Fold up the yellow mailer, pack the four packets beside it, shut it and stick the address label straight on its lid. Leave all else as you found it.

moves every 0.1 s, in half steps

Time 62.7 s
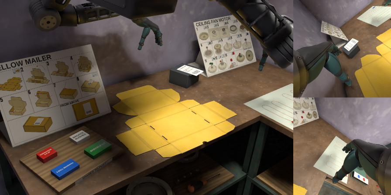C529 R634625563500600501580499560096t515488623i521606624m504606625r487607622e597568459 L509626609500600500420500440096t515512623i521394624m504394625r487393622e409579553

hold
R500494500 L500494500
R500480500e500482500 L500480500e500482500
R500464500e500464500 L500464500e500464500
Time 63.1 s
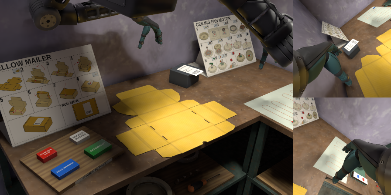C529 R634622563500600500580499560096t515488623i521606624m504606625r487607622e597566459 L509623609500600500420500440096t515512623i521394624m504394625r487393622e409578553

R500454500e500454500 L500454500e500454500
R500456500e500456500 L500456500e500456500
R500462500e499458501 L500462500e500456500
R500478500e499472501 L500478500e500472500
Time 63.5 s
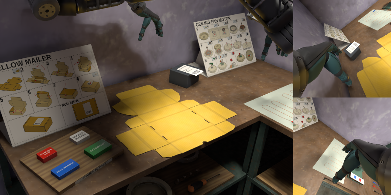C529 R634613564501600501580499560096t515488623i521606624m504606625r487607622e597557459 L509615609500600500420500440096t515512623i521394624m504394625r487393622e409569553

hold
hold
hold
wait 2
L498504496499502501500
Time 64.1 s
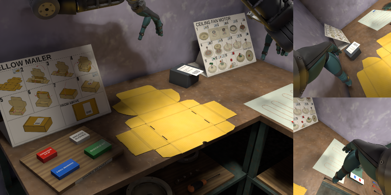C529 R634614563500600500580499560096t515488623i521606624m504606625r487607622e597556459 L509615608500600500420500440096t515512623i521394624m504394625r487393622e409568553

L497518479499510504500e501500487
L493538451498522511500e502502470
L491558420495532514500e504502453
L489566397494542516500e502500443
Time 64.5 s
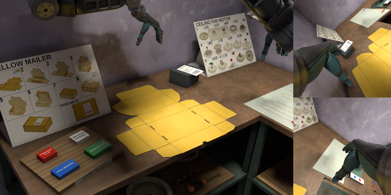C529 R634614563500600500580499560096t515488623i521606624m504606625r487607622e597556459 L508622599493600499413493452096t515512623i521394624m504394625r487393622e409568548

L488568383494550516500e505496437
L491560380494552513500e506494436
L493548390495546509500e506492442
L496534411496538504500e506494454
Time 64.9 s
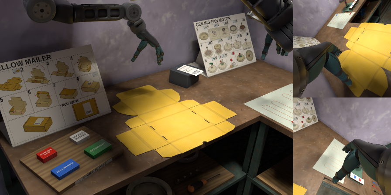C529 R634613563500600500580499560096t515488623i521606624m504606625r487607622e597556459 L506634575484599499403484484096t515512623i521394624m504394625r487393622e411567535

L498520439496526502500e504494471
L501508472
hold
hold
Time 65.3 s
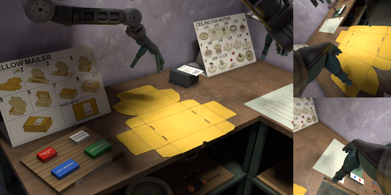C529 R634614563500600500580499560096t515488623i521606624m504606625r487607622e597556459 L505637567483599499402483496096t515512623i521394624m504394625r487393622e411566531

L499500501
hold
hold
R472508465500486500500
R446518428497472500500
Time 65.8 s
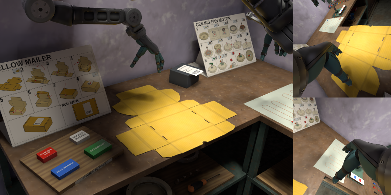C529 R630614559501600500576499565096t515488623i521606624m504606625r487607622e597556456 L505637568483599499402483496096t515512623i521394624m504394625r487393622e411566531

R430526404496466502500
R432522411499466502500
R432520414499466502500
R434522412496466502500e499468411
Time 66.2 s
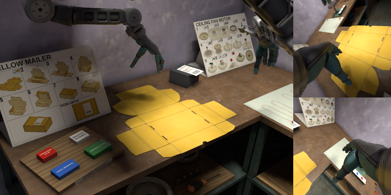C529 R616619540501600498558501582096t515488623i521606624m504606625r487607622e596554434 L505637567483599499402483496096t515512623i521394624m504394625r487393622e411566532

R434522415496466502500e498464418
R435522416497466503500e495462424
R434524418497466503500e491462428
R435522419497466503500e490460435
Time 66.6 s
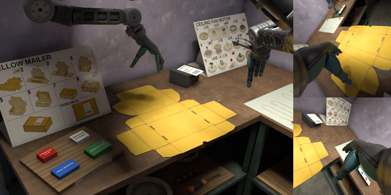C529 R602624523501600496536503593096t515488623i521606624m504606625r487607622e595546417 L505637567483599499402483496096t515512623i521394624m504394625r487393622e411566531

R434522421499466501500e491458441
R434522421497466500500
R436522422496466502500
R436522425496466502500
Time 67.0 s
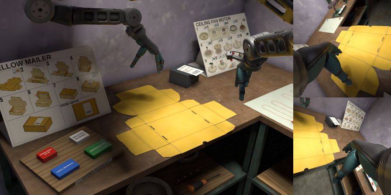C529 R589628507501600495512505599096t515488623i521606624m504606625r487607622e593538406 L505637567483599499402483496096t515512623i521394624m504394625r487393622e411566531

R436522425497466503500
R433522425497466503500
R434522426499468501500
R433522428497468500500
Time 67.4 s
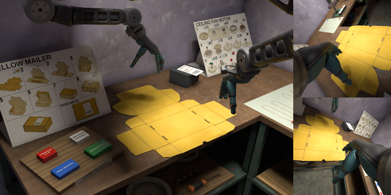C529 R575633491502600494488506599096t515488623i521606624m504606625r487607622e590531399 L505637567483599499402483496096t515512623i521394624m504394625r487393622e411566531

R433522428496466502500
R435522432496466502500
R442520441497470503500
R452516452499476501500
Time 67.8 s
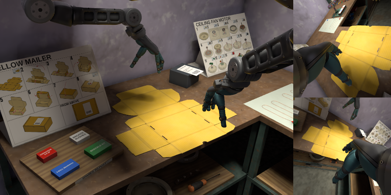C529 R562637478503600492466508594096t515488623i521606624m504606625r487607622e589527396 L505637567483598499402483496096t515512623i521394624m504394625r487393622e411566531

R473508473500486500500
R488504489
hold
hold
hold
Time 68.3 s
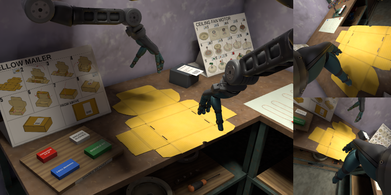C529 R560638475503600492462508592096t515488623i521606624m504606625r487607622e588527395 L505637567483599499402483496096t515512623i521394624m504394625r487393622e411566531

B501500503
B502500509
B504500517
B505500524
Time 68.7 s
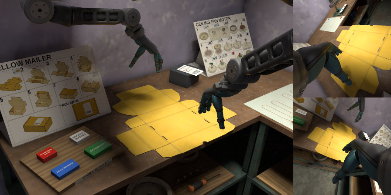C529 R561638478504600492459508591096t515488623i521606624m504606625r487607622e591527398 L504637568483599499402483493096t515512623i521394624m504394625r487393622e411566530

B507500531
B509500537
B511499544
B513498550
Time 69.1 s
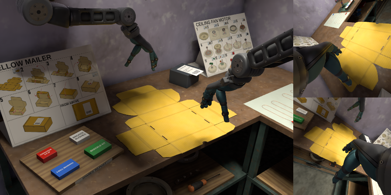C529 R566638489504600493449508586096t515488623i521606624m504606625r487607622e604527411 L499637572483599497403483482096t515512623i521394624m504394625r487393622e410566524

B514498556
B516498561
B518497566
B519495571
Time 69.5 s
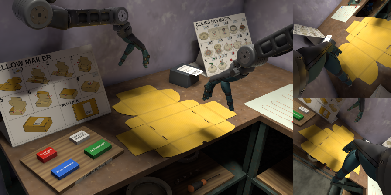C529 R572638506506600494435508575096t515488623i521606624m504606625r487607622e622527436 L491637576484599494408483465096t515512623i521394624m504394625r487393622e412566513

B520493575
B522492578
B523490581
B523488584
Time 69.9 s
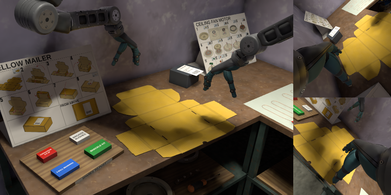C529 R577638529507600495419508559096t515488623i521606624m504606625r487607622e642527471 L482637578486599490419483445096t515512623i521394624m504394625r487393622e420566500

B523487586
B523485588
B522483589
B521481589
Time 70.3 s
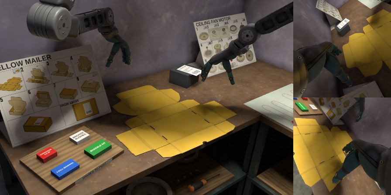C529 R579638553508600497407508536096t515488623i521606624m504606625r487607622e656527513 L475637576489599487435483426096t515512623i521394624m504394625r487393622e433566485

B520480589
B519480588
B517479586
B514479584
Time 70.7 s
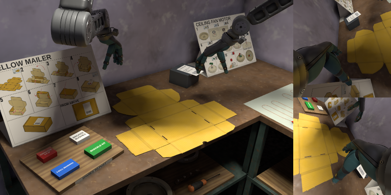C529 R576638574508600499401508512096t515488623i521606624m504606625r487607622e661527555 L470637571492599485456483412096t515512623i521394624m504394625r487393622e453566473

B512479582
B511480579
L500500500 B509480575
B507481571
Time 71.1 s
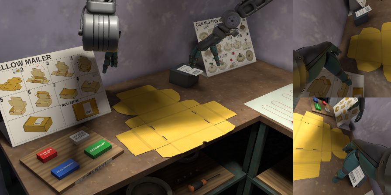C529 R571638590508600501401508489096t515488623i521606624m504606625r487607622e657527592 L468637564496599483477483404096t515512623i521394624m504394625r487393622e473566464

B505483567
B504484562
B503486556
B502488550
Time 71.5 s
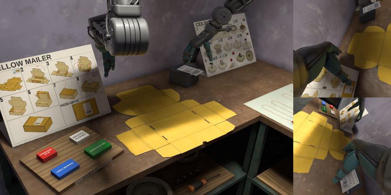C529 R565638600508600503404508472096t515488623i521606624m504606625r487607622e649527617 L468637556499599483494483402096t515512623i521394624m504394625r487393622e492566458

B501489544
B501491538
B501493532
B500495525
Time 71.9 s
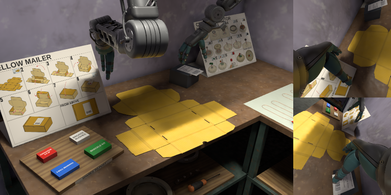C529 R560638605508600503408508462096t515488623i521606624m504606625r487607622e641527632 L468637550501599483504483402096t515512623i521394624m504394625r487393622e503566456

B500496517
B500497510
hold
hold
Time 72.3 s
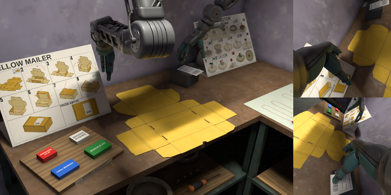C529 R559638606508600504409508460096t515488623i521606624m504606625r487607622e639527636 L469637549501599483507483402096t515512623i521394624m504394625r487393622e507566455

hold
hold
hold
Lt501500500i500499500
Lt524485503i501491496m500495499r500499500
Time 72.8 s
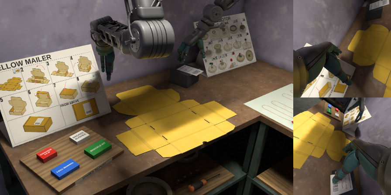C529 R559638606508600504409508460096t515488623i521606624m504606625r487607622e639527636 L469637549501599483507483402096t516511623i521394624m504394625r487393622e507566455

Lt552455494i502480490m500483497r499490497
Lt557426475i505465476m500470490r498479491
Lt528412457i505469475m500463481r496475486
Lt493428458i503483484m500472482r496475482
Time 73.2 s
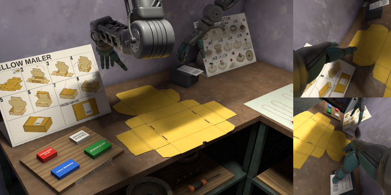C529 R559638606508600504409508460096t515488623i521606624m504606625r487607622e639527636 L469637549501599483507483402053t579426592i526359600m504356611r484369610e507566455

Lt480458475m500486489r497485487
Lt486484491r499495496
Lt492498502i501506506m501515511r500505504
Lt492507511i502514513m501565521r502537520
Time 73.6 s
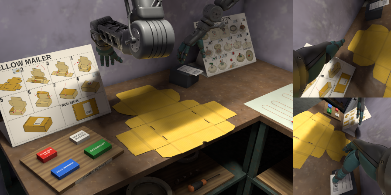C529 R559638606508600504409508460096t515488623i521606624m504606625r487607622e639527636 L469637549501599483507483402026t560401579i527361602m504359613r483363606e507566455

Lt485514515i502525519m501603490r505586506
Lt476518513i502521515m501588447r507595462
Lt478512507i501514508m501544444r506560438
Lt484505502i501504502m500508470r502516452
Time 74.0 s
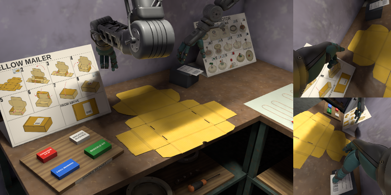C529 R559638606508600504409508460096t515488623i521606624m504606625r487607622e639527636 L469637549501599483507483402000t535412599i529385619m506461571r490464568e507566455

Li500506503
Lt501508498m500499495r500499495
Rt501501500i500501500 Lt500504499
Rt524515503i501509496m500505499r500501500
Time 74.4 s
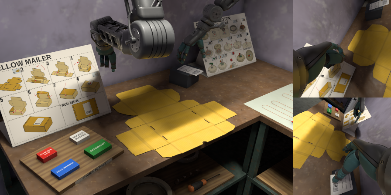C529 R559638606508600504409508460096t516489623i521606624m504607625r487607622e639527636 L469637549501599483507483402000t533421594i529390622m505460565r490462559e507566455

Rt552545494i502520490m500517497r499510496 Lt500502500
Rt557573475i505535476m500530490r498521491 Lt500501500
Rt528588457i505531475m500537481r496525487
Rt493572458i503517484m500528481r496525482
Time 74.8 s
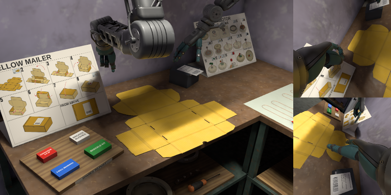C529 R559638606508600504409508460053t579574592i526641600m504644611r484631611e639527636 L469637549501599483507483402000t533422594i529390622m505460564r490462559e507566455

Rt480542475m501514489
Rt486516491m501504496r499506495
Rt492503501i501494506m500486511r500496504
Rt492493511i502486513m500434522r502466519
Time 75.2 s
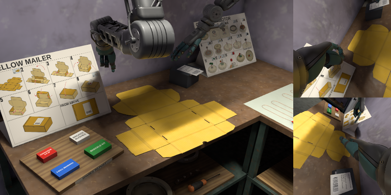C529 R559638606508600504409508460025t559600578i527639602m504642612r483638605e639527636 L469637549501599483507483402000t533422594i529390622m505460564r490462559e507566455

Rt486485515i502475519m501396491r505416508
Rt478481514i502479515m501411448r507404465
Rt481485508i501486508r505438439
Rt488492504i500490505r502481451
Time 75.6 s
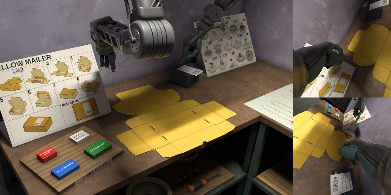C529 R559638606508600504409508460000t536581595i529615619m505539571r490537569e639527636 L469637549501599483507483402000t533422594i529390622m505460564r490462559e507566455

Rt496498499
Rt499498500m500501494r500501494
R513502495499498501500i500499500 L498500493500504497500
R552512482497496506500t500498500 L496504475503518491500
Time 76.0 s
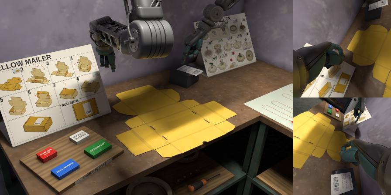C529 R561638605507600503409507459000t534578595i529610621m505540564r490538558e639526636 L469637548502599483504483402000t533422594i529390622m505460564r490462559e506566455

R588526470496492510500 L493506455502530486500
R599544464495488512500t499500500 L491510445504536481500
R588562470495486512500 L491510445506538481500
R569584479496486510500 L492514444508538483500
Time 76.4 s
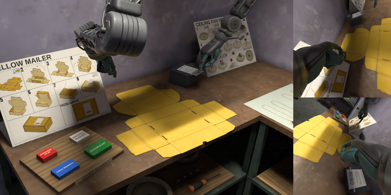C529 R580649599499600500412499452000t533578594i529610621m505540564r490538558e642523634 L467639537509598485477488403000t533422594i529390622m505460564r490462559e490561445

R549602483496484507500 L495518441508538486500e435466470
R527612492496482504500 L496524442509538487500e447470478
R510602501496482502500 L498530441511538488500e454474485
R502560504 L500538438512538490500e463480490
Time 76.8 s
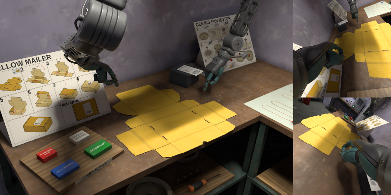C529 R585668597495600497418494443000t533578595i529610621m505540564r490538558e631539637 L467643526514598488454496411000t533422594i529390622m505460564r490462559e478554440

L502548439515538492500
L505560442515538498500
L502572450517538502500
R499500499 L500584465517536508500
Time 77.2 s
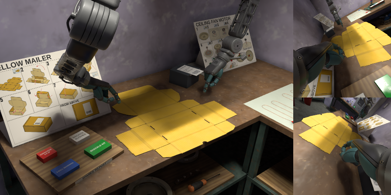C529 R585671597496600497419495442000t533578595i529610621m505540564r490538558e629541637 L467658513513599496430506429000t533422594i529390622m505460564r490462559e473553441

L499586480516532512500
L500570492512524514500
L499546499509516511500
L499522501
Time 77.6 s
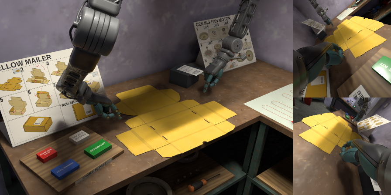C529 R585671597496600497419495442000t533578595i529610621m505540564r490538558e629541637 L467670512505600503419506441000t533422594i529390622m505460564r490462559e473560446

hold
hold
hold
R501524499 L497522500
R501546499 L494546500500502500500
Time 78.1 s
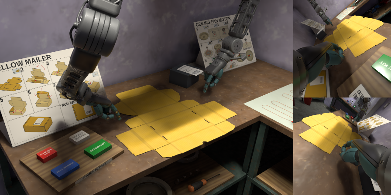C529 R585672597496600497419495442000t533578595i529610621m505540564r490538558e629542637 L466672512505600503419505442000t533422594i529390622m505460564r490462559e473561447

R500550497 L494552500
R500540497500502500500 L496544502
R501532499 L500532500
R500524500 L500522500
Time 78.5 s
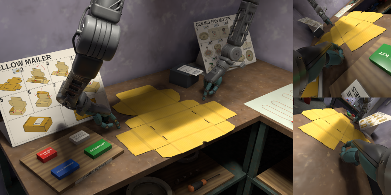C529 R585681597496600496418494442000t533578595i529610621m505540564r490538558e625550634 L466682512505600503419506442000t533422594i529390622m505460564r490462559e473567453

R501514501 L499514499
Li499501500
R499510499
Ri500497502 L501506499499500504500
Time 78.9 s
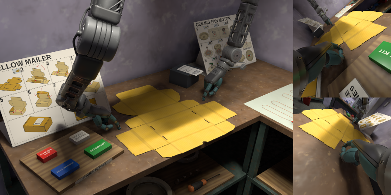C529 R585682597494600495418492443000t533578595i529613620m505540564r490538558e624551634 L466683512506600504419507442000t533422594i530388620m505460564r490462559e473567455

Ri500496502 Li499503501
Ri500495502 Li498504501
R498508496i500494502 L503506497
R507504487 L509502487
R515498478i500494503 L517500475
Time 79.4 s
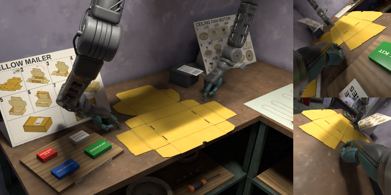C529 R585682596494600495418492443000t533578595i528612620m505540564r490538558e625551634 L466683512506600504418507443000t533422594i528388620m505460564r490462559e474567454

R517498475504498496500i500494503 L520500470497498503500i500504502
R513500483 L516500474i501505502
R507502493503496497500i501496501 L512502481500498503500
R508502494503496497500i502497501 L512502481500498503500i502505502
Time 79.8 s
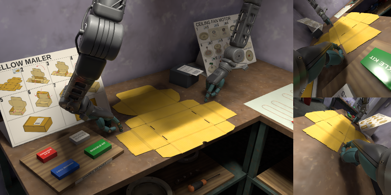C529 R587681593494600496419493442000t533578595i527609622m505540564r490538558e627550632 L469682508505600504419506441000t533422594i527390621m505460564r490462559e476565451

R507504495503496497500 L513502480499498501500
R507504495503496497500i502496501 L511502483499498501500i502505502
Ri502496501 L508504488i502504502
Ri502496501 L505504491
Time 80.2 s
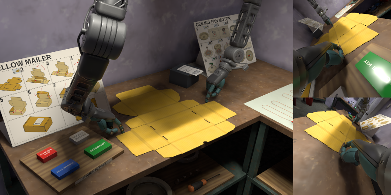C529 R587681593495600496420493441000t533578595i528610622m505540564r490538558e627550632 L471682505505600504420507440000t533422594i528391622m505460564r490462559e477564449

L503504494497500503500
Ri503496501 Li503503501
hold
hold
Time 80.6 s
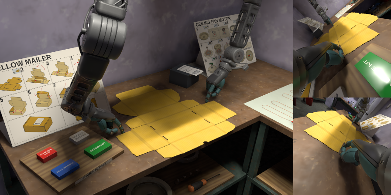C529 R587681593495600496420493441000t533578595i529610621m505540564r490538558e627550632 L471682505505600504421506439000t533422594i529390622m505460564r490462559e477564449

R495494509501498499500 L512466522493502507500
R481486518500500500500i501497501 L523432551491504513500e503472470
R467488521499500501500 L547428576489504515500i500500499e515480478
R462498511497500503500i499502500 L568448580488502513500i499498499e530502497
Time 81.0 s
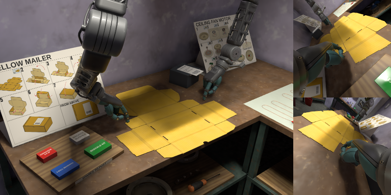C529 R583679595494600495420492441000t533578595i530607622m505540564r490538558e625549635 L477671516497600498419496441000t533422594i530393622m505460564r490462559e478560445

R473514502496500504500i498503499 L584468580489500512500i498497499e546520515
R487524499495500506500 L586482577491498513500e559530530
R496520499497500506500 L588498579492498512500e567536543
Ri500501500 L589510577495500509500e569540553
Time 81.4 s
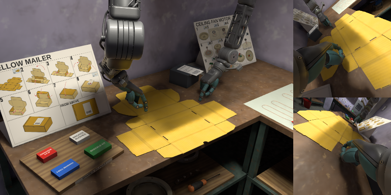C529 R580682595490599492420487441000t533578595i529610621m505540564r490538558e621553634 L495668532490599491420486441000t533422594i529390622m505460564r490462559e490566451

R499508499 L588522573496500507500e566538558
L580532563497500506500e559534560
L555540543499500504500e536526550
Ri499498501 L526544519e500520533
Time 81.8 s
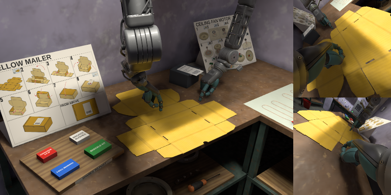C529 R580682595489599492420486441000t533578595i529611621m505540564r490538558e621553634 L510675544486598489421483441000t533422594i529390622m505460564r490462559e501573463

L503540500e471514517
R494506497 L493532493e471510508
R487508491500500500500 L491524492
R477508484499500501500i499498501 L494522492
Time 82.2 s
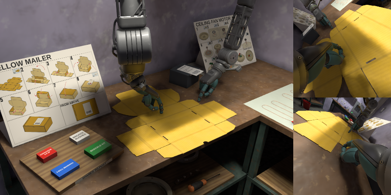C529 R578683594488599490421484441000t533578595i529611621m505540564r490538558e620554634 L509678544489599492420487441000t533422594i530389621m505460564r490462559e496574464

R472508480500500503500
R474508481500502503500
R481510485 L498518493i498502501
Ri500502499 Li498502501
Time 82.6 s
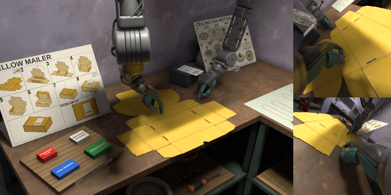C529 R576682592485598488421480442000t533578595i528603624m505540564r490538558e619556633 L510678544491599492420488441000t533422594i530390621m505460564r490462559e495575464

hold
Li497501501
R490512493504500496500i500508498
R491510495504500498500i501510497
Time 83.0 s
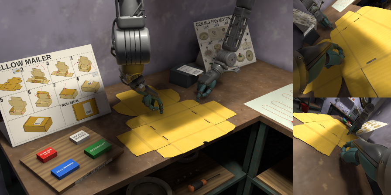C529 R576683592484598487421479442000t533578595i528603623m505540564r490538558e619556633 L510678544491599492420488441000t533422594i530390622m505460564r490462559e495575464

R493508496503500500500i501510497
R491496495499500504500i501510497
R488482492493500510500i501511496
R480468487489502517500i501511496 Li497502501
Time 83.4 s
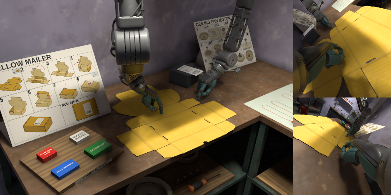C529 R575681592479596483423473442000t533578595i528602624m505540564r490538558e619556633 L509678544491599492420488441000t533422594i529389621m505460564r490462559e495575464

R468460479487502520500i501512496
R449456464i501515495
R429456450497502503500
R410472438508502491500i501522494
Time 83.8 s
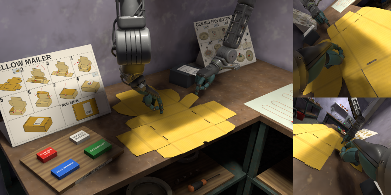C529 R569671586473594479424466444000t533578595i527588625m505540564r490538558e621553634 L511678545491599493420489442000t533422594i528393623m505460564r490462559e494575464

R398496430515500481500i502529493 Li497499499
R408524434517500475500i501523492 Li498500499
R417546437519500477500i504530491
R426552442514502485500i506544490 Li499490498
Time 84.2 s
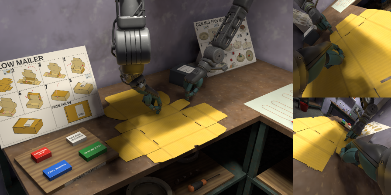C529 R554675576486598489421482441000t533577596i526601624m505540564r490538558e619557632 L510678544491599492420488442000t533422594i526408624m505460564r490462559e494574464

R440542453505502494500i507552489 Li501478496
R493528493i502503498 Li501483497
Ri500489505 Li501484496
R506500503i499487506
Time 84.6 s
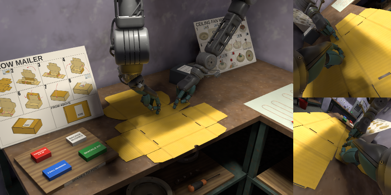C529 R550681573489599491420486441000t533578595i530617618m505540564r490538558e615564626 L508677544490599492420487441000t533422594i527403624m505460564r490462559e495575464

Li501481495
Li502480494
Li502479494
R507500504 Li502480493
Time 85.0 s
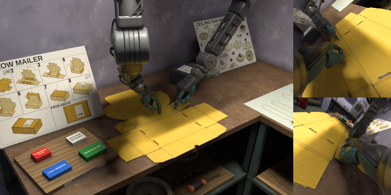C529 R550681573489599492420486441000t533578595i529610621m505540564r490538558e615564626 L508678544490599492420487441000t533422594i528387621m505460564r490462559e495575464

R509500505 Li502485493
R509500505 Li501492495
Li501497498
Li501499499
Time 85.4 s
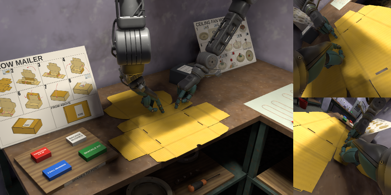C529 R551681574489599492420486441000t533578595i529610621m505540564r490538558e616564626 L509679544489599491420486441000t533422594i530376615m505460564r490462559e495575465

Li501502500
Li500504501
R499486499505500491500 L504502496i500504501
R494464495515498478500 L504490496i500505501
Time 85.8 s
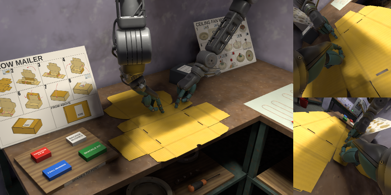C529 R551679574493600494420491441000t533578595i529610621m505540564r490538558e616564626 L509678544488599491421485441000t533422594i529380617m505460564r490462559e496575464

R490448490523498469500 L485470484493502499500i500505501
R484446491526498466500e538504459 L458450463489504482500
R475450488526498466500 L430446446489506474500i500506502
R468458484526498466500 L415458435492506473500i499505503e426474462
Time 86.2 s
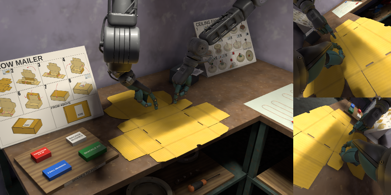C529 R548668572516598512422520441000t533578595i529610621m505540564r490538558e623564619 L500669536500599485417492444000t533422594i529387619m505460564r490462559e488572459

R467468480526500466500 L412474427496502477500e435470461
R462480476526500466500 L411488423501500482500i500502501e443466461
R470490480520498475500 L411498420507498487500e453462462
R483496489511498485500 L409506421512496492500i500501500e466462466
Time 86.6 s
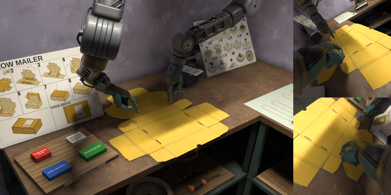C529 R542664569534590526428543445000t533578595i529610621m505540564r490538558e613573612 L482667520511599488417502444000t533422594i529390621m505460564r490462559e476565451

R499500499505500494500 L416520422515494498500e481468471
L419534425520492505500
R500500497 L435550437521492506500
L459564459520494505500
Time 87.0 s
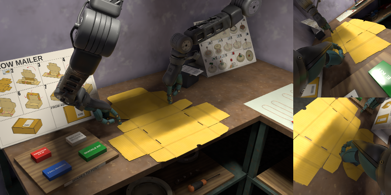C529 R542663568536589527429545446000t533578595i529610621m505540564r490538558e612574612 L467675505510600502420509440000t533422594i529391621m505460564r490462559e474561447

L485562486514496502500
L503550503508498500500
L515530511
L523512519
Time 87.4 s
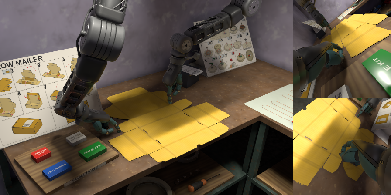C529 R542663568536589528429545446000t533578595i529610621m505540564r490538558e612574611 L468683506510599508421513439000t533422594i529390621m505460564r490462559e476567453

L529504522i500501501
L535504524
L536504526
L536504526
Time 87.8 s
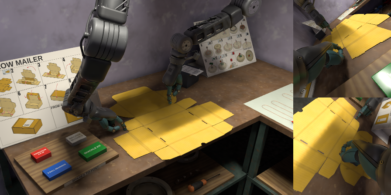C529 R542664568536589527429545446000t533578595i529610621m505540564r490538558e612574611 L474683511510599508421513440000t533422594i529391622m505460564r490462559e478567453

L533504523
L529504522
L520504516i499500500
L512504508
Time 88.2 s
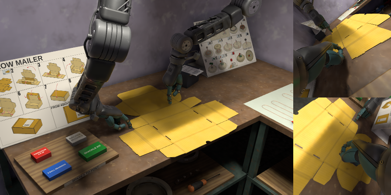C529 R542664568536589527429545446000t533578595i529610621m505540564r490538558e612574611 L478683515511599508421513440000t533422594i529391622m505460564r490462559e480568454

Li499499500
hold
hold
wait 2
R499500499
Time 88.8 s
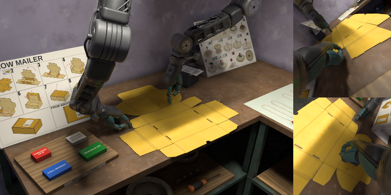C529 R542664568536589527429545446000t533578595i529610621m505540564r490538558e612574611 L478683514510599508421513440000t533422594i528390621m505460564r490462559e480568454

R497502497
hold
Li500501500
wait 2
R503518497 L494502503499502501500
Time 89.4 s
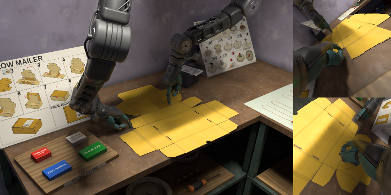C529 R541664568536589527429545446000t533578595i529610621m505540564r490538558e611575611 L478683515510599508421513440000t533422594i529390621m505460564r490462559e480568454

R505546491500504500500 L483502503i501501500
R507554493 L478504507499502501500
R508542500 L479504508499502501500
R509526505500500500500 L493506513i499502501
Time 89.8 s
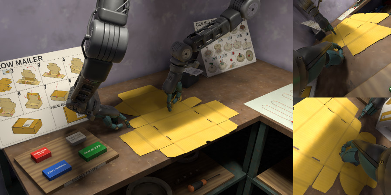C529 R542672567536590526428544447000t533578595i529609622m505540564r490538558e610576608 L475684516511599508420513441000t533422594i531388620m505460564r490462559e478569456

R512520508 L509506514501502499500
R513520509 L522508515503500497500i497502502
L526508519504500496500i498503502
Ri501504499 L523508516i498503502
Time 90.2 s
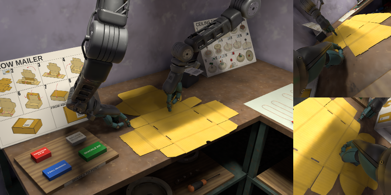C529 R542673566533591524426541446000t533578595i528606622m505540564r490538558e611575609 L477684518514598510420517442000t533422594i530392622m505460564r490462559e478571458

Ri501505498 L520510513i498499500
Ri501507498 Li497498500
Ri501508497 L514512508499498504500i497494498
Li497492497
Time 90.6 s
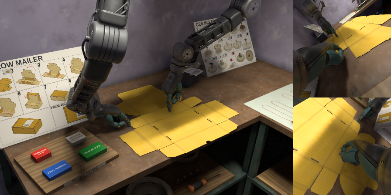C529 R542673566533592523426540446000t533578595i529606623m505540564r490538558e611575609 L478683519517598511421520443000t533422594i529397624m505460564r490462559e478571458

Ri501509497 L513512509i497491497
Ri501509497 Li497493498
L512510508i497492498
L507510507500498503500i497491497
Ri501509496 L507500507504498498500
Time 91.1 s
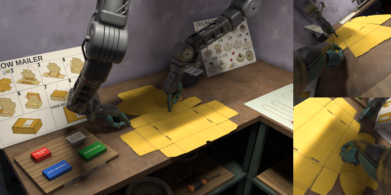C529 R542673567533592523426540446000t533578595i529607623m505540564r490538558e611575609 L478684518517598511421521443000t533422594i529396623m505460564r490462559e478571459

Ri501509496 L510488510507498493500i497490496
Ri501510496 L517472513511498485500i498489496
L528462517515498481500i499488496
L545456531512498484500i500486496
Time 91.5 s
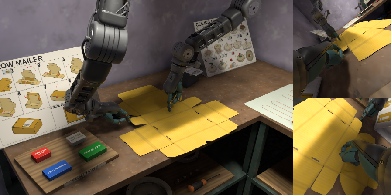C529 R542673567533591523426540446000t533578595i529608622m505540564r490538558e611575609 L479679520526595519423532444000t533422594i525401624m505460564r490462559e478571458

Ri501510495 L567456546504500493500i501483495
Ri501510495 L586470558493500507500i502479494
Ri501513495 L596494561484498520500i503478493
Ri501518494 L593526556480498528500i502488494
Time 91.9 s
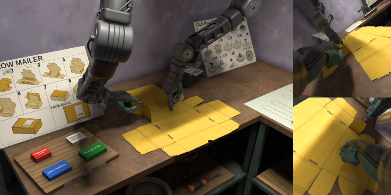C529 R543673567534591524427541446000t533578595i528601623m505540564r490538558e611575609 L493672530525595517423531444000t533422594i525375614m505460564r490462559e483569455

Ri500517494 L567538543481500529500i502503502
Ri501517493 L542544528488500522500i503503501
Ri501518493 L526544519493500513500i503506503
Ri501519492 L512530508i503509505
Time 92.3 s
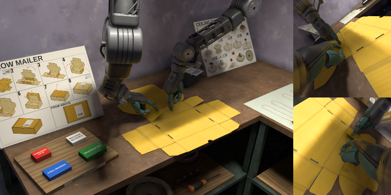C529 R543673567534591524427542446000t533578595i528603623m505540564r490538558e611575609 L502679537513599509420516442000t533422594i527375614m505460564r490462559e489573460

Ri501520492 L504514501i503509505
Ri501520492 Li503510505
Ri501521492 Li502507503
Ri502521491 L497498497499500501500i501508504
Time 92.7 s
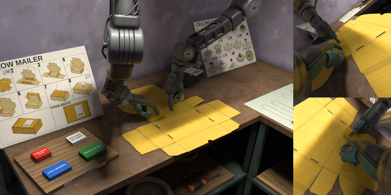C529 R543673568534591524427542446000t533578595i528604623m505540564r490538558e611575609 L504682538512599509420515442000t533422594i531383618m505460564r490462559e489574462

R496508499i502522490 L500486503489506506500i500509504
R491496495i502523489 L506466511476512514500i499507503e501502501
R509474505502502504500i502521489 L514450521470516521500i499506502e512504505
R543450527494504521500i500499500 L522442529468514525500i498504501
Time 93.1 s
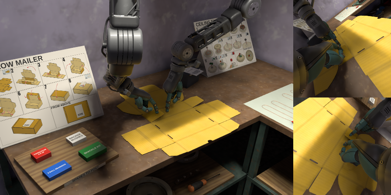C529 R543671567533591524426541446000t533578595i530627613m505540564r490538558e612575610 L504676539504600495416501446000t533422594i531391622m505460564r490462559e490574462

R580446552488504530500i500491505 L535442535471512528500
R593456562484502535500i499488507 L541442538476508532500
R596474567483500533500i499491505 L541464532480502536500i499498500e539510531
R602490570481498529500i499492504 L545494531486494539500i500497499e524514536
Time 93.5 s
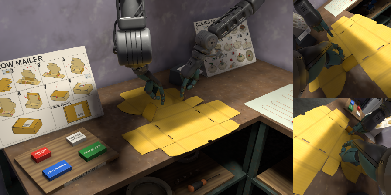C529 R560662578512598514419518444000t533578595i529615619m505540564r490538558e634554621 L512664546482596478415473454000t533422594i529393622m505460564r490462559e497576467

R600506571481498526500 L536522520493490537500i500497499e510512531
R598522571480498525500 L521536506498486531500e502508521
R592542566480500522500 L508542497501490520500e488508513
R577562564481500518500 L501544496e482510513
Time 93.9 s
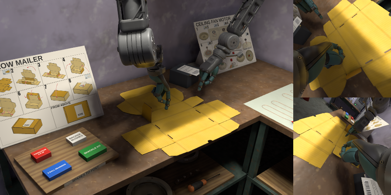C529 R580666593494600501418496443000t533578595i529610621m505540564r490538558e636540632 L517670548464589473427455449000t533422594i529391621m505460564r490462559e497578472

R554560542483498512500 L493536493501498501500e483506509
R528546520489498506500 L490526490e490502502
R510526504493498502500 L485526486
R501512499 Li499496499
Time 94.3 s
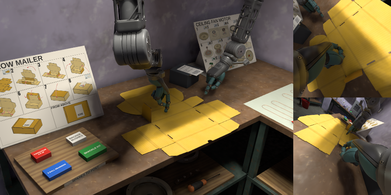C529 R587675598488599492419486443000t533578595i529610621m505540564r490538558e629546634 L517673548467591475426459447000t533422594i530393622m505460564r490462559e494579472

hold
Li498496499
Li498495499
hold
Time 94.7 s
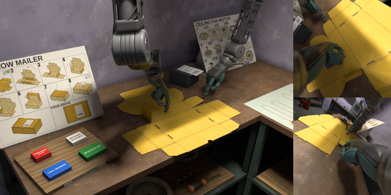C529 R587676598489599491420486442000t533578595i529610621m505540564r490538558e629546634 L516673548468592476426460446000t533422594i529393622m505460564r490462559e494579472

R499506499
R497526497497500506500 Li498494498
R491540495495500509500
R483538487493500510500 Li498493498
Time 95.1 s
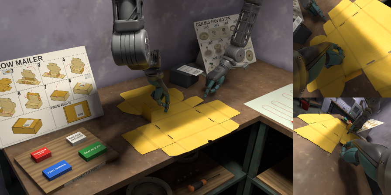C529 R586680597485598489420482443000t533578595i529610621m505540564r490538558e626551632 L516673548468592476425460447000t533422594i529392622m505460564r490462559e494579472

R477524484495500509500
R478506482495500506500 Li499493498
R480490487495500506500 L491522492493500513500i499493497
R483476489492500512500 Li499495498
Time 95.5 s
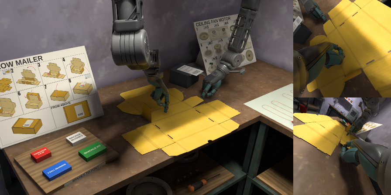C529 R581682594480597485421475443000t533578595i529610622m505540564r490538558e623556630 L516673548468592476425460447000t533422594i529391622m505460564r490462559e494578471

R481466488489500515500
R471456478489500515500 Li498493497
R456454468493500510500
R440462456501500499500i500501499
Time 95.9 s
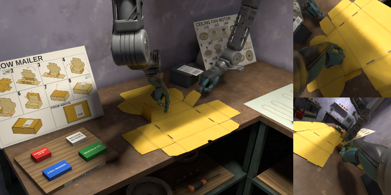C529 R574674589471594479424465445000t533578595i529609622m505540564r490538558e625553631 L516673548468592476425460447000t533422594i529392622m505460564r490462559e494579471

R432476450509500487500 Li498492496
R427498449515500478500
R435518453516500477500 Li499491496
R448534462513500483500 Li499494498
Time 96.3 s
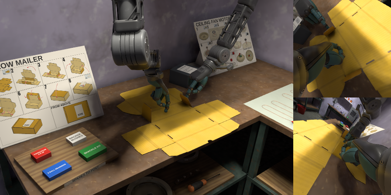C529 R561673579483598488421479443000t533578595i529609621m505540564r490538558e623556630 L516673548468592476425460447000t533422594i529391621m505460564r490462559e494579471

R466540474508500488500
R483534487505500494500 Li498494498
R491524495
R499512499
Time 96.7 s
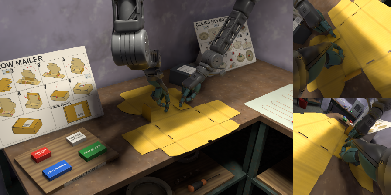C529 R556680576488599492420486442000t533578595i528610621m505540564r490538558e620562626 L516673548468592476425460447000t533422594i528391621m505460564r490462559e494578471

Li499494498
Li499493499
Ri501499501
Li499492498
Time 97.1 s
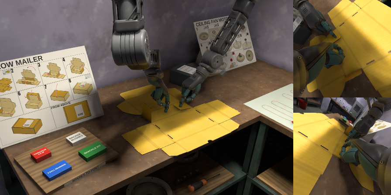C529 R556680576488599491420485442000t533578595i529611621m505540564r490538558e619562626 L516673548468592476425460447000t533422594i529392623m505460564r490462559e494578471

Li499491496
R501492499503500497500i500499501 Li499490496
R508450494505500491500 Li498492497
R521408492508500488500 Li498492496
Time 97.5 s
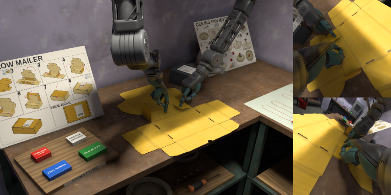C529 R556676575489599492420487442000t533578595i529610622m505540564r490538558e622560627 L516673548468592476425460447000t533422594i529390622m505460564r490462559e493579471

R544392497508500488500 Li498492496
R559408489505498494500i500500499 L497520494i498494497
R559444462500490506500 L496514496i499490496
R556478434495484514500 L504504493i499490495
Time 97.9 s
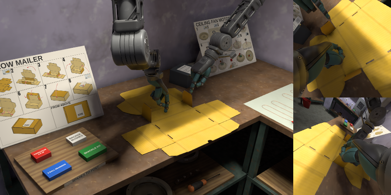C529 R566658571493600496421492439000t533578595i529609621m505540564r490538558e636547626 L516673548467591476425459447000t533422594i529391622m505460564r490462559e494579471

R551494419494484516500 L516486482
R553498413496486516500 L538472467
R553498410501490514500 L557468444i501503501
R549500409503494511500 L565478424i501508504
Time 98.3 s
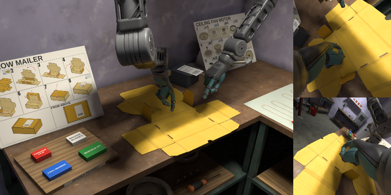C529 R576657554483598492429482432000t533578595i529609621m505540564r490538558e643547616 L522668541464589474427455448000t533422594i528382618m505460564r490462559e498576466

R548504410509498508500 L569496422i501508504
R548508413510502507500e544492388 L565510430
R550516410516506504500e539488370 L544526453
R547524408520508502500e531484346 L516538480
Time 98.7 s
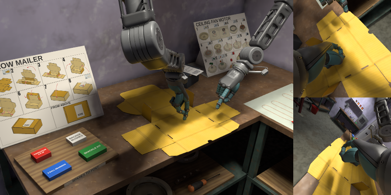C529 R586659537478597500429483431000t533578595i529609621m505540564r490538558e652545594 L535670527463589473428454448000t533422594i529390621m505460564r490462559e502570459

R543538409525512499500e515482323 L494538495
R538552418531514496500 L490530493
R526562437534516493500 L483528489
R512566454532518492500 L481526488
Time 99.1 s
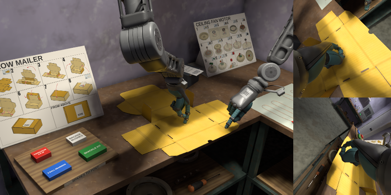C529 R594669521481596521423499437000t533578595i529609621m505540564r490538558e651543557 L536673527467591475426459447000t533422594i529394623m505460564r490462559e501571460

R502564474531518490500 Li500495498
R497558483531518490500 Li500494498
R495538490521514492500 Li500494498
hold
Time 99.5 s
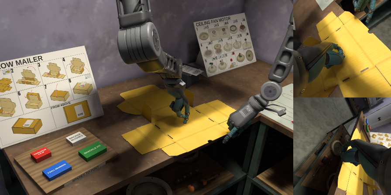C529 R594680517490590542416515448000t533578595i529609621m505540564r490538558e636547536 L535673527468592476426460446000t533422594i529392622m505460564r490462559e500571459

Li500495498
Li500494498
hold
hold
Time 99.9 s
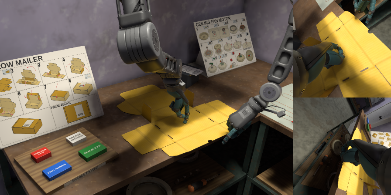C529 R594680517491590542416516449000t533578595i529609621m505540564r490538558e635547535 L535673527468592476425460447000t533422594i529392622m505460564r490462559e500571459

hold
R499500501 Li500493497
hold
Li500492497
Li500493498
hold
R497500506 Li501492497
R491500519
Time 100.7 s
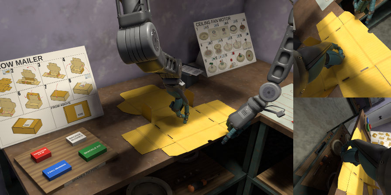C529 R594680518491590542416515449000t533578595i529609621m505540564r490538558e635547535 L535673527468592476425460447000t533422594i529391622m505460564r490462559e499571459

R483500530501498499500
R481500535
R484498529
R489498520i498500501 Li500492497
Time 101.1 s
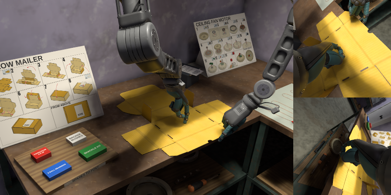C529 R591680523491590542417517447000t533578595i532610620m505540564r490538558e637547537 L535673526468592476425460447000t533422594i528391622m505460564r490462559e499571459

R491500516i497499501
Ri494498501 Li501491496
Ri493497501
Ri492497502
Ri492497502 L490522496i502491496
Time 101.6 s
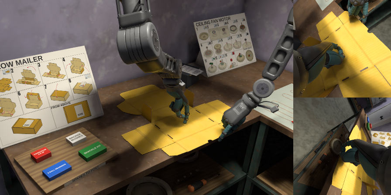C529 R591680523491590542417517446000t533578595i533611621m505540564r490538558e637547537 L535673526468592476425460446000t533422594i528391621m505460564r490462559e499571459

R492496512i493497502
R493484510i493496502
R495472514497504503500i492496502 Li502492497
R488462525492502503500
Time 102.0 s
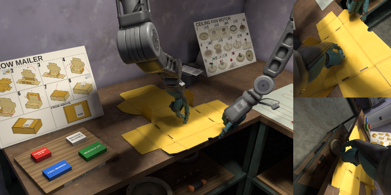C529 R591676523491591540418515445000t533578595i532610621m505540564r490538558e639544537 L535673526468592476426460446000t533422594i528390621m505460564r490462559e499571459

R482460537483500503500i492497501
R471462546473498505500i491499500
R462468555463498504500i491500500 Li504493497
R454476567460500501500i492501500
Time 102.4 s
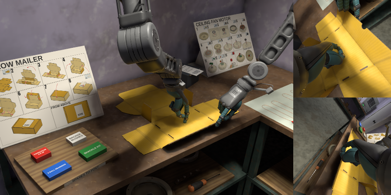C529 R586669530488597520420503440000t533578595i528608622m505540564r490538558e650544556 L535673527468592477426460446000t533422594i527389621m505460564r490462559e499571459

R452488570462500500500i493501500 Li505494498
R457502561467502500500i495500500
R465514552472502498500i496500499
R473520543477502498500 Li504494497
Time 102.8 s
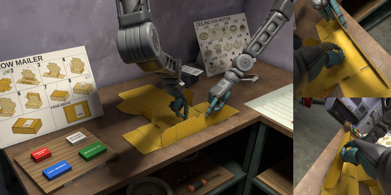C529 R578669540489599497420490440000t533578595i525609621m505540564r490538558e648553588 L535673527468592477426461446000t533422594i528389622m505460564r490462559e499571459

R475526548484502499500 Li505495497
R482524537490502499500i497499500
R495508520 Li505494497
R518490498501502499500i498498501
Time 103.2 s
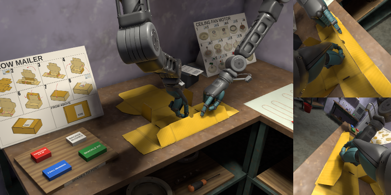C529 R575672545489599492420486441000t533578595i525611620m505540564r490538558e640558603 L534673527468592477426460446000t533422594i529389621m505460564r490462559e500571459

R557480479504502496500i498497501 Li504495498
R592482471505502491500
R611498477508502488500i499497502
R611512489512502490500i500498501 Li503495497
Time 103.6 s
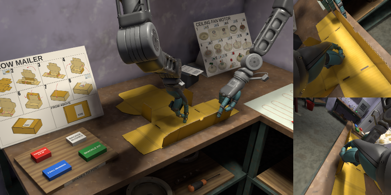C529 R594670540495600497419494441000t533578595i524609622m505540564r490538558e649550595 L535673527468592477426461446000t533422594i529389622m505460564r490462559e499571459

R610516514520502499500i504500501 Li503495497
R602512532524500506500i505501500e526464472 Li503494497
R571512533519500506500 Li503496498
R535512524510500504500
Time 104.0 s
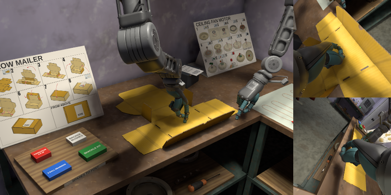C529 R611672546492599510419499441000t533578595i528609622m505540564r490538558e654543589 L535673527468592477426460446000t533422594i529390621m505460564r490462559e500571459

R512508511504500501500
Ri500500499 Li503496499
Li503497499
Li503497499
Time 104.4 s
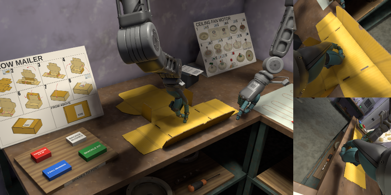C529 R612673547492599511419500441000t533578595i529609621m505540564r490538558e654543589 L535673527468592477426460446000t533422594i529390621m505460564r490462559e500571459

hold
hold
R500500497
Li503497499
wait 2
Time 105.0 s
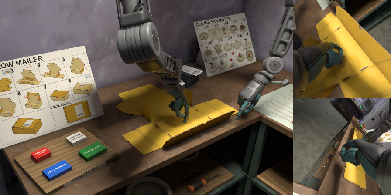C529 R612673547492599511419500441000t533578595i529609621m505540564r490538558e654544589 L535673527468592477426460446000t533422594i529390621m505460564r490462559e500571459

R484504529500498500500
R463506558499496501500
R445498571492494506500
R440488556485496508500i500499501 Li503497500
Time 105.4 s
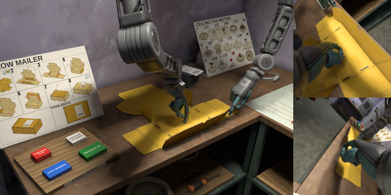C529 R604673557489599507421496439000t533578595i529609621m505540564r490538558e652545598 L535673527468592477426460446000t533422594i529390621m505460564r490462559e500571459

R431486537481498509500
R424488511479500508500i499500500
R423492486480500504500i499502500 Li502500500
R431496463483500498500 Li502501500
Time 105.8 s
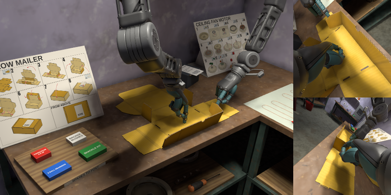C529 R588671557486599494422485440000t533578595i529608622m505540564r490538558e644549611 L535673527468592477426461446000t533422594i529391623m505460564r490462559e500571459

R445504441486500492500i500503499
R462510429488500489500 Li503495497
R482514434491500489500i500503499
R497514448493500490500i500502499 Li503494497
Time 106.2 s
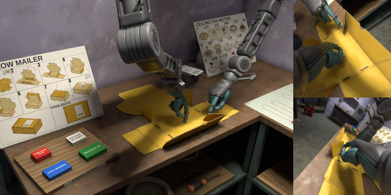C529 R581673544492599486421485441000t533578595i528611622m505540564r490538558e639557608 L535673527468592477426460446000t533422594i529390622m505460564r490462559e500571459

R506514462495500493500i500502499 Li503495497
R507512471496500496500i501501499
R506508484 Li503496498
R503496500i501500500 Li503497499
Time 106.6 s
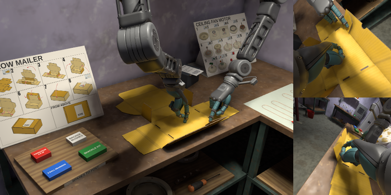C529 R583675539495598483420486441000t533578595i529612621m505540564r490538558e637560605 L535673527468592477426460446000t533422594i529389620m505460564r490462559e500571459

R498462526507500498500
R495426550514500499500i501499500 Li503498499
R495404555518498501500i500499500
R491406548517498502500i500499500
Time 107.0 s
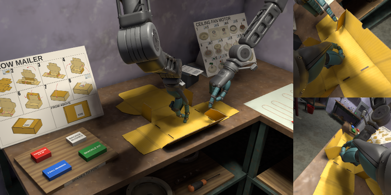C529 R581660549495600493421492440000t533578595i529610621m505540564r490538558e646549606 L535673527468592477426460446000t533422594i529390620m505460564r490462559e500571459

R491440527 Li503496499
R498478511504500501500
hold
Li503497500
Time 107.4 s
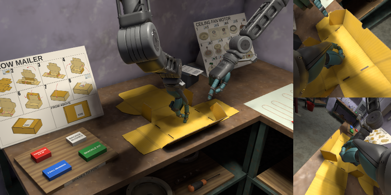C529 R581654551495600496421493439000t533578595i529610621m505540564r490538558e651543606 L535673527468592477426460446000t533422594i529390621m505460564r490462559e500571459

Li503498500
hold
Li503497499
hold
L494516489i503496498
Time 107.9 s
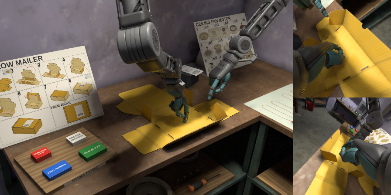C529 R581655551494600496421493439000t533578595i529610621m505540564r490538558e651543606 L535673527468592477426460446000t533422594i529390622m505460564r490462559e500571459

L498506493
L498484490496502504500i503496498
L491454478507500490500i503498499
R490498496503500497500 L477432465518500478500i499502501
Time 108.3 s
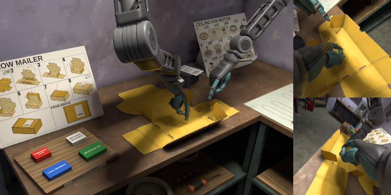C529 R581654551495600496421493439000t533578595i529610621m505540564r490538558e651543606 L534667524472594479424465445000t533422594i532386620m505460564r490462559e497568455

R470498491507500490500 L468428452523498472500i497504501
R450500486513500483500 L469438439524498468500
R430506481520500475500 L472454422524498465500
R420516480523500469500 L473472409523500467500
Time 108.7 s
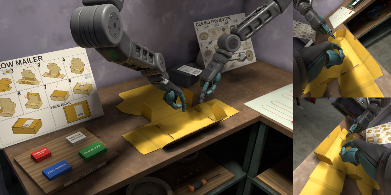C529 R570655549508599507421511440000t533578595i529610621m505540564r490538558e650549596 L529656511494600496420493440000t533422594i529390621m505460564r490462559e475555441

R423530480524500468500e448582392 L474488399522502471500
R437546480526500466500 L475502395518502478500
R454558479526500466500 L476512388512504487500
R465560484523500472500 L480522389507504495500
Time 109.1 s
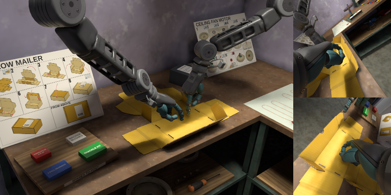C529 R559665545531592524427539444000t533578595i529610621m505540564r490538558e637565575 L524656489507599507419510442000t533422594i529390621m505460564r490462559e453543441

R481556491513500483500 L481540397506500505500
R497548497505500491500 L483562419506498514500
R510538507 L484584450505494521500
R510524510 L485580481504494523500
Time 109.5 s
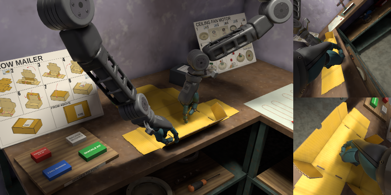C529 R557672545536590526429544446000t533578595i529608621m505540564r490538558e628571569 L519670475496599511420504440000t533422594i529390621m505460564r490462559e458543438

R513518509 L493548493501496514500
R512518508i499501500 L496516499499498507500
Ri499500501
hold
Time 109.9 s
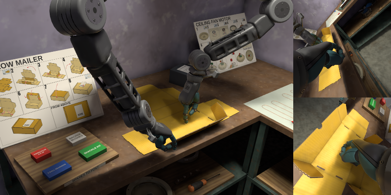C529 R558673545534591524428542445000t533578595i529608622m505540564r490538558e629570571 L519674474491599511421500439000t533422594i529390621m505460564r490462559e465546437

R510516510i499501501
Ri499502500
L491502513
L472508539
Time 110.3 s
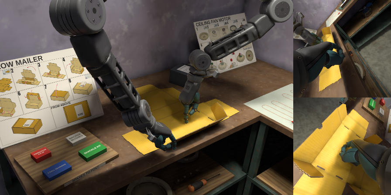C529 R558673545533591524428541444000t533578595i528609622m505540564r490538558e630570571 L518674476491599510421500439000t533422594i529390621m505460564r490462559e465546438

Ri500502499 L457506564501500496500
L457494572504502487500
Ri500503499 L469486575504502481500i500500501
Ri500503499 L490486575503500479500
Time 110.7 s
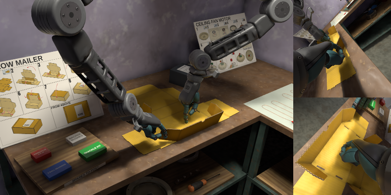C529 R558673545533591524428541444000t533578595i529608622m505540564r490538558e630570571 L511673491501599513420508440000t533422594i530390622m505460564r490462559e451550446

L517488573501500479500
Ri499503498 L538492568498500482500i499499499
Ri499504498 L557498556492500485500i498500500
Ri499503498 L574506535488500489500i499498499
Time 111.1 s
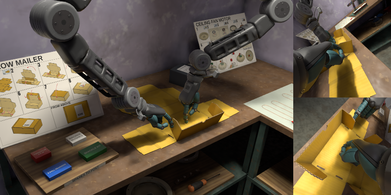C529 R558673545533591524428541444000t533578595i529609621m505540564r490538558e630570571 L520672504513599510422516440000t533422594i528392622m505460564r490462559e445557457

L574512514486500492500
Ri499503499 L564516496487500493500
L546516488490500496500i500497499
Ri499503499 L533514485493500496500i500498499
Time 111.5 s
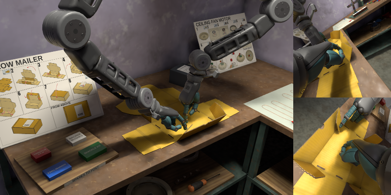C529 R558673545534591524428541444000t533578595i529610621m505540564r490538558e629570571 L532675503517599502422514439000t533422594i528390621m505460564r490462559e452563460

Ri499503500 L522510488
L510506495i501499499
L490484502500500503500
Ri499503499 L465446514502500510500
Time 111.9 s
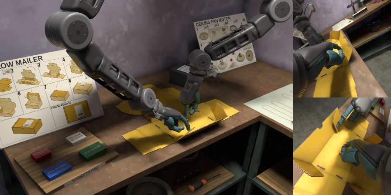C529 R558673545533591524428541444000t533578595i529610622m505540564r490538558e630570571 L533674503516599501423513438000t533422594i528389620m505460564r490462559e453564460

L447414522505502515500i501500500
Ri499503498 L447398525505502518500i501501501e493426428
L448414544502500513500i500501501e486446459
L446448570493500505500
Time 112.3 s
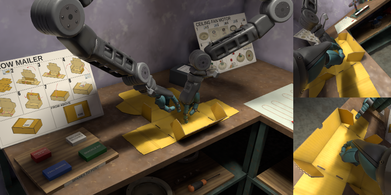C529 R558673545534591524428541444000t533578595i528610621m505540564r490538558e630571571 L522656510507600502421507439000t533422594i529389621m505460564r490462559e450551448

Ri500502499 L439480599487500499500
Ri500503500 L440496606484502496500
Ri499503500 L442500604483502495500
L440504603486500495500
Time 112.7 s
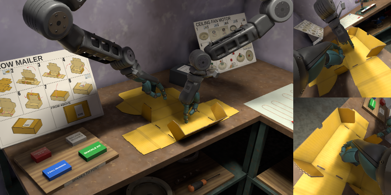C529 R558673545533591524428541444000t533578595i529609622m505540564r490538558e630570571 L509654531509599491421502439000t533422594i529390621m505460564r490462559e440556462

L449504587487500496500
L468504552491500497500
L487504523
L496502504
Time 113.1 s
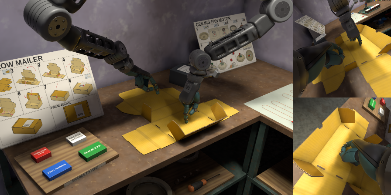C529 R558673545533591524428541444000t533578595i529610622m505540564r490538558e630570571 L504655541511598486421500439000t533422594i529390621m505460564r490462559e437560471

L497500500500500500500
L497500500
hold
Lt500501502
Lt499514515i498501501m500502510r500502504
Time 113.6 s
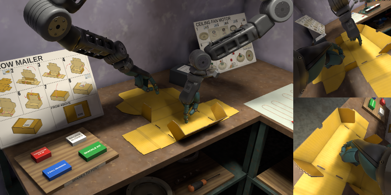C529 R558673545533591524428541444000t533578595i529610622m505540564r490538558e630570571 L504655541511598486421500439000t533422595i529390621m505460564r490462559e436560472

Ri500503498 Lt495539528i495503502m500492537r500503522
Lt490565529i494504503m499464556r498477556
Lt486572515i495504502m501442547r496442558
Ri499502499 Lt487549502m501450523r498431536
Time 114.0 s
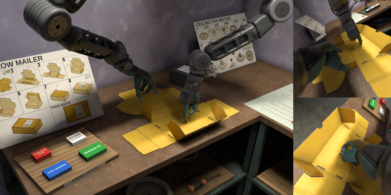C529 R558673545534591524428541444000t533578595i529610621m505540564r490538558e629570571 L504655541511598486421500439057t524484628i523393624m507429621r488443615e437560471

Lt491529495m498472504r499452507
Lm499483500
Lr500493498
R507514507 Lt500494501i499504501m499504499r500503499
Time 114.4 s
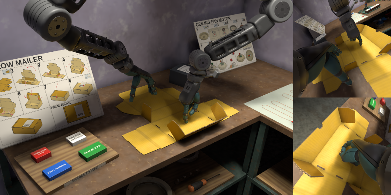C529 R558673545534591524428541445000t533578595i529610620m505540564r490538558e629570571 L504655541511598486421500439096t515512623i521395624m505395626r487395622e437560471

R503504503i499503500 L500502500499500499500t500491501i499505501m499503499
R500492500508500494500 L500504503496500496500i500505501m500504500r500505500
R499482499507512501500 L500506506494500495500t500495500i500500499m500505500r500506500
R500478500506528511500i500500501 L500506506493500496500t500495500m500505500r500506500
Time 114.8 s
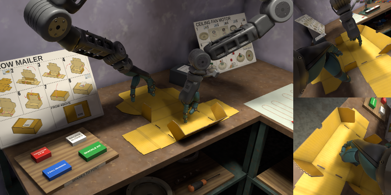C529 R558671545535590526427543448000t533578595i528613620m505540564r490538558e630570569 L504656541513598484421500439084t515502624i521405627m504401625r487401621e436561473

R501480501505536515500i501498501 L503508503494500497500t500494500m500505500r500505500
R497484500505536518500i501497501 L503508503496500496500t500495500m500505500r500506500
R488490495504536520500 L500508503494500495500t500495500m500505500r500506500
R485498489504536520500 L500508503494500495500t500495500i501491498m500505500r500506500
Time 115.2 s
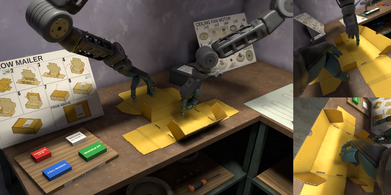C529 R557668545529594520411534470000t533578595i529610621m505540564r490538558e636564562 L504657542516597480421500439074t515496624i520405627m504408625r488409621e437562475

R481506485504538520500 L500508503493500496500t500495500m500505500r500505500
R478514480503536517500 L500506503493500496500t500495500m500505500r500505500
R481524479502530515500 L500506503496500496500t500496500m500505500r500505500
R487532485502522513500 L500508503496500496500t500496500i500498499m500505500r500505500
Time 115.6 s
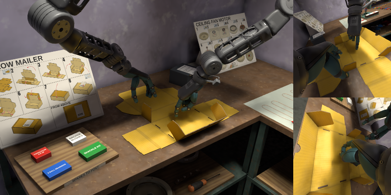C529 R552671541522597515403523494000t533578595i529610621m505540564r490538558e633559548 L504659543519595476421500439069t515490624i521398625m504414625r488415621e437563477

R498534490502512507500e476502470 L500508503494500495500t500496500m500505500r500505500
R504534496e486512501 L500508506494500495500m500505500r500505500
R509526503501502501500e493514513 L500508506496500496500t500497500m500505500r500505500
R511518502e499506507 L502508504494500497500t500497500m500505500r500505500
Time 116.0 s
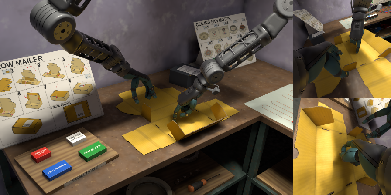C529 R552676539518597514402518499000t533578595i529610621m505540564r490538558e630560545 L505660543522594472421500439061t515486624i521401626m504421625r488422621e438565480

Re496506502 L501510499t500497500m500505500r500505500
L501514496t500497500m500505500r500505500
R504514504i500497501 L503518494t500502500m500505500r500505500
L504518496t500503500m500505500r500505500
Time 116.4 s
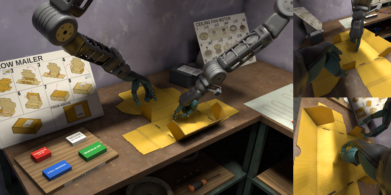C529 R553677539515598513401516500000t533578595i528612620m505540564r490538558e631560545 L505663542522593470421500439055t515484624i521401626m504427625r488428621e439566481

Ri501497501 L503518494m500505500r500505500
Ri501496502 L503518494m500505500r500505500
L503518494m500505500r500505500
Ri501496502 L504516496m500505500r500505500
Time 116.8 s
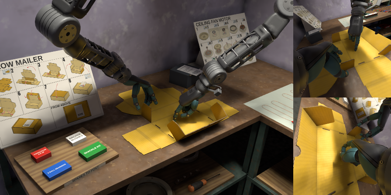C529 R553677539515598513401515500000t533578595i529612621m505540564r490538558e631560545 L506667541522593470421500439054t515486624i521401626m504433625r488434621e441568481

Ri501495502 L503516494m500505500r500505500
L503518494m500505500r500505500
L503518494m500505500r500505500
Ri501495502 L503516494m500505500r500505500
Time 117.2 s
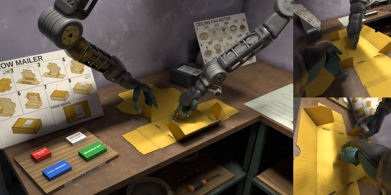C529 R553677539515598513401515500000t533578595i529611621m505540564r490538558e631560546 L507671540522593470421500439051t515487624i521401626m504440626r488441621e442569482

L503508497m500505500r500505500
Lm500505500r500505500
Lm500506500r500505500
Lt500498500m500503500r500501500
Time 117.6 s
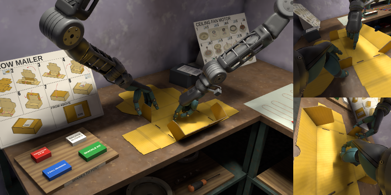C529 R553677539515598513401515500000t533578595i529611621m505540564r490538558e631560545 L507672540522593470421500439048t515487624i521401626m504446626r488447622e443569482

Lt500490499i500501500m500502498r500479500
Lt500495500i500498499m500502499r499487501
Ri501495501 Lt500494500i500499499m500502500r500506500
Lt500496500i500497498r500507499
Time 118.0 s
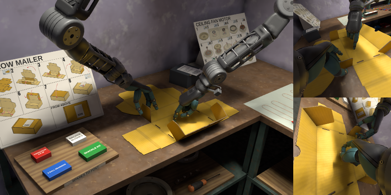C529 R553677539515598513401515500000t533578595i529611621m505540564r490538558e631560545 L507672540522593470421500439039t515480624i521404627m504449625r487437623e443569482

Ri501494502 Lt500495500i500497498r501508499
Lt500495500i500496498r501506499
Ri500493502 Li500496498r500505500
Lt500496500i500491497r500505500
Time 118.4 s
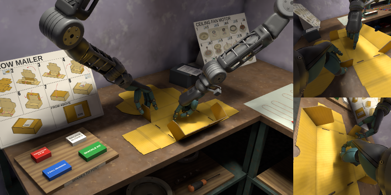C529 R553677539515598513401515500000t533578595i529611621m505540564r490538558e631560545 L507672540522593470421500439032t515474624i521405627m504450625r488447622e443569482

Lt500496500r500502500
Ri500493502 Lt500496500
Ri500492503 Lt500496500
Lt500496500
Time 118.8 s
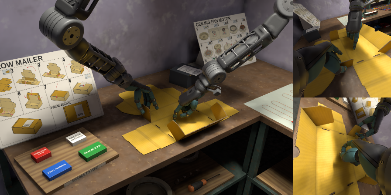C529 R552677539515598513401515500000t533578595i529610621m505540564r490538558e631560545 L507672540522593470421500439029t515470624i521401626m504450625r488449622e443569482

hold
Lt500497500
Ri500493503 Lt499499500
Lt501489496i500503501m500503498r500479500
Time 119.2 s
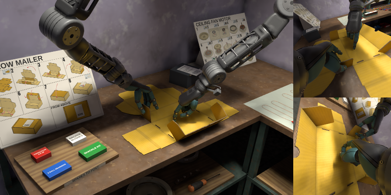C529 R552677539515598513401515500000t533578595i529610621m505540564r490538558e631560545 L507672540522593470421500439027t515467624i521400626m504449625r488449622e443569482

Lt502477491i500511502m500507496
Lt504470486i500516502m501510494
Lt503476489i500513502m501512494
L499500499499500499500t502480491i500508501m501517492r500499500
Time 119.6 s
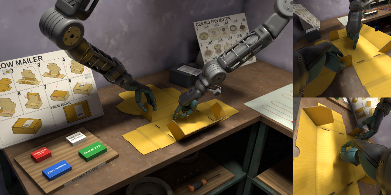C529 R552676539515598513401515500000t533578595i529610621m505540564r490538558e631560545 L507672540522593471421500439012t516457621i520415629m505445626r488428622e443569482

L497500497t502483492m500519490r500501500
Lm502520490
Li500501500
hold
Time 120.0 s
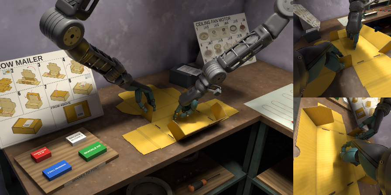C529 R553677539515598513401515500000t533578595i529610621m505540564r490538558e631560545 L508672540523593470420501439010t516458622i520420629m504446627r488429622e443569482

Lt502482491m502519489
hold
Ri500492502 Lm502520489
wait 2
Lt502482492i501497500r499506501
Li502515499r499508501
Lr499508500
Ri500491503 Li500515499r501510498
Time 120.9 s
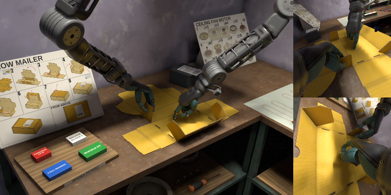C529 R552677539515598513401515500000t533578595i529610621m505540564r490538558e631560545 L508672540523593470420501439004t516458622i522431629m504446627r487437623e443569482

Li499514497r501510498
Li499512497r501508498
hold
Lt502481491i499505498r501504499
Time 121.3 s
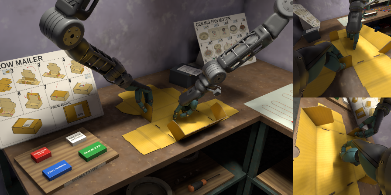C529 R552677539515598513401515500000t533578595i529610621m505540564r490538558e631560545 L508671540523593470420501439000t516458622i521445626m504447627r488446621e443569482

Ri499491503
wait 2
Lt500494498i500507497m500506497r499500500
Ri499491504 L497502497t502482492i499513494m500509495r500501499
Lt503472486i499518492m501512494r500503499
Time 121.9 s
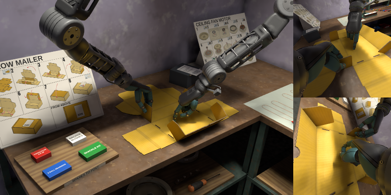C529 R552676539515598513401515500000t533578595i529610621m505540564r490538558e631560545 L507671540523593470420500439000t516460623i521446625m503447626r488446621e443569482

Ri500491503 Lt504471485
Ri500493503 Li500516493m501512494
hold
Ri500493502 L500502497503500503500m501513493
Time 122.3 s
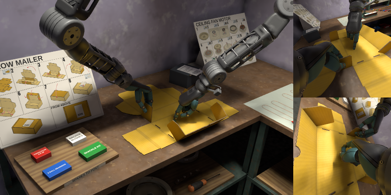C529 R553676539515598513401515500000t533578595i529610622m505540564r490538558e631560545 L508671540523593470421500439000t516459623i521447625m502447626r487446621e443569482

Ri500492502 L504498490513500512500
L509494481525500520500
Ri500493502 L516490474529500524500
L519492471532500524500
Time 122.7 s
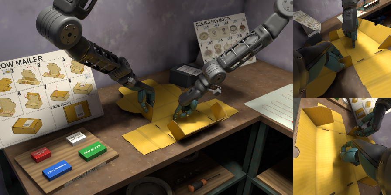C529 R552676539515598513401515500000t533578595i529609622m505540564r490538558e631560546 L509670538510599487420500440000t515459623i521447625m503447626r487446621e443567475

L521496468534500526500
Ri499493502 L524498465534500526500r501504498
L528502461531500526500
L531508458528500523500
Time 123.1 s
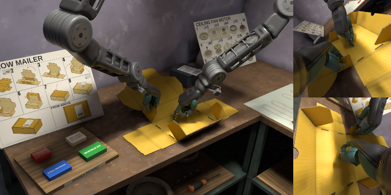C529 R552676539515598513401515499000t533578595i530608622m505540564r490538558e631560546 L512668535492599511420501439000t515458622i521447625m503447626r488446621e453564461

Ri498494501 L531514455525500520500
L531524449519500518500t505473486i499518491r500503499
Ri498495501 L531532446515500516500
Ri497493502 L528542447513500515500
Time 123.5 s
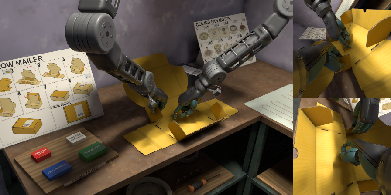C529 R552677539515598513401515499000t533578595i530609621m505540564r490538558e631560546 L517669530481594527421502439000t513456621i520444625m503447626r487447621e470561448

L522550450513500515500
L514550461512500514500
R507512507504500490500 L502536480505500510500
Ri499492503
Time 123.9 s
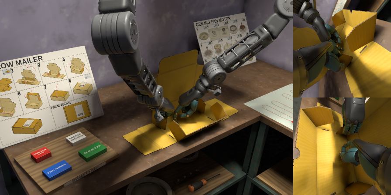C529 R552677539515598513401515499000t533578595i528610621m505540564r490538558e631560546 L521674524475590535420501440000t515456621i520444625m503447626r488448620e485560444

R507512507
Ri499492503
R506510505
R501500501i499492503
R497486500504498490500
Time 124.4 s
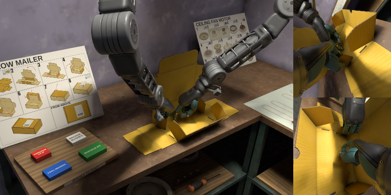C529 R553676539516598514401516499000t533578595i528609621m505540564r490538558e631560546 L521674524475590535420501440000t515456621i520444625m503447626r488448620e486559444

R500462503505486488500i499493503
R506440505508474486500i501502500
R516430501508466486500i501506498
R521430492507464487500i501506498
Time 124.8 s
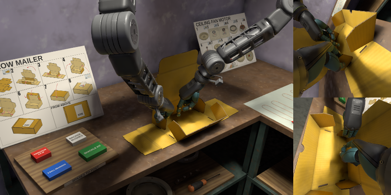C529 R554668540521596520404524488000t533578595i528604624m505540564r490538558e636559552 L521674524475590535420501440000t515456621i520444625m503447626r488448620e485559444

R530434479504462490500i501504498
R537440466504462493500
R548452451503464497500
R554466441501466501500e530480536
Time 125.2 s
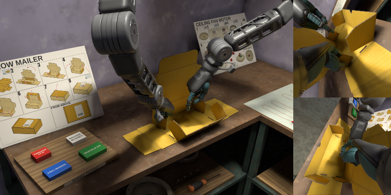C529 R562653533519594530413530461000t533578595i529609621m505540564r490538558e644553558 L521674524475590535420501440000t515456621i520444625m503447626r488448620e485559444

R560488430500472506500e523486537
R561510428499476510500e513498533
R555540429496482516500e502502513
R546564442496488519500e491508492
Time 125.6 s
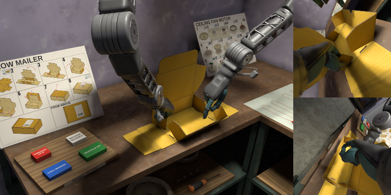C529 R574655519507595532419524446000t533578595i529610621m505540564r490538558e647552564 L521674524475590535420501440000t515456621i520444625m503447626r488448620e485559444

R528572461496494513500
R508570486497498506500
R486554515 L491518497499500501500
R474532534499500499500 L491518497502498504500
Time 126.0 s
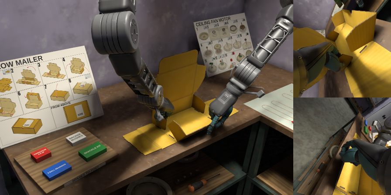C529 R576668515501595531420519444000t533578595i529610621m505540564r490538558e643556561 L521674524475590535420501440000t515456621i520444625m503447626r488448620e486559444

R470500541494500495500 L494518497510496515500
R469476539488500492500 L494520497519494523500
R470468538 L496520496525494529500
R468476541i499500500 L496522496525494532500e604498529
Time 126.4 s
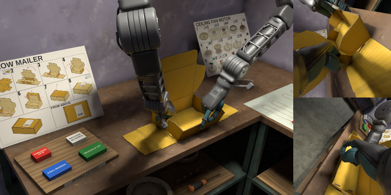C529 R570666523504597526420519443000t533578595i530610621m505540564r490538558e642559569 L521674524463580546422499438000t515456621i520444625m503447626r488448621e503557444

R474486534499500499500 L497522497525492532500e589506539
R481494526 L497522497525492532500e567516546
R489498515 L497522497524494530500e543526548
Ri498500501 L496522499521494525500e524530547
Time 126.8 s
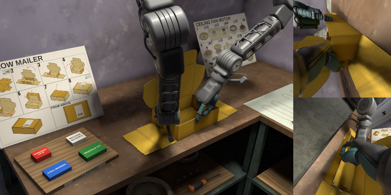C529 R566664528505597525421519442000t533578595i530610621m505540564r490538558e642560574 L521674524445561558425496434000t513457621i520445625m503446627r487447621e517558451

L494518500510496515500
L494516500
Ri498501500
Ri498500500 L493514499499498501500
hold
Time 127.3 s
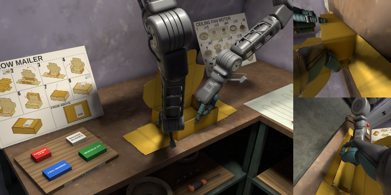C529 R566664528505597525421519442000t533578595i529609622m505540564r490538558e642560574 L521675524441554560427496432000t513457622i520445625m503446627r487447621e518560454

hold
R532482527493494496500i498501499
R567468554487486493500 Le490512507
R589466577484484491500i499501499 L494516503
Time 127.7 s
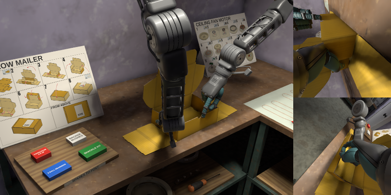C529 R575660534507598520425518436000t533578595i527610621m505540564r490538558e645557584 L521675524441554560427495432000t512457622i520445625m503447627r487447621e518560454

R585472576484488491500i501500500
R580480585486490492500 Le492512509
R578488589488492495500
R574496593490494496500
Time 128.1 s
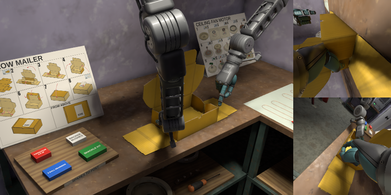C529 R591656551510599511430515430000t533578595i528610621m505540564r490538558e649544607 L521675524441554560427495432000t512457622i520445625m503447627r487447621e517560454

R574502593491498497500
R570512598493500499500
R567518598493502499500
R560530600496504502500
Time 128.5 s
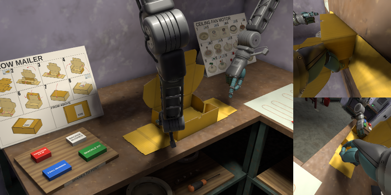C529 R606658571511599505430511429000t533578595i528610621m505540564r490538558e648533622 L521675524441554560427495432000t512457622i520445625m503447627r487447621e516560454

R552540600497508503500
R539556593499510504500
R525568588500512506500
R511574562500510508500 L493516499
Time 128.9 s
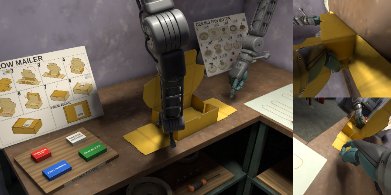C529 R613670590507600504425508435000t533578595i528610621m505540564r490538558e643534628 L521675524441554560427495432000t512457622i520445625m503447627r487447621e517560454

R500572538499508510500
R492558512495504512500
R487542499489502515500
R481530488485500519500
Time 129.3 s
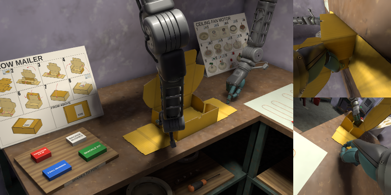C529 R611681592497600498423496437000t533578595i529610621m505540564r490538558e637545626 L521675524441554560427495432000t512457622i520445625m503447627r487447621e517560454

R477524484484500520500
R477520481488500516500
R481514485492500509500
hold
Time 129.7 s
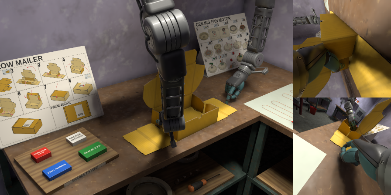C529 R609682590486598487424481438000t533578595i528605623m505540564r490538558e633552624 L522675524441554560427496432000t512457622i520445625m503447626r488447621e516560454

hold
R487510491
Ri501507498
R487510491504502498500
R488512492500502503500i501508497
R488512492496500507500i501509497
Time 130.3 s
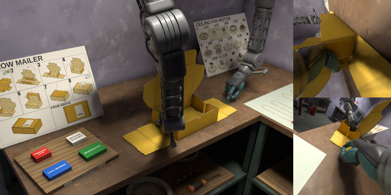C529 R609683590484598486424479438000t533578595i529604623m505540564r490538558e633553623 L522675524441554560427496432000t512457622i520445625m503447626r488447621e516560454

R487504491493500510500i501510496
R485494489492502512500i501511496
R483484487489502515500
R480476484488500516500
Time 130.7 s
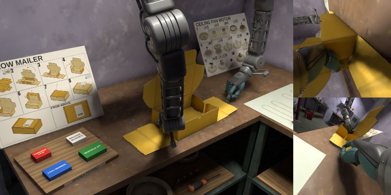C529 R608682589476595480426469440000t533578595i529602623m505540564r490538558e631556622 L522675524441554560427496432000t512457622i520445625m503447626r488447621e517560454

R472464477487500517500i500514495
R465456473488502516500i500515495
R455452466489502515500i500516494
R458448466492502512500i500511495
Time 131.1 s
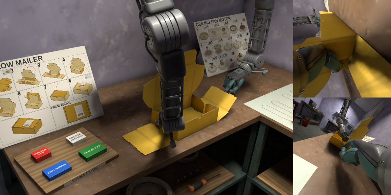C529 R602673584466590472431456443000t533578595i529614620m505540564r490538558e633553623 L521675524441554560427495432000t512457622i520445625m503447627r488447621e517560454

R450448459496500504500
R446452455504500496500i501507497
R443454455512500484500i501505497
R444458454519500477500i501501500
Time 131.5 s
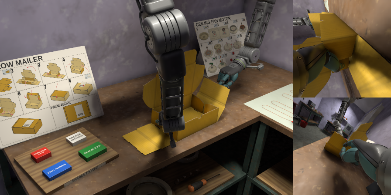C529 R591663576468591474429459442000t533578595i529622616m505540564r490538558e637545626 L521675524441554560427495432000t512457622i520445625m503447627r488447621e516560454

R446460458523500472500i501496502
R443464455524500471500i501498500
R444468454524500471500
R444472454523500472500
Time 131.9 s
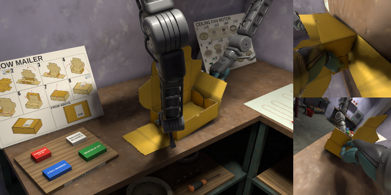C529 R582656568488599490424484437000t533578595i530610621m505540564r490538558e642539626 L521675523441554560427496432000t512459622i520445625m503449626r488449620e516560454

R453482459518500478500i500504498
R462490470512502484500
R471498481i500510496
Ri500511496
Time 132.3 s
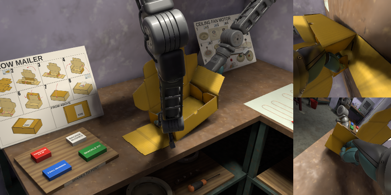C529 R577653563500600499423499436000t533578595i529601624m505540564r490538558e645542619 L521675523441554560427496432000t513461623i520446625m503451625r488449620e516560453

hold
Ri500513495
Ri500515495
R496514502499502504500i500516494m500500501
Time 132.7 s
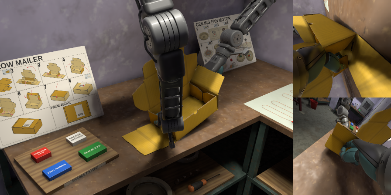C529 R576653563499600498423498436000t533578595i528600624m505540564r490538558e645542619 L521675523441554560427495432000t514461623i520447624m503452624r488449620e516560453

R515530514489502515500i499518494
R529542527481502523500i500521492
R538548538478502529500i501519492
R541546538477502531500i501518491m500500499
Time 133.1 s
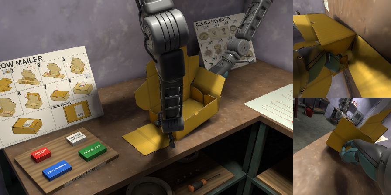C529 R582661568482597486425477438000t533578595i528616618m505540564r490538558e639543626 L521675523441554560427495432000t513461623i520447624m503451625r488449620e516560453

R545544537477502528500
R545540537480500522500i501509495
R544538538484500518500i501504497
R544536538489500515500i501500500
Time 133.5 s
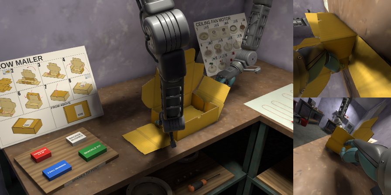C529 R591669575467590473430457443000t533578595i529625613m505540564r490538558e633550626 L521675524441554559427495432000t513460623i520447624m503449625r488449620e517561454

R544534535493500510500i501497502
R544528535i501495503
R542522537501500499500i500492504
R537516531i499490505
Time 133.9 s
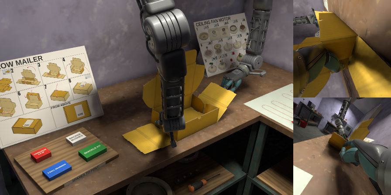C529 R600674582465589471431455444000t533578595i530618618m505540564r490538558e631555623 L522675524441555559427495432000t513460623i520448624m503449625r488449620e517560454

R528512523503500497500i499491504
R516508512503500497500i499494503
hold
R501502501
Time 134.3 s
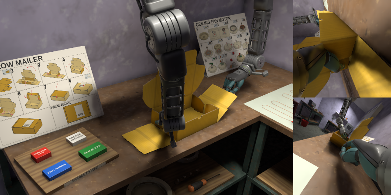C529 R603675584466590472430456443000t533578595i529610621m505540564r490538558e631555623 L521675524441555559427495432000t513460623i520448624m503449625r488449620e517560454

hold
hold
L494508500504500504500
L496504502506500505500
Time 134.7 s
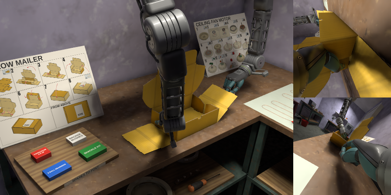C529 R603675584466590472430456443000t533578595i529610621m505540564r490538558e631555623 L521675524440553560427495432000t513460623i520448624m503449625r488449620e517561454

L496500502507500507500
L497498500509500508500
L499498501
hold
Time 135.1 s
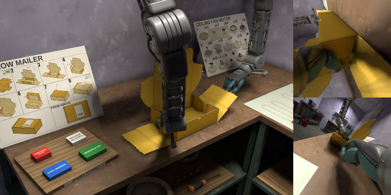C529 R603675584466590473430456443000t533578595i529610621m505540564r490538558e631555623 L521674524438550561428494431000t514460623i520448624m503449626r488448620e518561455

hold
hold
R488480489497500503500 L500504500
R475462477495502506500
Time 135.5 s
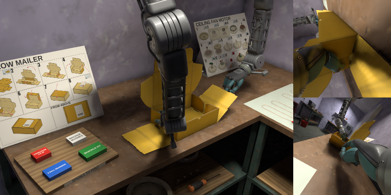C529 R601672583465589471431455444000t533578595i529610621m505540564r490538558e632554623 L521674524438550561428494431000t514460623i520448624m503449626r488448620e518561455

R463454469
R455456461499500501500 L499504499t504471486i499516493r500502499
R447456457505500494500
R443458455511500485500
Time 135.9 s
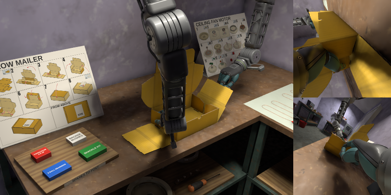C529 R592663575466590473429457444000t533578595i529610622m505540564r490538558e636547626 L521674524438550561428495431000t515461623i526448625m503449625r488449620e518561455

R445460457518500478500
R448464460523500472500
R455468463523500472500
R458472466520500472500
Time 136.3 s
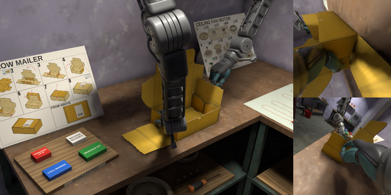C529 R582657568484598488424480439000t533578595i529609622m505540564r490538558e640540627 L521674524438550561428495431000t515461623i526449624m503450625r488449620e518561455

R458478463517500475500 Li493516492
R456482459518498478500
R459488465515500481500i501504498
R474494481511502488500
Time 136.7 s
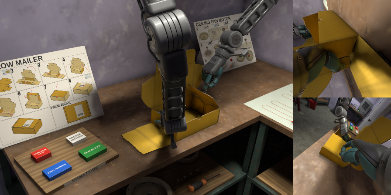C529 R575653561500600499422499437000t533578595i528605623m505540564r490538558e646543616 L521674524438550561428495431000t515461623i525449625m503450625r488450620e518561455

R488500495 Li495517491r501501500
Ri501506498
Ri500506498
Ri500506498 Li500517492
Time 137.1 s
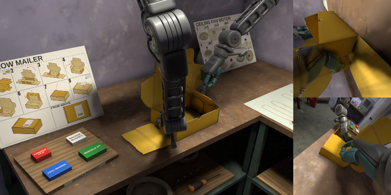C529 R574653561500600500422500437000t533578595i528607622m505540564r490538558e647544613 L521674524439550561428494431000t514460623i519448625m503449625r488449620e518561455

Ri501507498
hold
Ri500501500 Li503516493
Rt500493508i499499501m500499505r500499501
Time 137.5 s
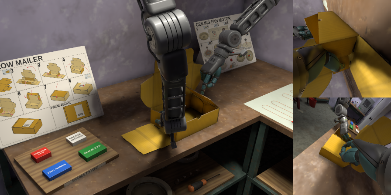C529 R574653561500600500422500438000t533578595i529610622m505540564r490538558e647544613 L521674524439550561428494431000t513460623i517447625m503449626r488449620e518561455

Rt497472524i496498502m500499523r500496514
Rt491444531i496497502m499526553r499508545
Rt487423520i496497502m499559554r498547561 Lt503472486i503517492
Rt486443507i497498501m499557534r498565547
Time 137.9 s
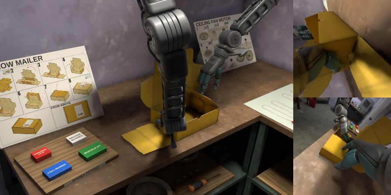C529 R574653561500600500422500437065t523512628i525607624m504577623r488561617e646544614 L521674524438550561428494431000t513459623i518447625m503449626r488449620e518561455

Rt490463496i497499500m500536508r499553518
Rt495484496i496500500m500519500r500524500
Ri496500500r500514497
hold
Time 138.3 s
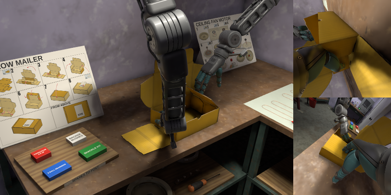C529 R574653561500600500422500437096t515488623i521605624m504605626r488603622e646544614 L521674524438550561428494431000t513460623i519447625m503449626r488449620e518561455

R499502501500500500500i498501500
R499502499t500504501i499496501m499496500r500496500
R495504487i501495501
R491508475t500508501i501496500m499496500r500495500
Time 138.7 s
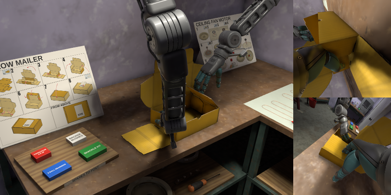C529 R573654560500600500422500437091t515492624i520597627m503599626r488602622e646544613 L521674524438550561428494431000t513460623i519447625m503449626r488449620e518561455

R490510466t500507501i501501499m500496500r500496500
R490510466m501496499r500496500 Lt502472486i501518491
R491512475t499504500i501505498m501495500r499495500
R492516485t500504500i501506498m500495500r499495500
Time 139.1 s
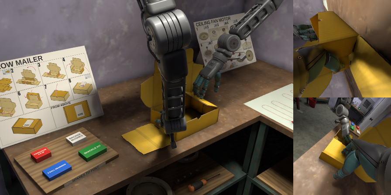C529 R572656554500600500422500438079t515499625i520593628m504593625r487596622e646548608 L521674524438550561428495431000t514460623i520447625m503449626r488449620e518561455

R493520490i501506498m500495501r500495500
R494520495t500503500i501510497m500495500r500495500
R494520495t500503500m500495500r500495500
R494520495t500503500m500495500r500495500
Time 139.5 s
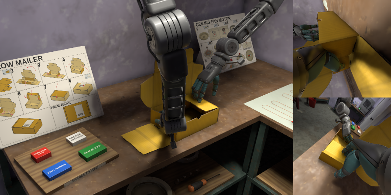C529 R570660553500600500422499438075t515503625i521598627m504588625r487590622e644552607 L521674524438550561428495431000t514460623i520447625m503449626r488449620e518561455

R496520496t500503500m500495500r500495500
R496518496t500503500m500495500r500495500
R496518496t500503500m500495500r500495500
R496518496t500503499m500495500r500495500
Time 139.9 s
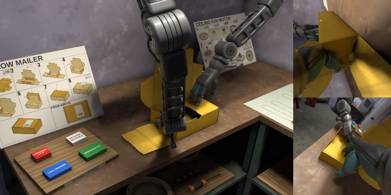C529 R569663552500600500422500438069t515506625i521599626m504581625r487584622e643554605 L521674524438550561428495431000t514460623i520447625m503449626r488449620e518561455

R496518496t500503500m500495501r500495500
R496516496t500504500m500496501r500495500
R497516497t500505500m500496501r500495500
R497516497m500501501r500495500 Lt501472486
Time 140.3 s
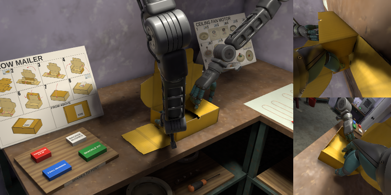C529 R568666551499600500422499438061t515511624i521599626m504576625r487577622e641557604 L521674524438550561428495431000t514460623i520447625m503449626r488449620e518561455

R497516497t500504500r500495500
R499516499t500504500m500502500r500495500
R500516500t500504500r500495500
R500516500t500504500r500499500
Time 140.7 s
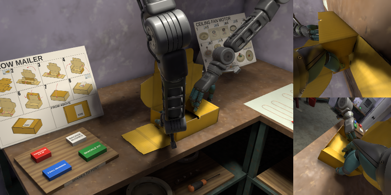C529 R567668551499600500422499437057t515516624i521599626m504578625r487572622e640559603 L521674524438550561428495431000t513460623i520447625m503449626r488449620e518561455

R500516500t500503500
R501516501t500503500r500501500
R501514501t500503500
R503512503t500503500
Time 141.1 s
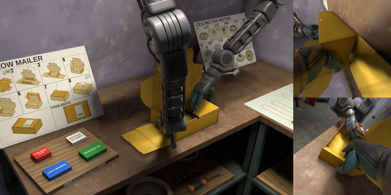C529 R567671551499600500422500437054t516520624i521599626m504578625r487574622e638560603 L521674524438550561428495431000t513460623i520447625m503449626r488449620e518561455

R504510501t499503500
R504510501t499503500
R503510503t500503500
R504510504t500503500
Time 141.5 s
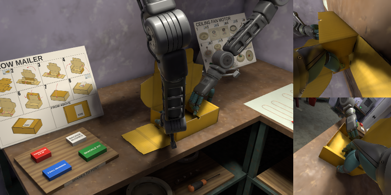C529 R567673551500600500422500437050t515523624i521599626m504578625r487574621e637561603 L521674524438550561428495431000t513460623i520447625m503449626r488449620e518561455

Rt500503500
hold
Rt500503500
hold
Rt500503500
R501502501 Lt500472486m502512493
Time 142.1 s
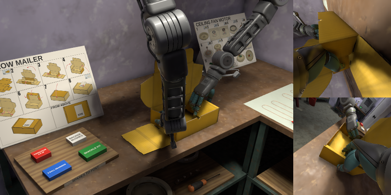C529 R568673551500600500422500437046t515528624i521599626m504578625r487574621e637561603 L521674524438550561428495431000t513460623i520447625m503449626r488449620e518561455

R501504501t500503500
R503504503
R503504503t500502499i500502499m500499500r500512500
R504506504t501514495i500495501m500495499
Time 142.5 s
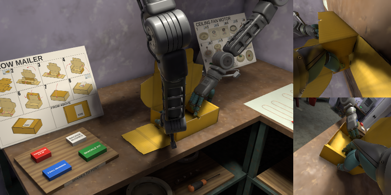C529 R568674551500600500422500437043t515530624i521598627m504578625r487580622e637561603 L521674524438550561428495431000t513460623i520447625m504449626r488449620e518561455

Rt503525490i500487502m500491498
R503504503t503528488i500486502m500489498
Rt503523491r500497500
R496498496t502518492i500498500m501489497r500495500 Lm501511494
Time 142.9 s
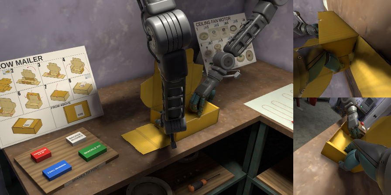C529 R569675552500600500422500437023t516540621i520579629m504576625r487584622e637561604 L521674524438550561428495431000t513460623i520447625m504449626r488449620e518561455

R497500497i500500499m501488497r500495500
Rr500501500
R497500500500502500500t502522491i500498499m500482496r500495500
R497500497503502503500t502531489i500489494m500474494
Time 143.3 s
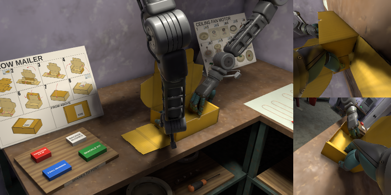C529 R569675552500600500422500438021t516540622i520577629m504575625r487579622e637561604 L521674524438550561428495431000t514460623i520447625m507449626r488449620e518561455

R497500497512502508500i500489494
R497502494519502512500t503533487i500490494m501475493r500495499
R497504494522502515500t503533485i500495498r500495499
R493502493520502516500i500499500
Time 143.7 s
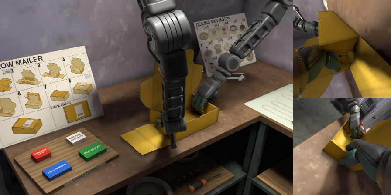C529 R570675553492599513422502438004t516548623i520568624m504566626r487573621e643559592 L521674524438550561428495431000t514460623i520447625m507449626r488449620e518561455

R491502492520502516500t502528487i500497499m501481493r500497500
R493502493523502516500r500497500
R491502492523504516500m500480492r500497500
R491502495522504518500m500479491r500497500
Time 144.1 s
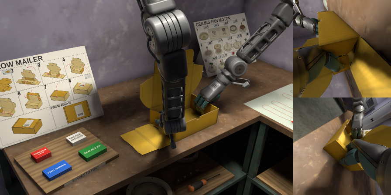C529 R570674552483595527421503439004t515548624i520568623m504566627r487569621e646555574 L521674524438550561428495431000t514460623i520447625m507449626r488450620e517561455

R491502495522502518500
R491502495523502516500r500497500
R491502495522502515500
R493502496522502515500
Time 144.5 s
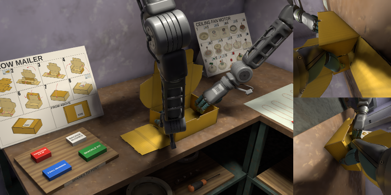C529 R570675552474587541420504440004t515548624i520567623m505566627r487567621e644552557 L521674524438550561428495431000t514460623i520447625m507449626r488450620e517561455

R493502496523502516500t504529485i500499500m499479490r500497499
R493502496523502516500
R494502497522502518500
R494500497522502518500
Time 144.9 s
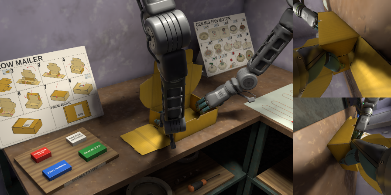C529 R571675552465577553420505441004t514548624i520568624m502566627r487567621e638551544 L521674524438550561428495431000t514460623i520447625m507449626r488450620e518561455

R494500497522502518500e471510470
R494498497519502515500
R493498499t506529485m503478489r501498500
hold
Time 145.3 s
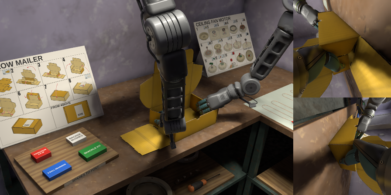C529 R570675552461570560419505442004t516547624i520567624m505566627r488567621e635552540 L521674524438550561428495431000t514460623i520447625m507449626r488450620e518561455

R493498499504500504500
R494500497
Lt501472486m498512493
Rt501523489i500502501m498482491e496506502
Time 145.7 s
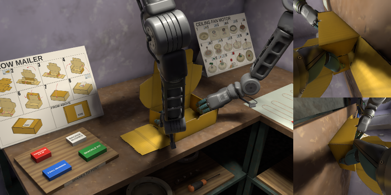C529 R570675552461570560419505442004t516547624i521568624m506566627r488567621e635552540 L521674524438550561428495431000t514460623i520447625m506449626r488450620e518561455

R493504499t501518492i500505501m498483492
R492508500t501515494i500506501m499484492r500499500e495514509 Lm499511494
R492514503t501513495i500505501m501485494e490518510
R492520503t502512495i500504500m501486494e485522508 Lm501509495
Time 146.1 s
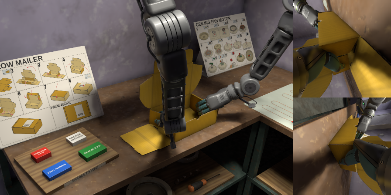C529 R570675552461570559419504442009t514545625i521574625m504564626r488566621e635553542 L521674524438550561428495431000t513460623i520447625m502450625r488450620e518561455

R493524505t502515494i500503500m500490497e479524502 Li499519490m502507496
R495526506t502515494i500503500m500491497e476524499
R495526506t503515495m500492498e474524498 Li499519491m501509495r499500500
Li497517491m502508495
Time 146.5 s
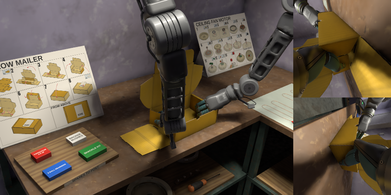C529 R569677552461572558419503442012t512543625i521577625m504562626r488566621e635555544 L521674524438550561428495431000t514460623i521447625m504449625r488450620e517561455

R496522507t504515495i500501500
Li498518491m500509495r500502500
Li494514493
Rm501494498 Li496516493
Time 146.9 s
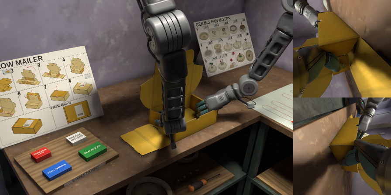C529 R569677552462572558418503442012t512542625i520577625m503562626r488566621e635555544 L521675524438550561428495431000t513460623i520446625m503449625r487450621e518561455

Li500520490r501503499
Li497519491m501508496
Li494516492
Rt505521492i500497500m500492497r500499500 L501500501t500482493i498510496m501504498r500501500
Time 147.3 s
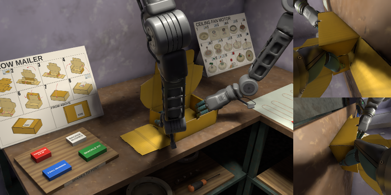C529 R569677552462572558418503442012t512542625i520577625m504562626r488566621e635555544 L521675524439550561428494431000t513460623i521446625m503450626r488451621e518561455

Rt507532485i500491499m500489495r500497499 L501496501t500497499i501502499m501501499r500501500
Rt508537482i500488499m501488495 L500492500t501502500i503499500m500499499r500498500e491502497
L499490501t500504500i502497500m500497500r500496500e493500496
Ri500496499 L496486502500500497500t500507500i502493500m499487501r500487501
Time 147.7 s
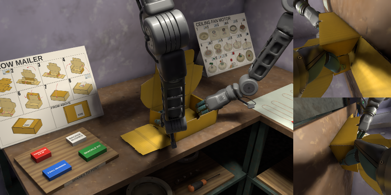C529 R570677552463572558418504442005t512545625i520566624m504563626r488565621e635555543 L521673524438550561427495431004t515464623i524443625m503447625r488448621e516561454

L494476495488502486500t500517500i500485499m500484500r500484501
Rm500486494 L491468486476504475500t500518500i499488500m501488499r500488500
L491466481472504471500t500510500i498493500m501492499r500491500
L492466485473504470500t500500501i497498500m501496500r500494500
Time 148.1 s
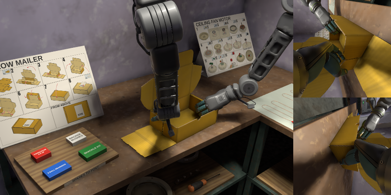C529 R569677552462572558418504442004t511546624i520566623m503565626r488566621e635555543 L521668521450568553425497434034t515480624i523431625m504431625r488432621e511553444

L492466485473504470500
L491466483472504471500t500496500
L492468485472504471500
L494470483472504471500
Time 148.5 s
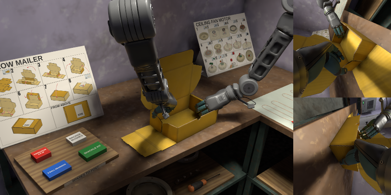C529 R569677552462572558419504442004t511546624i520566623m503565626r488566621e635555543 L521662518468586539423500437031t515476624i521430625m504430625r488429622e496548436

L491470483473504470500
L491472483472504469500
L492472482471504470500
L494476483475504474500
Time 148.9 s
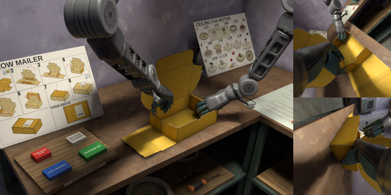C529 R569677552462572558419504442004t511546624i520566623m503565626r488566621e635555543 L520656514489597521421504438031t515476624i521430625m504430625r488429622e473547436

L494486489487502485500
L496496496494500495500
hold
hold
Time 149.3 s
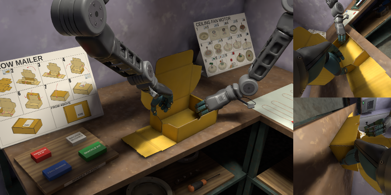C529 R569677552462572558419504442004t511546624i520566623m503565626r488566621e635555544 L520655513493598516421505438031t515476624i521430625m504430625r488429622e465547438

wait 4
L496500499
L493500499
hold
hold
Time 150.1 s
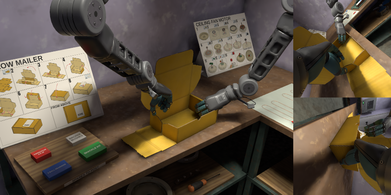C529 R569677552462572558419504442004t511546624i520566623m503565626r488566621e635555543 L520656513493598516421505438031t515476624i521430625m504430625r488429622e464547438

L499500499
hold
Lt509496501i500491501m500497501
Lt536479495i502471498m500484505r499491502
Lt550460481i504448488m500454501r498469501
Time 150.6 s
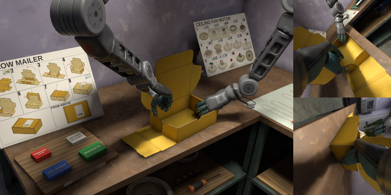C529 R569677552462572558419504442004t511546624i520566623m503565626r488566621e635555543 L520656513493598516421505438034t528471625i521419626m504425627r488427622e465547438

Lt541444464i505444477m500435487r496442488
Lt507440456i503462479m501443478r496442478
Lt489457466r497461477
Lt491482485i501491491m500488490r499490492
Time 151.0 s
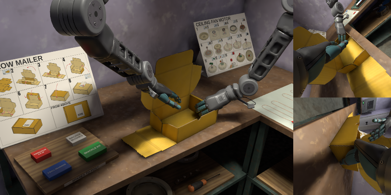C529 R569677552462572558419504442004t511546624i520566623m503565626r488566621e635555543 L520656513493598516421505438029t564403579i526363603m504355611r483362605e465547438

Lt494496499i501497497m500498498r500499499
Lt497506509i502508507m500537518r501519513
Lt490513515i502517515m500590505r504569514
Lt481519515i502527519m501600461r507598479
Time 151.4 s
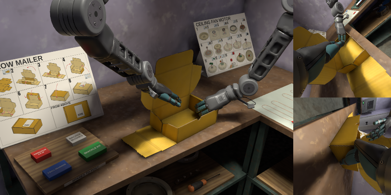C529 R569677552462572558419504442004t511546624i520566623m503565626r488566621e635555543 L520656513493598516421505438007t555404585i528368608m504397627r484388618e465547438

Lt478517509i501521513m501564442r506575445
Lt485510504r503531447
Lt492504501i500505502
Lt499503501m500500493r500500493
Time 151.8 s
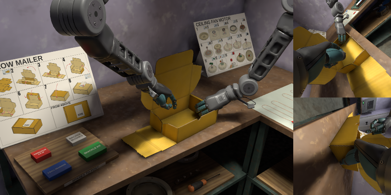C529 R569677552462572558419504442004t511546624i520566623m503565626r488566621e635555543 L520656513493598516421505438000t533420594i529389621m505461569r490463564e465547438

Rt506528486m501487495 L494500497t500502501m500499495r500499495
Rt503513495m501494498r500499500 L469496474497498500500t500502500r500499496
Rt500499500i500501500m500501500r500501500 L434492444494496500500t500501500
Rt500497500i500503500m500503500r500503500 L411494426493494502500t499500500
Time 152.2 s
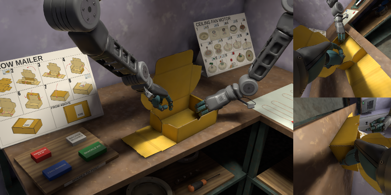C529 R569677551462572558419504442006t511544625i520566623m503565626r488566621e635555543 L514655507493599514422504437000t533422594i529390621m505460564r490462559e459542437

Rt501496499i500505500m500505500r500505500 L408500423490494502500
Rt503485498i500510501m500506499r500507500 L411510426489496500500
Rt504482498i501513502m500501500r500503500 L411520428489496500500
Rt503487499i501514502m500497499r500498501 L415534432490496499500
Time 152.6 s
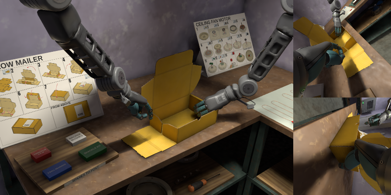C529 R569677551462572558419504442025t513531623i520572624m503571626r488573621e635555543 L495656491492599507425499434000t532422595i529390621m505460564r490462559e445532439

Rt501496501i501514502r500494501 L420548434489498498500
Rt501501501i502514501 L426568445487498499500
Ri502513501m501498500 L440582456486500498500
Ri503513501 L464572472489500498500
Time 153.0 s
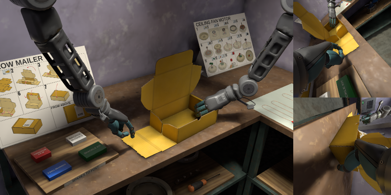C529 R569677551462572558418503442031t515527624i520580625m504567625r488567622e634555543 L481669479494600499425495434000t532422595i529390621m505460564r490462559e436536449

L478546488493500499500
L494522492
Ri504509500 L497508500
hold
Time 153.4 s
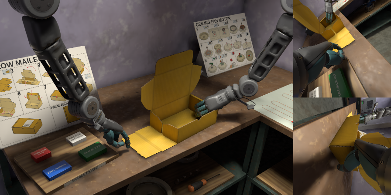C529 R569677551462571558418503442031t515527624i520582626m504566625r488567622e634555543 L478676477495600496425493434000t532422595i529390621m505460564r490462559e435541452

Ri504508500
Ri504508500
hold
Ri505508500
Ri505507500
hold
hold
hold
hold
Ri505506500
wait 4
Ri505505501
hold
hold
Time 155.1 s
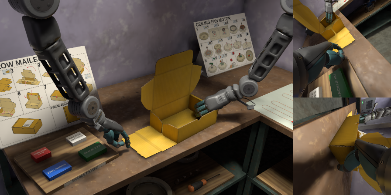C529 R569677551461571559418503443031t515527624i521581626m504566625r488567622e634555543 L478676477495600496425493434000t532422595i529390621m505460564r490462559e435541452

hold
hold
R505514507 L499514499501500499500
R507508504i504505500 L500526497503500497500
R506504500 L501526496503500497500
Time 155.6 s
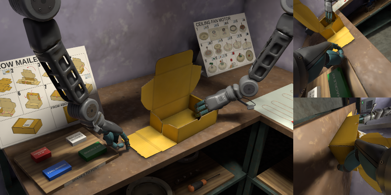C529 R569677552461570559418503442031t515527624i522582626m504566625r488567622e634555543 L478678477496600497425494434000t532422595i529390621m505460564r490462559e436543453

R501502496 L503518497503500497500
R498502493i502502500 L501510499
R497504492
R497504494i501501500e494506500
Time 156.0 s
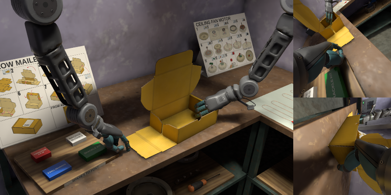C529 R568676551460569560419504442031t515527624i524582626m504566625r488567622e634555542 L478680477498600498425497434000t532422595i529390621m505460564r490462559e436545455

R498504496 L501506499499500501500
Ri500502500 Li500501501
Ri500501500
Ri499501500
hold
Ri499501500 Li501501500
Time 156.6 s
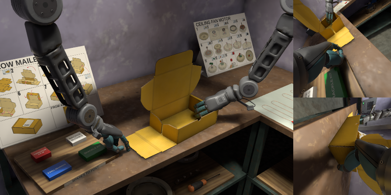C529 R568676550460569560419504442031t515527624i522582625m504566625r488567622e634555542 L478680477498600499425498434000t532422595i528390621m505460564r490462559e436545455

Ri499500500
Ri499499500
Ri499496500
Ri499493500
Ri500491500
Ri500490500 Li501502501
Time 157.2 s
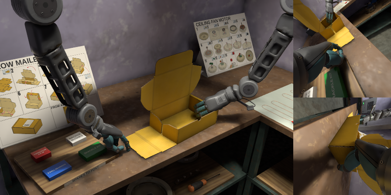C529 R568676550460569560419504442028t515527624i521576625m504566625r488567622e634555542 L478680477498600499425498434000t532422595i529390621m505460564r490462559e436545455

Ri500490500
hold
Rt500501500m500497500r500496500
R501506501504498501500t500503500i500494500m500495500r500494500 L500508497
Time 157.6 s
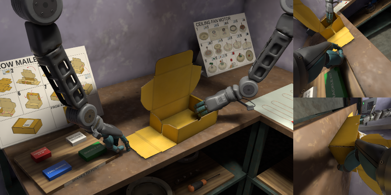C529 R568676550460569560419504442023t515527624i521566625m504565625r488566622e634555542 L478680477499600499425498434000t532422595i529390621m505460564r490462559e436545455

R500508503506496503500r500494500 L500510494
R500512503507494504500t500503500i500494500m500495500r500494500 L500510494
R502514504509492505500t500503501i500494500m500495500r500494500
R503514506t500503501i500494500m500495500r500494499 Li501504501
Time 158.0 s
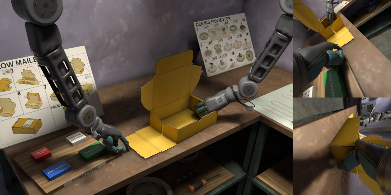C529 R567677550457568559421504439013t515531624i521559626m504559625r488558622e634556544 L478680477499600499425499433000t532422595i528388621m505460564r490462559e436546455

Rt500504500i500494500m500495500r500494499 Li501505501
R506514508t500506500i500493500m500495500r500499499 L506512500500500500500
Rt500504500i500498500m499500500 L510514504504500496500i502505502
Rt501512496i500493497m500497498r500498499 L517520513511502488500i502505502
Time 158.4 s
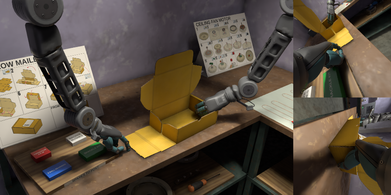C529 R567677550457569558422503438006t515533625i521554627m504555626r488556621e634556544 L478681477502600502426503433000t532422595i528390621m505460564r490462559e437547456

Rt502524490i499486493m500494496 L528526520516502482500i502505502
Rt504534483i499480490m501490495r500496498 L523524519514502485500
Rr501496498 L517520513508500494500i500503501
Ri499480491 L516518512i500501501
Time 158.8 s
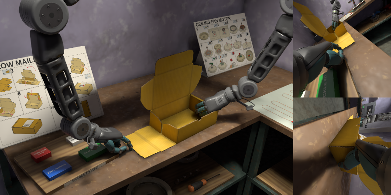C529 R567677550458569558422504438003t515535624i519554625m504554625r487554621e634556544 L482683479515598512427519435000t532422595i530396623m505460564r490462559e439553459

Rt505533484 L515516511
Rr500497499 Li500498500
Li500496499
Li500495499
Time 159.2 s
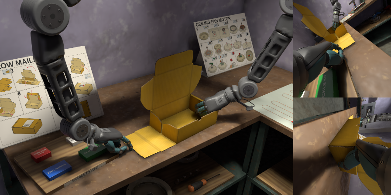C529 R567677550457568559422504438003t516535624i522553626m505554625r488554621e634556544 L482683479516598513427521435000t532422594i529397623m505460564r490462559e439553459

L510516510499500504500i500494499
L509514508503500500500i500493498
L509510508507500495500t501501500i500492498
L510502510510498493500t501502501i500490497
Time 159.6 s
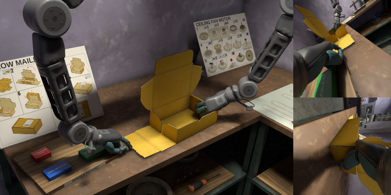C529 R567677550457568559422504438003t516535624i522553626m505554625r488554621e634556544 L482683479520597517427526436000t532420592i528396624m505460564r490462559e440555460

L513490512512498490500t501502502i501489496
L519480515514498485500t500502503i501487495
L525466520515500484500t500501501i502486494
L532458527515500484500i502485494
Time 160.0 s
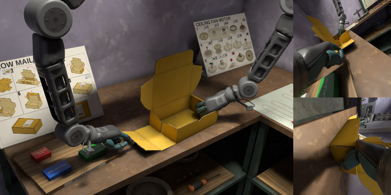C529 R567677550457568559421504438003t516535624i522553626m505554625r488554621e634556544 L483679481528593524431537439000t533422595i527396624m505460564r490462559e441556461

L541452535512500487500t500500499i502486494
L539450534510500490500t500499500i501493496
L545450539
L551452545500500500500i501497499
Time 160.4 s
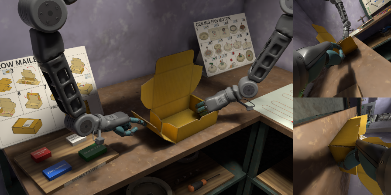C529 R567677550457568559421504438003t516535624i522553626m505554625r488554621e634556544 L494668490535589531433547442000t533422595i530382618m505460564r490462559e438551458

L553456546492498509500i501498499
L551462545485498516500
L550464543481500523500i499503501
L548464545477500528500i499502501
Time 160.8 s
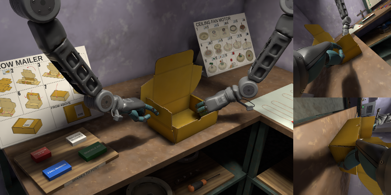C529 R567677550457568559421504438003t516535624i522553626m505554625r488554621e634556544 L503660499523595521429531437000t533422595i530384619m505460564r490462559e435544455

L551464545474500528500i499505502
L554468545474502528500i499504501
L550478541477502525500i499505502
L541488535481500521500i499502501
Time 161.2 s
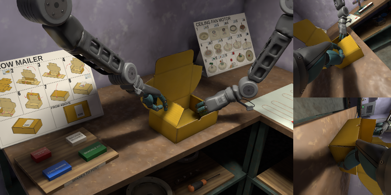C529 R567677550457568559421504438003t516535624i522553626m505554625r488554621e634556544 L513654507505600503425506434000t533422595i528394622m505460564r490462559e443544447

L526496524489498515500
hold
Li501494498
L500504503500500500500
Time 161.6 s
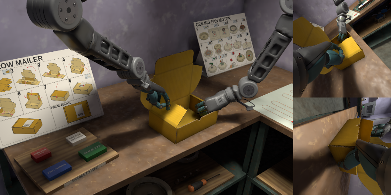C529 R567677550457568559421504439003t516535624i522553626m505554625r488554621e634556544 L515654509500600500425500434000t533422595i528395623m505460564r490462559e450546444

Li501494498
Li501494498
Li501493498
Li501493497
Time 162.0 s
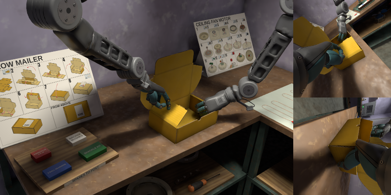C529 R567677550457568559421504439003t516535624i522553626m505554625r488554621e634556544 L515654509500600500425500434000t533422595i529392622m505460564r490462559e450546444

Li501493497
Li500499500
Lt500504505i499500501m500500502
Lt498523521i497502502m500502516r500503509
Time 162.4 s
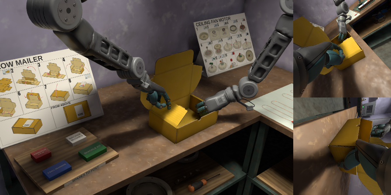C529 R567677550457568559421504439003t516535624i522553626m505554625r488554621e634556544 L515654509500600500425500434000t533424598i529391622m505460566r490462559e450546445

Lt492550530i494503502m500481548r499496539
Lt488573524i494504502m499451556r498464560
Lt487559510i495502501m499440540r498438550
Lt489543498r499443523
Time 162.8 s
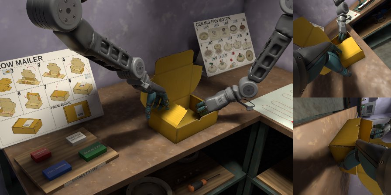C529 R567677550457568559421504439003t516535624i522553626m505554625r488554621e634556544 L515654509500600500425500434079t520496627i523394624m504410626r488419623e450546445

Lt493522495i498500500m500477500r499469503
Li498500500m500488499r500484498
Lt499504499r500490498
Li498499500
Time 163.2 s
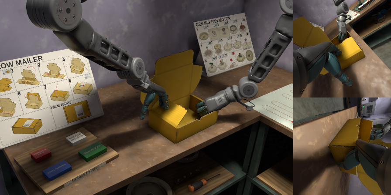C529 R567677550457568559421504439003t516535624i522553626m505554625r488554621e634556544 L515654509500600500425500434096t515512623i521395624m504395625r488395622e449546445

hold
L503502503t500490501i500505501m500505500r500505500
L509504511499502501500t500494502i501505501
L514508521499504501500t500493501i501503500m499505500r500505500
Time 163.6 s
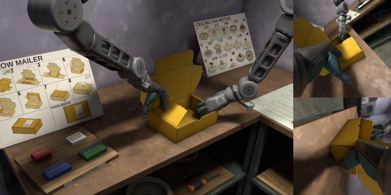C529 R567677550457568559421504439003t516535624i522553626m505554625r488554621e634556544 L516654510500600500424500435089t515506625i521403627m505401625r488399621e450547445

L518510528500504500500t500495500m499505500r500505500
L518512528500504500500t500498499i500496498m499505500r500505500
L514514521t500500499m500505500r500505500
L510518512t500499499i500490497m500505500r500505500
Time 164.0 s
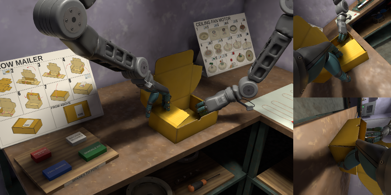C529 R567677550457568559421504439003t516535624i522553626m505554625r488554621e634556544 L519656514500600500423500436081t515503625i521407628m504406625r488404621e452552448

L507520507t500496500m500505500r500505500
L509520505t500495500m500505500r500505500
L507518504t500495500m500505500r500505500
L504520504t500496500m500505500r499505500
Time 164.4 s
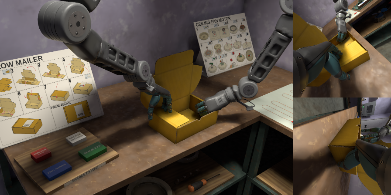C529 R567677550457568559421504439003t516535624i522553626m505554625r488554621e634556544 L520660516500600500423500436075t515497624i521401626m504413625r488411621e454555449

L504520504t500496500m500505500r499505500
L504520504t500496500m500505501r500505500
L504518504t500496500m500505501r500505500
L504518504t500496500m500505501r500505500
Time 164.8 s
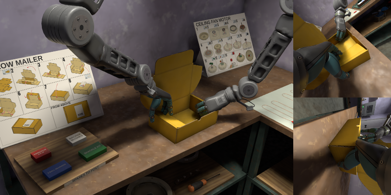C529 R567677550457568559421504439003t516535624i522553626m505554625r488554621e634556544 L521664517500600500423500436067t515492624i521401626m504419625r487417621e455558451

L504516504t500496500m500505500r500505500
L506516503t500496500m500505500r500505500
L506516503t500496500m500505500r500505500
L506516503t500496500m500499501r500505500
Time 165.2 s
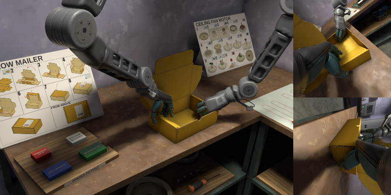C529 R567677550457568559421504439003t516535624i522553626m505554625r488554621e634556544 L523667518500600501423501436060t515488625i521401626m504425625r487424621e457560452

L503516503t500496500r500505500
L501516501t500496500r500505500
L501516501t500496500r500505500
L500516500t500496500r500500501
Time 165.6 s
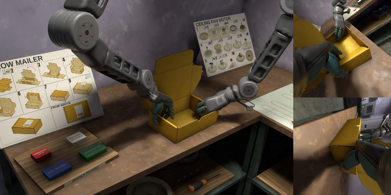C529 R567677550457568559421504439003t516535624i522553626m505554625r488554621e634556544 L523670518500600500423500436056t515483625i521401626m504422626r487429621e458562454

L499516499r500499500
L500514497t500497500
L500512497t499497500
L500512497t499497500
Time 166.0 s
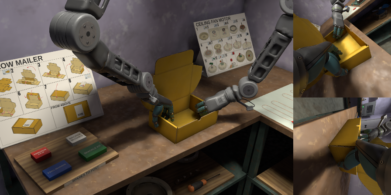C529 R567677550457568559421504439003t516535624i522553626m505554625r488554621e634556544 L523672518500600500423500436053t515479625i521401626m504422626r487427621e458563455

L497512497t500497500
L497510497t500497500
L497510497t500497500r500500501
L497508497t500497500
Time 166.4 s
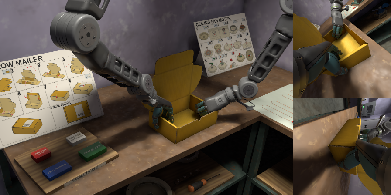C529 R567677550457568559421504439003t516535624i522553626m505554625r488554621e634556544 L523674518500600500423500436049t515476625i521401626m504422626r487426622e458564456

Lt500497500
Lt500497500r500501500
Lt500497500
Lt500495499i500499500m500503499r500489499
Lt501483494i500507501m500507498
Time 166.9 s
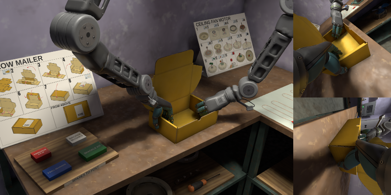C529 R567677550457568559421504439003t516535624i522553626m505554625r488554621e634556544 L523674518500600500423500436047t515473625i521401626m504422626r487424622e458564456

L499504499t503472489i499514502m500511497
Lt503471488i499515502m500512497r500497500
L503502503t503475490i500511501m501512497r500505500
L509500505i500507501
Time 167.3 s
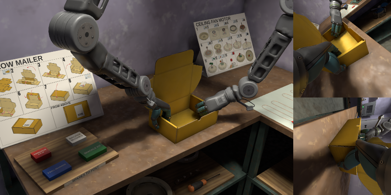C529 R567677550457568559421504439003t516535625i522553626m505554625r488554621e634556544 L521675517499600500423499437026t515463622i520418629m504427624r487418621e458564456

L507500504t503479492i500504500m501511497
L507502504m500511497r500499500
L507502504
L507502504i500501500m500512497r500499500
L506502503r500503500
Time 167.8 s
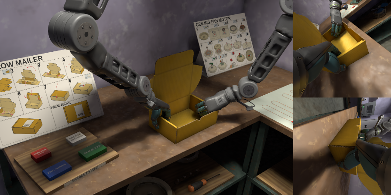C529 R567677550457568559421504439003t516535625i522553626m505554625r488554621e634556544 L521675517500600500423500437024t515463622i520421629m504426625r487419621e457564456

hold
L506502503r500501500
L504504501501498501500r500497500
L506504503507498507500m500513496
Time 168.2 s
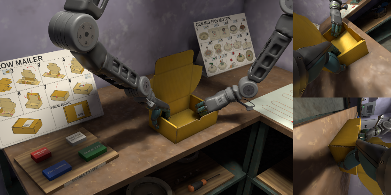C529 R567677550457568559421504439003t516535625i522553626m505554625r488554621e634556544 L521675516499600500423500436023t515462622i520422629m504426625r487420621e457563456

L507502501515498514500r500499500
L507502501519498518500t503481492r500503500
L507502501519498518500r500504500
L506502503519498518500r500502500
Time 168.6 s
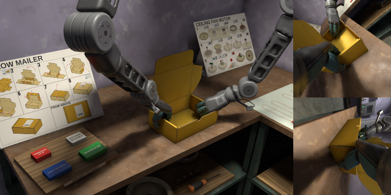C529 R567677550457568559421504439003t516535625i522553626m505554625r488554621e634556544 L521675516488598513423499436023t515462622i520422629m504426625r487422621e469561448

L506502503521498519500m501514496r500497500
L506502503521498519500i500501499
L506502503521498519500
L504502504519498518500t503479492i500503499m500517495r501505500
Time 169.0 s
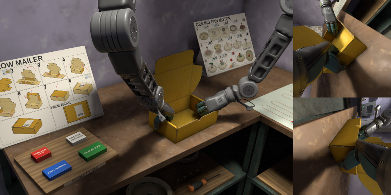C529 R567677550457568559421504439003t516535625i522553626m505554625r488554621e634556544 L521675516475593526424497435022t515462622i520422628m505427625r487418621e485557442

L504502501519498518500t504471490i500510496m500524494r501505500
L503502503521498519500r500505500
L503502503519498521500t504471488i500507497r500504500
L504504504519498521500t504471486i500503499r500504499
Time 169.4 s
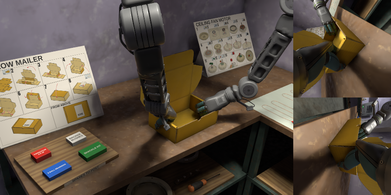C529 R567677550457568559421504439003t516535625i522553626m505553625r488554621e634556544 L521675515463585537425496434013t515459623i520429624m504432626r488425621e502554441

L506504505521498519500m501520492r500504499
L506502505522498518500t505474487i500501500m501517492r500504500
L509500505520498516500t505475488r500503500
L510500504519500518500t505477489m500515493r500503500e535506521
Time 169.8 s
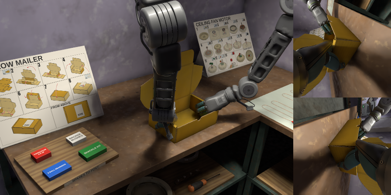C529 R567677550457568560421504439003t516534625i522552625m505553625r488553621e634556544 L520675515453575547426495433007t515456622i520430624m505436625r488430621e514553445

L512500505518500516500t504475489i500503500m500516494r500503500e521510519
L510500507512500511500r500503500e512508514
Lt504474488i500502499m500517493r500503500
L507500507504500501500r500503500
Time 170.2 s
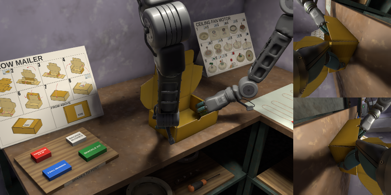C529 R567677550457568560421504439003t516534625i522552625m505553625r488553621e634556544 L521675515448569550426494433006t515456623i520433624m505437626r488433621e516554447

Lt505473486r500503500
Lr500503500
Rt502525490i498487494m500494497 Lt504476489i500498501m500515493r499500500
R506512505507500504500t500508498i499496498m500498499r500499500 L505502507t504481492i500495501m500513494r500498500
R507508504t500499500i500501500m500501500r500501500 L502506507t503485494i500493502e495510506
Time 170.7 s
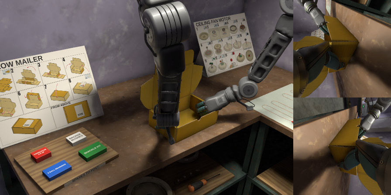C529 R567677550458568560421504439004t516534625i522553625m504553625r488554621e634556544 L521675515448569550426494433007t515456624i520431624m504437626r487435621e516554447

R507504504507502504500t500497500i500503500m500503500r500504500 L502510507t503487495i500493501m500512495e490514507
R506500503507502504500t500495500i501506500m500506500r500504500 L500514508t503489496i500495500m500511495r500501500e489518512
R503496503506502503500t499493499i500514500m500510500r500509500 L497518506t504490497i500496500r500501500e492518514
R502492504503500503500t499497499i499510500r500508501 L495520506t502487495m501508498
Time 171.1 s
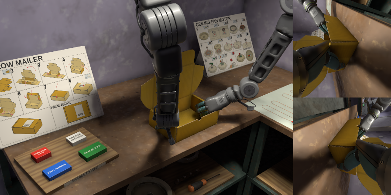C529 R568676550459568561420505440016t516528625i522560625m504560625r488559621e634555542 L521676516449570551426495433012t514457624i520423625m503438625r488434621e514556447

R502488504501500501500t499500500i499505500 L493520505t502487495i500498500m501507498r500499500
R500488506500500500500 Lt503487495
R493492513r500501500 Lt503488496i500499500
R488494522500500500500t500501500
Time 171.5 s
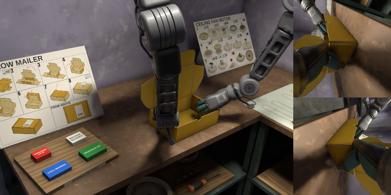C529 R568674551459568561420505440022t515528625i521565625m504565625r488565622e635554543 L521677516450571550426496432013t513458624i520422625m504438626r488434621e513556447

R489498517 Li500499500
Lt504489496m500506498
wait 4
R500500503
R502498504
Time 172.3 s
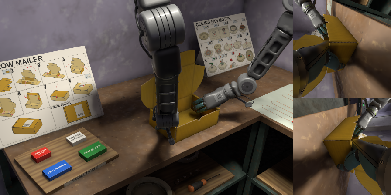C529 R566674553459568561420505440021t515528625i521565625m504565625r488565622e636554543 L521677516450571550426496433014t512458624i520421625m504437626r488434621e513556447

hold
R500500503
hold
hold
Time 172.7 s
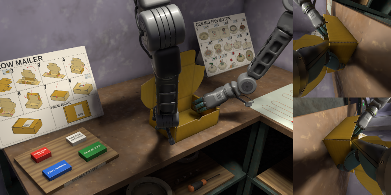C529 R566674553459568561420505440021t515528625i521565625m504565625r488565622e636554544 L521677516450571550426496433014t512457624i520421625m504437626r488434621e513556447

R501500501
L493518502
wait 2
R504504501500504500500t500506500i500495500m500496500r500495500
R506508503500508500500
R506512503500508500500t500506500i500494500m500496500r500495500 L492518500
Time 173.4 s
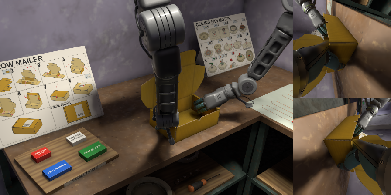C529 R567675553461568562418505443014t515533625i521562626m504562625r488561622e635554543 L521677516450571550426496432014t512458624i520421625m503437626r488434621e513556447

R502512504t500505500i500494500m500496500r500495500
R502512504t500505500i500496500m500496500r500495500
R502512504t500505499i499500499m500495500r500500499
Rt500502499i499497499m499500500r500498499
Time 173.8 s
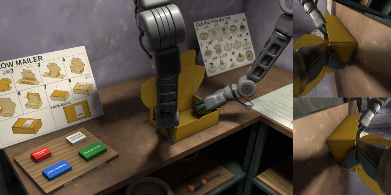C529 R567676553461568562417504444007t515536625i521558626m504558626r487558622e633555542 L521677516450571550426496432014t512457624i520421625m503437626r488434621e513556447

Rt501507497i499494498m500500499
Rt502511496i500492498m500498498r500499500
Rt503512496i500492498r500498500
R503508506
R503512506
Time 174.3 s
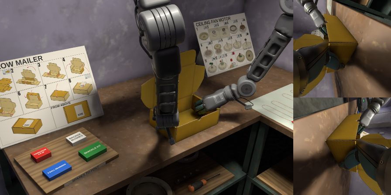C529 R567677553462569561417504444005t514537624i521557626m504558625r487558622e633555543 L521677516450571550426496432014t512457624i520421625m503437626r488434621e513556447

R503516506r501497499
R503516506t502512496
R503516506
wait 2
R503508506t504518494i500490496m500497499 L492510500t505483494i500503500m501508497r500501500
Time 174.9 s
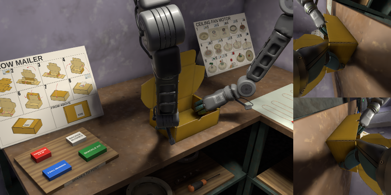C529 R567677553462570561417504444005t513537624i521556626m504558624r488557622e633556543 L521677516450571550426496432014t512458624i520421625m503437626r488434621e513556447

R502502510t504521492i499488495m500496498r500497499 L489504506t505480492i500505500m501509497e497508506
R486502530t504522492 L473502527t505479491i500506499m501511496e483516506
R465502555i499487495m500495498 L457504550t504479491m500512496r500501500e476522511
R450502574t503521492r501496498 L443504570i500502500e474528517
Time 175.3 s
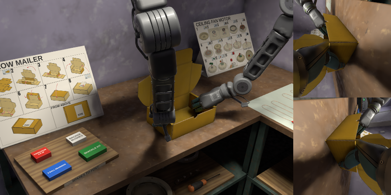C529 R563677559462569561417505444004t514538624i520557626m504558624r487558622e634557544 L517676522449570550427495432009t513456624i520427624m504436627r488434621e511557447

R452502573 L443504567e471528517
R453504568 L444504566e468530520
R453504568 L447504563e468530520
R453504568 L447504563e468530522
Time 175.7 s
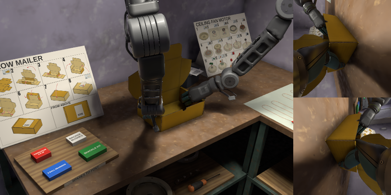C529 R553677572462569562417505444004t514538624i521557626m504558625r488557622e633561551 L507677535449570550427494432009t513455624i520427625m503436627r488434621e505562450

R452504570 L444504566506500503500e466530525
R455504570 L444504566
R457504564 L450504560t503481492m501514495r500502500
R468504549 L461504545
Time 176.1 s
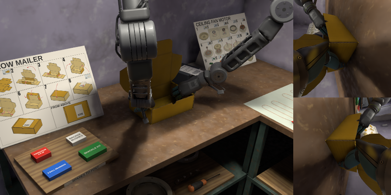C529 R544676584462569562417505444004t514538624i521557626m504558625r488557622e632566559 L497677547449570550427495432009t513455624i520427625m504436627r488434621e498567454

R480504533 L473504529
R495504514 L488504510
Rt502520492r500497499 L492504503
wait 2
Rt501516494i500490496m501496498 Lt501485494m500511496
Rt500505499i500496499m500499500r500499500 Lt500495498m500504499r500501500
Rt500499500i500501500m500501500r500501500 L492502503t500501500i500499500m500499500r500499500
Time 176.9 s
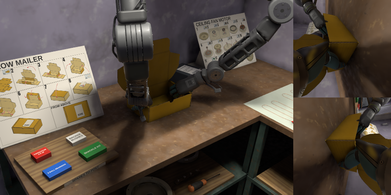C529 R542676586462569561417504444005t514537624i521557626m504558625r488558622e631567562 L496677549449570550427495432010t513456624i520427625m504436627r488435621e496569456

R500502508t500497500i499503500m499503500r500503500 Lt500503500i500496500m500497500r500496500
Rt500495500i499505500m500505500r500504500 Lt500505500i500494500m500495500r500495500
Rt501482499i500517499m500515500r500513499 Lt501525500i500484501m500487499r500485500
R500504506t501474500i500522500m500520501r500525500 Lt501536500i500474500m500477498r500476500
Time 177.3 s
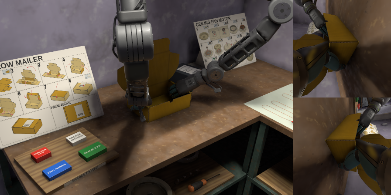C529 R542676587462569562417505444020t514530624i520565626m504565625r488564622e631567561 L496676550448569551427495432026t514465624i520419625m504429627r488427622e497569456

Rt501479500i500521500 Lt501534500m500481499r500480501
Ri500511500m500512500r500512500 Li500491500m500486499r500488500
Li501500500
Li501505500r500499499
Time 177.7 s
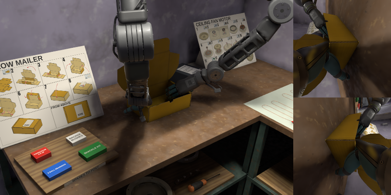C529 R542676587462569562417505445060t515509624i521584626m504584625r488584622e631567561 L496676550448569551427495432079t515498625i521399626m504408626r488407622e497569456

Rr500501500 Li500507500
Li500506500
Li500503500
R502502504 L494502500
hold
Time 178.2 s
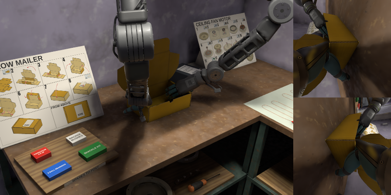C529 R542676587462569562417505445061t515509624i521584626m504585625r488585622e631567561 L496676550448569551427495432077t515499624i521407626m504407625r488407621e497569456

R503494503500498500500 L496494499500502500500
R511464497490498493500 L504462496491506492500
R519430488480498487500 L514426491481510482500
R525410479474500484500 L522406488475510477500
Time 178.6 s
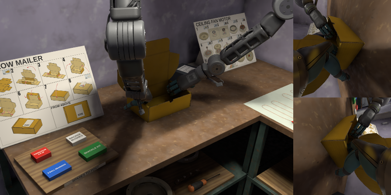C529 R544669586466575557417505444061t515509624i521584626m504585625r488585622e638563566 L497669549454575548424495435077t515499624i521407626m504407625r488407621e489565450

R523410478474500484500 L522406485476510475500
R519428488477490484500 L512418481485508469500
R514448499481476488500 L495432473493504463500
R510462510483468489500 L479448461497500459500
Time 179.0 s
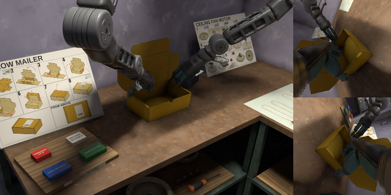C529 R548654582471586541422504437061t515509624i521585626m504585625r488585622e648553586 L500652544474588540421504439077t515499624i521407626m504407625r488407621e465556445

R512468511484464491500 L471460446496496458500
R512468514485462489500e469464654 L464474436493492461500
R515468516485462489500e462460632 L459482432490488464500
R512466517485462489500e463458608 L460488428486482465500
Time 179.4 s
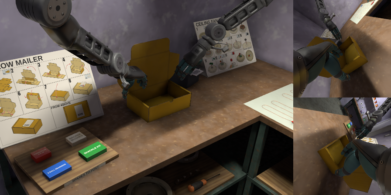C529 R551647583470592524441502419061t515509624i521585626m504585625r488585622e643546617 L494646532497594535428522434077t515499624i521407626m504407625r488407621e441542448

R508464521488462489500e468460582 L459492427483478468500
R504458520490460490500e474466560 L462496426482476472500
R502454521490460490500 L462500429482472478500
R495448526492462488500 L465504432481470482500
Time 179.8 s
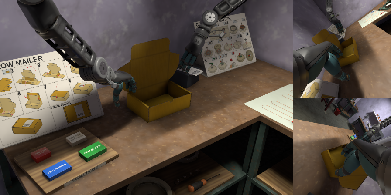C529 R553639587473596509466499406061t515509624i521585626m504585625r488585622e638538631 L486645516512596524446526420077t515499624i521407626m504407625r488407621e431530450

R487442532495462485500 L468506435480468487500
R469438542502464483500 L468508440481466491500
R451438550509470481500 L472508444483464492500
R440450550518484481500 L474510446483462495500
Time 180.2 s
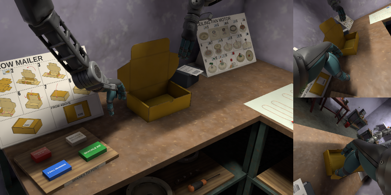C529 R548626595482598504490503401061t515509624i521585626m504585625r488585622e632538637 L479646503515598514469518407077t515499624i521407626m504407625r488407621e431524448

R439468542522496482500 L474510449484462496500
R461484524517500488500 L478510453486462498500
L477510457487462499500
L479512458487462502500
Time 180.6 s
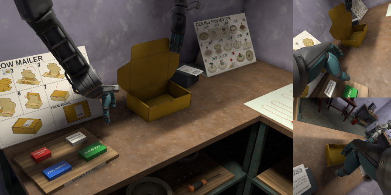C529 R540622601491598515493514401061t515509624i521585626m504585625r488585622e624544639 L474648493514599508497508400077t515499624i521407626m504407625r488407621e431522446

L480514460489462503500
L480514463490460505500
L482516464490460505500
L482516464490460505500e512510492
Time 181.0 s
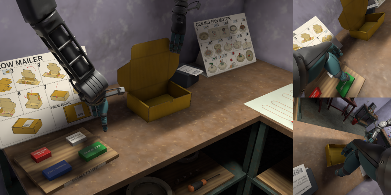C529 R540622601491598515493514401061t515509624i521585626m504585625r488585622e624544639 L470651484510599504525501403077t515499624i521407626m504407625r488407621e434522444

L482516467493460505500
L485518469495460506500
L486520471496460507500
L486524474495460509500
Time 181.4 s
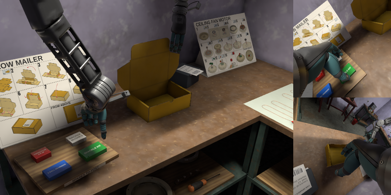C529 R540622601491598515493514401061t515509624i521585626m504585625r488585622e624544639 L466655477505600502552499414077t515499624i521407626m504407625r488407621e438525442

L486526476495462509500
L492522485497468506500
L495518493499478504500
L499510499500488503500
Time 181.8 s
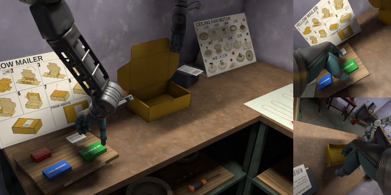C529 R540622601491598515493514401061t515509624i521585626m504585625r488585622e624544639 L464659473501600500570500428077t515499624i521407626m504407625r488407621e444530439

hold
hold
hold
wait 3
R499502499 L501500501
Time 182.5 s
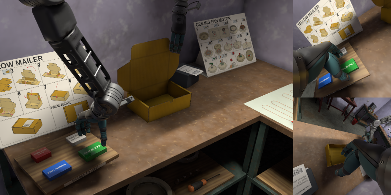C529 R540622601491598515493514401061t515509624i521585626m504585625r488585622e624544639 L464660473500600500571500430077t515499624i521407626m504407625r488407621e445531439

hold
hold
hold
L487536505t500495500i500504500m500505500r500505500
L476568508499502501500
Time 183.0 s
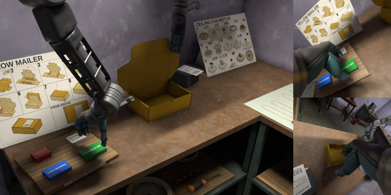C529 R540622601491598515493514401061t515509624i521585626m504585625r488585622e624544639 L464660474500600500571500430077t515499624i521407626m504407625r488407621e446532439

L481574509i500504500m500505500r500505500
L492556503500502500500t500496500i500504500m500505500r500505500
L499534499t500496500i500504500m500505500r500505500
L501516499t500496500i500504500m500505500r500505500
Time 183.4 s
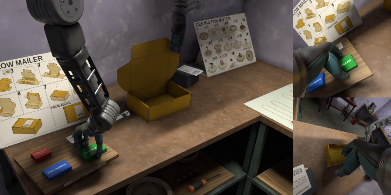C529 R540622601491598515493514401061t515509624i521585626m504585625r488585622e624544639 L461674475500600500570500429063t515492624i521414626m504415625r488415621e452541440

Lt500496500i500504500m500505500r500505500
Lt500496500i500504500m500505500r500505500
Lt500496500i500504500m500505500r500505500
Lt500496500i500505500m500505500r500505500
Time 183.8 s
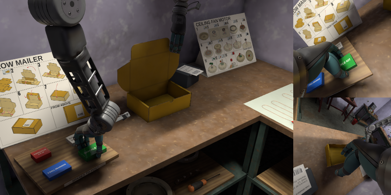C529 R540622601491598515493514401061t515509624i521585626m504585625r488585622e624544639 L461675475500600500570500429053t515488624i521418626m504421625r488421621e452542440

Lt500496500i500505500m500505500r500505500
Lt500496500i500505500m500505500r500505500
Lt500501500i500506500m500501500r500501500
Li500506500m500499500r500499500
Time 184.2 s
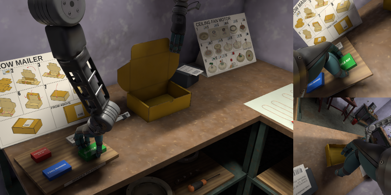C529 R540622601491598515493514401061t515509624i521585626m504585625r488585622e624544639 L461675475500600500570500429048t515487625i521424626m504425626r488426622e452542440

L501492501t500497500i500501500m500501500r500501500
L513458515500502500500t501490499i500502499m500503499r500501500
L527422533500504500500t501485499i500504499m500505499
L540412554i500506499r500502500
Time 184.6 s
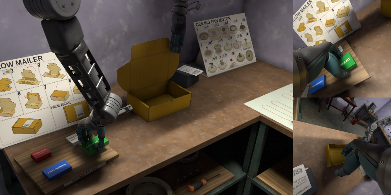C529 R540622601491598515493514401061t515509624i521585626m504585625r488585622e624544639 L463667478500600500569500428046t515486624i521425625m504425625r488425622e449536439

L554422569500504500500t500487498i500508499m500505499
L562438580
L564448584503504500500
L566456588r500502499
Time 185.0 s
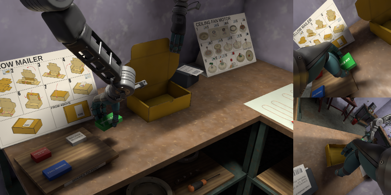C529 R540622601491598515493514401061t515509624i521585626m504585625r488585622e624544639 L475653493500600500568500426045t515486624i521425626m504426625r488426622e448534438

L567462589500504500500
L570470592500504500500
L570474592
L569480594503502500500e560562512
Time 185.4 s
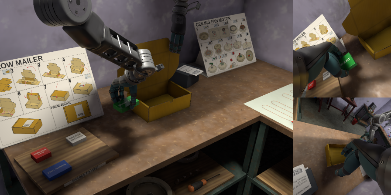C529 R540622601491598515493514401061t515509624i521585626m504585625r488585622e624544639 L490646512500600500566500425045t515486624i521425625m504426625r487426621e458543438

L569484594503504500500
L567488595500504500500
L569490594500504500500
L569496594
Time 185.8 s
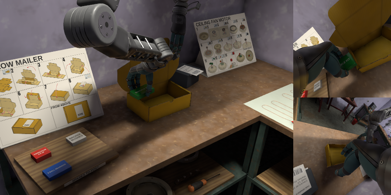C529 R540622601491598515493514401061t515509624i521585626m504585625r488585622e624544639 L504644532500600500564500423045t515486624i521425626m504426625r487426621e473557443

L569502594500502500500
L567506595500504500500
L566512597
L563522594501504499500
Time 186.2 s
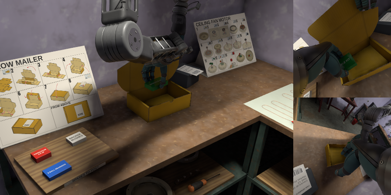C529 R540622601491598515493514401061t515509624i521585626m504585625r488585622e624544639 L518645552499600500562500422045t515486624i521425626m504426625r487426621e489570456

L562532592
L550552584500504500500
L541570573
L522586547
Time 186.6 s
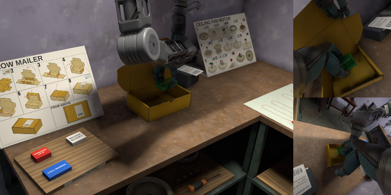C529 R540622601491598515493514401061t515509624i521585626m504585625r488585622e624544639 L529655569499600500560500420045t515486624i521425626m504426625r487426621e500578474

L505592521
L495592506
L494582503
L497558503
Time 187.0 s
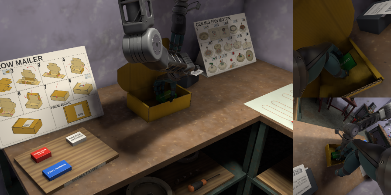C529 R540622601491598515493514401061t515509624i521585626m504585625r488585622e624544639 L530672572499600500560500420045t515486624i521425626m504426625r487426621e502581484

L499534499
L499514499
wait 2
L501502499t499490499i500505499m500503499r500501500
Lt500497500i500502500m500501500r500501500
L500500500t500501500i500499500m500499500r500499500
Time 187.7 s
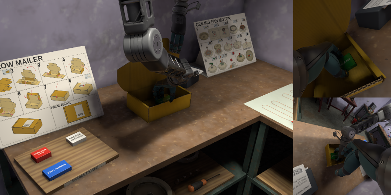C529 R540622601491598515493514401061t515509624i521585626m504585625r488585622e624544639 L529678573500600500560500420046t515487624i521425626m504426625r487426621e502582487

Lt500503500i500497500m500497500r500497500
Lt500505500i500495500m500495500r500494500
Lt500513500i500484500m500484500r500485500
Lt500509500i500487500m500487500r500486500
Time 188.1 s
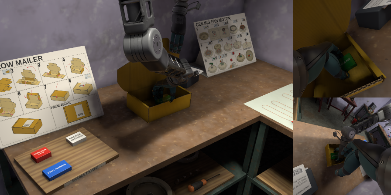C529 R540622601491598515493514401061t515509624i521585626m504585625r488585622e624544639 L529678573500600500560500420067t515496625i521414626m504414626r487415621e502582487

Lt500504500
Lr500497500
L500498500
Lm500499500
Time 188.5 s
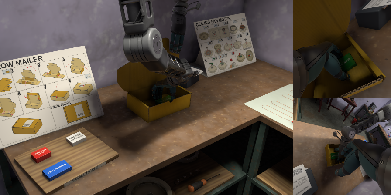C529 R540622601491598515493514401061t515509624i521585626m504585625r488585622e624544639 L529678573500600500560500420072t515497625i521409626m504410625r487409621e502582486

L500496500
L500490500
L500460500e489498479
L500426500
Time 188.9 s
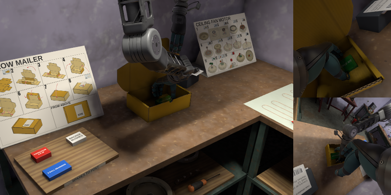C529 R540622601491598515493514401061t515509624i521585626m504585625r488585622e624544639 L530672573500600500560500420072t515497625i521409626m504410625r487409621e501582485

L499404499
L495402493
L478414468
L457430441500498500500
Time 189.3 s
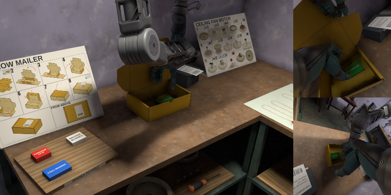C529 R540622601491598515493514401061t515509624i521585626m504585625r488585622e624544639 L527654568500600500561500420072t515497625i521409626m504410625r487409621e499579474

L440450417
L434466409500498500500
L433478405500496500500
L433484405
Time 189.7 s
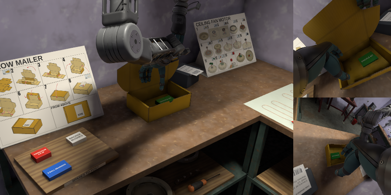C529 R540622601490598515493514401061t515509624i521585626m504585625r488585622e624544639 L513647550501600500562500422072t515497625i521409626m504410625r487409621e487570456

L431490406
L430494405499498501500
L430496405499496501500
L433498405
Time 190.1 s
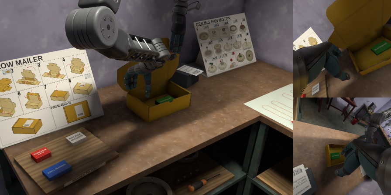C529 R540622601490598515493514401061t515509624i521585626m504585625r488585622e624544639 L499645530500600500564500423072t515497625i521409626m504410625r487409621e471557443

L433500405500496500500
L433502405
L431504406500498500500
L431506406500498500500
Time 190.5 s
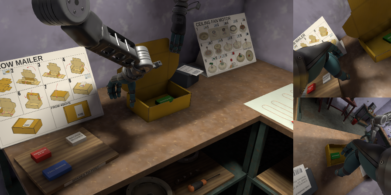C529 R540622601490598515493514401061t515509624i521585626m504585625r488585622e624544639 L484646510500600500565500424072t515497625i521409626m504410625r487409621e455541438

L433506405500496500500
L433508405e428440515
L431510404497496500500e432448524
L429510406e443454523
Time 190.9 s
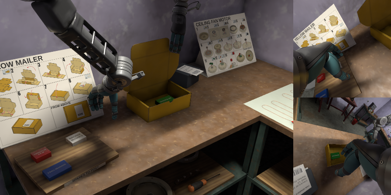C529 R540622601490598515493514401061t515509624i521585626m504585625r488585622e624544639 L470647491500600500567500426072t515497625i521409626m504410625r487409621e441528441

L431512404497496500500e453464524
L433514402500496500500
L429516406500496500500
L433518405
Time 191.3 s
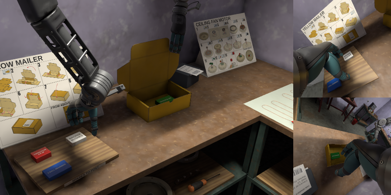C529 R540622601491598515493514401061t515509624i521585626m504585625r488585622e624544639 L455650471500600500568500427072t515497625i521409626m504410625r487409621e433522445

L431518406499496501500
L433522408499496501500
L433528408
L436534413500496500500
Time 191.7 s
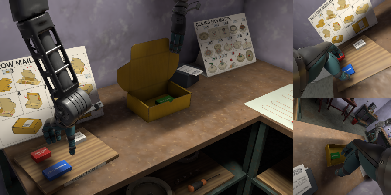C529 R540622601491598515493514401061t515509624i521585626m504585625r488585622e624544639 L441655452500600500569500428072t515497625i521409626m504410625r487409621e433521444

L454534435
L473530461
L488518483
hold
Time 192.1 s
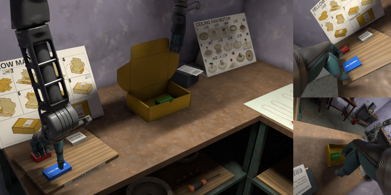C529 R540622601491598515493514401061t515509624i521585626m504585625r488585622e624544639 L436660444500600501570500429072t515497625i521409626m504410625r487409621e437526443

hold
hold
L499530521t500496500i500504500m500505500r500506500
L500560538
L503570535t500496500i500504500m500505500r500505500
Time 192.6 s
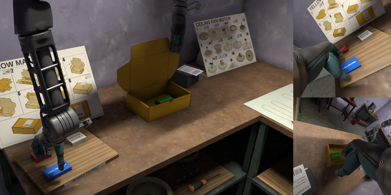C529 R539622601491598515493514401061t515509624i521585626m504585625r488585622e624544639 L436666448500600501570500429066t515494625i521412626m504413625r487414621e440531442

L501558514t500496500i500504500m500505500r500505500
L497538500t500496500i500504500m500505500r500505500
L500520500t500496500i500504500m500505500r500505500
L499508499t500496500i500504500m500505500r500505500
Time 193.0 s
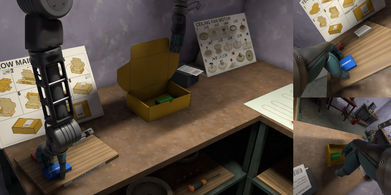C529 R540622601491598515493514401061t515509624i521585626m504585625r488585622e624544639 L436674450500600501571500429057t515490625i521417626m504419625r487420621e445539443

Lt500496500i500505500m500505500r500505500
Lt500496500i500505500m500505500r500505500
L501500499t500496500i500505500m500505500r500505500
Lt500496500i500506500m500505500r500505500
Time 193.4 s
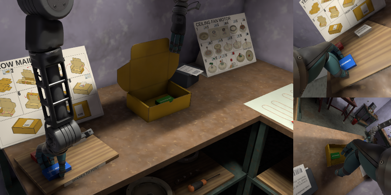C529 R540622601491598515493514401061t515509624i521585626m504585625r488585622e624544639 L436675450500600501570500429047t515486625i521423626m504424625r487426621e445539443

Lt500495500i500506500m500505500r500505500
Lt499500500i500506500m500505500r500499500
Li500506500m500501500r500499500
L504494501t500497500i500502500r500501500
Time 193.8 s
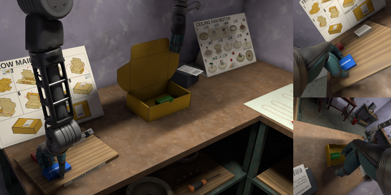C529 R540622601491598515493514401061t515509624i521585626m504585625r488585622e624544639 L436674450500600501571500429043t515486625i521428626m504428626r487427622e445539443

L515460516500502500500t501491499i500503499m500501499r500501500
L527422536500504500500t501486498i500505498m500503499r500501500
L539412555t501486498i500506498m500504499r500502500
L554426572500504500500i500508499m500505499
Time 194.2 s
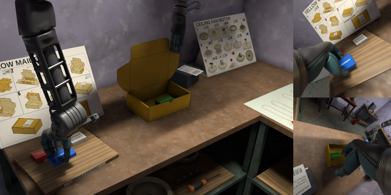C529 R539622601490598515493514401061t515509624i521585626m504585625r488585622e624544639 L441662456500600500569500428041t516483624i521428625m504428625r487428622e438527442

L564442584500504500500
L566450588501504499500t500487498r500503499
L564458590501504499500
L566464591
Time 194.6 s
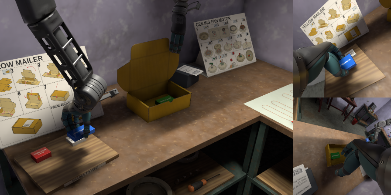C529 R540622601491598515493514401061t515509624i521585626m504585625r488585622e624544639 L454651474500600500568500426040t516484625i521428626m504428625r487429621e434522444

L567470592501504501500
L569474594503504500500
L569478596501504499500
L567480595500504500500
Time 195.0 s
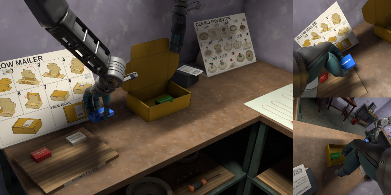C529 R540622601491598515493514401061t515509624i521585626m504585625r488585622e624544639 L466647491500600500566500425040t516484625i521428626m504428625r487429621e438527442

L567484595501504501500e541554491
L567488595503504500500
L567492598501504499500
L567494595500504500500
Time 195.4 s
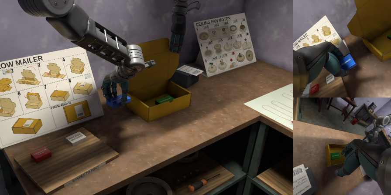C529 R540622601491598515493514401061t515509624i521585626m504585625r488585622e624544639 L482644513500600500564500423040t516484625i521428626m504428625r487429621e448539441

L566498597500504500500
L566502597501504501500
L566508597503504500500
L564514595501504499500
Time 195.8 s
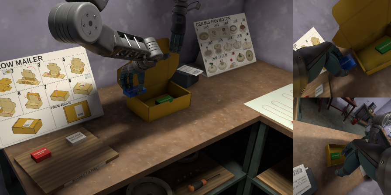C529 R540622601491598515493514401061t515509624i521585626m504585625r488585622e624544639 L496644533500600500562500421040t516484625i521428626m504428625r487429621e463556446

L562522595500504500500
L557532594500504500500
L551550586500504500500
L540568575
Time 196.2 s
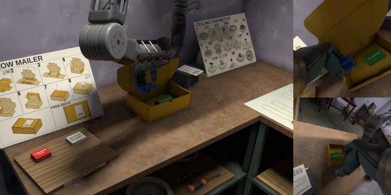C529 R540622601491598515493514401061t515509624i521585626m504585625r488585622e624544639 L508651552500600500560500420040t516484625i521428626m504428625r487429621e478571459

L522584550500502500500
L507592525
L496592507
L494582503501500499500
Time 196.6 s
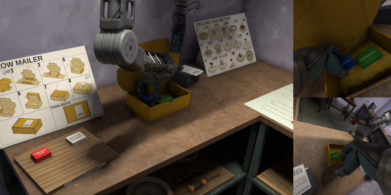C529 R540622601491598515493514401061t515509624i521585626m504585625r488585622e624544639 L511670559499600500559500419040t516484625i521428626m504428625r487429621e484578470

L496558502
L499534499
L501514499
L500504500
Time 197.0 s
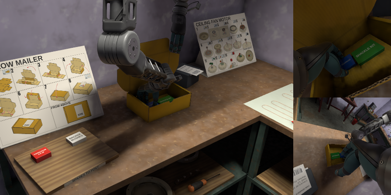C529 R540622601491598515493514401061t515509624i521585626m504585625r488585622e624544639 L511678560500600500559500419040t516484625i521428626m504428625r487429621e485580474

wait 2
Lt499493499i500504499m500502499r500501500
Lt500499500i500500501m500500501r500500501
Lt500502500i500498500m500498500r500498500
Lt500504500i500496500m500496500r500496500
Lt500509500i500486499m500489500r500488500
Lt499512500i500485499m500485500r500486500
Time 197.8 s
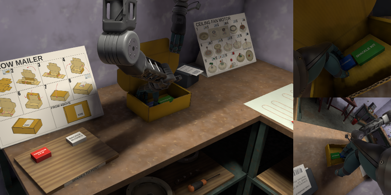C529 R540622601491598515493514401061t515509624i521585626m504585625r488585622e624544639 L511678560500600500559500419057t516491625i521419626m504420626r487421622e485580474

Lt499506500m500489500r500488500
Li500496500m500494500
Lt500498500m500497499
Li500501500m500497499
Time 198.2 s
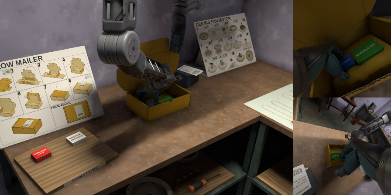C529 R540622601491598515493514401061t515509624i521585626m504585625r488585622e624544639 L511678560500600500559500419068t515495625i521411626m504412625r487412622e485580474

L500498500
hold
L500498500
L500498500
L500476500m501500500
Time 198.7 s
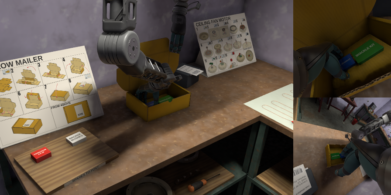C529 R540622601491598515493514401061t515509624i521585626m504585625r488585622e624544639 L511678560500600500559500419067t515494625i521413625m504411625r487412622e485580474

L500440500
L500412500m500501501
L499402499
L487406485
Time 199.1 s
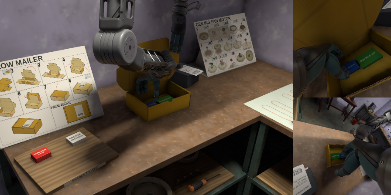C529 R540622601491598515493514401061t515509624i521585626m504585625r488585622e624544639 L511662560500600500559500419067t515494625i521413625m504411626r487412622e482576467

L463416460500498500500m500501500e454464447
L441436437499496501500e435452437
L426456424
L423472418500496500500
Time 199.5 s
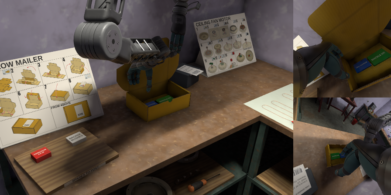C529 R540622601490598515493514401061t515509624i521585626m504585625r488585622e624544639 L500648548500600500560500420067t515494625i521413625m504412626r487412622e471567455

L420482415
L420490415500496500500
L420494415500496500500
L420496415500496500500
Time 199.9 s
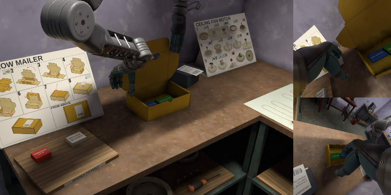C529 R540622601490598515493514401061t515509624i521585626m504585625r488585622e624544639 L483645531500600500562500422067t515494625i521413625m504412626r487412622e455551445

L420500415
L419502417500496500500
L419506414
L419508414497496500500
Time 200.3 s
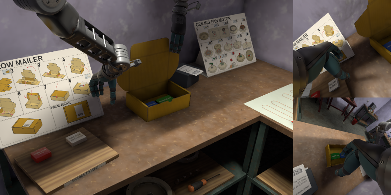C529 R540622601490598515493514401061t515509624i521585626m504585625r488585622e624544639 L466646513500600501564501423067t515494625i521413625m504412626r487412622e440534444

L419510414497496500500
L420510415500496500500
L420512415500496500500
L420514415500496500500
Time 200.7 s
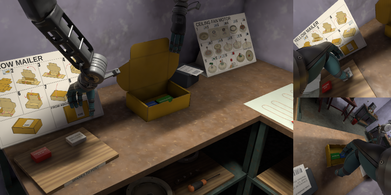C529 R540622601490598515493514401061t515509624i521585626m504585625r488585622e624544639 L450647495500600500566500425067t515494625i521413625m504412626r487412622e431521447

L420518415499494501500
L422520414
L420522415499496499500
L419528417499496499500
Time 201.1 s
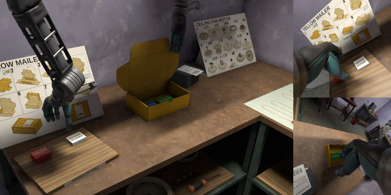C529 R540622601491598515493514401061t515509624i521585626m504585625r488585622e624544639 L433651478500600500568500427067t515494625i521413625m504412626r487412622e427517449

L422536419499494501500
L439538433
L462532459
L481522482500498500500
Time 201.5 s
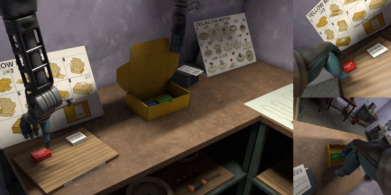C529 R540622601491598515493514401061t515509624i521585626m504585625r488585622e624544639 L420658464500600500570500428067t515494625i521413625m504412626r487412622e431521447

hold
hold
hold
L493536510t500496500i500505500m500505500r500505500
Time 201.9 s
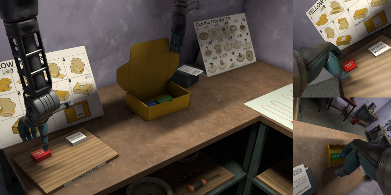C529 R540622601491598515493514401061t515509624i521585626m504585625r488585622e624544639 L420659464500600500570500429067t515494625i521413625m504412626r487412622e431522447

L488570519
L492576517t500496500i500505500m500505500r500505500
L495556506t500497500i500505500m500505500r500505500
L497532497t500496500i500505500m500505500r500505500
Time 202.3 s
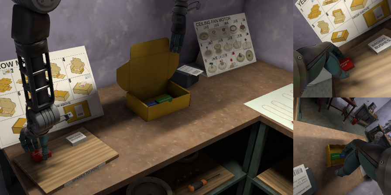C529 R540622601491598515493514401061t515509624i521585626m504585625r488585622e624544639 L418673467500600500570500429056t515490625i521419625m504418626r487418622e439536445

L501514499i500505500m500506500r500505500
Lt500496500i500505500m500506500r500505500
Lt500496500i500505500m500506500r500505500
L500500500t500496500i500505500m500506500r500506500
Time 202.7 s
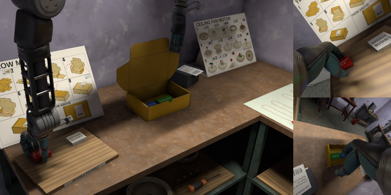C529 R540622601491598515493514401061t515509624i521585626m504585625r488585622e624544639 L418675466500600500570500429045t515485625i521425625m504426626r487424622e440538446

Lt500495500i500505500m500506500r500506500
Lt500495500i500505500m500506500r500506500
Lt500499500i500505500m500503500r500506500
Lt500497499i500501500m500502499r500506500
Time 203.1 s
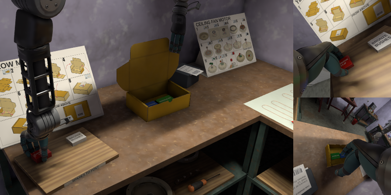C529 R540622601491598515493514401061t515509624i521585626m504585625r488585622e624544639 L418674466500600500570500429037t515483625i521430626m504430626r487431622e440538446

Lt500492499i500502500m500502499
L503494503t500487498i499504499m500503499r501502499
L516460515r501502499
L532424530500502500500t499491499i500504499
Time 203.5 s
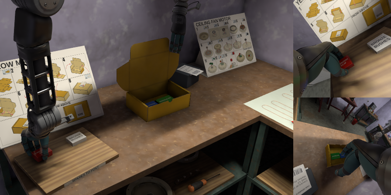C529 R540622601491598515493514401061t515509624i521585626m504585625r488585622e624544639 L419672468500600500570500429036t516481624i521430626m504431626r487434622e439535445

L553414546500504500500r500502499
L566426561500504500500t499490498m500503499
L579440571501504499500t500488498i500505499
L581450575501504499500t500487498r500501500
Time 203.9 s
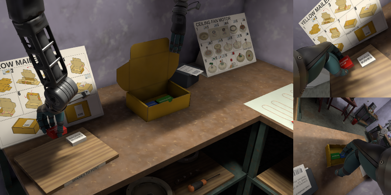C529 R540622601491598515493514401061t515509624i521585626m504585625r488585622e624544639 L432656479500600500569500427036t516481624i521431626m504431626r487434621e431521447

L582458576t500488498
L584464578500504500500
L584470578m500504499r501502499
L584474578503504500500
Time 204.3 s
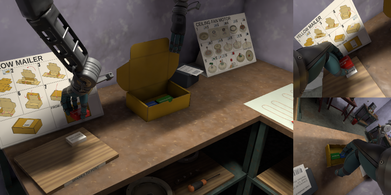C529 R540622601491598515493514401061t515509624i521585626m504585625r488585622e624544639 L447649493500600499567500426035t516481624i521431626m504431626r487433622e431522446

L584478580503504500500
L584482580500504500500
L585486582500504500500
L585488582
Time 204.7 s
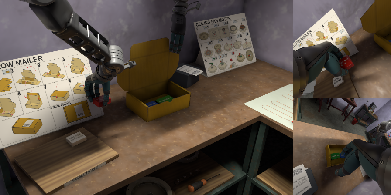C529 R540622601491598515493514401061t515509624i521585626m504585625r488585622e624544639 L464645509500600499566500425035t516481624i521431626m504431626r488433621e440532443

L584492580503504500500
L584496580
L582500582500504500500
L584502583500504500500
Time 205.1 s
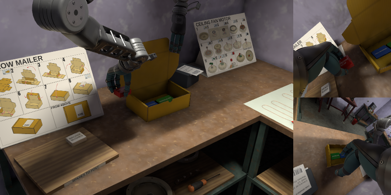C529 R540622601491598515493514401061t515509624i521585626m504585625r488585622e624544639 L484644528500600500564500423035t516481624i521431626m504431626r488433621e456549443

L582508582
L581514580501504499500
L580524582
L575532581500504500500
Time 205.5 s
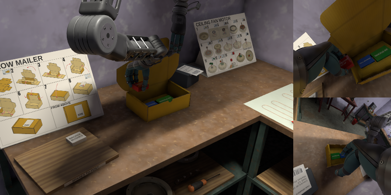C529 R540622601491598515493514401061t515509624i521585626m504585625r488585622e624544639 L501647545500600500562500421035t516481624i521431626m504431626r488433621e472565452

L567552575
L551570566500502500500t499488498r500501500
R500500500 L526586543501502499500
L506590520
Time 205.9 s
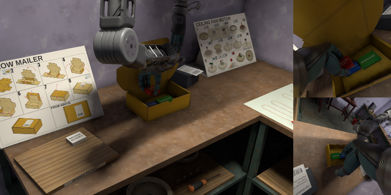C529 R540622601491598515493514401061t515509624i521585626m504585625r488585622e624544639 L512660559500600500560500420035t515481624i521431626m504431626r488433622e484576465

L496582504
L496564502500500500500
L499538501
L499520501
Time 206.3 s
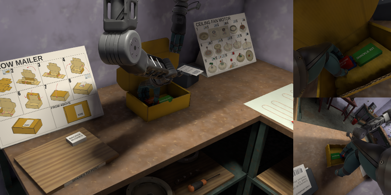C529 R540622601491598515493514401061t515509624i521585626m504585625r488585622e624544639 L512674560500600500560500420035t515481624i521431626m504431626r488433622e486579471

hold
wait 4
Lt500494499i500503499m500502499r500501500
Lt499500500i500501500m500501500r500501500
Lt500502500i500498500m500498500r500498500
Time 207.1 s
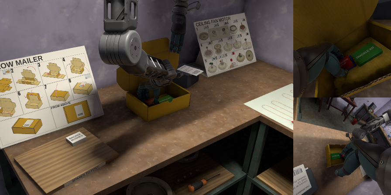C529 R540622601491598515493514401061t515509624i521585626m504585625r488585622e624544639 L512675560500600500560500420037t515483625i521430626m504431626r487433622e486579472

L500498500t500504500i500496500m500496500r500495500
Lt500509500i500487500m500486500r500487500
Lt500517500i500481500m500480500r500481500
Lt500511500r500486500
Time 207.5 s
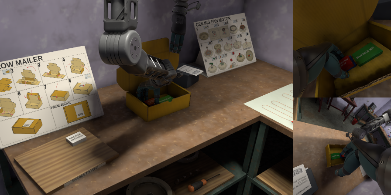C529 R540622601491598515493514401061t515509624i521585626m504585625r488585622e624544639 L512674560500600500560500420066t515495625i522414626m504414626r487416622e486579472

Lm500492499r500489499
hold
hold
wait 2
L500498500
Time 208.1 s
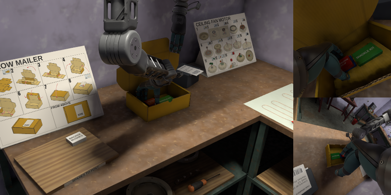C529 R540622601491598515493514401061t515509624i521585626m504585625r488585622e624544639 L512674560500600500560500420073t515497625i522410626m504409625r487409621e486579472

hold
L500476497
L500440497
L496410496
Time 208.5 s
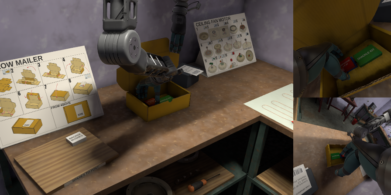C529 R540622601491598515493514401061t515509624i521585626m504585625r488585622e624544639 L512669559500600500560500420073t515497625i522410626m504409625r487409621e485578469

L491400492500498500500
L475410474
L453428448500496500500
L431450428
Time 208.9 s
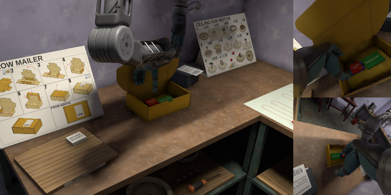C529 R540622601491598515493514401061t515509624i521585626m504585625r488585622e624544639 L506650554500600500561500421073t515497625i522410626m504409625r487409621e479571458

L423468418499496501500
L422482417500496500500
L423490415500494500500
L420496412
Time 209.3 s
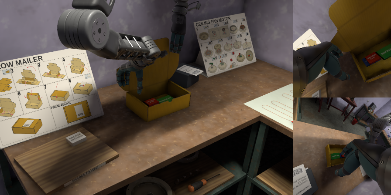C529 R540622601490598515493514401061t515509624i521585626m504585625r488585622e624544639 L490645537500600500564500423073t515497625i522410626m504409625r487409621e464557446

L420502415500496500500
L420506415500496500500
L420510415500494500500
L422514414
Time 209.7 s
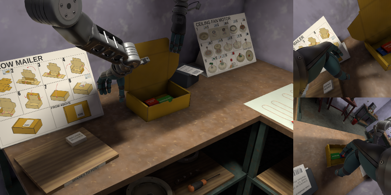C529 R540622601490598515493514401061t515509624i521585626m504585625r488585622e624544639 L474646519500600500566500425073t515497625i522410626m504409625r487409621e448541442

L420518415499496501500
L420522415499496501500
L422526417497494500500
L425534417
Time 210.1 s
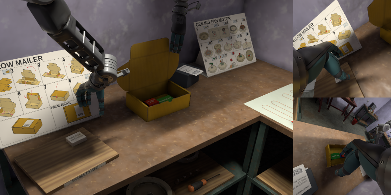C529 R540622601490598515493514401061t515509624i521585626m504585625r488585622e624544639 L457650501500600500568500427073t515497625i522410626m504409625r487409621e438529443

L426542421500496500500
L441544437500496500500
L466536463
L488522486500498500500
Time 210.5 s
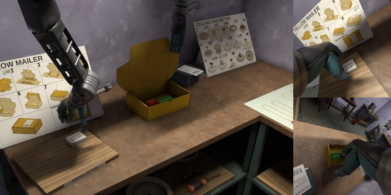C529 R540622601491598515493514401061t515509624i521585626m504585625r488585622e624544639 L445658489500600500570500428073t515497625i522410626m504409625r487409621e437528443

hold
L500502500
hold
hold
L492534514t500495500i499504500m500505500r500506500
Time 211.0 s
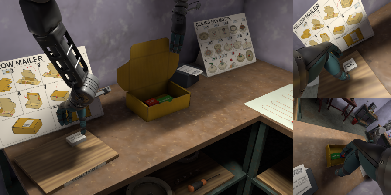C529 R540622601491598515493514401061t515509624i521585626m504585625r488585622e624544639 L445660488500600500570500429073t515497625i522410626m504409625r487409621e438529443

L487566526
L491572524i500504500m500505500r500506500
L496556507t500496500i500504500m500505500r500505500
L499534499t500496500i500504500m500505500r500505500
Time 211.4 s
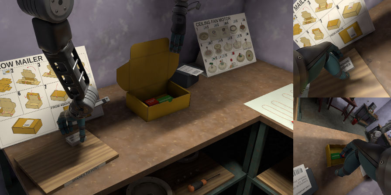C529 R540622601491598515493514401061t515509624i521585626m504585625r488585622e624544639 L443673492500600500570500429062t515492625i521414626m504415625r487416621e446541443

L500516500t500496500i500504500m500505500r500505500
L499504501t500496500i500504500m500505500r500505500
Lt500496500i500505500m500505500r500505500
Lt500496500i500505500m500505500r500505500
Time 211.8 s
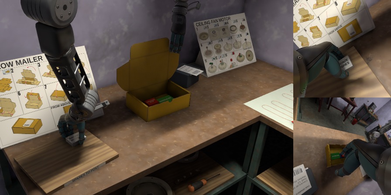C529 R540622601491598515493514401061t515509624i521585626m504585625r488585622e624544639 L443675492500600500570500429051t515487625i521420626m504422625r487422621e447542444

Lt500496500i500505500m500505500r500505500
Lt500496500i500505500m500505500r500505500
Lt500496500i500505500m500505500r500505500
Lt500501500i500506500m500501500r500505500
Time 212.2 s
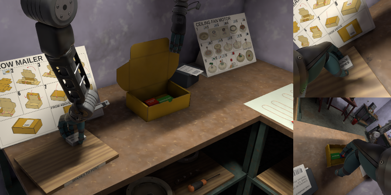C529 R540622601491598515493514401061t515509624i521585626m504585625r488585622e624544639 L443675492500600500570500429043t515484625i521426626m504427625r487428621e447542444

Li500506500m500499500r500499500
L501496499t500496500i500501500m500501500r501500500
L504480501506514500500t500489499i500502499m500503499r500501500
L509462503514528499500t501484498i500504499m500504499r500501500
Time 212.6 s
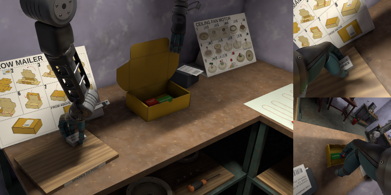C529 R540622601491598515493514401061t515509624i521585626m504585625r488585622e624544639 L443673492500600501568501427042t516485625i521428626m504428625r488429622e446541443

L514452505518536498500t500486498i500506499r500502500
L523452510517538497500i500508499m500505499
L529456519517538499500i500508498
L531460523517536499500r500503499
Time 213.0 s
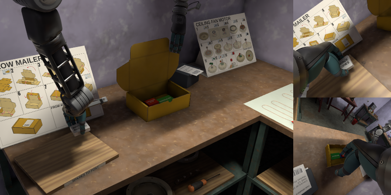C529 R540622601491598515493514401061t515509624i521585626m504585625r488585622e624544639 L447663495503599513546511412040t516483625i521428626m504428625r488429622e439533444

L535464527517536499500t500487498
L536466528517538502500
L539468531517538502500
L545470534517538502500
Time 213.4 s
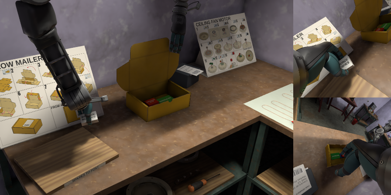C529 R540622601491598515493514401061t515509624i521585626m504585625r488585622e624544639 L455656501507597524521522405040t516484625i521428625m504429625r487430621e436530446

L545472539516538504500
L548474539514538505500
L551476542514538505500
L556478546514538505500
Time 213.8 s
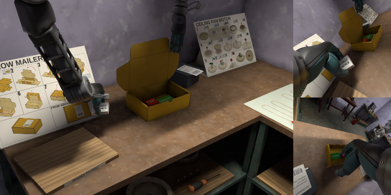C529 R540622601491598515493514401061t515509624i521585626m504585625r488585622e624544639 L466650510512594531494532406040t516484625i521428625m504429625r487430621e434530447

L560478550514538508500
L563480553513538509500
L567482557512538511500
L572484564510536512500
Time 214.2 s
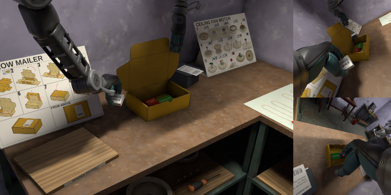C529 R540622601491598515493514401061t515509624i521585626m504585625r488585622e624544639 L479646521515592536466539414040t516484625i521428625m504429625r487430621e434534449

L579484571506536514500
L582488573503536514500
L585490576501534514500
L586494577496530516500
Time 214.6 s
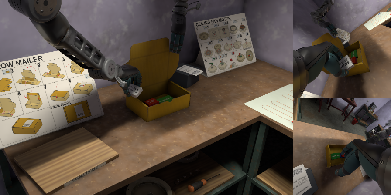C529 R540622601491598515493514401061t515509624i521585626m504585625r488585622e624544639 L496644536514592536442537427040t516484625i521428625m504429625r487430621e436543453

L587498580492526517500t499486498r500501500
L587504580489524517500
L585512582484520515500e537588569
L584520580479516514500e548592580
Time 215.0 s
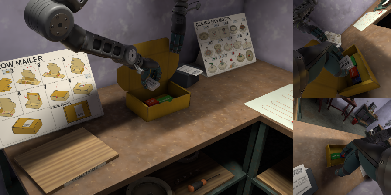C529 R540622601491598515493514401061t515509624i521585626m504585625r488585622e624544639 L514645553508596526427524437040t515484625i521428625m504429625r487429622e442560465

L579532579475514512500e557590594
L569546578472510512500e562580607
L548568563471506511500
L527586544473504508500
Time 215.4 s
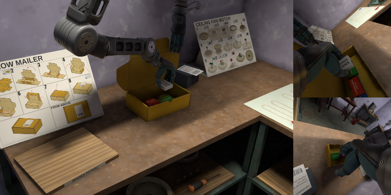C529 R540622601491598515493514401061t515509624i521585626m504585625r488585622e624544639 L528655568501600507420505440040t515484625i521428625m504429625r487429622e454576485

L507592522483502503500
L499584510
L497562500
L499536501
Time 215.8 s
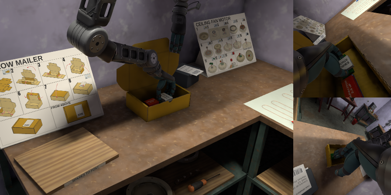C529 R540622601491598515493514401061t515509624i521585626m504585625r488585622e624544639 L529671570500600500420499440040t515484625i521428625m504429625r487429622e459580496

L499516501
hold
hold
R493500499 Lt499490498i500505499m500503499
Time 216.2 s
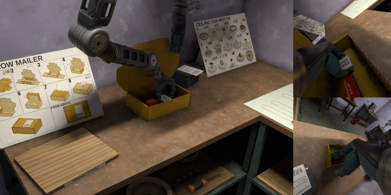C529 R540622601491598515493514401061t515509624i521585626m504585625r488585622e624544639 L529673571500600500420500440040t515484625i521429625m504429625r487429622e459581497

R489500498500498500500 L499502499t500497500i500502500m500501500r500501500
R489498498 L499500499t500501500i500499500m500499500r500499500
Lt500503500i500497500m500497500r500496500
L500498497t500504500i500495500m500495500r500494500
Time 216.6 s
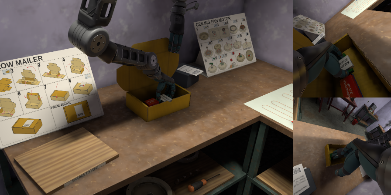C529 R538622600491598515494514401061t515509624i521585626m504585625r488585622e622545639 L529673571500600500420500440044t515486625i521427625m504427625r487428622e459581497

R500500500 L501492499t500509500i500487500m500487500r500487500
L500458500t500505500i500490500m500489500
L497426500500502500500m500493500
L491410492500510497500t500499500
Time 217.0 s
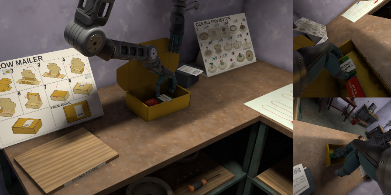C529 R538622600490598515494514401061t515509624i521585626m504585625r488585622e622545639 L528663571500600500419500441062t515492625i521416625m504415625r487415622e457579494

L482414484501520496500
L468418473501530496500
L459424465503538497500
L450428459503540497500
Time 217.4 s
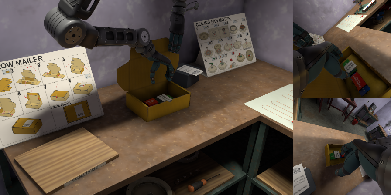C529 R538622600490598515494514401061t515509624i521585626m504585625r488585622e623545639 L522647565502600502408503461061t515491625i521416625m504415625r487415622e443572493

L445430457504542498500
L436432454504542501500
L429436453506540503500
L422440458507540507500
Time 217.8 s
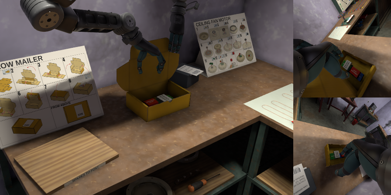C529 R538622600490598515494514401061t515509624i521585626m504585625r488585622e623545639 L508633556502600506401503489061t515491625i521416625m504415625r487415622e427559490

L414444464506538511500
L406450484506538514500
L405462505506536517500
L423478533505530518500
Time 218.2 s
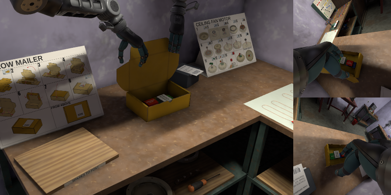C529 R538622600490598515494514401061t515509624i521585626m504585625r488585622e623545639 L489623554494599512401492515061t515491625i521416625m504415625r487415622e418545487

L449494546503522517500
L476500538502512510500
hold
hold
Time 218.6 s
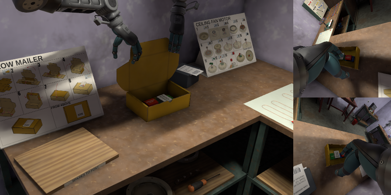C529 R538622600490598515494514401061t515509624i521585626m504585625r488585622e622545639 L484623560489598514404486522061t515491625i521416625m504415625r487415622e417545492

hold
hold
hold
R505522494503502503500t500505500i500496500m500495500r500495500 L507522501503502503500t500495500i500505500m500505500r500505500
R507544490504502504500 L511544502504504504500
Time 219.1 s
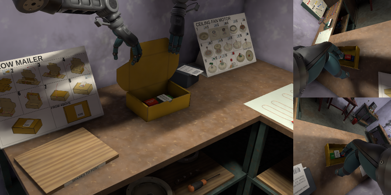C529 R538625600490598516493515401056t515511624i521582626m504582625r488583622e623546639 L484626560488598515404485523056t515489625i521418625m504418625r487418622e418546493

R508556491503502503500t500505500i500496500m500495500r500495500 L511556500i500505500m500505500r500505500
R501554499t500504500i500495500m500495500r500495500 L503554500501500501500t500496500i500505500m500505500r500505500
R500548500501502501500t500504500i500495500m500495500r500495500 L499548501t500496500i500505500m500505500r500505500
R501538499501504501500t500504500i500495500m500495500r500495500 L500538500501498501500i500505500m500505500r500505500
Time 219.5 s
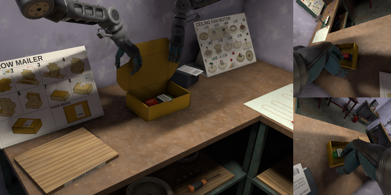C529 R539635599489598517492516402045t515516624i521577626m504576625r488576622e622549637 L485636560487598516404483523045t516484625i521424625m504424625r487424622e420551494

R501520499500506500500t500504500i500494500m500495500r500494500 L501522499501494501500t500496500i500505500m500505500r500505500
R503508500500508500500t500504500i500494500m500495500r500494500 L501508496500492500500t499496500i500505500m500505500r500505500
R504500498500508500500t500504500i500494500m500495500r500494500 L500500494501490499500t499495500i500505500m500505500r500505500
R506500497500508500500t500505500i500494500m500495500r500494500 L501498496501490499500t500495500i500505500m500505500r500505500
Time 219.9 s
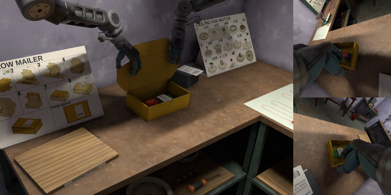C529 R540637599490598518486516402034t515520625i521569626m504570625r488569622e623550636 L485638559486598516403483517034t515479625i521431625m504430625r487430622e421552493

R504500496500510500500t500499500i500493500m500495500r500494500 L501500496500490500500t500495500i500505500m500505500r500505500
R504500498500510500500i500493500m500495500r500494500 L500500497500492500500t500500499i500505500m500505500r500505500
R504500498500510500500i500493500m500495500r500494500 L501500496500492500500i500505500m500505500r500501500
R504500498500510500500i500493500m500495500r500499499 L500500494500490500500i500505500m500505500
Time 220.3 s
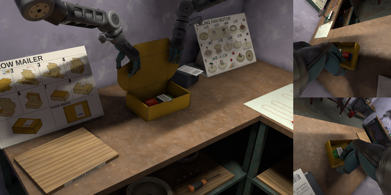C529 R540637599491598518480516403029t514518625i521561626m504563625r488564623e624549635 L486638559485598515402483511028t514479624i521437625m504437625r487433622e421551491

R504500498500510500500i500493500m500495500 L501500496500490500500t501500500i500505500m500505500
R504500498500510500500i500493499m500495500r500500499 L501500496500490500500i500505500m500505500
R504500498500508500500i500493499m500495500 L501500496500490500500i500505500m500505500
R506500497500508500500m500495500r500499500 L500500494500490500500i500505500m500505500
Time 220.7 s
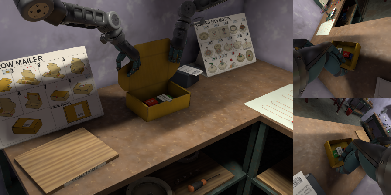C529 R541637598492598519474516405021t513518625i521552625m504557625r487565622e626549634 L486638558484598514401484504022t514480624i521443626m504443626r487432622e421551489

R506500497500510500500m500495500 L500500494500490500500i500505500m500505500
R506500497500510500500m500495500 L501500496500490500500i500506500m500506500
R504500498499510501500t502509499i500498499m500499499 L500500494500490500500t502493499i500502499m500501499
R504500498499512501500t503517497i500494498m501499498r500497499 L501500496501488499500t503485498i499505497m500502498r500503499
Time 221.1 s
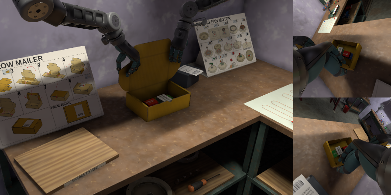C529 R542637598493598519467516407015t513521624i521549625m504553625r487567622e628548634 L486638557483598513401484498015t513478624i521449625m504446625r487431622e422551487

R503500491500522500500t503524495i499491496m501497498r500496499 L507502495501478499500t504478495i499508495m501504497r500505499
R498500482500534500500t503521494i499491496m500495497 L517500497501466499500m501506496
R496500477499542501500t502518495i499493497m500492497r501494498 L523500496501460499500t502482496i500507498m501510496r501505499
R495500479500542503500i500494498m500490496r501495498 L523500499501458499500t500486496m500511495
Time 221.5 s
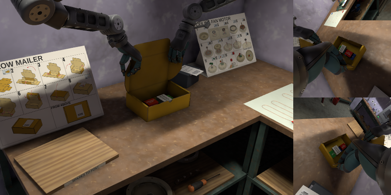C529 R542637594497598519446515417003t515530623i519543622m504553625r488562621e631548631 L489638556482598509404485475002t516469623i521456622m505447625r488436621e424551483

R494500480500542503500i500493498m501489496r500497499 L521500501503458500500i499506498r500502500
R494502480500542503500t502517495i500493497r500499500 L521502501504458501500t500485496i499506498m500511496
R491502481502542504500t502518495m501489495 L523502502504458501500r500501500
R489504479504542504500t502520495r500499500 L523504505507458501500t501483495i500507498r500502500
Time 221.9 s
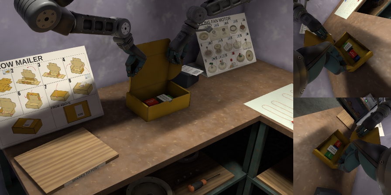C529 R541638590501598520424514437002t514529624i520541622m504551625r488561621e634550625 L493638556480598505416486448001t515470624i520457622m503450625r488438621e429555477

R488504481506542505500 L521504506507458501500t501481494i500508497m502511495
R488504481506540508500 L523506505509460503500
R491506481507536510500 L523508502512464505500t501480494m501509496r500502500
R496512477513532512500t501519494i499492497 L523512496517468508500i501508496m500506497
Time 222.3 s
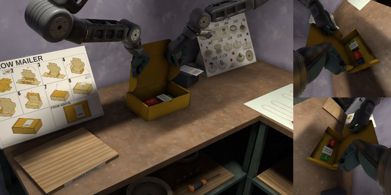C529 R539638586501597524409511460000t514530624i520542622m503550625r488560621e638555613 L498639556476597506433488426000t513470624i518458622m503453625r488441621e438560470

R506518473521524519500 L524518486525476512500
R516526471528514523500 L523526478529486519500
R523530469532504524500 L522530474533494523500
R523532472535500521500 L519534474534500526500
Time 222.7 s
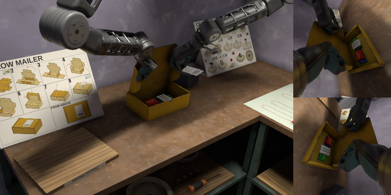C529 R541642581489590542405503469000t513530624i521540622m503549625r488560620e645556594 L502643552463590524441497420000t511469623i520458622m503453625r488442621e451562458

R523534475533496520500 L515536475529504524500t506481494r499500500
R520532478533492517500e507494416 L512534478526506524500
R521534481533490514500e497504462 L508536480526508524500
R519536482535488516500e488516495 L508540480525510526500
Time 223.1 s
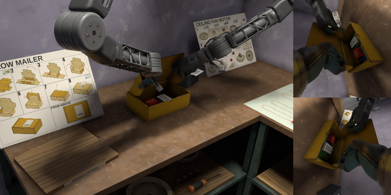C529 R545649577477576561406499465000t513531624i522542622m503549624r488560620e647555577 L505649547450575542436501423000t511469623i520458622m503453625r488442621e462562452

R515530487529490513500t502516495i498494497m501493497 L505534483521508522500
R510516495517494508500t502517494i497491495m501492496 L501520493510504512500t507481495i499510495
L497510497503502506500t507482495r500501500
R504502504i500489494
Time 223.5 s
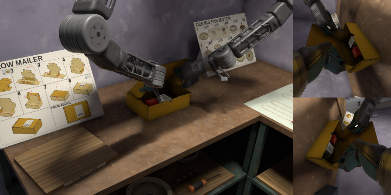C529 R546651575470568567408498461000t514532624i521543623m503548625r488560620e645557578 L506652546446568549434501425000t512468624i520457623m503452625r487443621e465563452

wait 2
Rt501515496 Li499511494r500501500
R503500506501500499500t501508498i500495498m501497498
R503498506t500499500i501500500m500501500
R503498506501498499500t500498500i500503501m500502500r500503500
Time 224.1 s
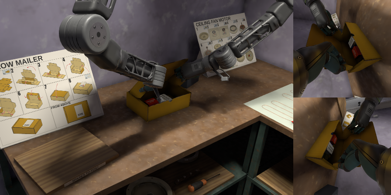C529 R546651575470568567408499461001t514531624i520544624m503549625r488560621e645557578 L506652546446568549434501425000t512468624i521457623m503452625r488444621e465563452

R503496506t500496500i500504500m499504500r500505500 Li498512493m501506497r500501500
R506492503503498497500t501493500i500516501m499514500r500505500
R510482495t501496500i500520500m500515501r500503501
R522460477501498499500t501501500i500518498m501508500r500498501
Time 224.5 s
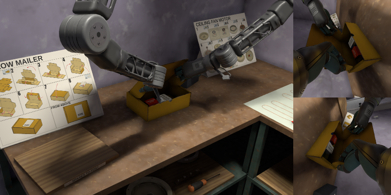C529 R547649575470568567409500459018t514525624i520556625m502561625r487566621e647556578 L506652546446568549434501425000t512468624i521457623m503452625r488445621e465563452

R537444466501496499500t501505500i501507500m501502500 Lt507482494r500501500
R566452493m501499500r500498500
R583466531503502500500m501500500
R564462554504512498500i500499501
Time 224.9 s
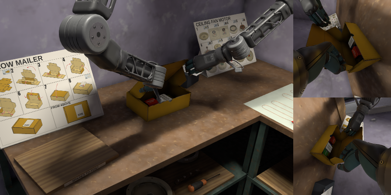C529 R560640574470568567409501458018t515530624i521564625m503563625r487563622e654545585 L506652546446568549434501425000t512468624i521457623m503453625r488446621e465563452

R523446551506522500500e514466541 Li498513493r500501500
R475428539501528499500e500492530
R439422525497526497500e495510506
R414432499486514498500 Lt508482495m501505498r500501500
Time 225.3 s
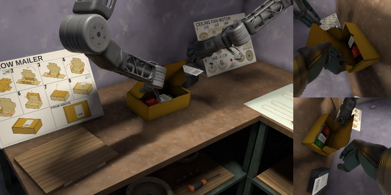C529 R558626582483568572403503474018t515530624i521563625m504563625r487563621e655541591 L506652546446568549434501425000t512468624i520457623m503453625r488446621e465563452

R404448480476502497500
R407466468470492497500
R418480462467484497500 Li498514492r500501500
R435492461466478496500
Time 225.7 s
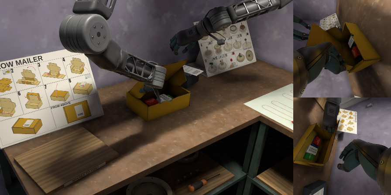C529 R541619577483579559404500472018t515530624i521563625m504563625r487563621e651550586 L506652546445568549434501425000t513468624i520457623m503453626r488447621e465563452

R446498464466476496500
R456506465466474496500 Lr500502499
R463510466467474494500
R472516471467472494500
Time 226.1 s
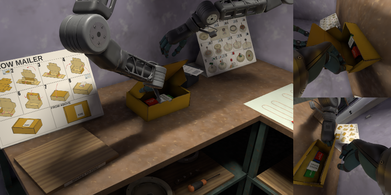C529 R529620568478592533411494455018t515530624i521563625m504563625r487563621e643558595 L506652546445568549434501425000t513469624i520457623m503453626r488449620e465563452

R478518471469472493500
R485522475469474493500
R491520478473478494500
R497514489483486495500
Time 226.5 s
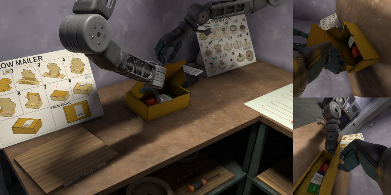C529 R525624562478597509420487441018t515530624i521563625m504563625r487563621e634561609 L506652546445568549434501425000t513469624i520458623m503453626r488449620e465563452

hold
hold
Lt508481494r500500501
Rt500503501i500495500m500495500r500495500 Lt506486496i499511494m501503498
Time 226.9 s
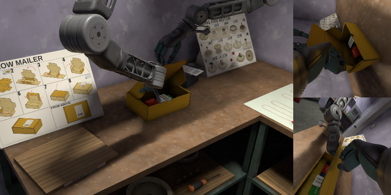C529 R525625561479598506422487439018t515530624i521563626m504563625r487563621e633562611 L506652546445568549434501425000t513469624i520458623m503453626r487449621e465563452

Lt502495499i499504498m500501499r500500499
Rt500504500i500494500m500495500r500495500 Lt500501500i500499500m500499500r500499499
Rt500506500i500494500m500495500r500495500 L496502499499500501500t500503500i501495501m500497500r500496500
Ri500494500m500495500r500495500 L496500499t501505500i501495500m500495500r500494500
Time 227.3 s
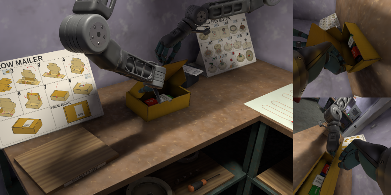C529 R525625561479598506421487440005t515536625i521556626m504556625r487556622e633562611 L505652546445568549434501425004t512471624i520454623m503450625r487446620e465563452

Rt500505500i500494500m500495500r500495500 L500492494499502501500t502515500i501476501m499477500r500486501
Rt500505500m500495500r500496500 L507482487t502524500i501468503m500467501r500475501
Rt500505500r500497500 L520462470499502501500t502531500i500465503m501461500r500469502
Rt500504498i500496498m500498499 L522446452t501528499i500464501m501463499r500461500
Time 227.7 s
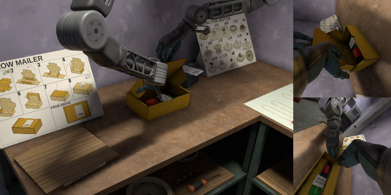C529 R525624561479598506421487440000t515541625i521552626m504551625r487551622e633561611 L508646541445568549433500426070t515500625i521418627m503412626r487416623e464561449

Rt500510496i499493497m500497498 L488454437499502501500i500474499
R500504497t501516494i499489496m501495498 L441472429
R508514486t501510497i499493498m501498500 L415484427500498500500i500493498r500495499
R520528470t501503499i500497499m500500501 L420484434500494497500
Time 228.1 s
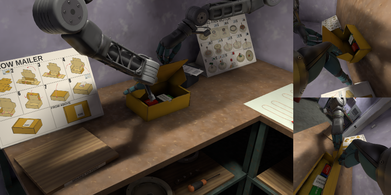C529 R526626559479598506421487440000t515543624i521551626m504549625r487551622e633562610 L496641527445568548433499426096t515512623i521396625m503394625r487394621e453548444

R532544456t501502499i500498499 L442482463497486489500
R535554453t500502499 L459480497494476480500
R537564455 L473480524493468475500
R534570458 L480484533492468473500
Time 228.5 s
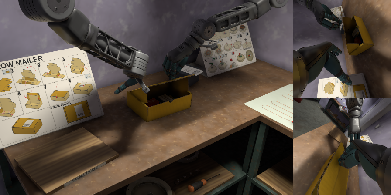C529 R533638550479598506421487440000t514540624i521549625m504549625r487551622e636562602 L488637526448578536448504415096t515512623i521395624m503394625r487393621e446541444

R526574464 L490490543491468475500
R520576472t501504499i500501500 L499496551491470475500
R516572480 L508502553491470475500
R511560485 L512504555491470475500e525546517
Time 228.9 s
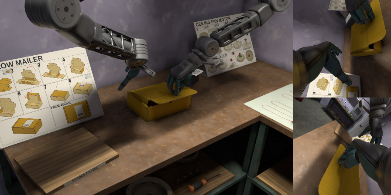C529 R537653545479598506421487440000t513540624i521549625m504549625r487551622e635565595 L488637536457588519469506405096t515512623i521395624m503394625r487393621e449546445

R505536491t502508497i500498499m500499499 L519506556489470474500
Rt502514495i500495498m500497498 L523510554489470474500
Rt503517493i499493496m501496497 L525512553488470475500
Rt503519493i499492496 L526514551488470475500
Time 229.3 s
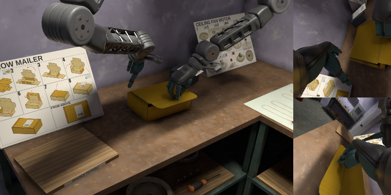C529 R538656544479598506421487440000t513542624i521548625m504549624r487551622e634567594 L494639547472596504491501400096t515512623i521395624m503394625r487393621e456557450

Rt504520493i498491496 L527514553488472475500
Rt504521492m500495498 L529514551488472475500
Rt503509497i500498499m500498500 L532514551488470475500
Rt502501499i501501500m499500500 L533516550488470475500e544546546
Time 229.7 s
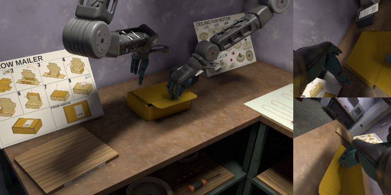C529 R538656544479598506421487440000t513543624i521550626m504550626r487551622e634567594 L501642557490599491512492401096t515512623i521395624m503394625r487393621e465568457

Ri501500500 L532518548488470475500
Rt501502499i500499499 L530520547485470475500
L534520545485470475500
Rm501499500 L534520545486470476500
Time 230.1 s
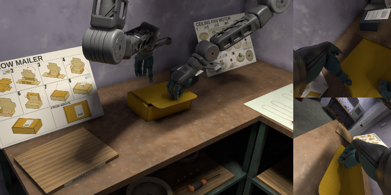C529 R538656544479598506421487440000t514542623i522551625m503550625r487551622e634567594 L508646567511597481530478407096t515512623i521395624m503394625r487393621e475576468

L531522543486470476500
L533524541486470476500
L533526538485470478500
Rm500499499 L532524536485472478500
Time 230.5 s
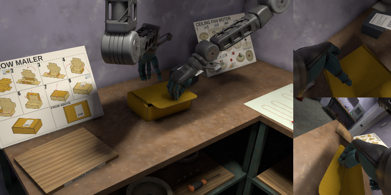C529 R538656544479598506421487440000t514542623i522551625m504550625r487551622e634567594 L516651575532592475544462418096t515512623i521395624m503394625r487393621e486581478

Ri500498500 L521518525490480485500e517512538
L510510512494490492500e495506523
Le490502507
L503500500
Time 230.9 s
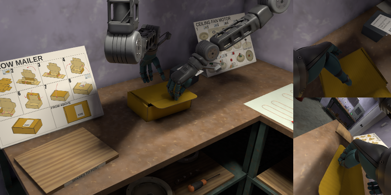C529 R538656544479598506421487440000t514542623i522551626m504550625r487551622e634567594 L518653577539588474547457423096t515512623i521395624m503394625r487393621e488583483

hold
hold
R503504494500504500500 L503528497500502500500
R505508486500506500500 L507558495500506500500
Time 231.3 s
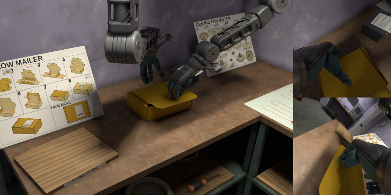C529 R538656543479598506421487441000t514542624i522551626m504550625r487551622e634566593 L519657577538588473546457423096t515512623i521395624m503394625r487393621e488583484

R508508480500506500500 L510568493500508500500
R505510483500506500500 L508560494
R505520486 L505546494
R507532490500502500500 L504534496500502500500
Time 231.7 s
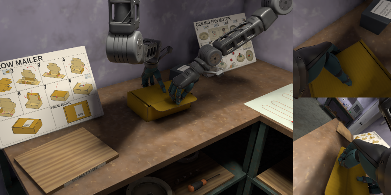C529 R539660540480598506419487443000t514542623i522551626m504550625r487551622e636566586 L521668576537588472544457421096t515512623i521395624m503394625r487393621e488583486

R512536487t502509497i499495498m500497499 L501518499
R521534481t503515495i499491496m500496498
R529536475t504517493i498489495m500494497
R529538478t504519492i498488495 Lt500495502
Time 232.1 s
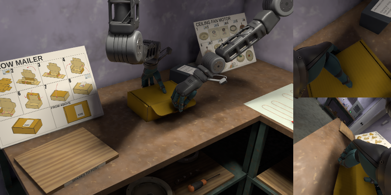C529 R543666536479597507419486444000t513545623i521550625m503550624r487550621e635567580 L521669576538588471543456421096t515516622i521395624m503394625r487393621e488584488

R518540492m501495498 Lt500494502
R506538503 Lt500493502
R496530513 Lt500492503
R497522509
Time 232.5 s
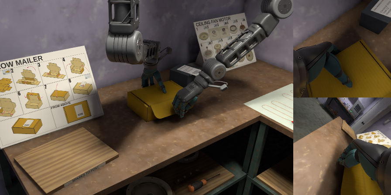C529 R544672536479597507419486444000t513546623i522550625m504550625r488549620e633568578 L521669576538588471543455421096t515516622i521395624m504394625r487393621e488584488

R507510493 Lt500491503
R518502478 Lt500490503
R523496469t503510496i498492496m500496498
R522494471t502500500i499498499m500499500 L500504494501500501500t500489503
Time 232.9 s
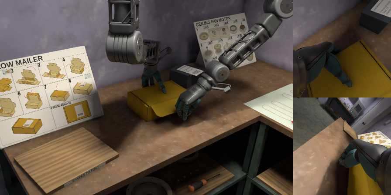C529 R547672532479598507419487443000t513545623i521551625m504550625r487550621e634567574 L521669576538588471542455421096t515514622i521395624m503394625r487393621e488584488

R508492486t501499500i500499500 L497488500488502495500
R497492503m500499500 L492470506477504487500t500490503
R485490522t501501499 L487458517471506481500
R484490526 L488460513472506480500t500504499e481506547
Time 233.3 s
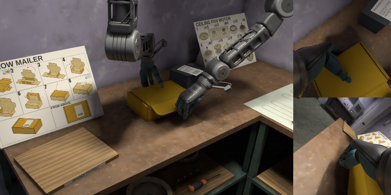C529 R546670532479598507419487444000t513542623i522551626m504550626r488550622e635567574 L519662577545577456535439429096t515505625i521395624m503394625r487393621e486585493

R481488529i500498499 L493476507483504487500t500507498
R479486535 L497490503
R476480535 L503498497m501503501
R477476536 Li499504501
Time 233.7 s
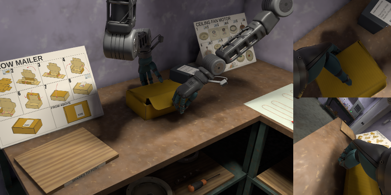C529 R543667538480598506419487443000t514542623i522551626m504550626r488550621e635567581 L518660578548574452532435431096t515511623i521390623m504389624r487391621e484585497

R474472536 Li499505502m501507502r500502501
R479472535 Li499506503m500508502r500503501
R477474533 Lm500508501
R479478535 Li500506502r500501500
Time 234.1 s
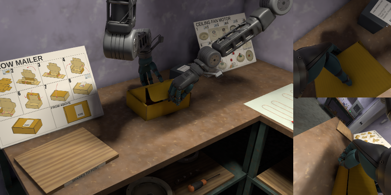C529 R539661544480598506419487443000t514542623i522551626m504550626r488550622e634567588 L518660578548574452532435431096t515513623i521393624m504392625r487394622e485585497

R477484533 Lm500507501
R480488530
R488494519
R495498509
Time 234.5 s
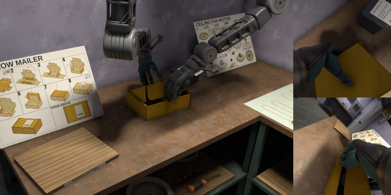C529 R536659548480598506419487444000t514542623i522551626m504550626r488550622e633567594 L518660578548573452531434432096t515514622i521395624m504395625r487394621e484585497

Lt499497501
Li500502501
hold
L505508491503500503500t499496501
L507514490506498505500m500503500
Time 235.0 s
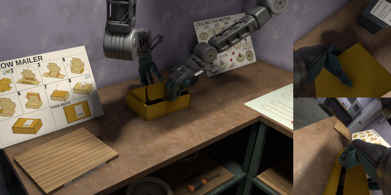C529 R536659549480598506419487444000t514542623i522551626m504550626r488550621e633567594 L519660578547574453532436431096t515514622i521396625m504395625r487394621e485585497

L508516488510498507500i500501500
R500500500 L508518488510498507500t500494502m500501501
R507500487 L508520488510498507500
R516500474 L507522490510498507500t501492503i500499500
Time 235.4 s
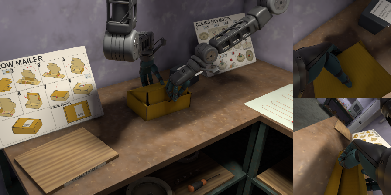C529 R537659547480598507419487444000t514542623i522551626m504550626r488550621e633567593 L519663577544580459536442427096t514515622i521395624m504395626r487394621e485585494

R525502461 L507520490510498507500m500501500
R528502455 L507520493509498508500t501492503m500501500
R523502467 L505520494509498508500
R512502484 L504520496510498507500t501493502m500501500
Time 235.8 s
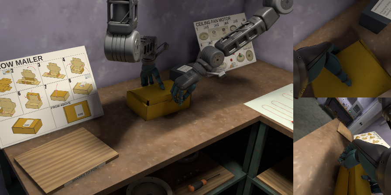C529 R542660540479598507419487444000t514542623i522551626m504550626r487551622e637566585 L520666577541584465540449424096t514512623i521394624m504394625r487394621e486584491

L503518497512496508500
L503518497512496508500t502494502
L503514497509498505500
L503512497507500504500i500499500m500499500
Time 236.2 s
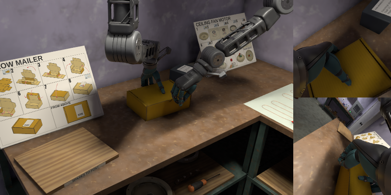C529 R542660540479598507419487444000t514542623i522551626m504550626r487551622e637565585 L520669576538588470542455421096t514511623i521395624m504395625r487394621e487584489

Lt503496502
L503506497
R501500499
Lt503494502
R504498498503498500500t501502500 L501498499t502490503i500506501m500506500r500506500
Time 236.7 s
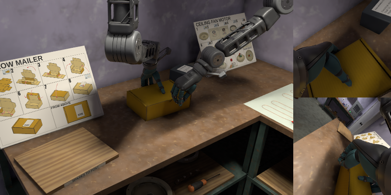C529 R542660539479598507419487443000t514542623i522551626m504550626r487551622e637565585 L520669576538588471542456421096t515513623i521396625m504394625r487394621e487584488

R518488501511490494500t501496501i500504501m500505500r500506501 L495462512t501487502i500512501m500512500r500512500
R534480504521480489500t501484501i501515501m500513501r500514501 L487426523504500501500t500488501i500509500m500512500r500512500
R542480514526472486500t501476501i500519500m500522500r500519500 L488430519507514501500t499490500i500495499m500512500r500512500
R543484521528470488500i499517500r500519500 L492458503510530501500t499491499m500512500r500512500
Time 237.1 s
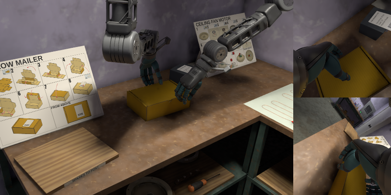C529 R549656542485597519428502431027t515525624i522566626m504567626r487567622e639563588 L518658580535589471538459417078t515498625i521399626m504410625r487410622e486584487

R543488527528472488500i499512499m500512499r500512499 L495478493511540500500t500489500m500512500r500512500
R545492531526472489500 L498480493511540500500t500489500m500512500r500512500
R541496535526472489500 L497480494511540500500t500489500m500512500r500512500
R540500540528470490500 L497480494513540498500t500490500m500512500r500512500e446492499
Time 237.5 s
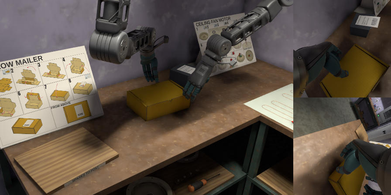C529 R558655549487593534444521420041t515518624i522575625m503575625r487575621e641560595 L517653578527592470512466407058t515484625i521398625m504425625r487425622e477583486

R538500538527470492500 L495480493513540498500t500491500m500512500r500511500
R538502541527470492500 L497482492511538500500t500491500m500505500r500505500
R538504544528470493500 L497480494511538500500t500491500m500504500r500504500
R537506545528470493500 L497480494511540500500t501495499i500505501m500503499r500488500
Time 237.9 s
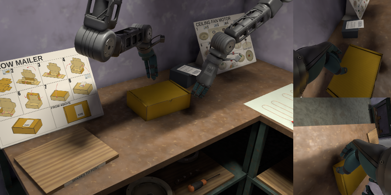C529 R565655558482585549464540416042t515518624i522575625m503575625r487575621e642557601 L516649577519594472485475404042t515473625i521398626m504434626r487433622e466581486

R534506545527470495500 L496480496513540498500t500498500i500502500m500502500r500502500
R536506547528470496500 L496482496511538497500t500499500i500508499
R536506547527470498500 L496482496510538498500t500499500r500506500
R534508548528470499500 L497480494511540500500i500505498r500502500
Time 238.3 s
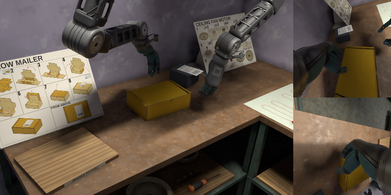C529 R572656568472575559483557420042t515518624i522575625m503575625r487575621e644554605 L514646576512596476459483411035t515472624i521408626m504435626r487434622e457578488

R533510553528472499500 L497482494511540500500i500508499
R532510551528472499500 L497482494511540500500i500512500
R532510554530472500500 L497482497511538500500i500513500
R532510554530472503500 L499480499513538498500i500512500
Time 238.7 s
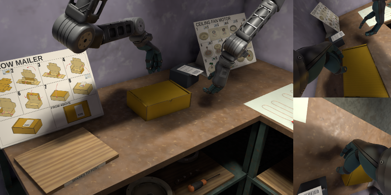C529 R578657580459562567498573431042t515518624i522575625m503575625r487575621e645550608 L513642576506598482435490424028t515471624i521422625m504435626r487434622e449575491

R530512553530472503500 L500482497511540497500i500512500
R528512556530472503500 L501484496510538498500t500502500i500512500
R523512557531472504500 L503488497508532500500t500494498i500501499m500502499
R523512557531474504500 L503492497506522500500t500499500i500504500m500500499
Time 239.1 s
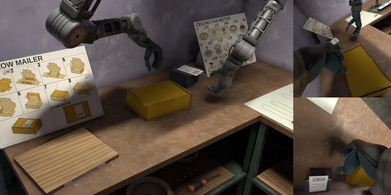C529 R583659591443545569508586450042t515518624i522575625m503575625r487575621e646547610 L514639575503599488418496443020t515469623i521432625m504436625r487434622e444573494

R522514559531476504500 L503496500503512500500t500496499m500501499
R518514560531476507500 Lt501492498i500508499m500503499
R511514562533476509500 Lt500502501i500502500m500499501
R505514562533478509500
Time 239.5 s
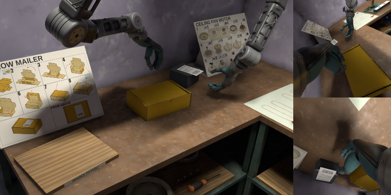C529 R586661604430526566510596473042t515518624i522575625m503575625r487575621e646548611 L514638575503599489416496445015t516467623i521437625m504437625r487434622e443572496

R494516560534478507500
R488514554533480509500
R484510537524486506500
R488504519513494504500
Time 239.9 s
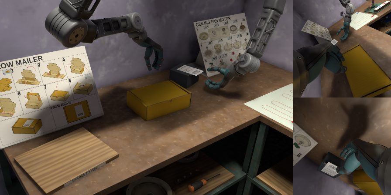C529 R583663613421510560508599493042t515518624i522575625m503575625r487575621e643552610 L514638576503599489417496445020t515471624i521436625m504435625r487434622e443573496

R493502507 L501500499
hold
hold
hold
R478500518t500506500i499495500m501495500r500495500
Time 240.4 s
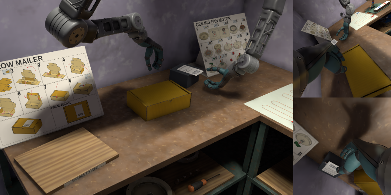C529 R583663614421509561507600494042t515518624i522575625m503575625r487575621e642553609 L514638575503599489417496445020t515471624i521436625m504435625r487434622e443573495

R457502534
R455502537i500495500m500495500r500495500
R470502521t500504500i500495500m500495500r500495500
R485500510t500504500i500495500m500495500r500495500
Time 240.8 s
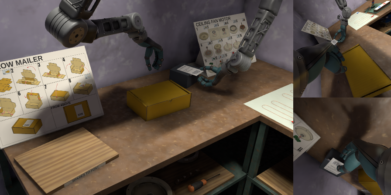C529 R575664620421509561507600494029t515524624i521569625m504568625r487569621e640554611 L514638575503599489417496445020t515471624i521436625m504435625r487434622e443573495

R490500507t500504500i500495500m500495500r500495500
Rt500504500i500495500m500495500r500495500
Rt500504500i500495500m500495500r500495500
Rt500504500i500495500m500495500r500495500
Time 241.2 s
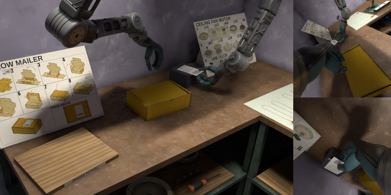C529 R574664621421509561507600494018t515529624i521562625m504562625r487563621e640554611 L514638575503599489417496445020t515471624i521436625m504435625r487434622e443573495

Rt500504500i500495500m500495500r500495500
Rt500505500i500495500m500495500r500495500
Rt500505500i500494500m500495500r500495500
Rt500505500i500494500m500495500r500495500
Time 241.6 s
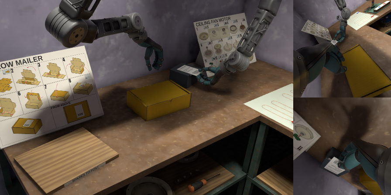C529 R574664621421509561507600494006t515534624i521556626m504556625r487556622e640554611 L514638575503599489417496445020t515471624i521436625m504435625r487434622e443573495

Rt500505500i500494500m500495500r500495500
Rt500505500r500496500
Rt500505500
Rt500503499i500496499r500495500
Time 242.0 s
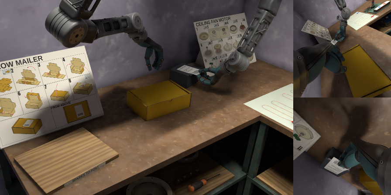C529 R574664621421509561507600494000t515538625i521551626m504552626r487551622e640554611 L514638575503599489417496445020t515471624i521436625m504435625r487434622e443573495

Rt501508497i500494498m500497499
Rt501513494i499491496m500496497
Rt501515494i499491496
R500496500t501515495i499491496m500496498
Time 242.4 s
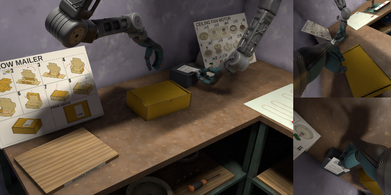C529 R574664621421509561507600494000t515540624i521550625m504551625r487547622e640554611 L514638575503599489417496445020t515471624i521436625m504435625r487434622e443573495

R501476496
R504452490i499490496
R500428470497504494500m501495498 L500500500
R491416451493510490500
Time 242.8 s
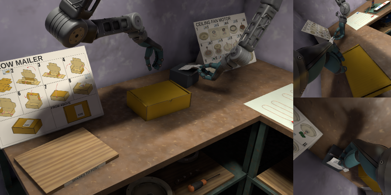C529 R574655618422511561508599493000t515540624i522550625m504551625r487547622e644548614 L514638575503599489417496445020t515471624i521436625m504435625r487434622e443573495

R470422429488512489500
R453440415488512489500
R440458406488512489500e492534471
R431470404488514489500
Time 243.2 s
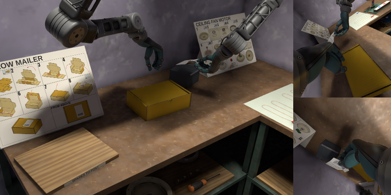C529 R566642602429523567516597484000t515540624i522550625m504551626r487547622e646547611 L514638575503599489417496445020t515471624i521436625m504435625r487434622e443573495

R426480407488514489500
R422488408488514489500
R417496413488512489500
R415502415488512489500
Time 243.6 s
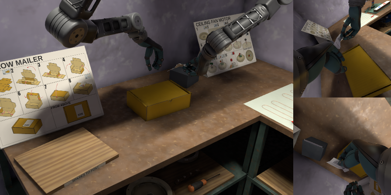C529 R551640583438534571521594474000t515540624i522550625m504551626r487547622e639562597 L514638575503599489417496445020t515471624i521436625m504435625r487434622e443573496

R409508421488512489500
R407514427488512489500
R410518441490512490500
R423518456490510490500
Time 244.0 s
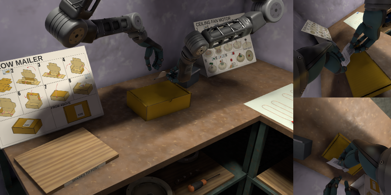C529 R534642569446543573525590465000t515540624i522550625m504551626r487547622e623575580 L514638575503599489417496445020t515471624i521436625m504435625r487434622e443573496

R454512476
hold
Rt502514494
R501500501
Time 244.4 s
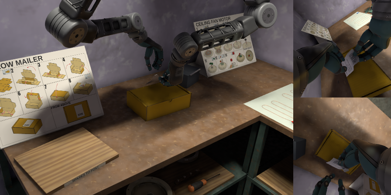C529 R527644565450547573527588462000t515540624i522550625m504551626r487547622e617578576 L514638575503599489417496445020t515471624i521436625m504435625r487434622e443573495

R499502499500502500500
R495516493499504499500
R492530488496504499500 L501504499
R498534485491504495500 L507528490
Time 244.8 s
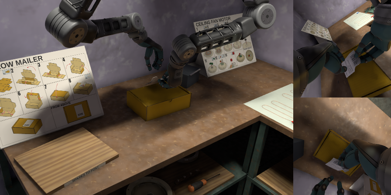C529 R526647564452548573527588460000t516540624i522550625m504551625r487547622e615579575 L514639575503599489417496445020t515471624i521436625m504435625r487434622e443573495

R506530484487502491500 L513556483
R511526483483500489500 L516572480
R509522487483500489500 L512574484
R507518493486500492500 L510568490
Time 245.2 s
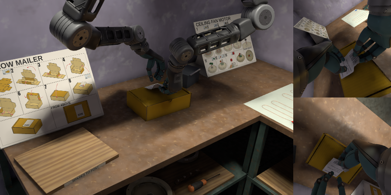C529 R527654560456559568532581451000t516540624i522550625m504551625r487547622e614579574 L517652572503599489417496445020t515471624i521436625m504435625r487434622e447575495

R503512494488500492500 L507560490
R499508501491500495500 L503548494
R495504506493500496500 L498536496500502500500
R497500506 L494526497
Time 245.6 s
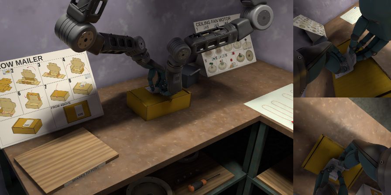C529 R527656560459565564535576445000t516539624i523550626m504551625r487547622e613580574 L518661571503599490416497445018t515471624i521439624m504437624r488435621e450576496

L490528493i500496501
Lt499500500i500495501m499497502
hold
Li501494502m499496503
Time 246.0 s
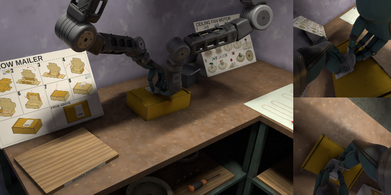C529 R527656561459566563536575445000t516539624i523550626m504551625r487547622e613580574 L518661571503599490416498446018t516471624i521438624m504438623r488436621e450576496

Li501494502m499495503
Rt502511496i498492497m500496498 Li501493502m499495504r500498501
Rt501504499i499497499m500499499 Lm499494504
Rt500499500i500501500m500501500r500501500 Lt498500500i501492502r499497502
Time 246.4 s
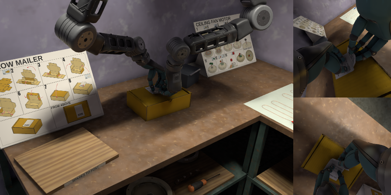C529 R527656561459566563536575445000t516539624i522551626m504551625r487547622e613580574 L518661571504599490416498446018t516471624i521438625m504438623r488436621e450576496

Rt500497500i501503500m500503500r500504500 Lm499493504
Rt500495500i501505500m500505500r500506500 Li501491502m499492505
Rt500492500i500512500m500510500r500513500 Li500491502
Rt499496500i499512499m500511499r500512500 Lt497500500i500490502m499491505r499496502
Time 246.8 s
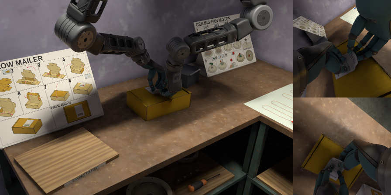C529 R527656561459566563535575445008t516534624i523557626m504557625r487554622e613580574 L518661571504600491416498446019t516471624i521437625m504438624r488436621e450576496

Ri498506499m500510499
R501500499i498500500m500506500 Lm499490505
R507498490i499497500m500502500 Lt498500500i500491502
R515494478m500500501 Lm499489506r499495501
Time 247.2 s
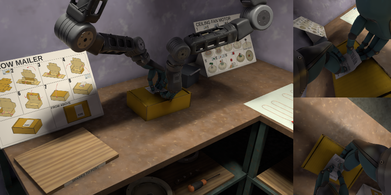C529 R527656560459565564535576445018t515532624i521564626m504566625r487562622e613580574 L518661571504600491416499446019t514471624i521436625m504438624r488436621e450576495

R524490465i500496499m500496500 Li500490502
R531486452 Lt499500500m499488506
R536484443i500494498m500496500 L490528496
R533482444 Lt502500500m499487506
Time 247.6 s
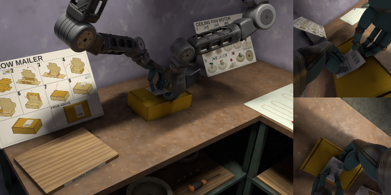C529 R532654553459565564535576445015t515532624i521561625m504563626r487562622e616578572 L519661571505599491416499446021t513471624i521433626m504437624r487434622e450576495

R519488474i499500500 L488528495496498504500i500494501r500497501
Ri500502501 Li500495501m499486506
Lm498485506r500498501
Li500496501
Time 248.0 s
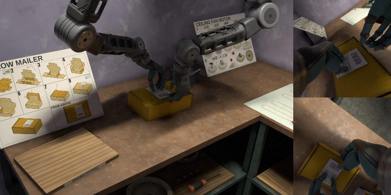C529 R534653550459566563535576445014t515532624i521561626m504562625r487562622e617577570 L519661571505600491416499446021t515471624i521433626m504437624r487434622e450576495

Lm498484506
Li500497501
Lm498483507r500499501
R500500503 Li500498501
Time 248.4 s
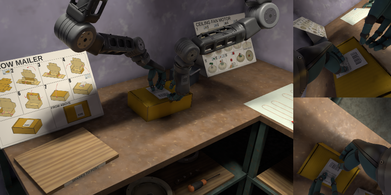C529 R534653550459566563535575445014t515532624i521562626m504562625r487562622e617577570 L519661571505600491416499445021t515471624i521433626m504437624r487434622e449576495

Lr501499501
Li500499501m498482507
Lm498481507
Lr500499500
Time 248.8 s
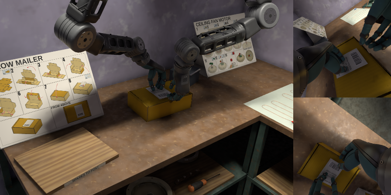C529 R534653550459566563535575445014t515532624i521562626m504562625r487562622e617577571 L519661571505600491416500445020t515471624i521433626m504437625r488434622e449576495

R522488509 L488514495i500499500m498480506
R560470523 L488488495i500500499
R592454533 L502474486i500502499m498482506r500501499
R602448537 L529472469i500502499
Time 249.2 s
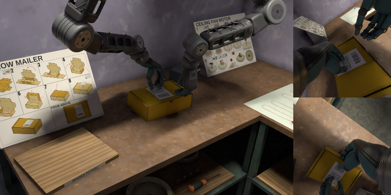C529 R544647554459566563536575445014t515532624i521562626m504562625r487562622e627573576 L518658569503599490416497445029t515471624i521434626m502420631r488434622e448576494

R586456531 L543484447499498501500m501510497
R560470520 L544498440i500501500m502516495
R530484512 L534516452m502514495
R512494505 L519532474m501507497
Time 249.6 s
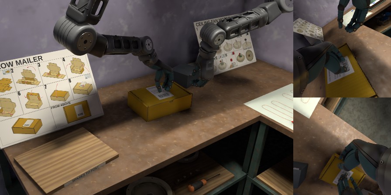C529 R557640559459566563536575445014t515532624i521562626m504562625r487562622e638564584 L525656560503599490417497445023t515471624i521435625m504431627r488434621e452576486

L505540488
L497534497500498500500
L496524496
L490522493r499499501
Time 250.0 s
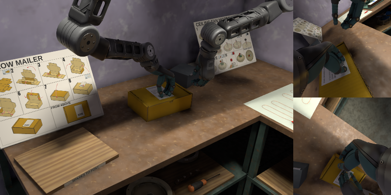C529 R558640559459566563536575445014t515532624i521562626m504562625r487562622e638564584 L528661558504600491417498444019t515471624i521436625m505438623r488436621e453576486

L490522493m499496503
Lr499498501
Lm499495503
Li500498500m499494503
Lm499494504r499497502
Lm499493504
Li500498501m499493505r500496502
Rt500488500i500512500m500512500r500510500 L488508495t501514500i500484500m500482504r500487501
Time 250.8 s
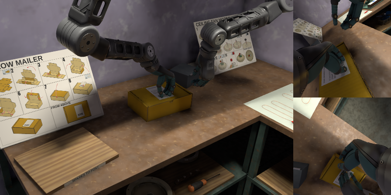C529 R558640559459566563536576445014t515532624i521562626m504562625r487562622e638564584 L528661558504600492417498444019t515471624i521435625m504438623r487436621e453576486

Rt500476500i500524500m500524500r500523500 L488480495t501526500i500475500m500472504r500476501
Rr500521500 L477456481t500521499i500478499m500470502r500476500
L457444455t500509500i500492500m500479499
L432448429i500501500m500499498r500498499
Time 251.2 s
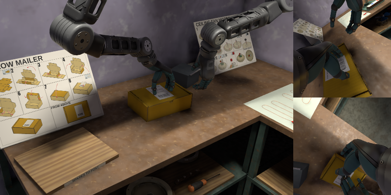C529 R558640559459566563536576445060t515509624i521585626m504585626r487585622e638564584 L523654553503599490417497444069t515493624i521411625m504407626r487411622e448572481

L422450422m500506499r500503500
L424450424m500508499
L426452424m500504500
L435458432
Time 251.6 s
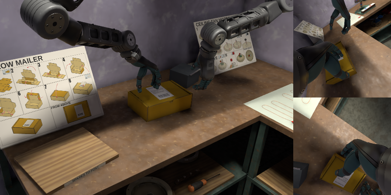C529 R558640559459566563536575445062t515508624i521585626m504585625r487585622e638564584 L507644537503599490417497444063t515492625i521414625m504414625r487414622e434555467

L451468449
L472482471
L488492489
L497500497
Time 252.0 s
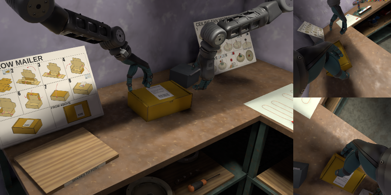C529 R558640559459566563535576445062t515508624i521585626m504585625r487585622e638564584 L499639530503599490417496444063t515492625i521414625m504414625r487414622e429544462

hold
hold
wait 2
R501500499
hold
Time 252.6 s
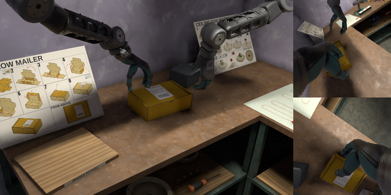C529 R558640559459566563535576445062t515508624i521585626m504585625r487585622e638564584 L499639530503599490417496444063t515492625i521414625m504414625r487414622e429545463

hold
R500502500
hold
hold
hold
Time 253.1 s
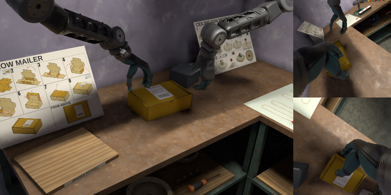C529 R558640559459566563536576445062t515508624i521585626m504585625r487585622e638564584 L499639530503599490417496444063t515492625i521414625m504414625r487414622e429545463

hold
hold
hold
hold
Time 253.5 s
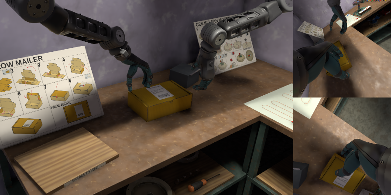C529 R558640559459566563536576445062t515508624i521585626m504585625r487585622e638564584 L499639530503599490417496444063t515492625i521414625m504414625r487414622e429545463

hold
hold
hold
hold
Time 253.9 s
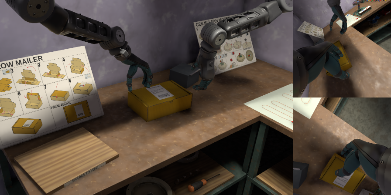C529 R558640559459566563536576445062t515508624i521585626m504585625r487585622e638564584 L499639530503599490417496444063t515492625i521414625m504414625r487414622e429545463

done
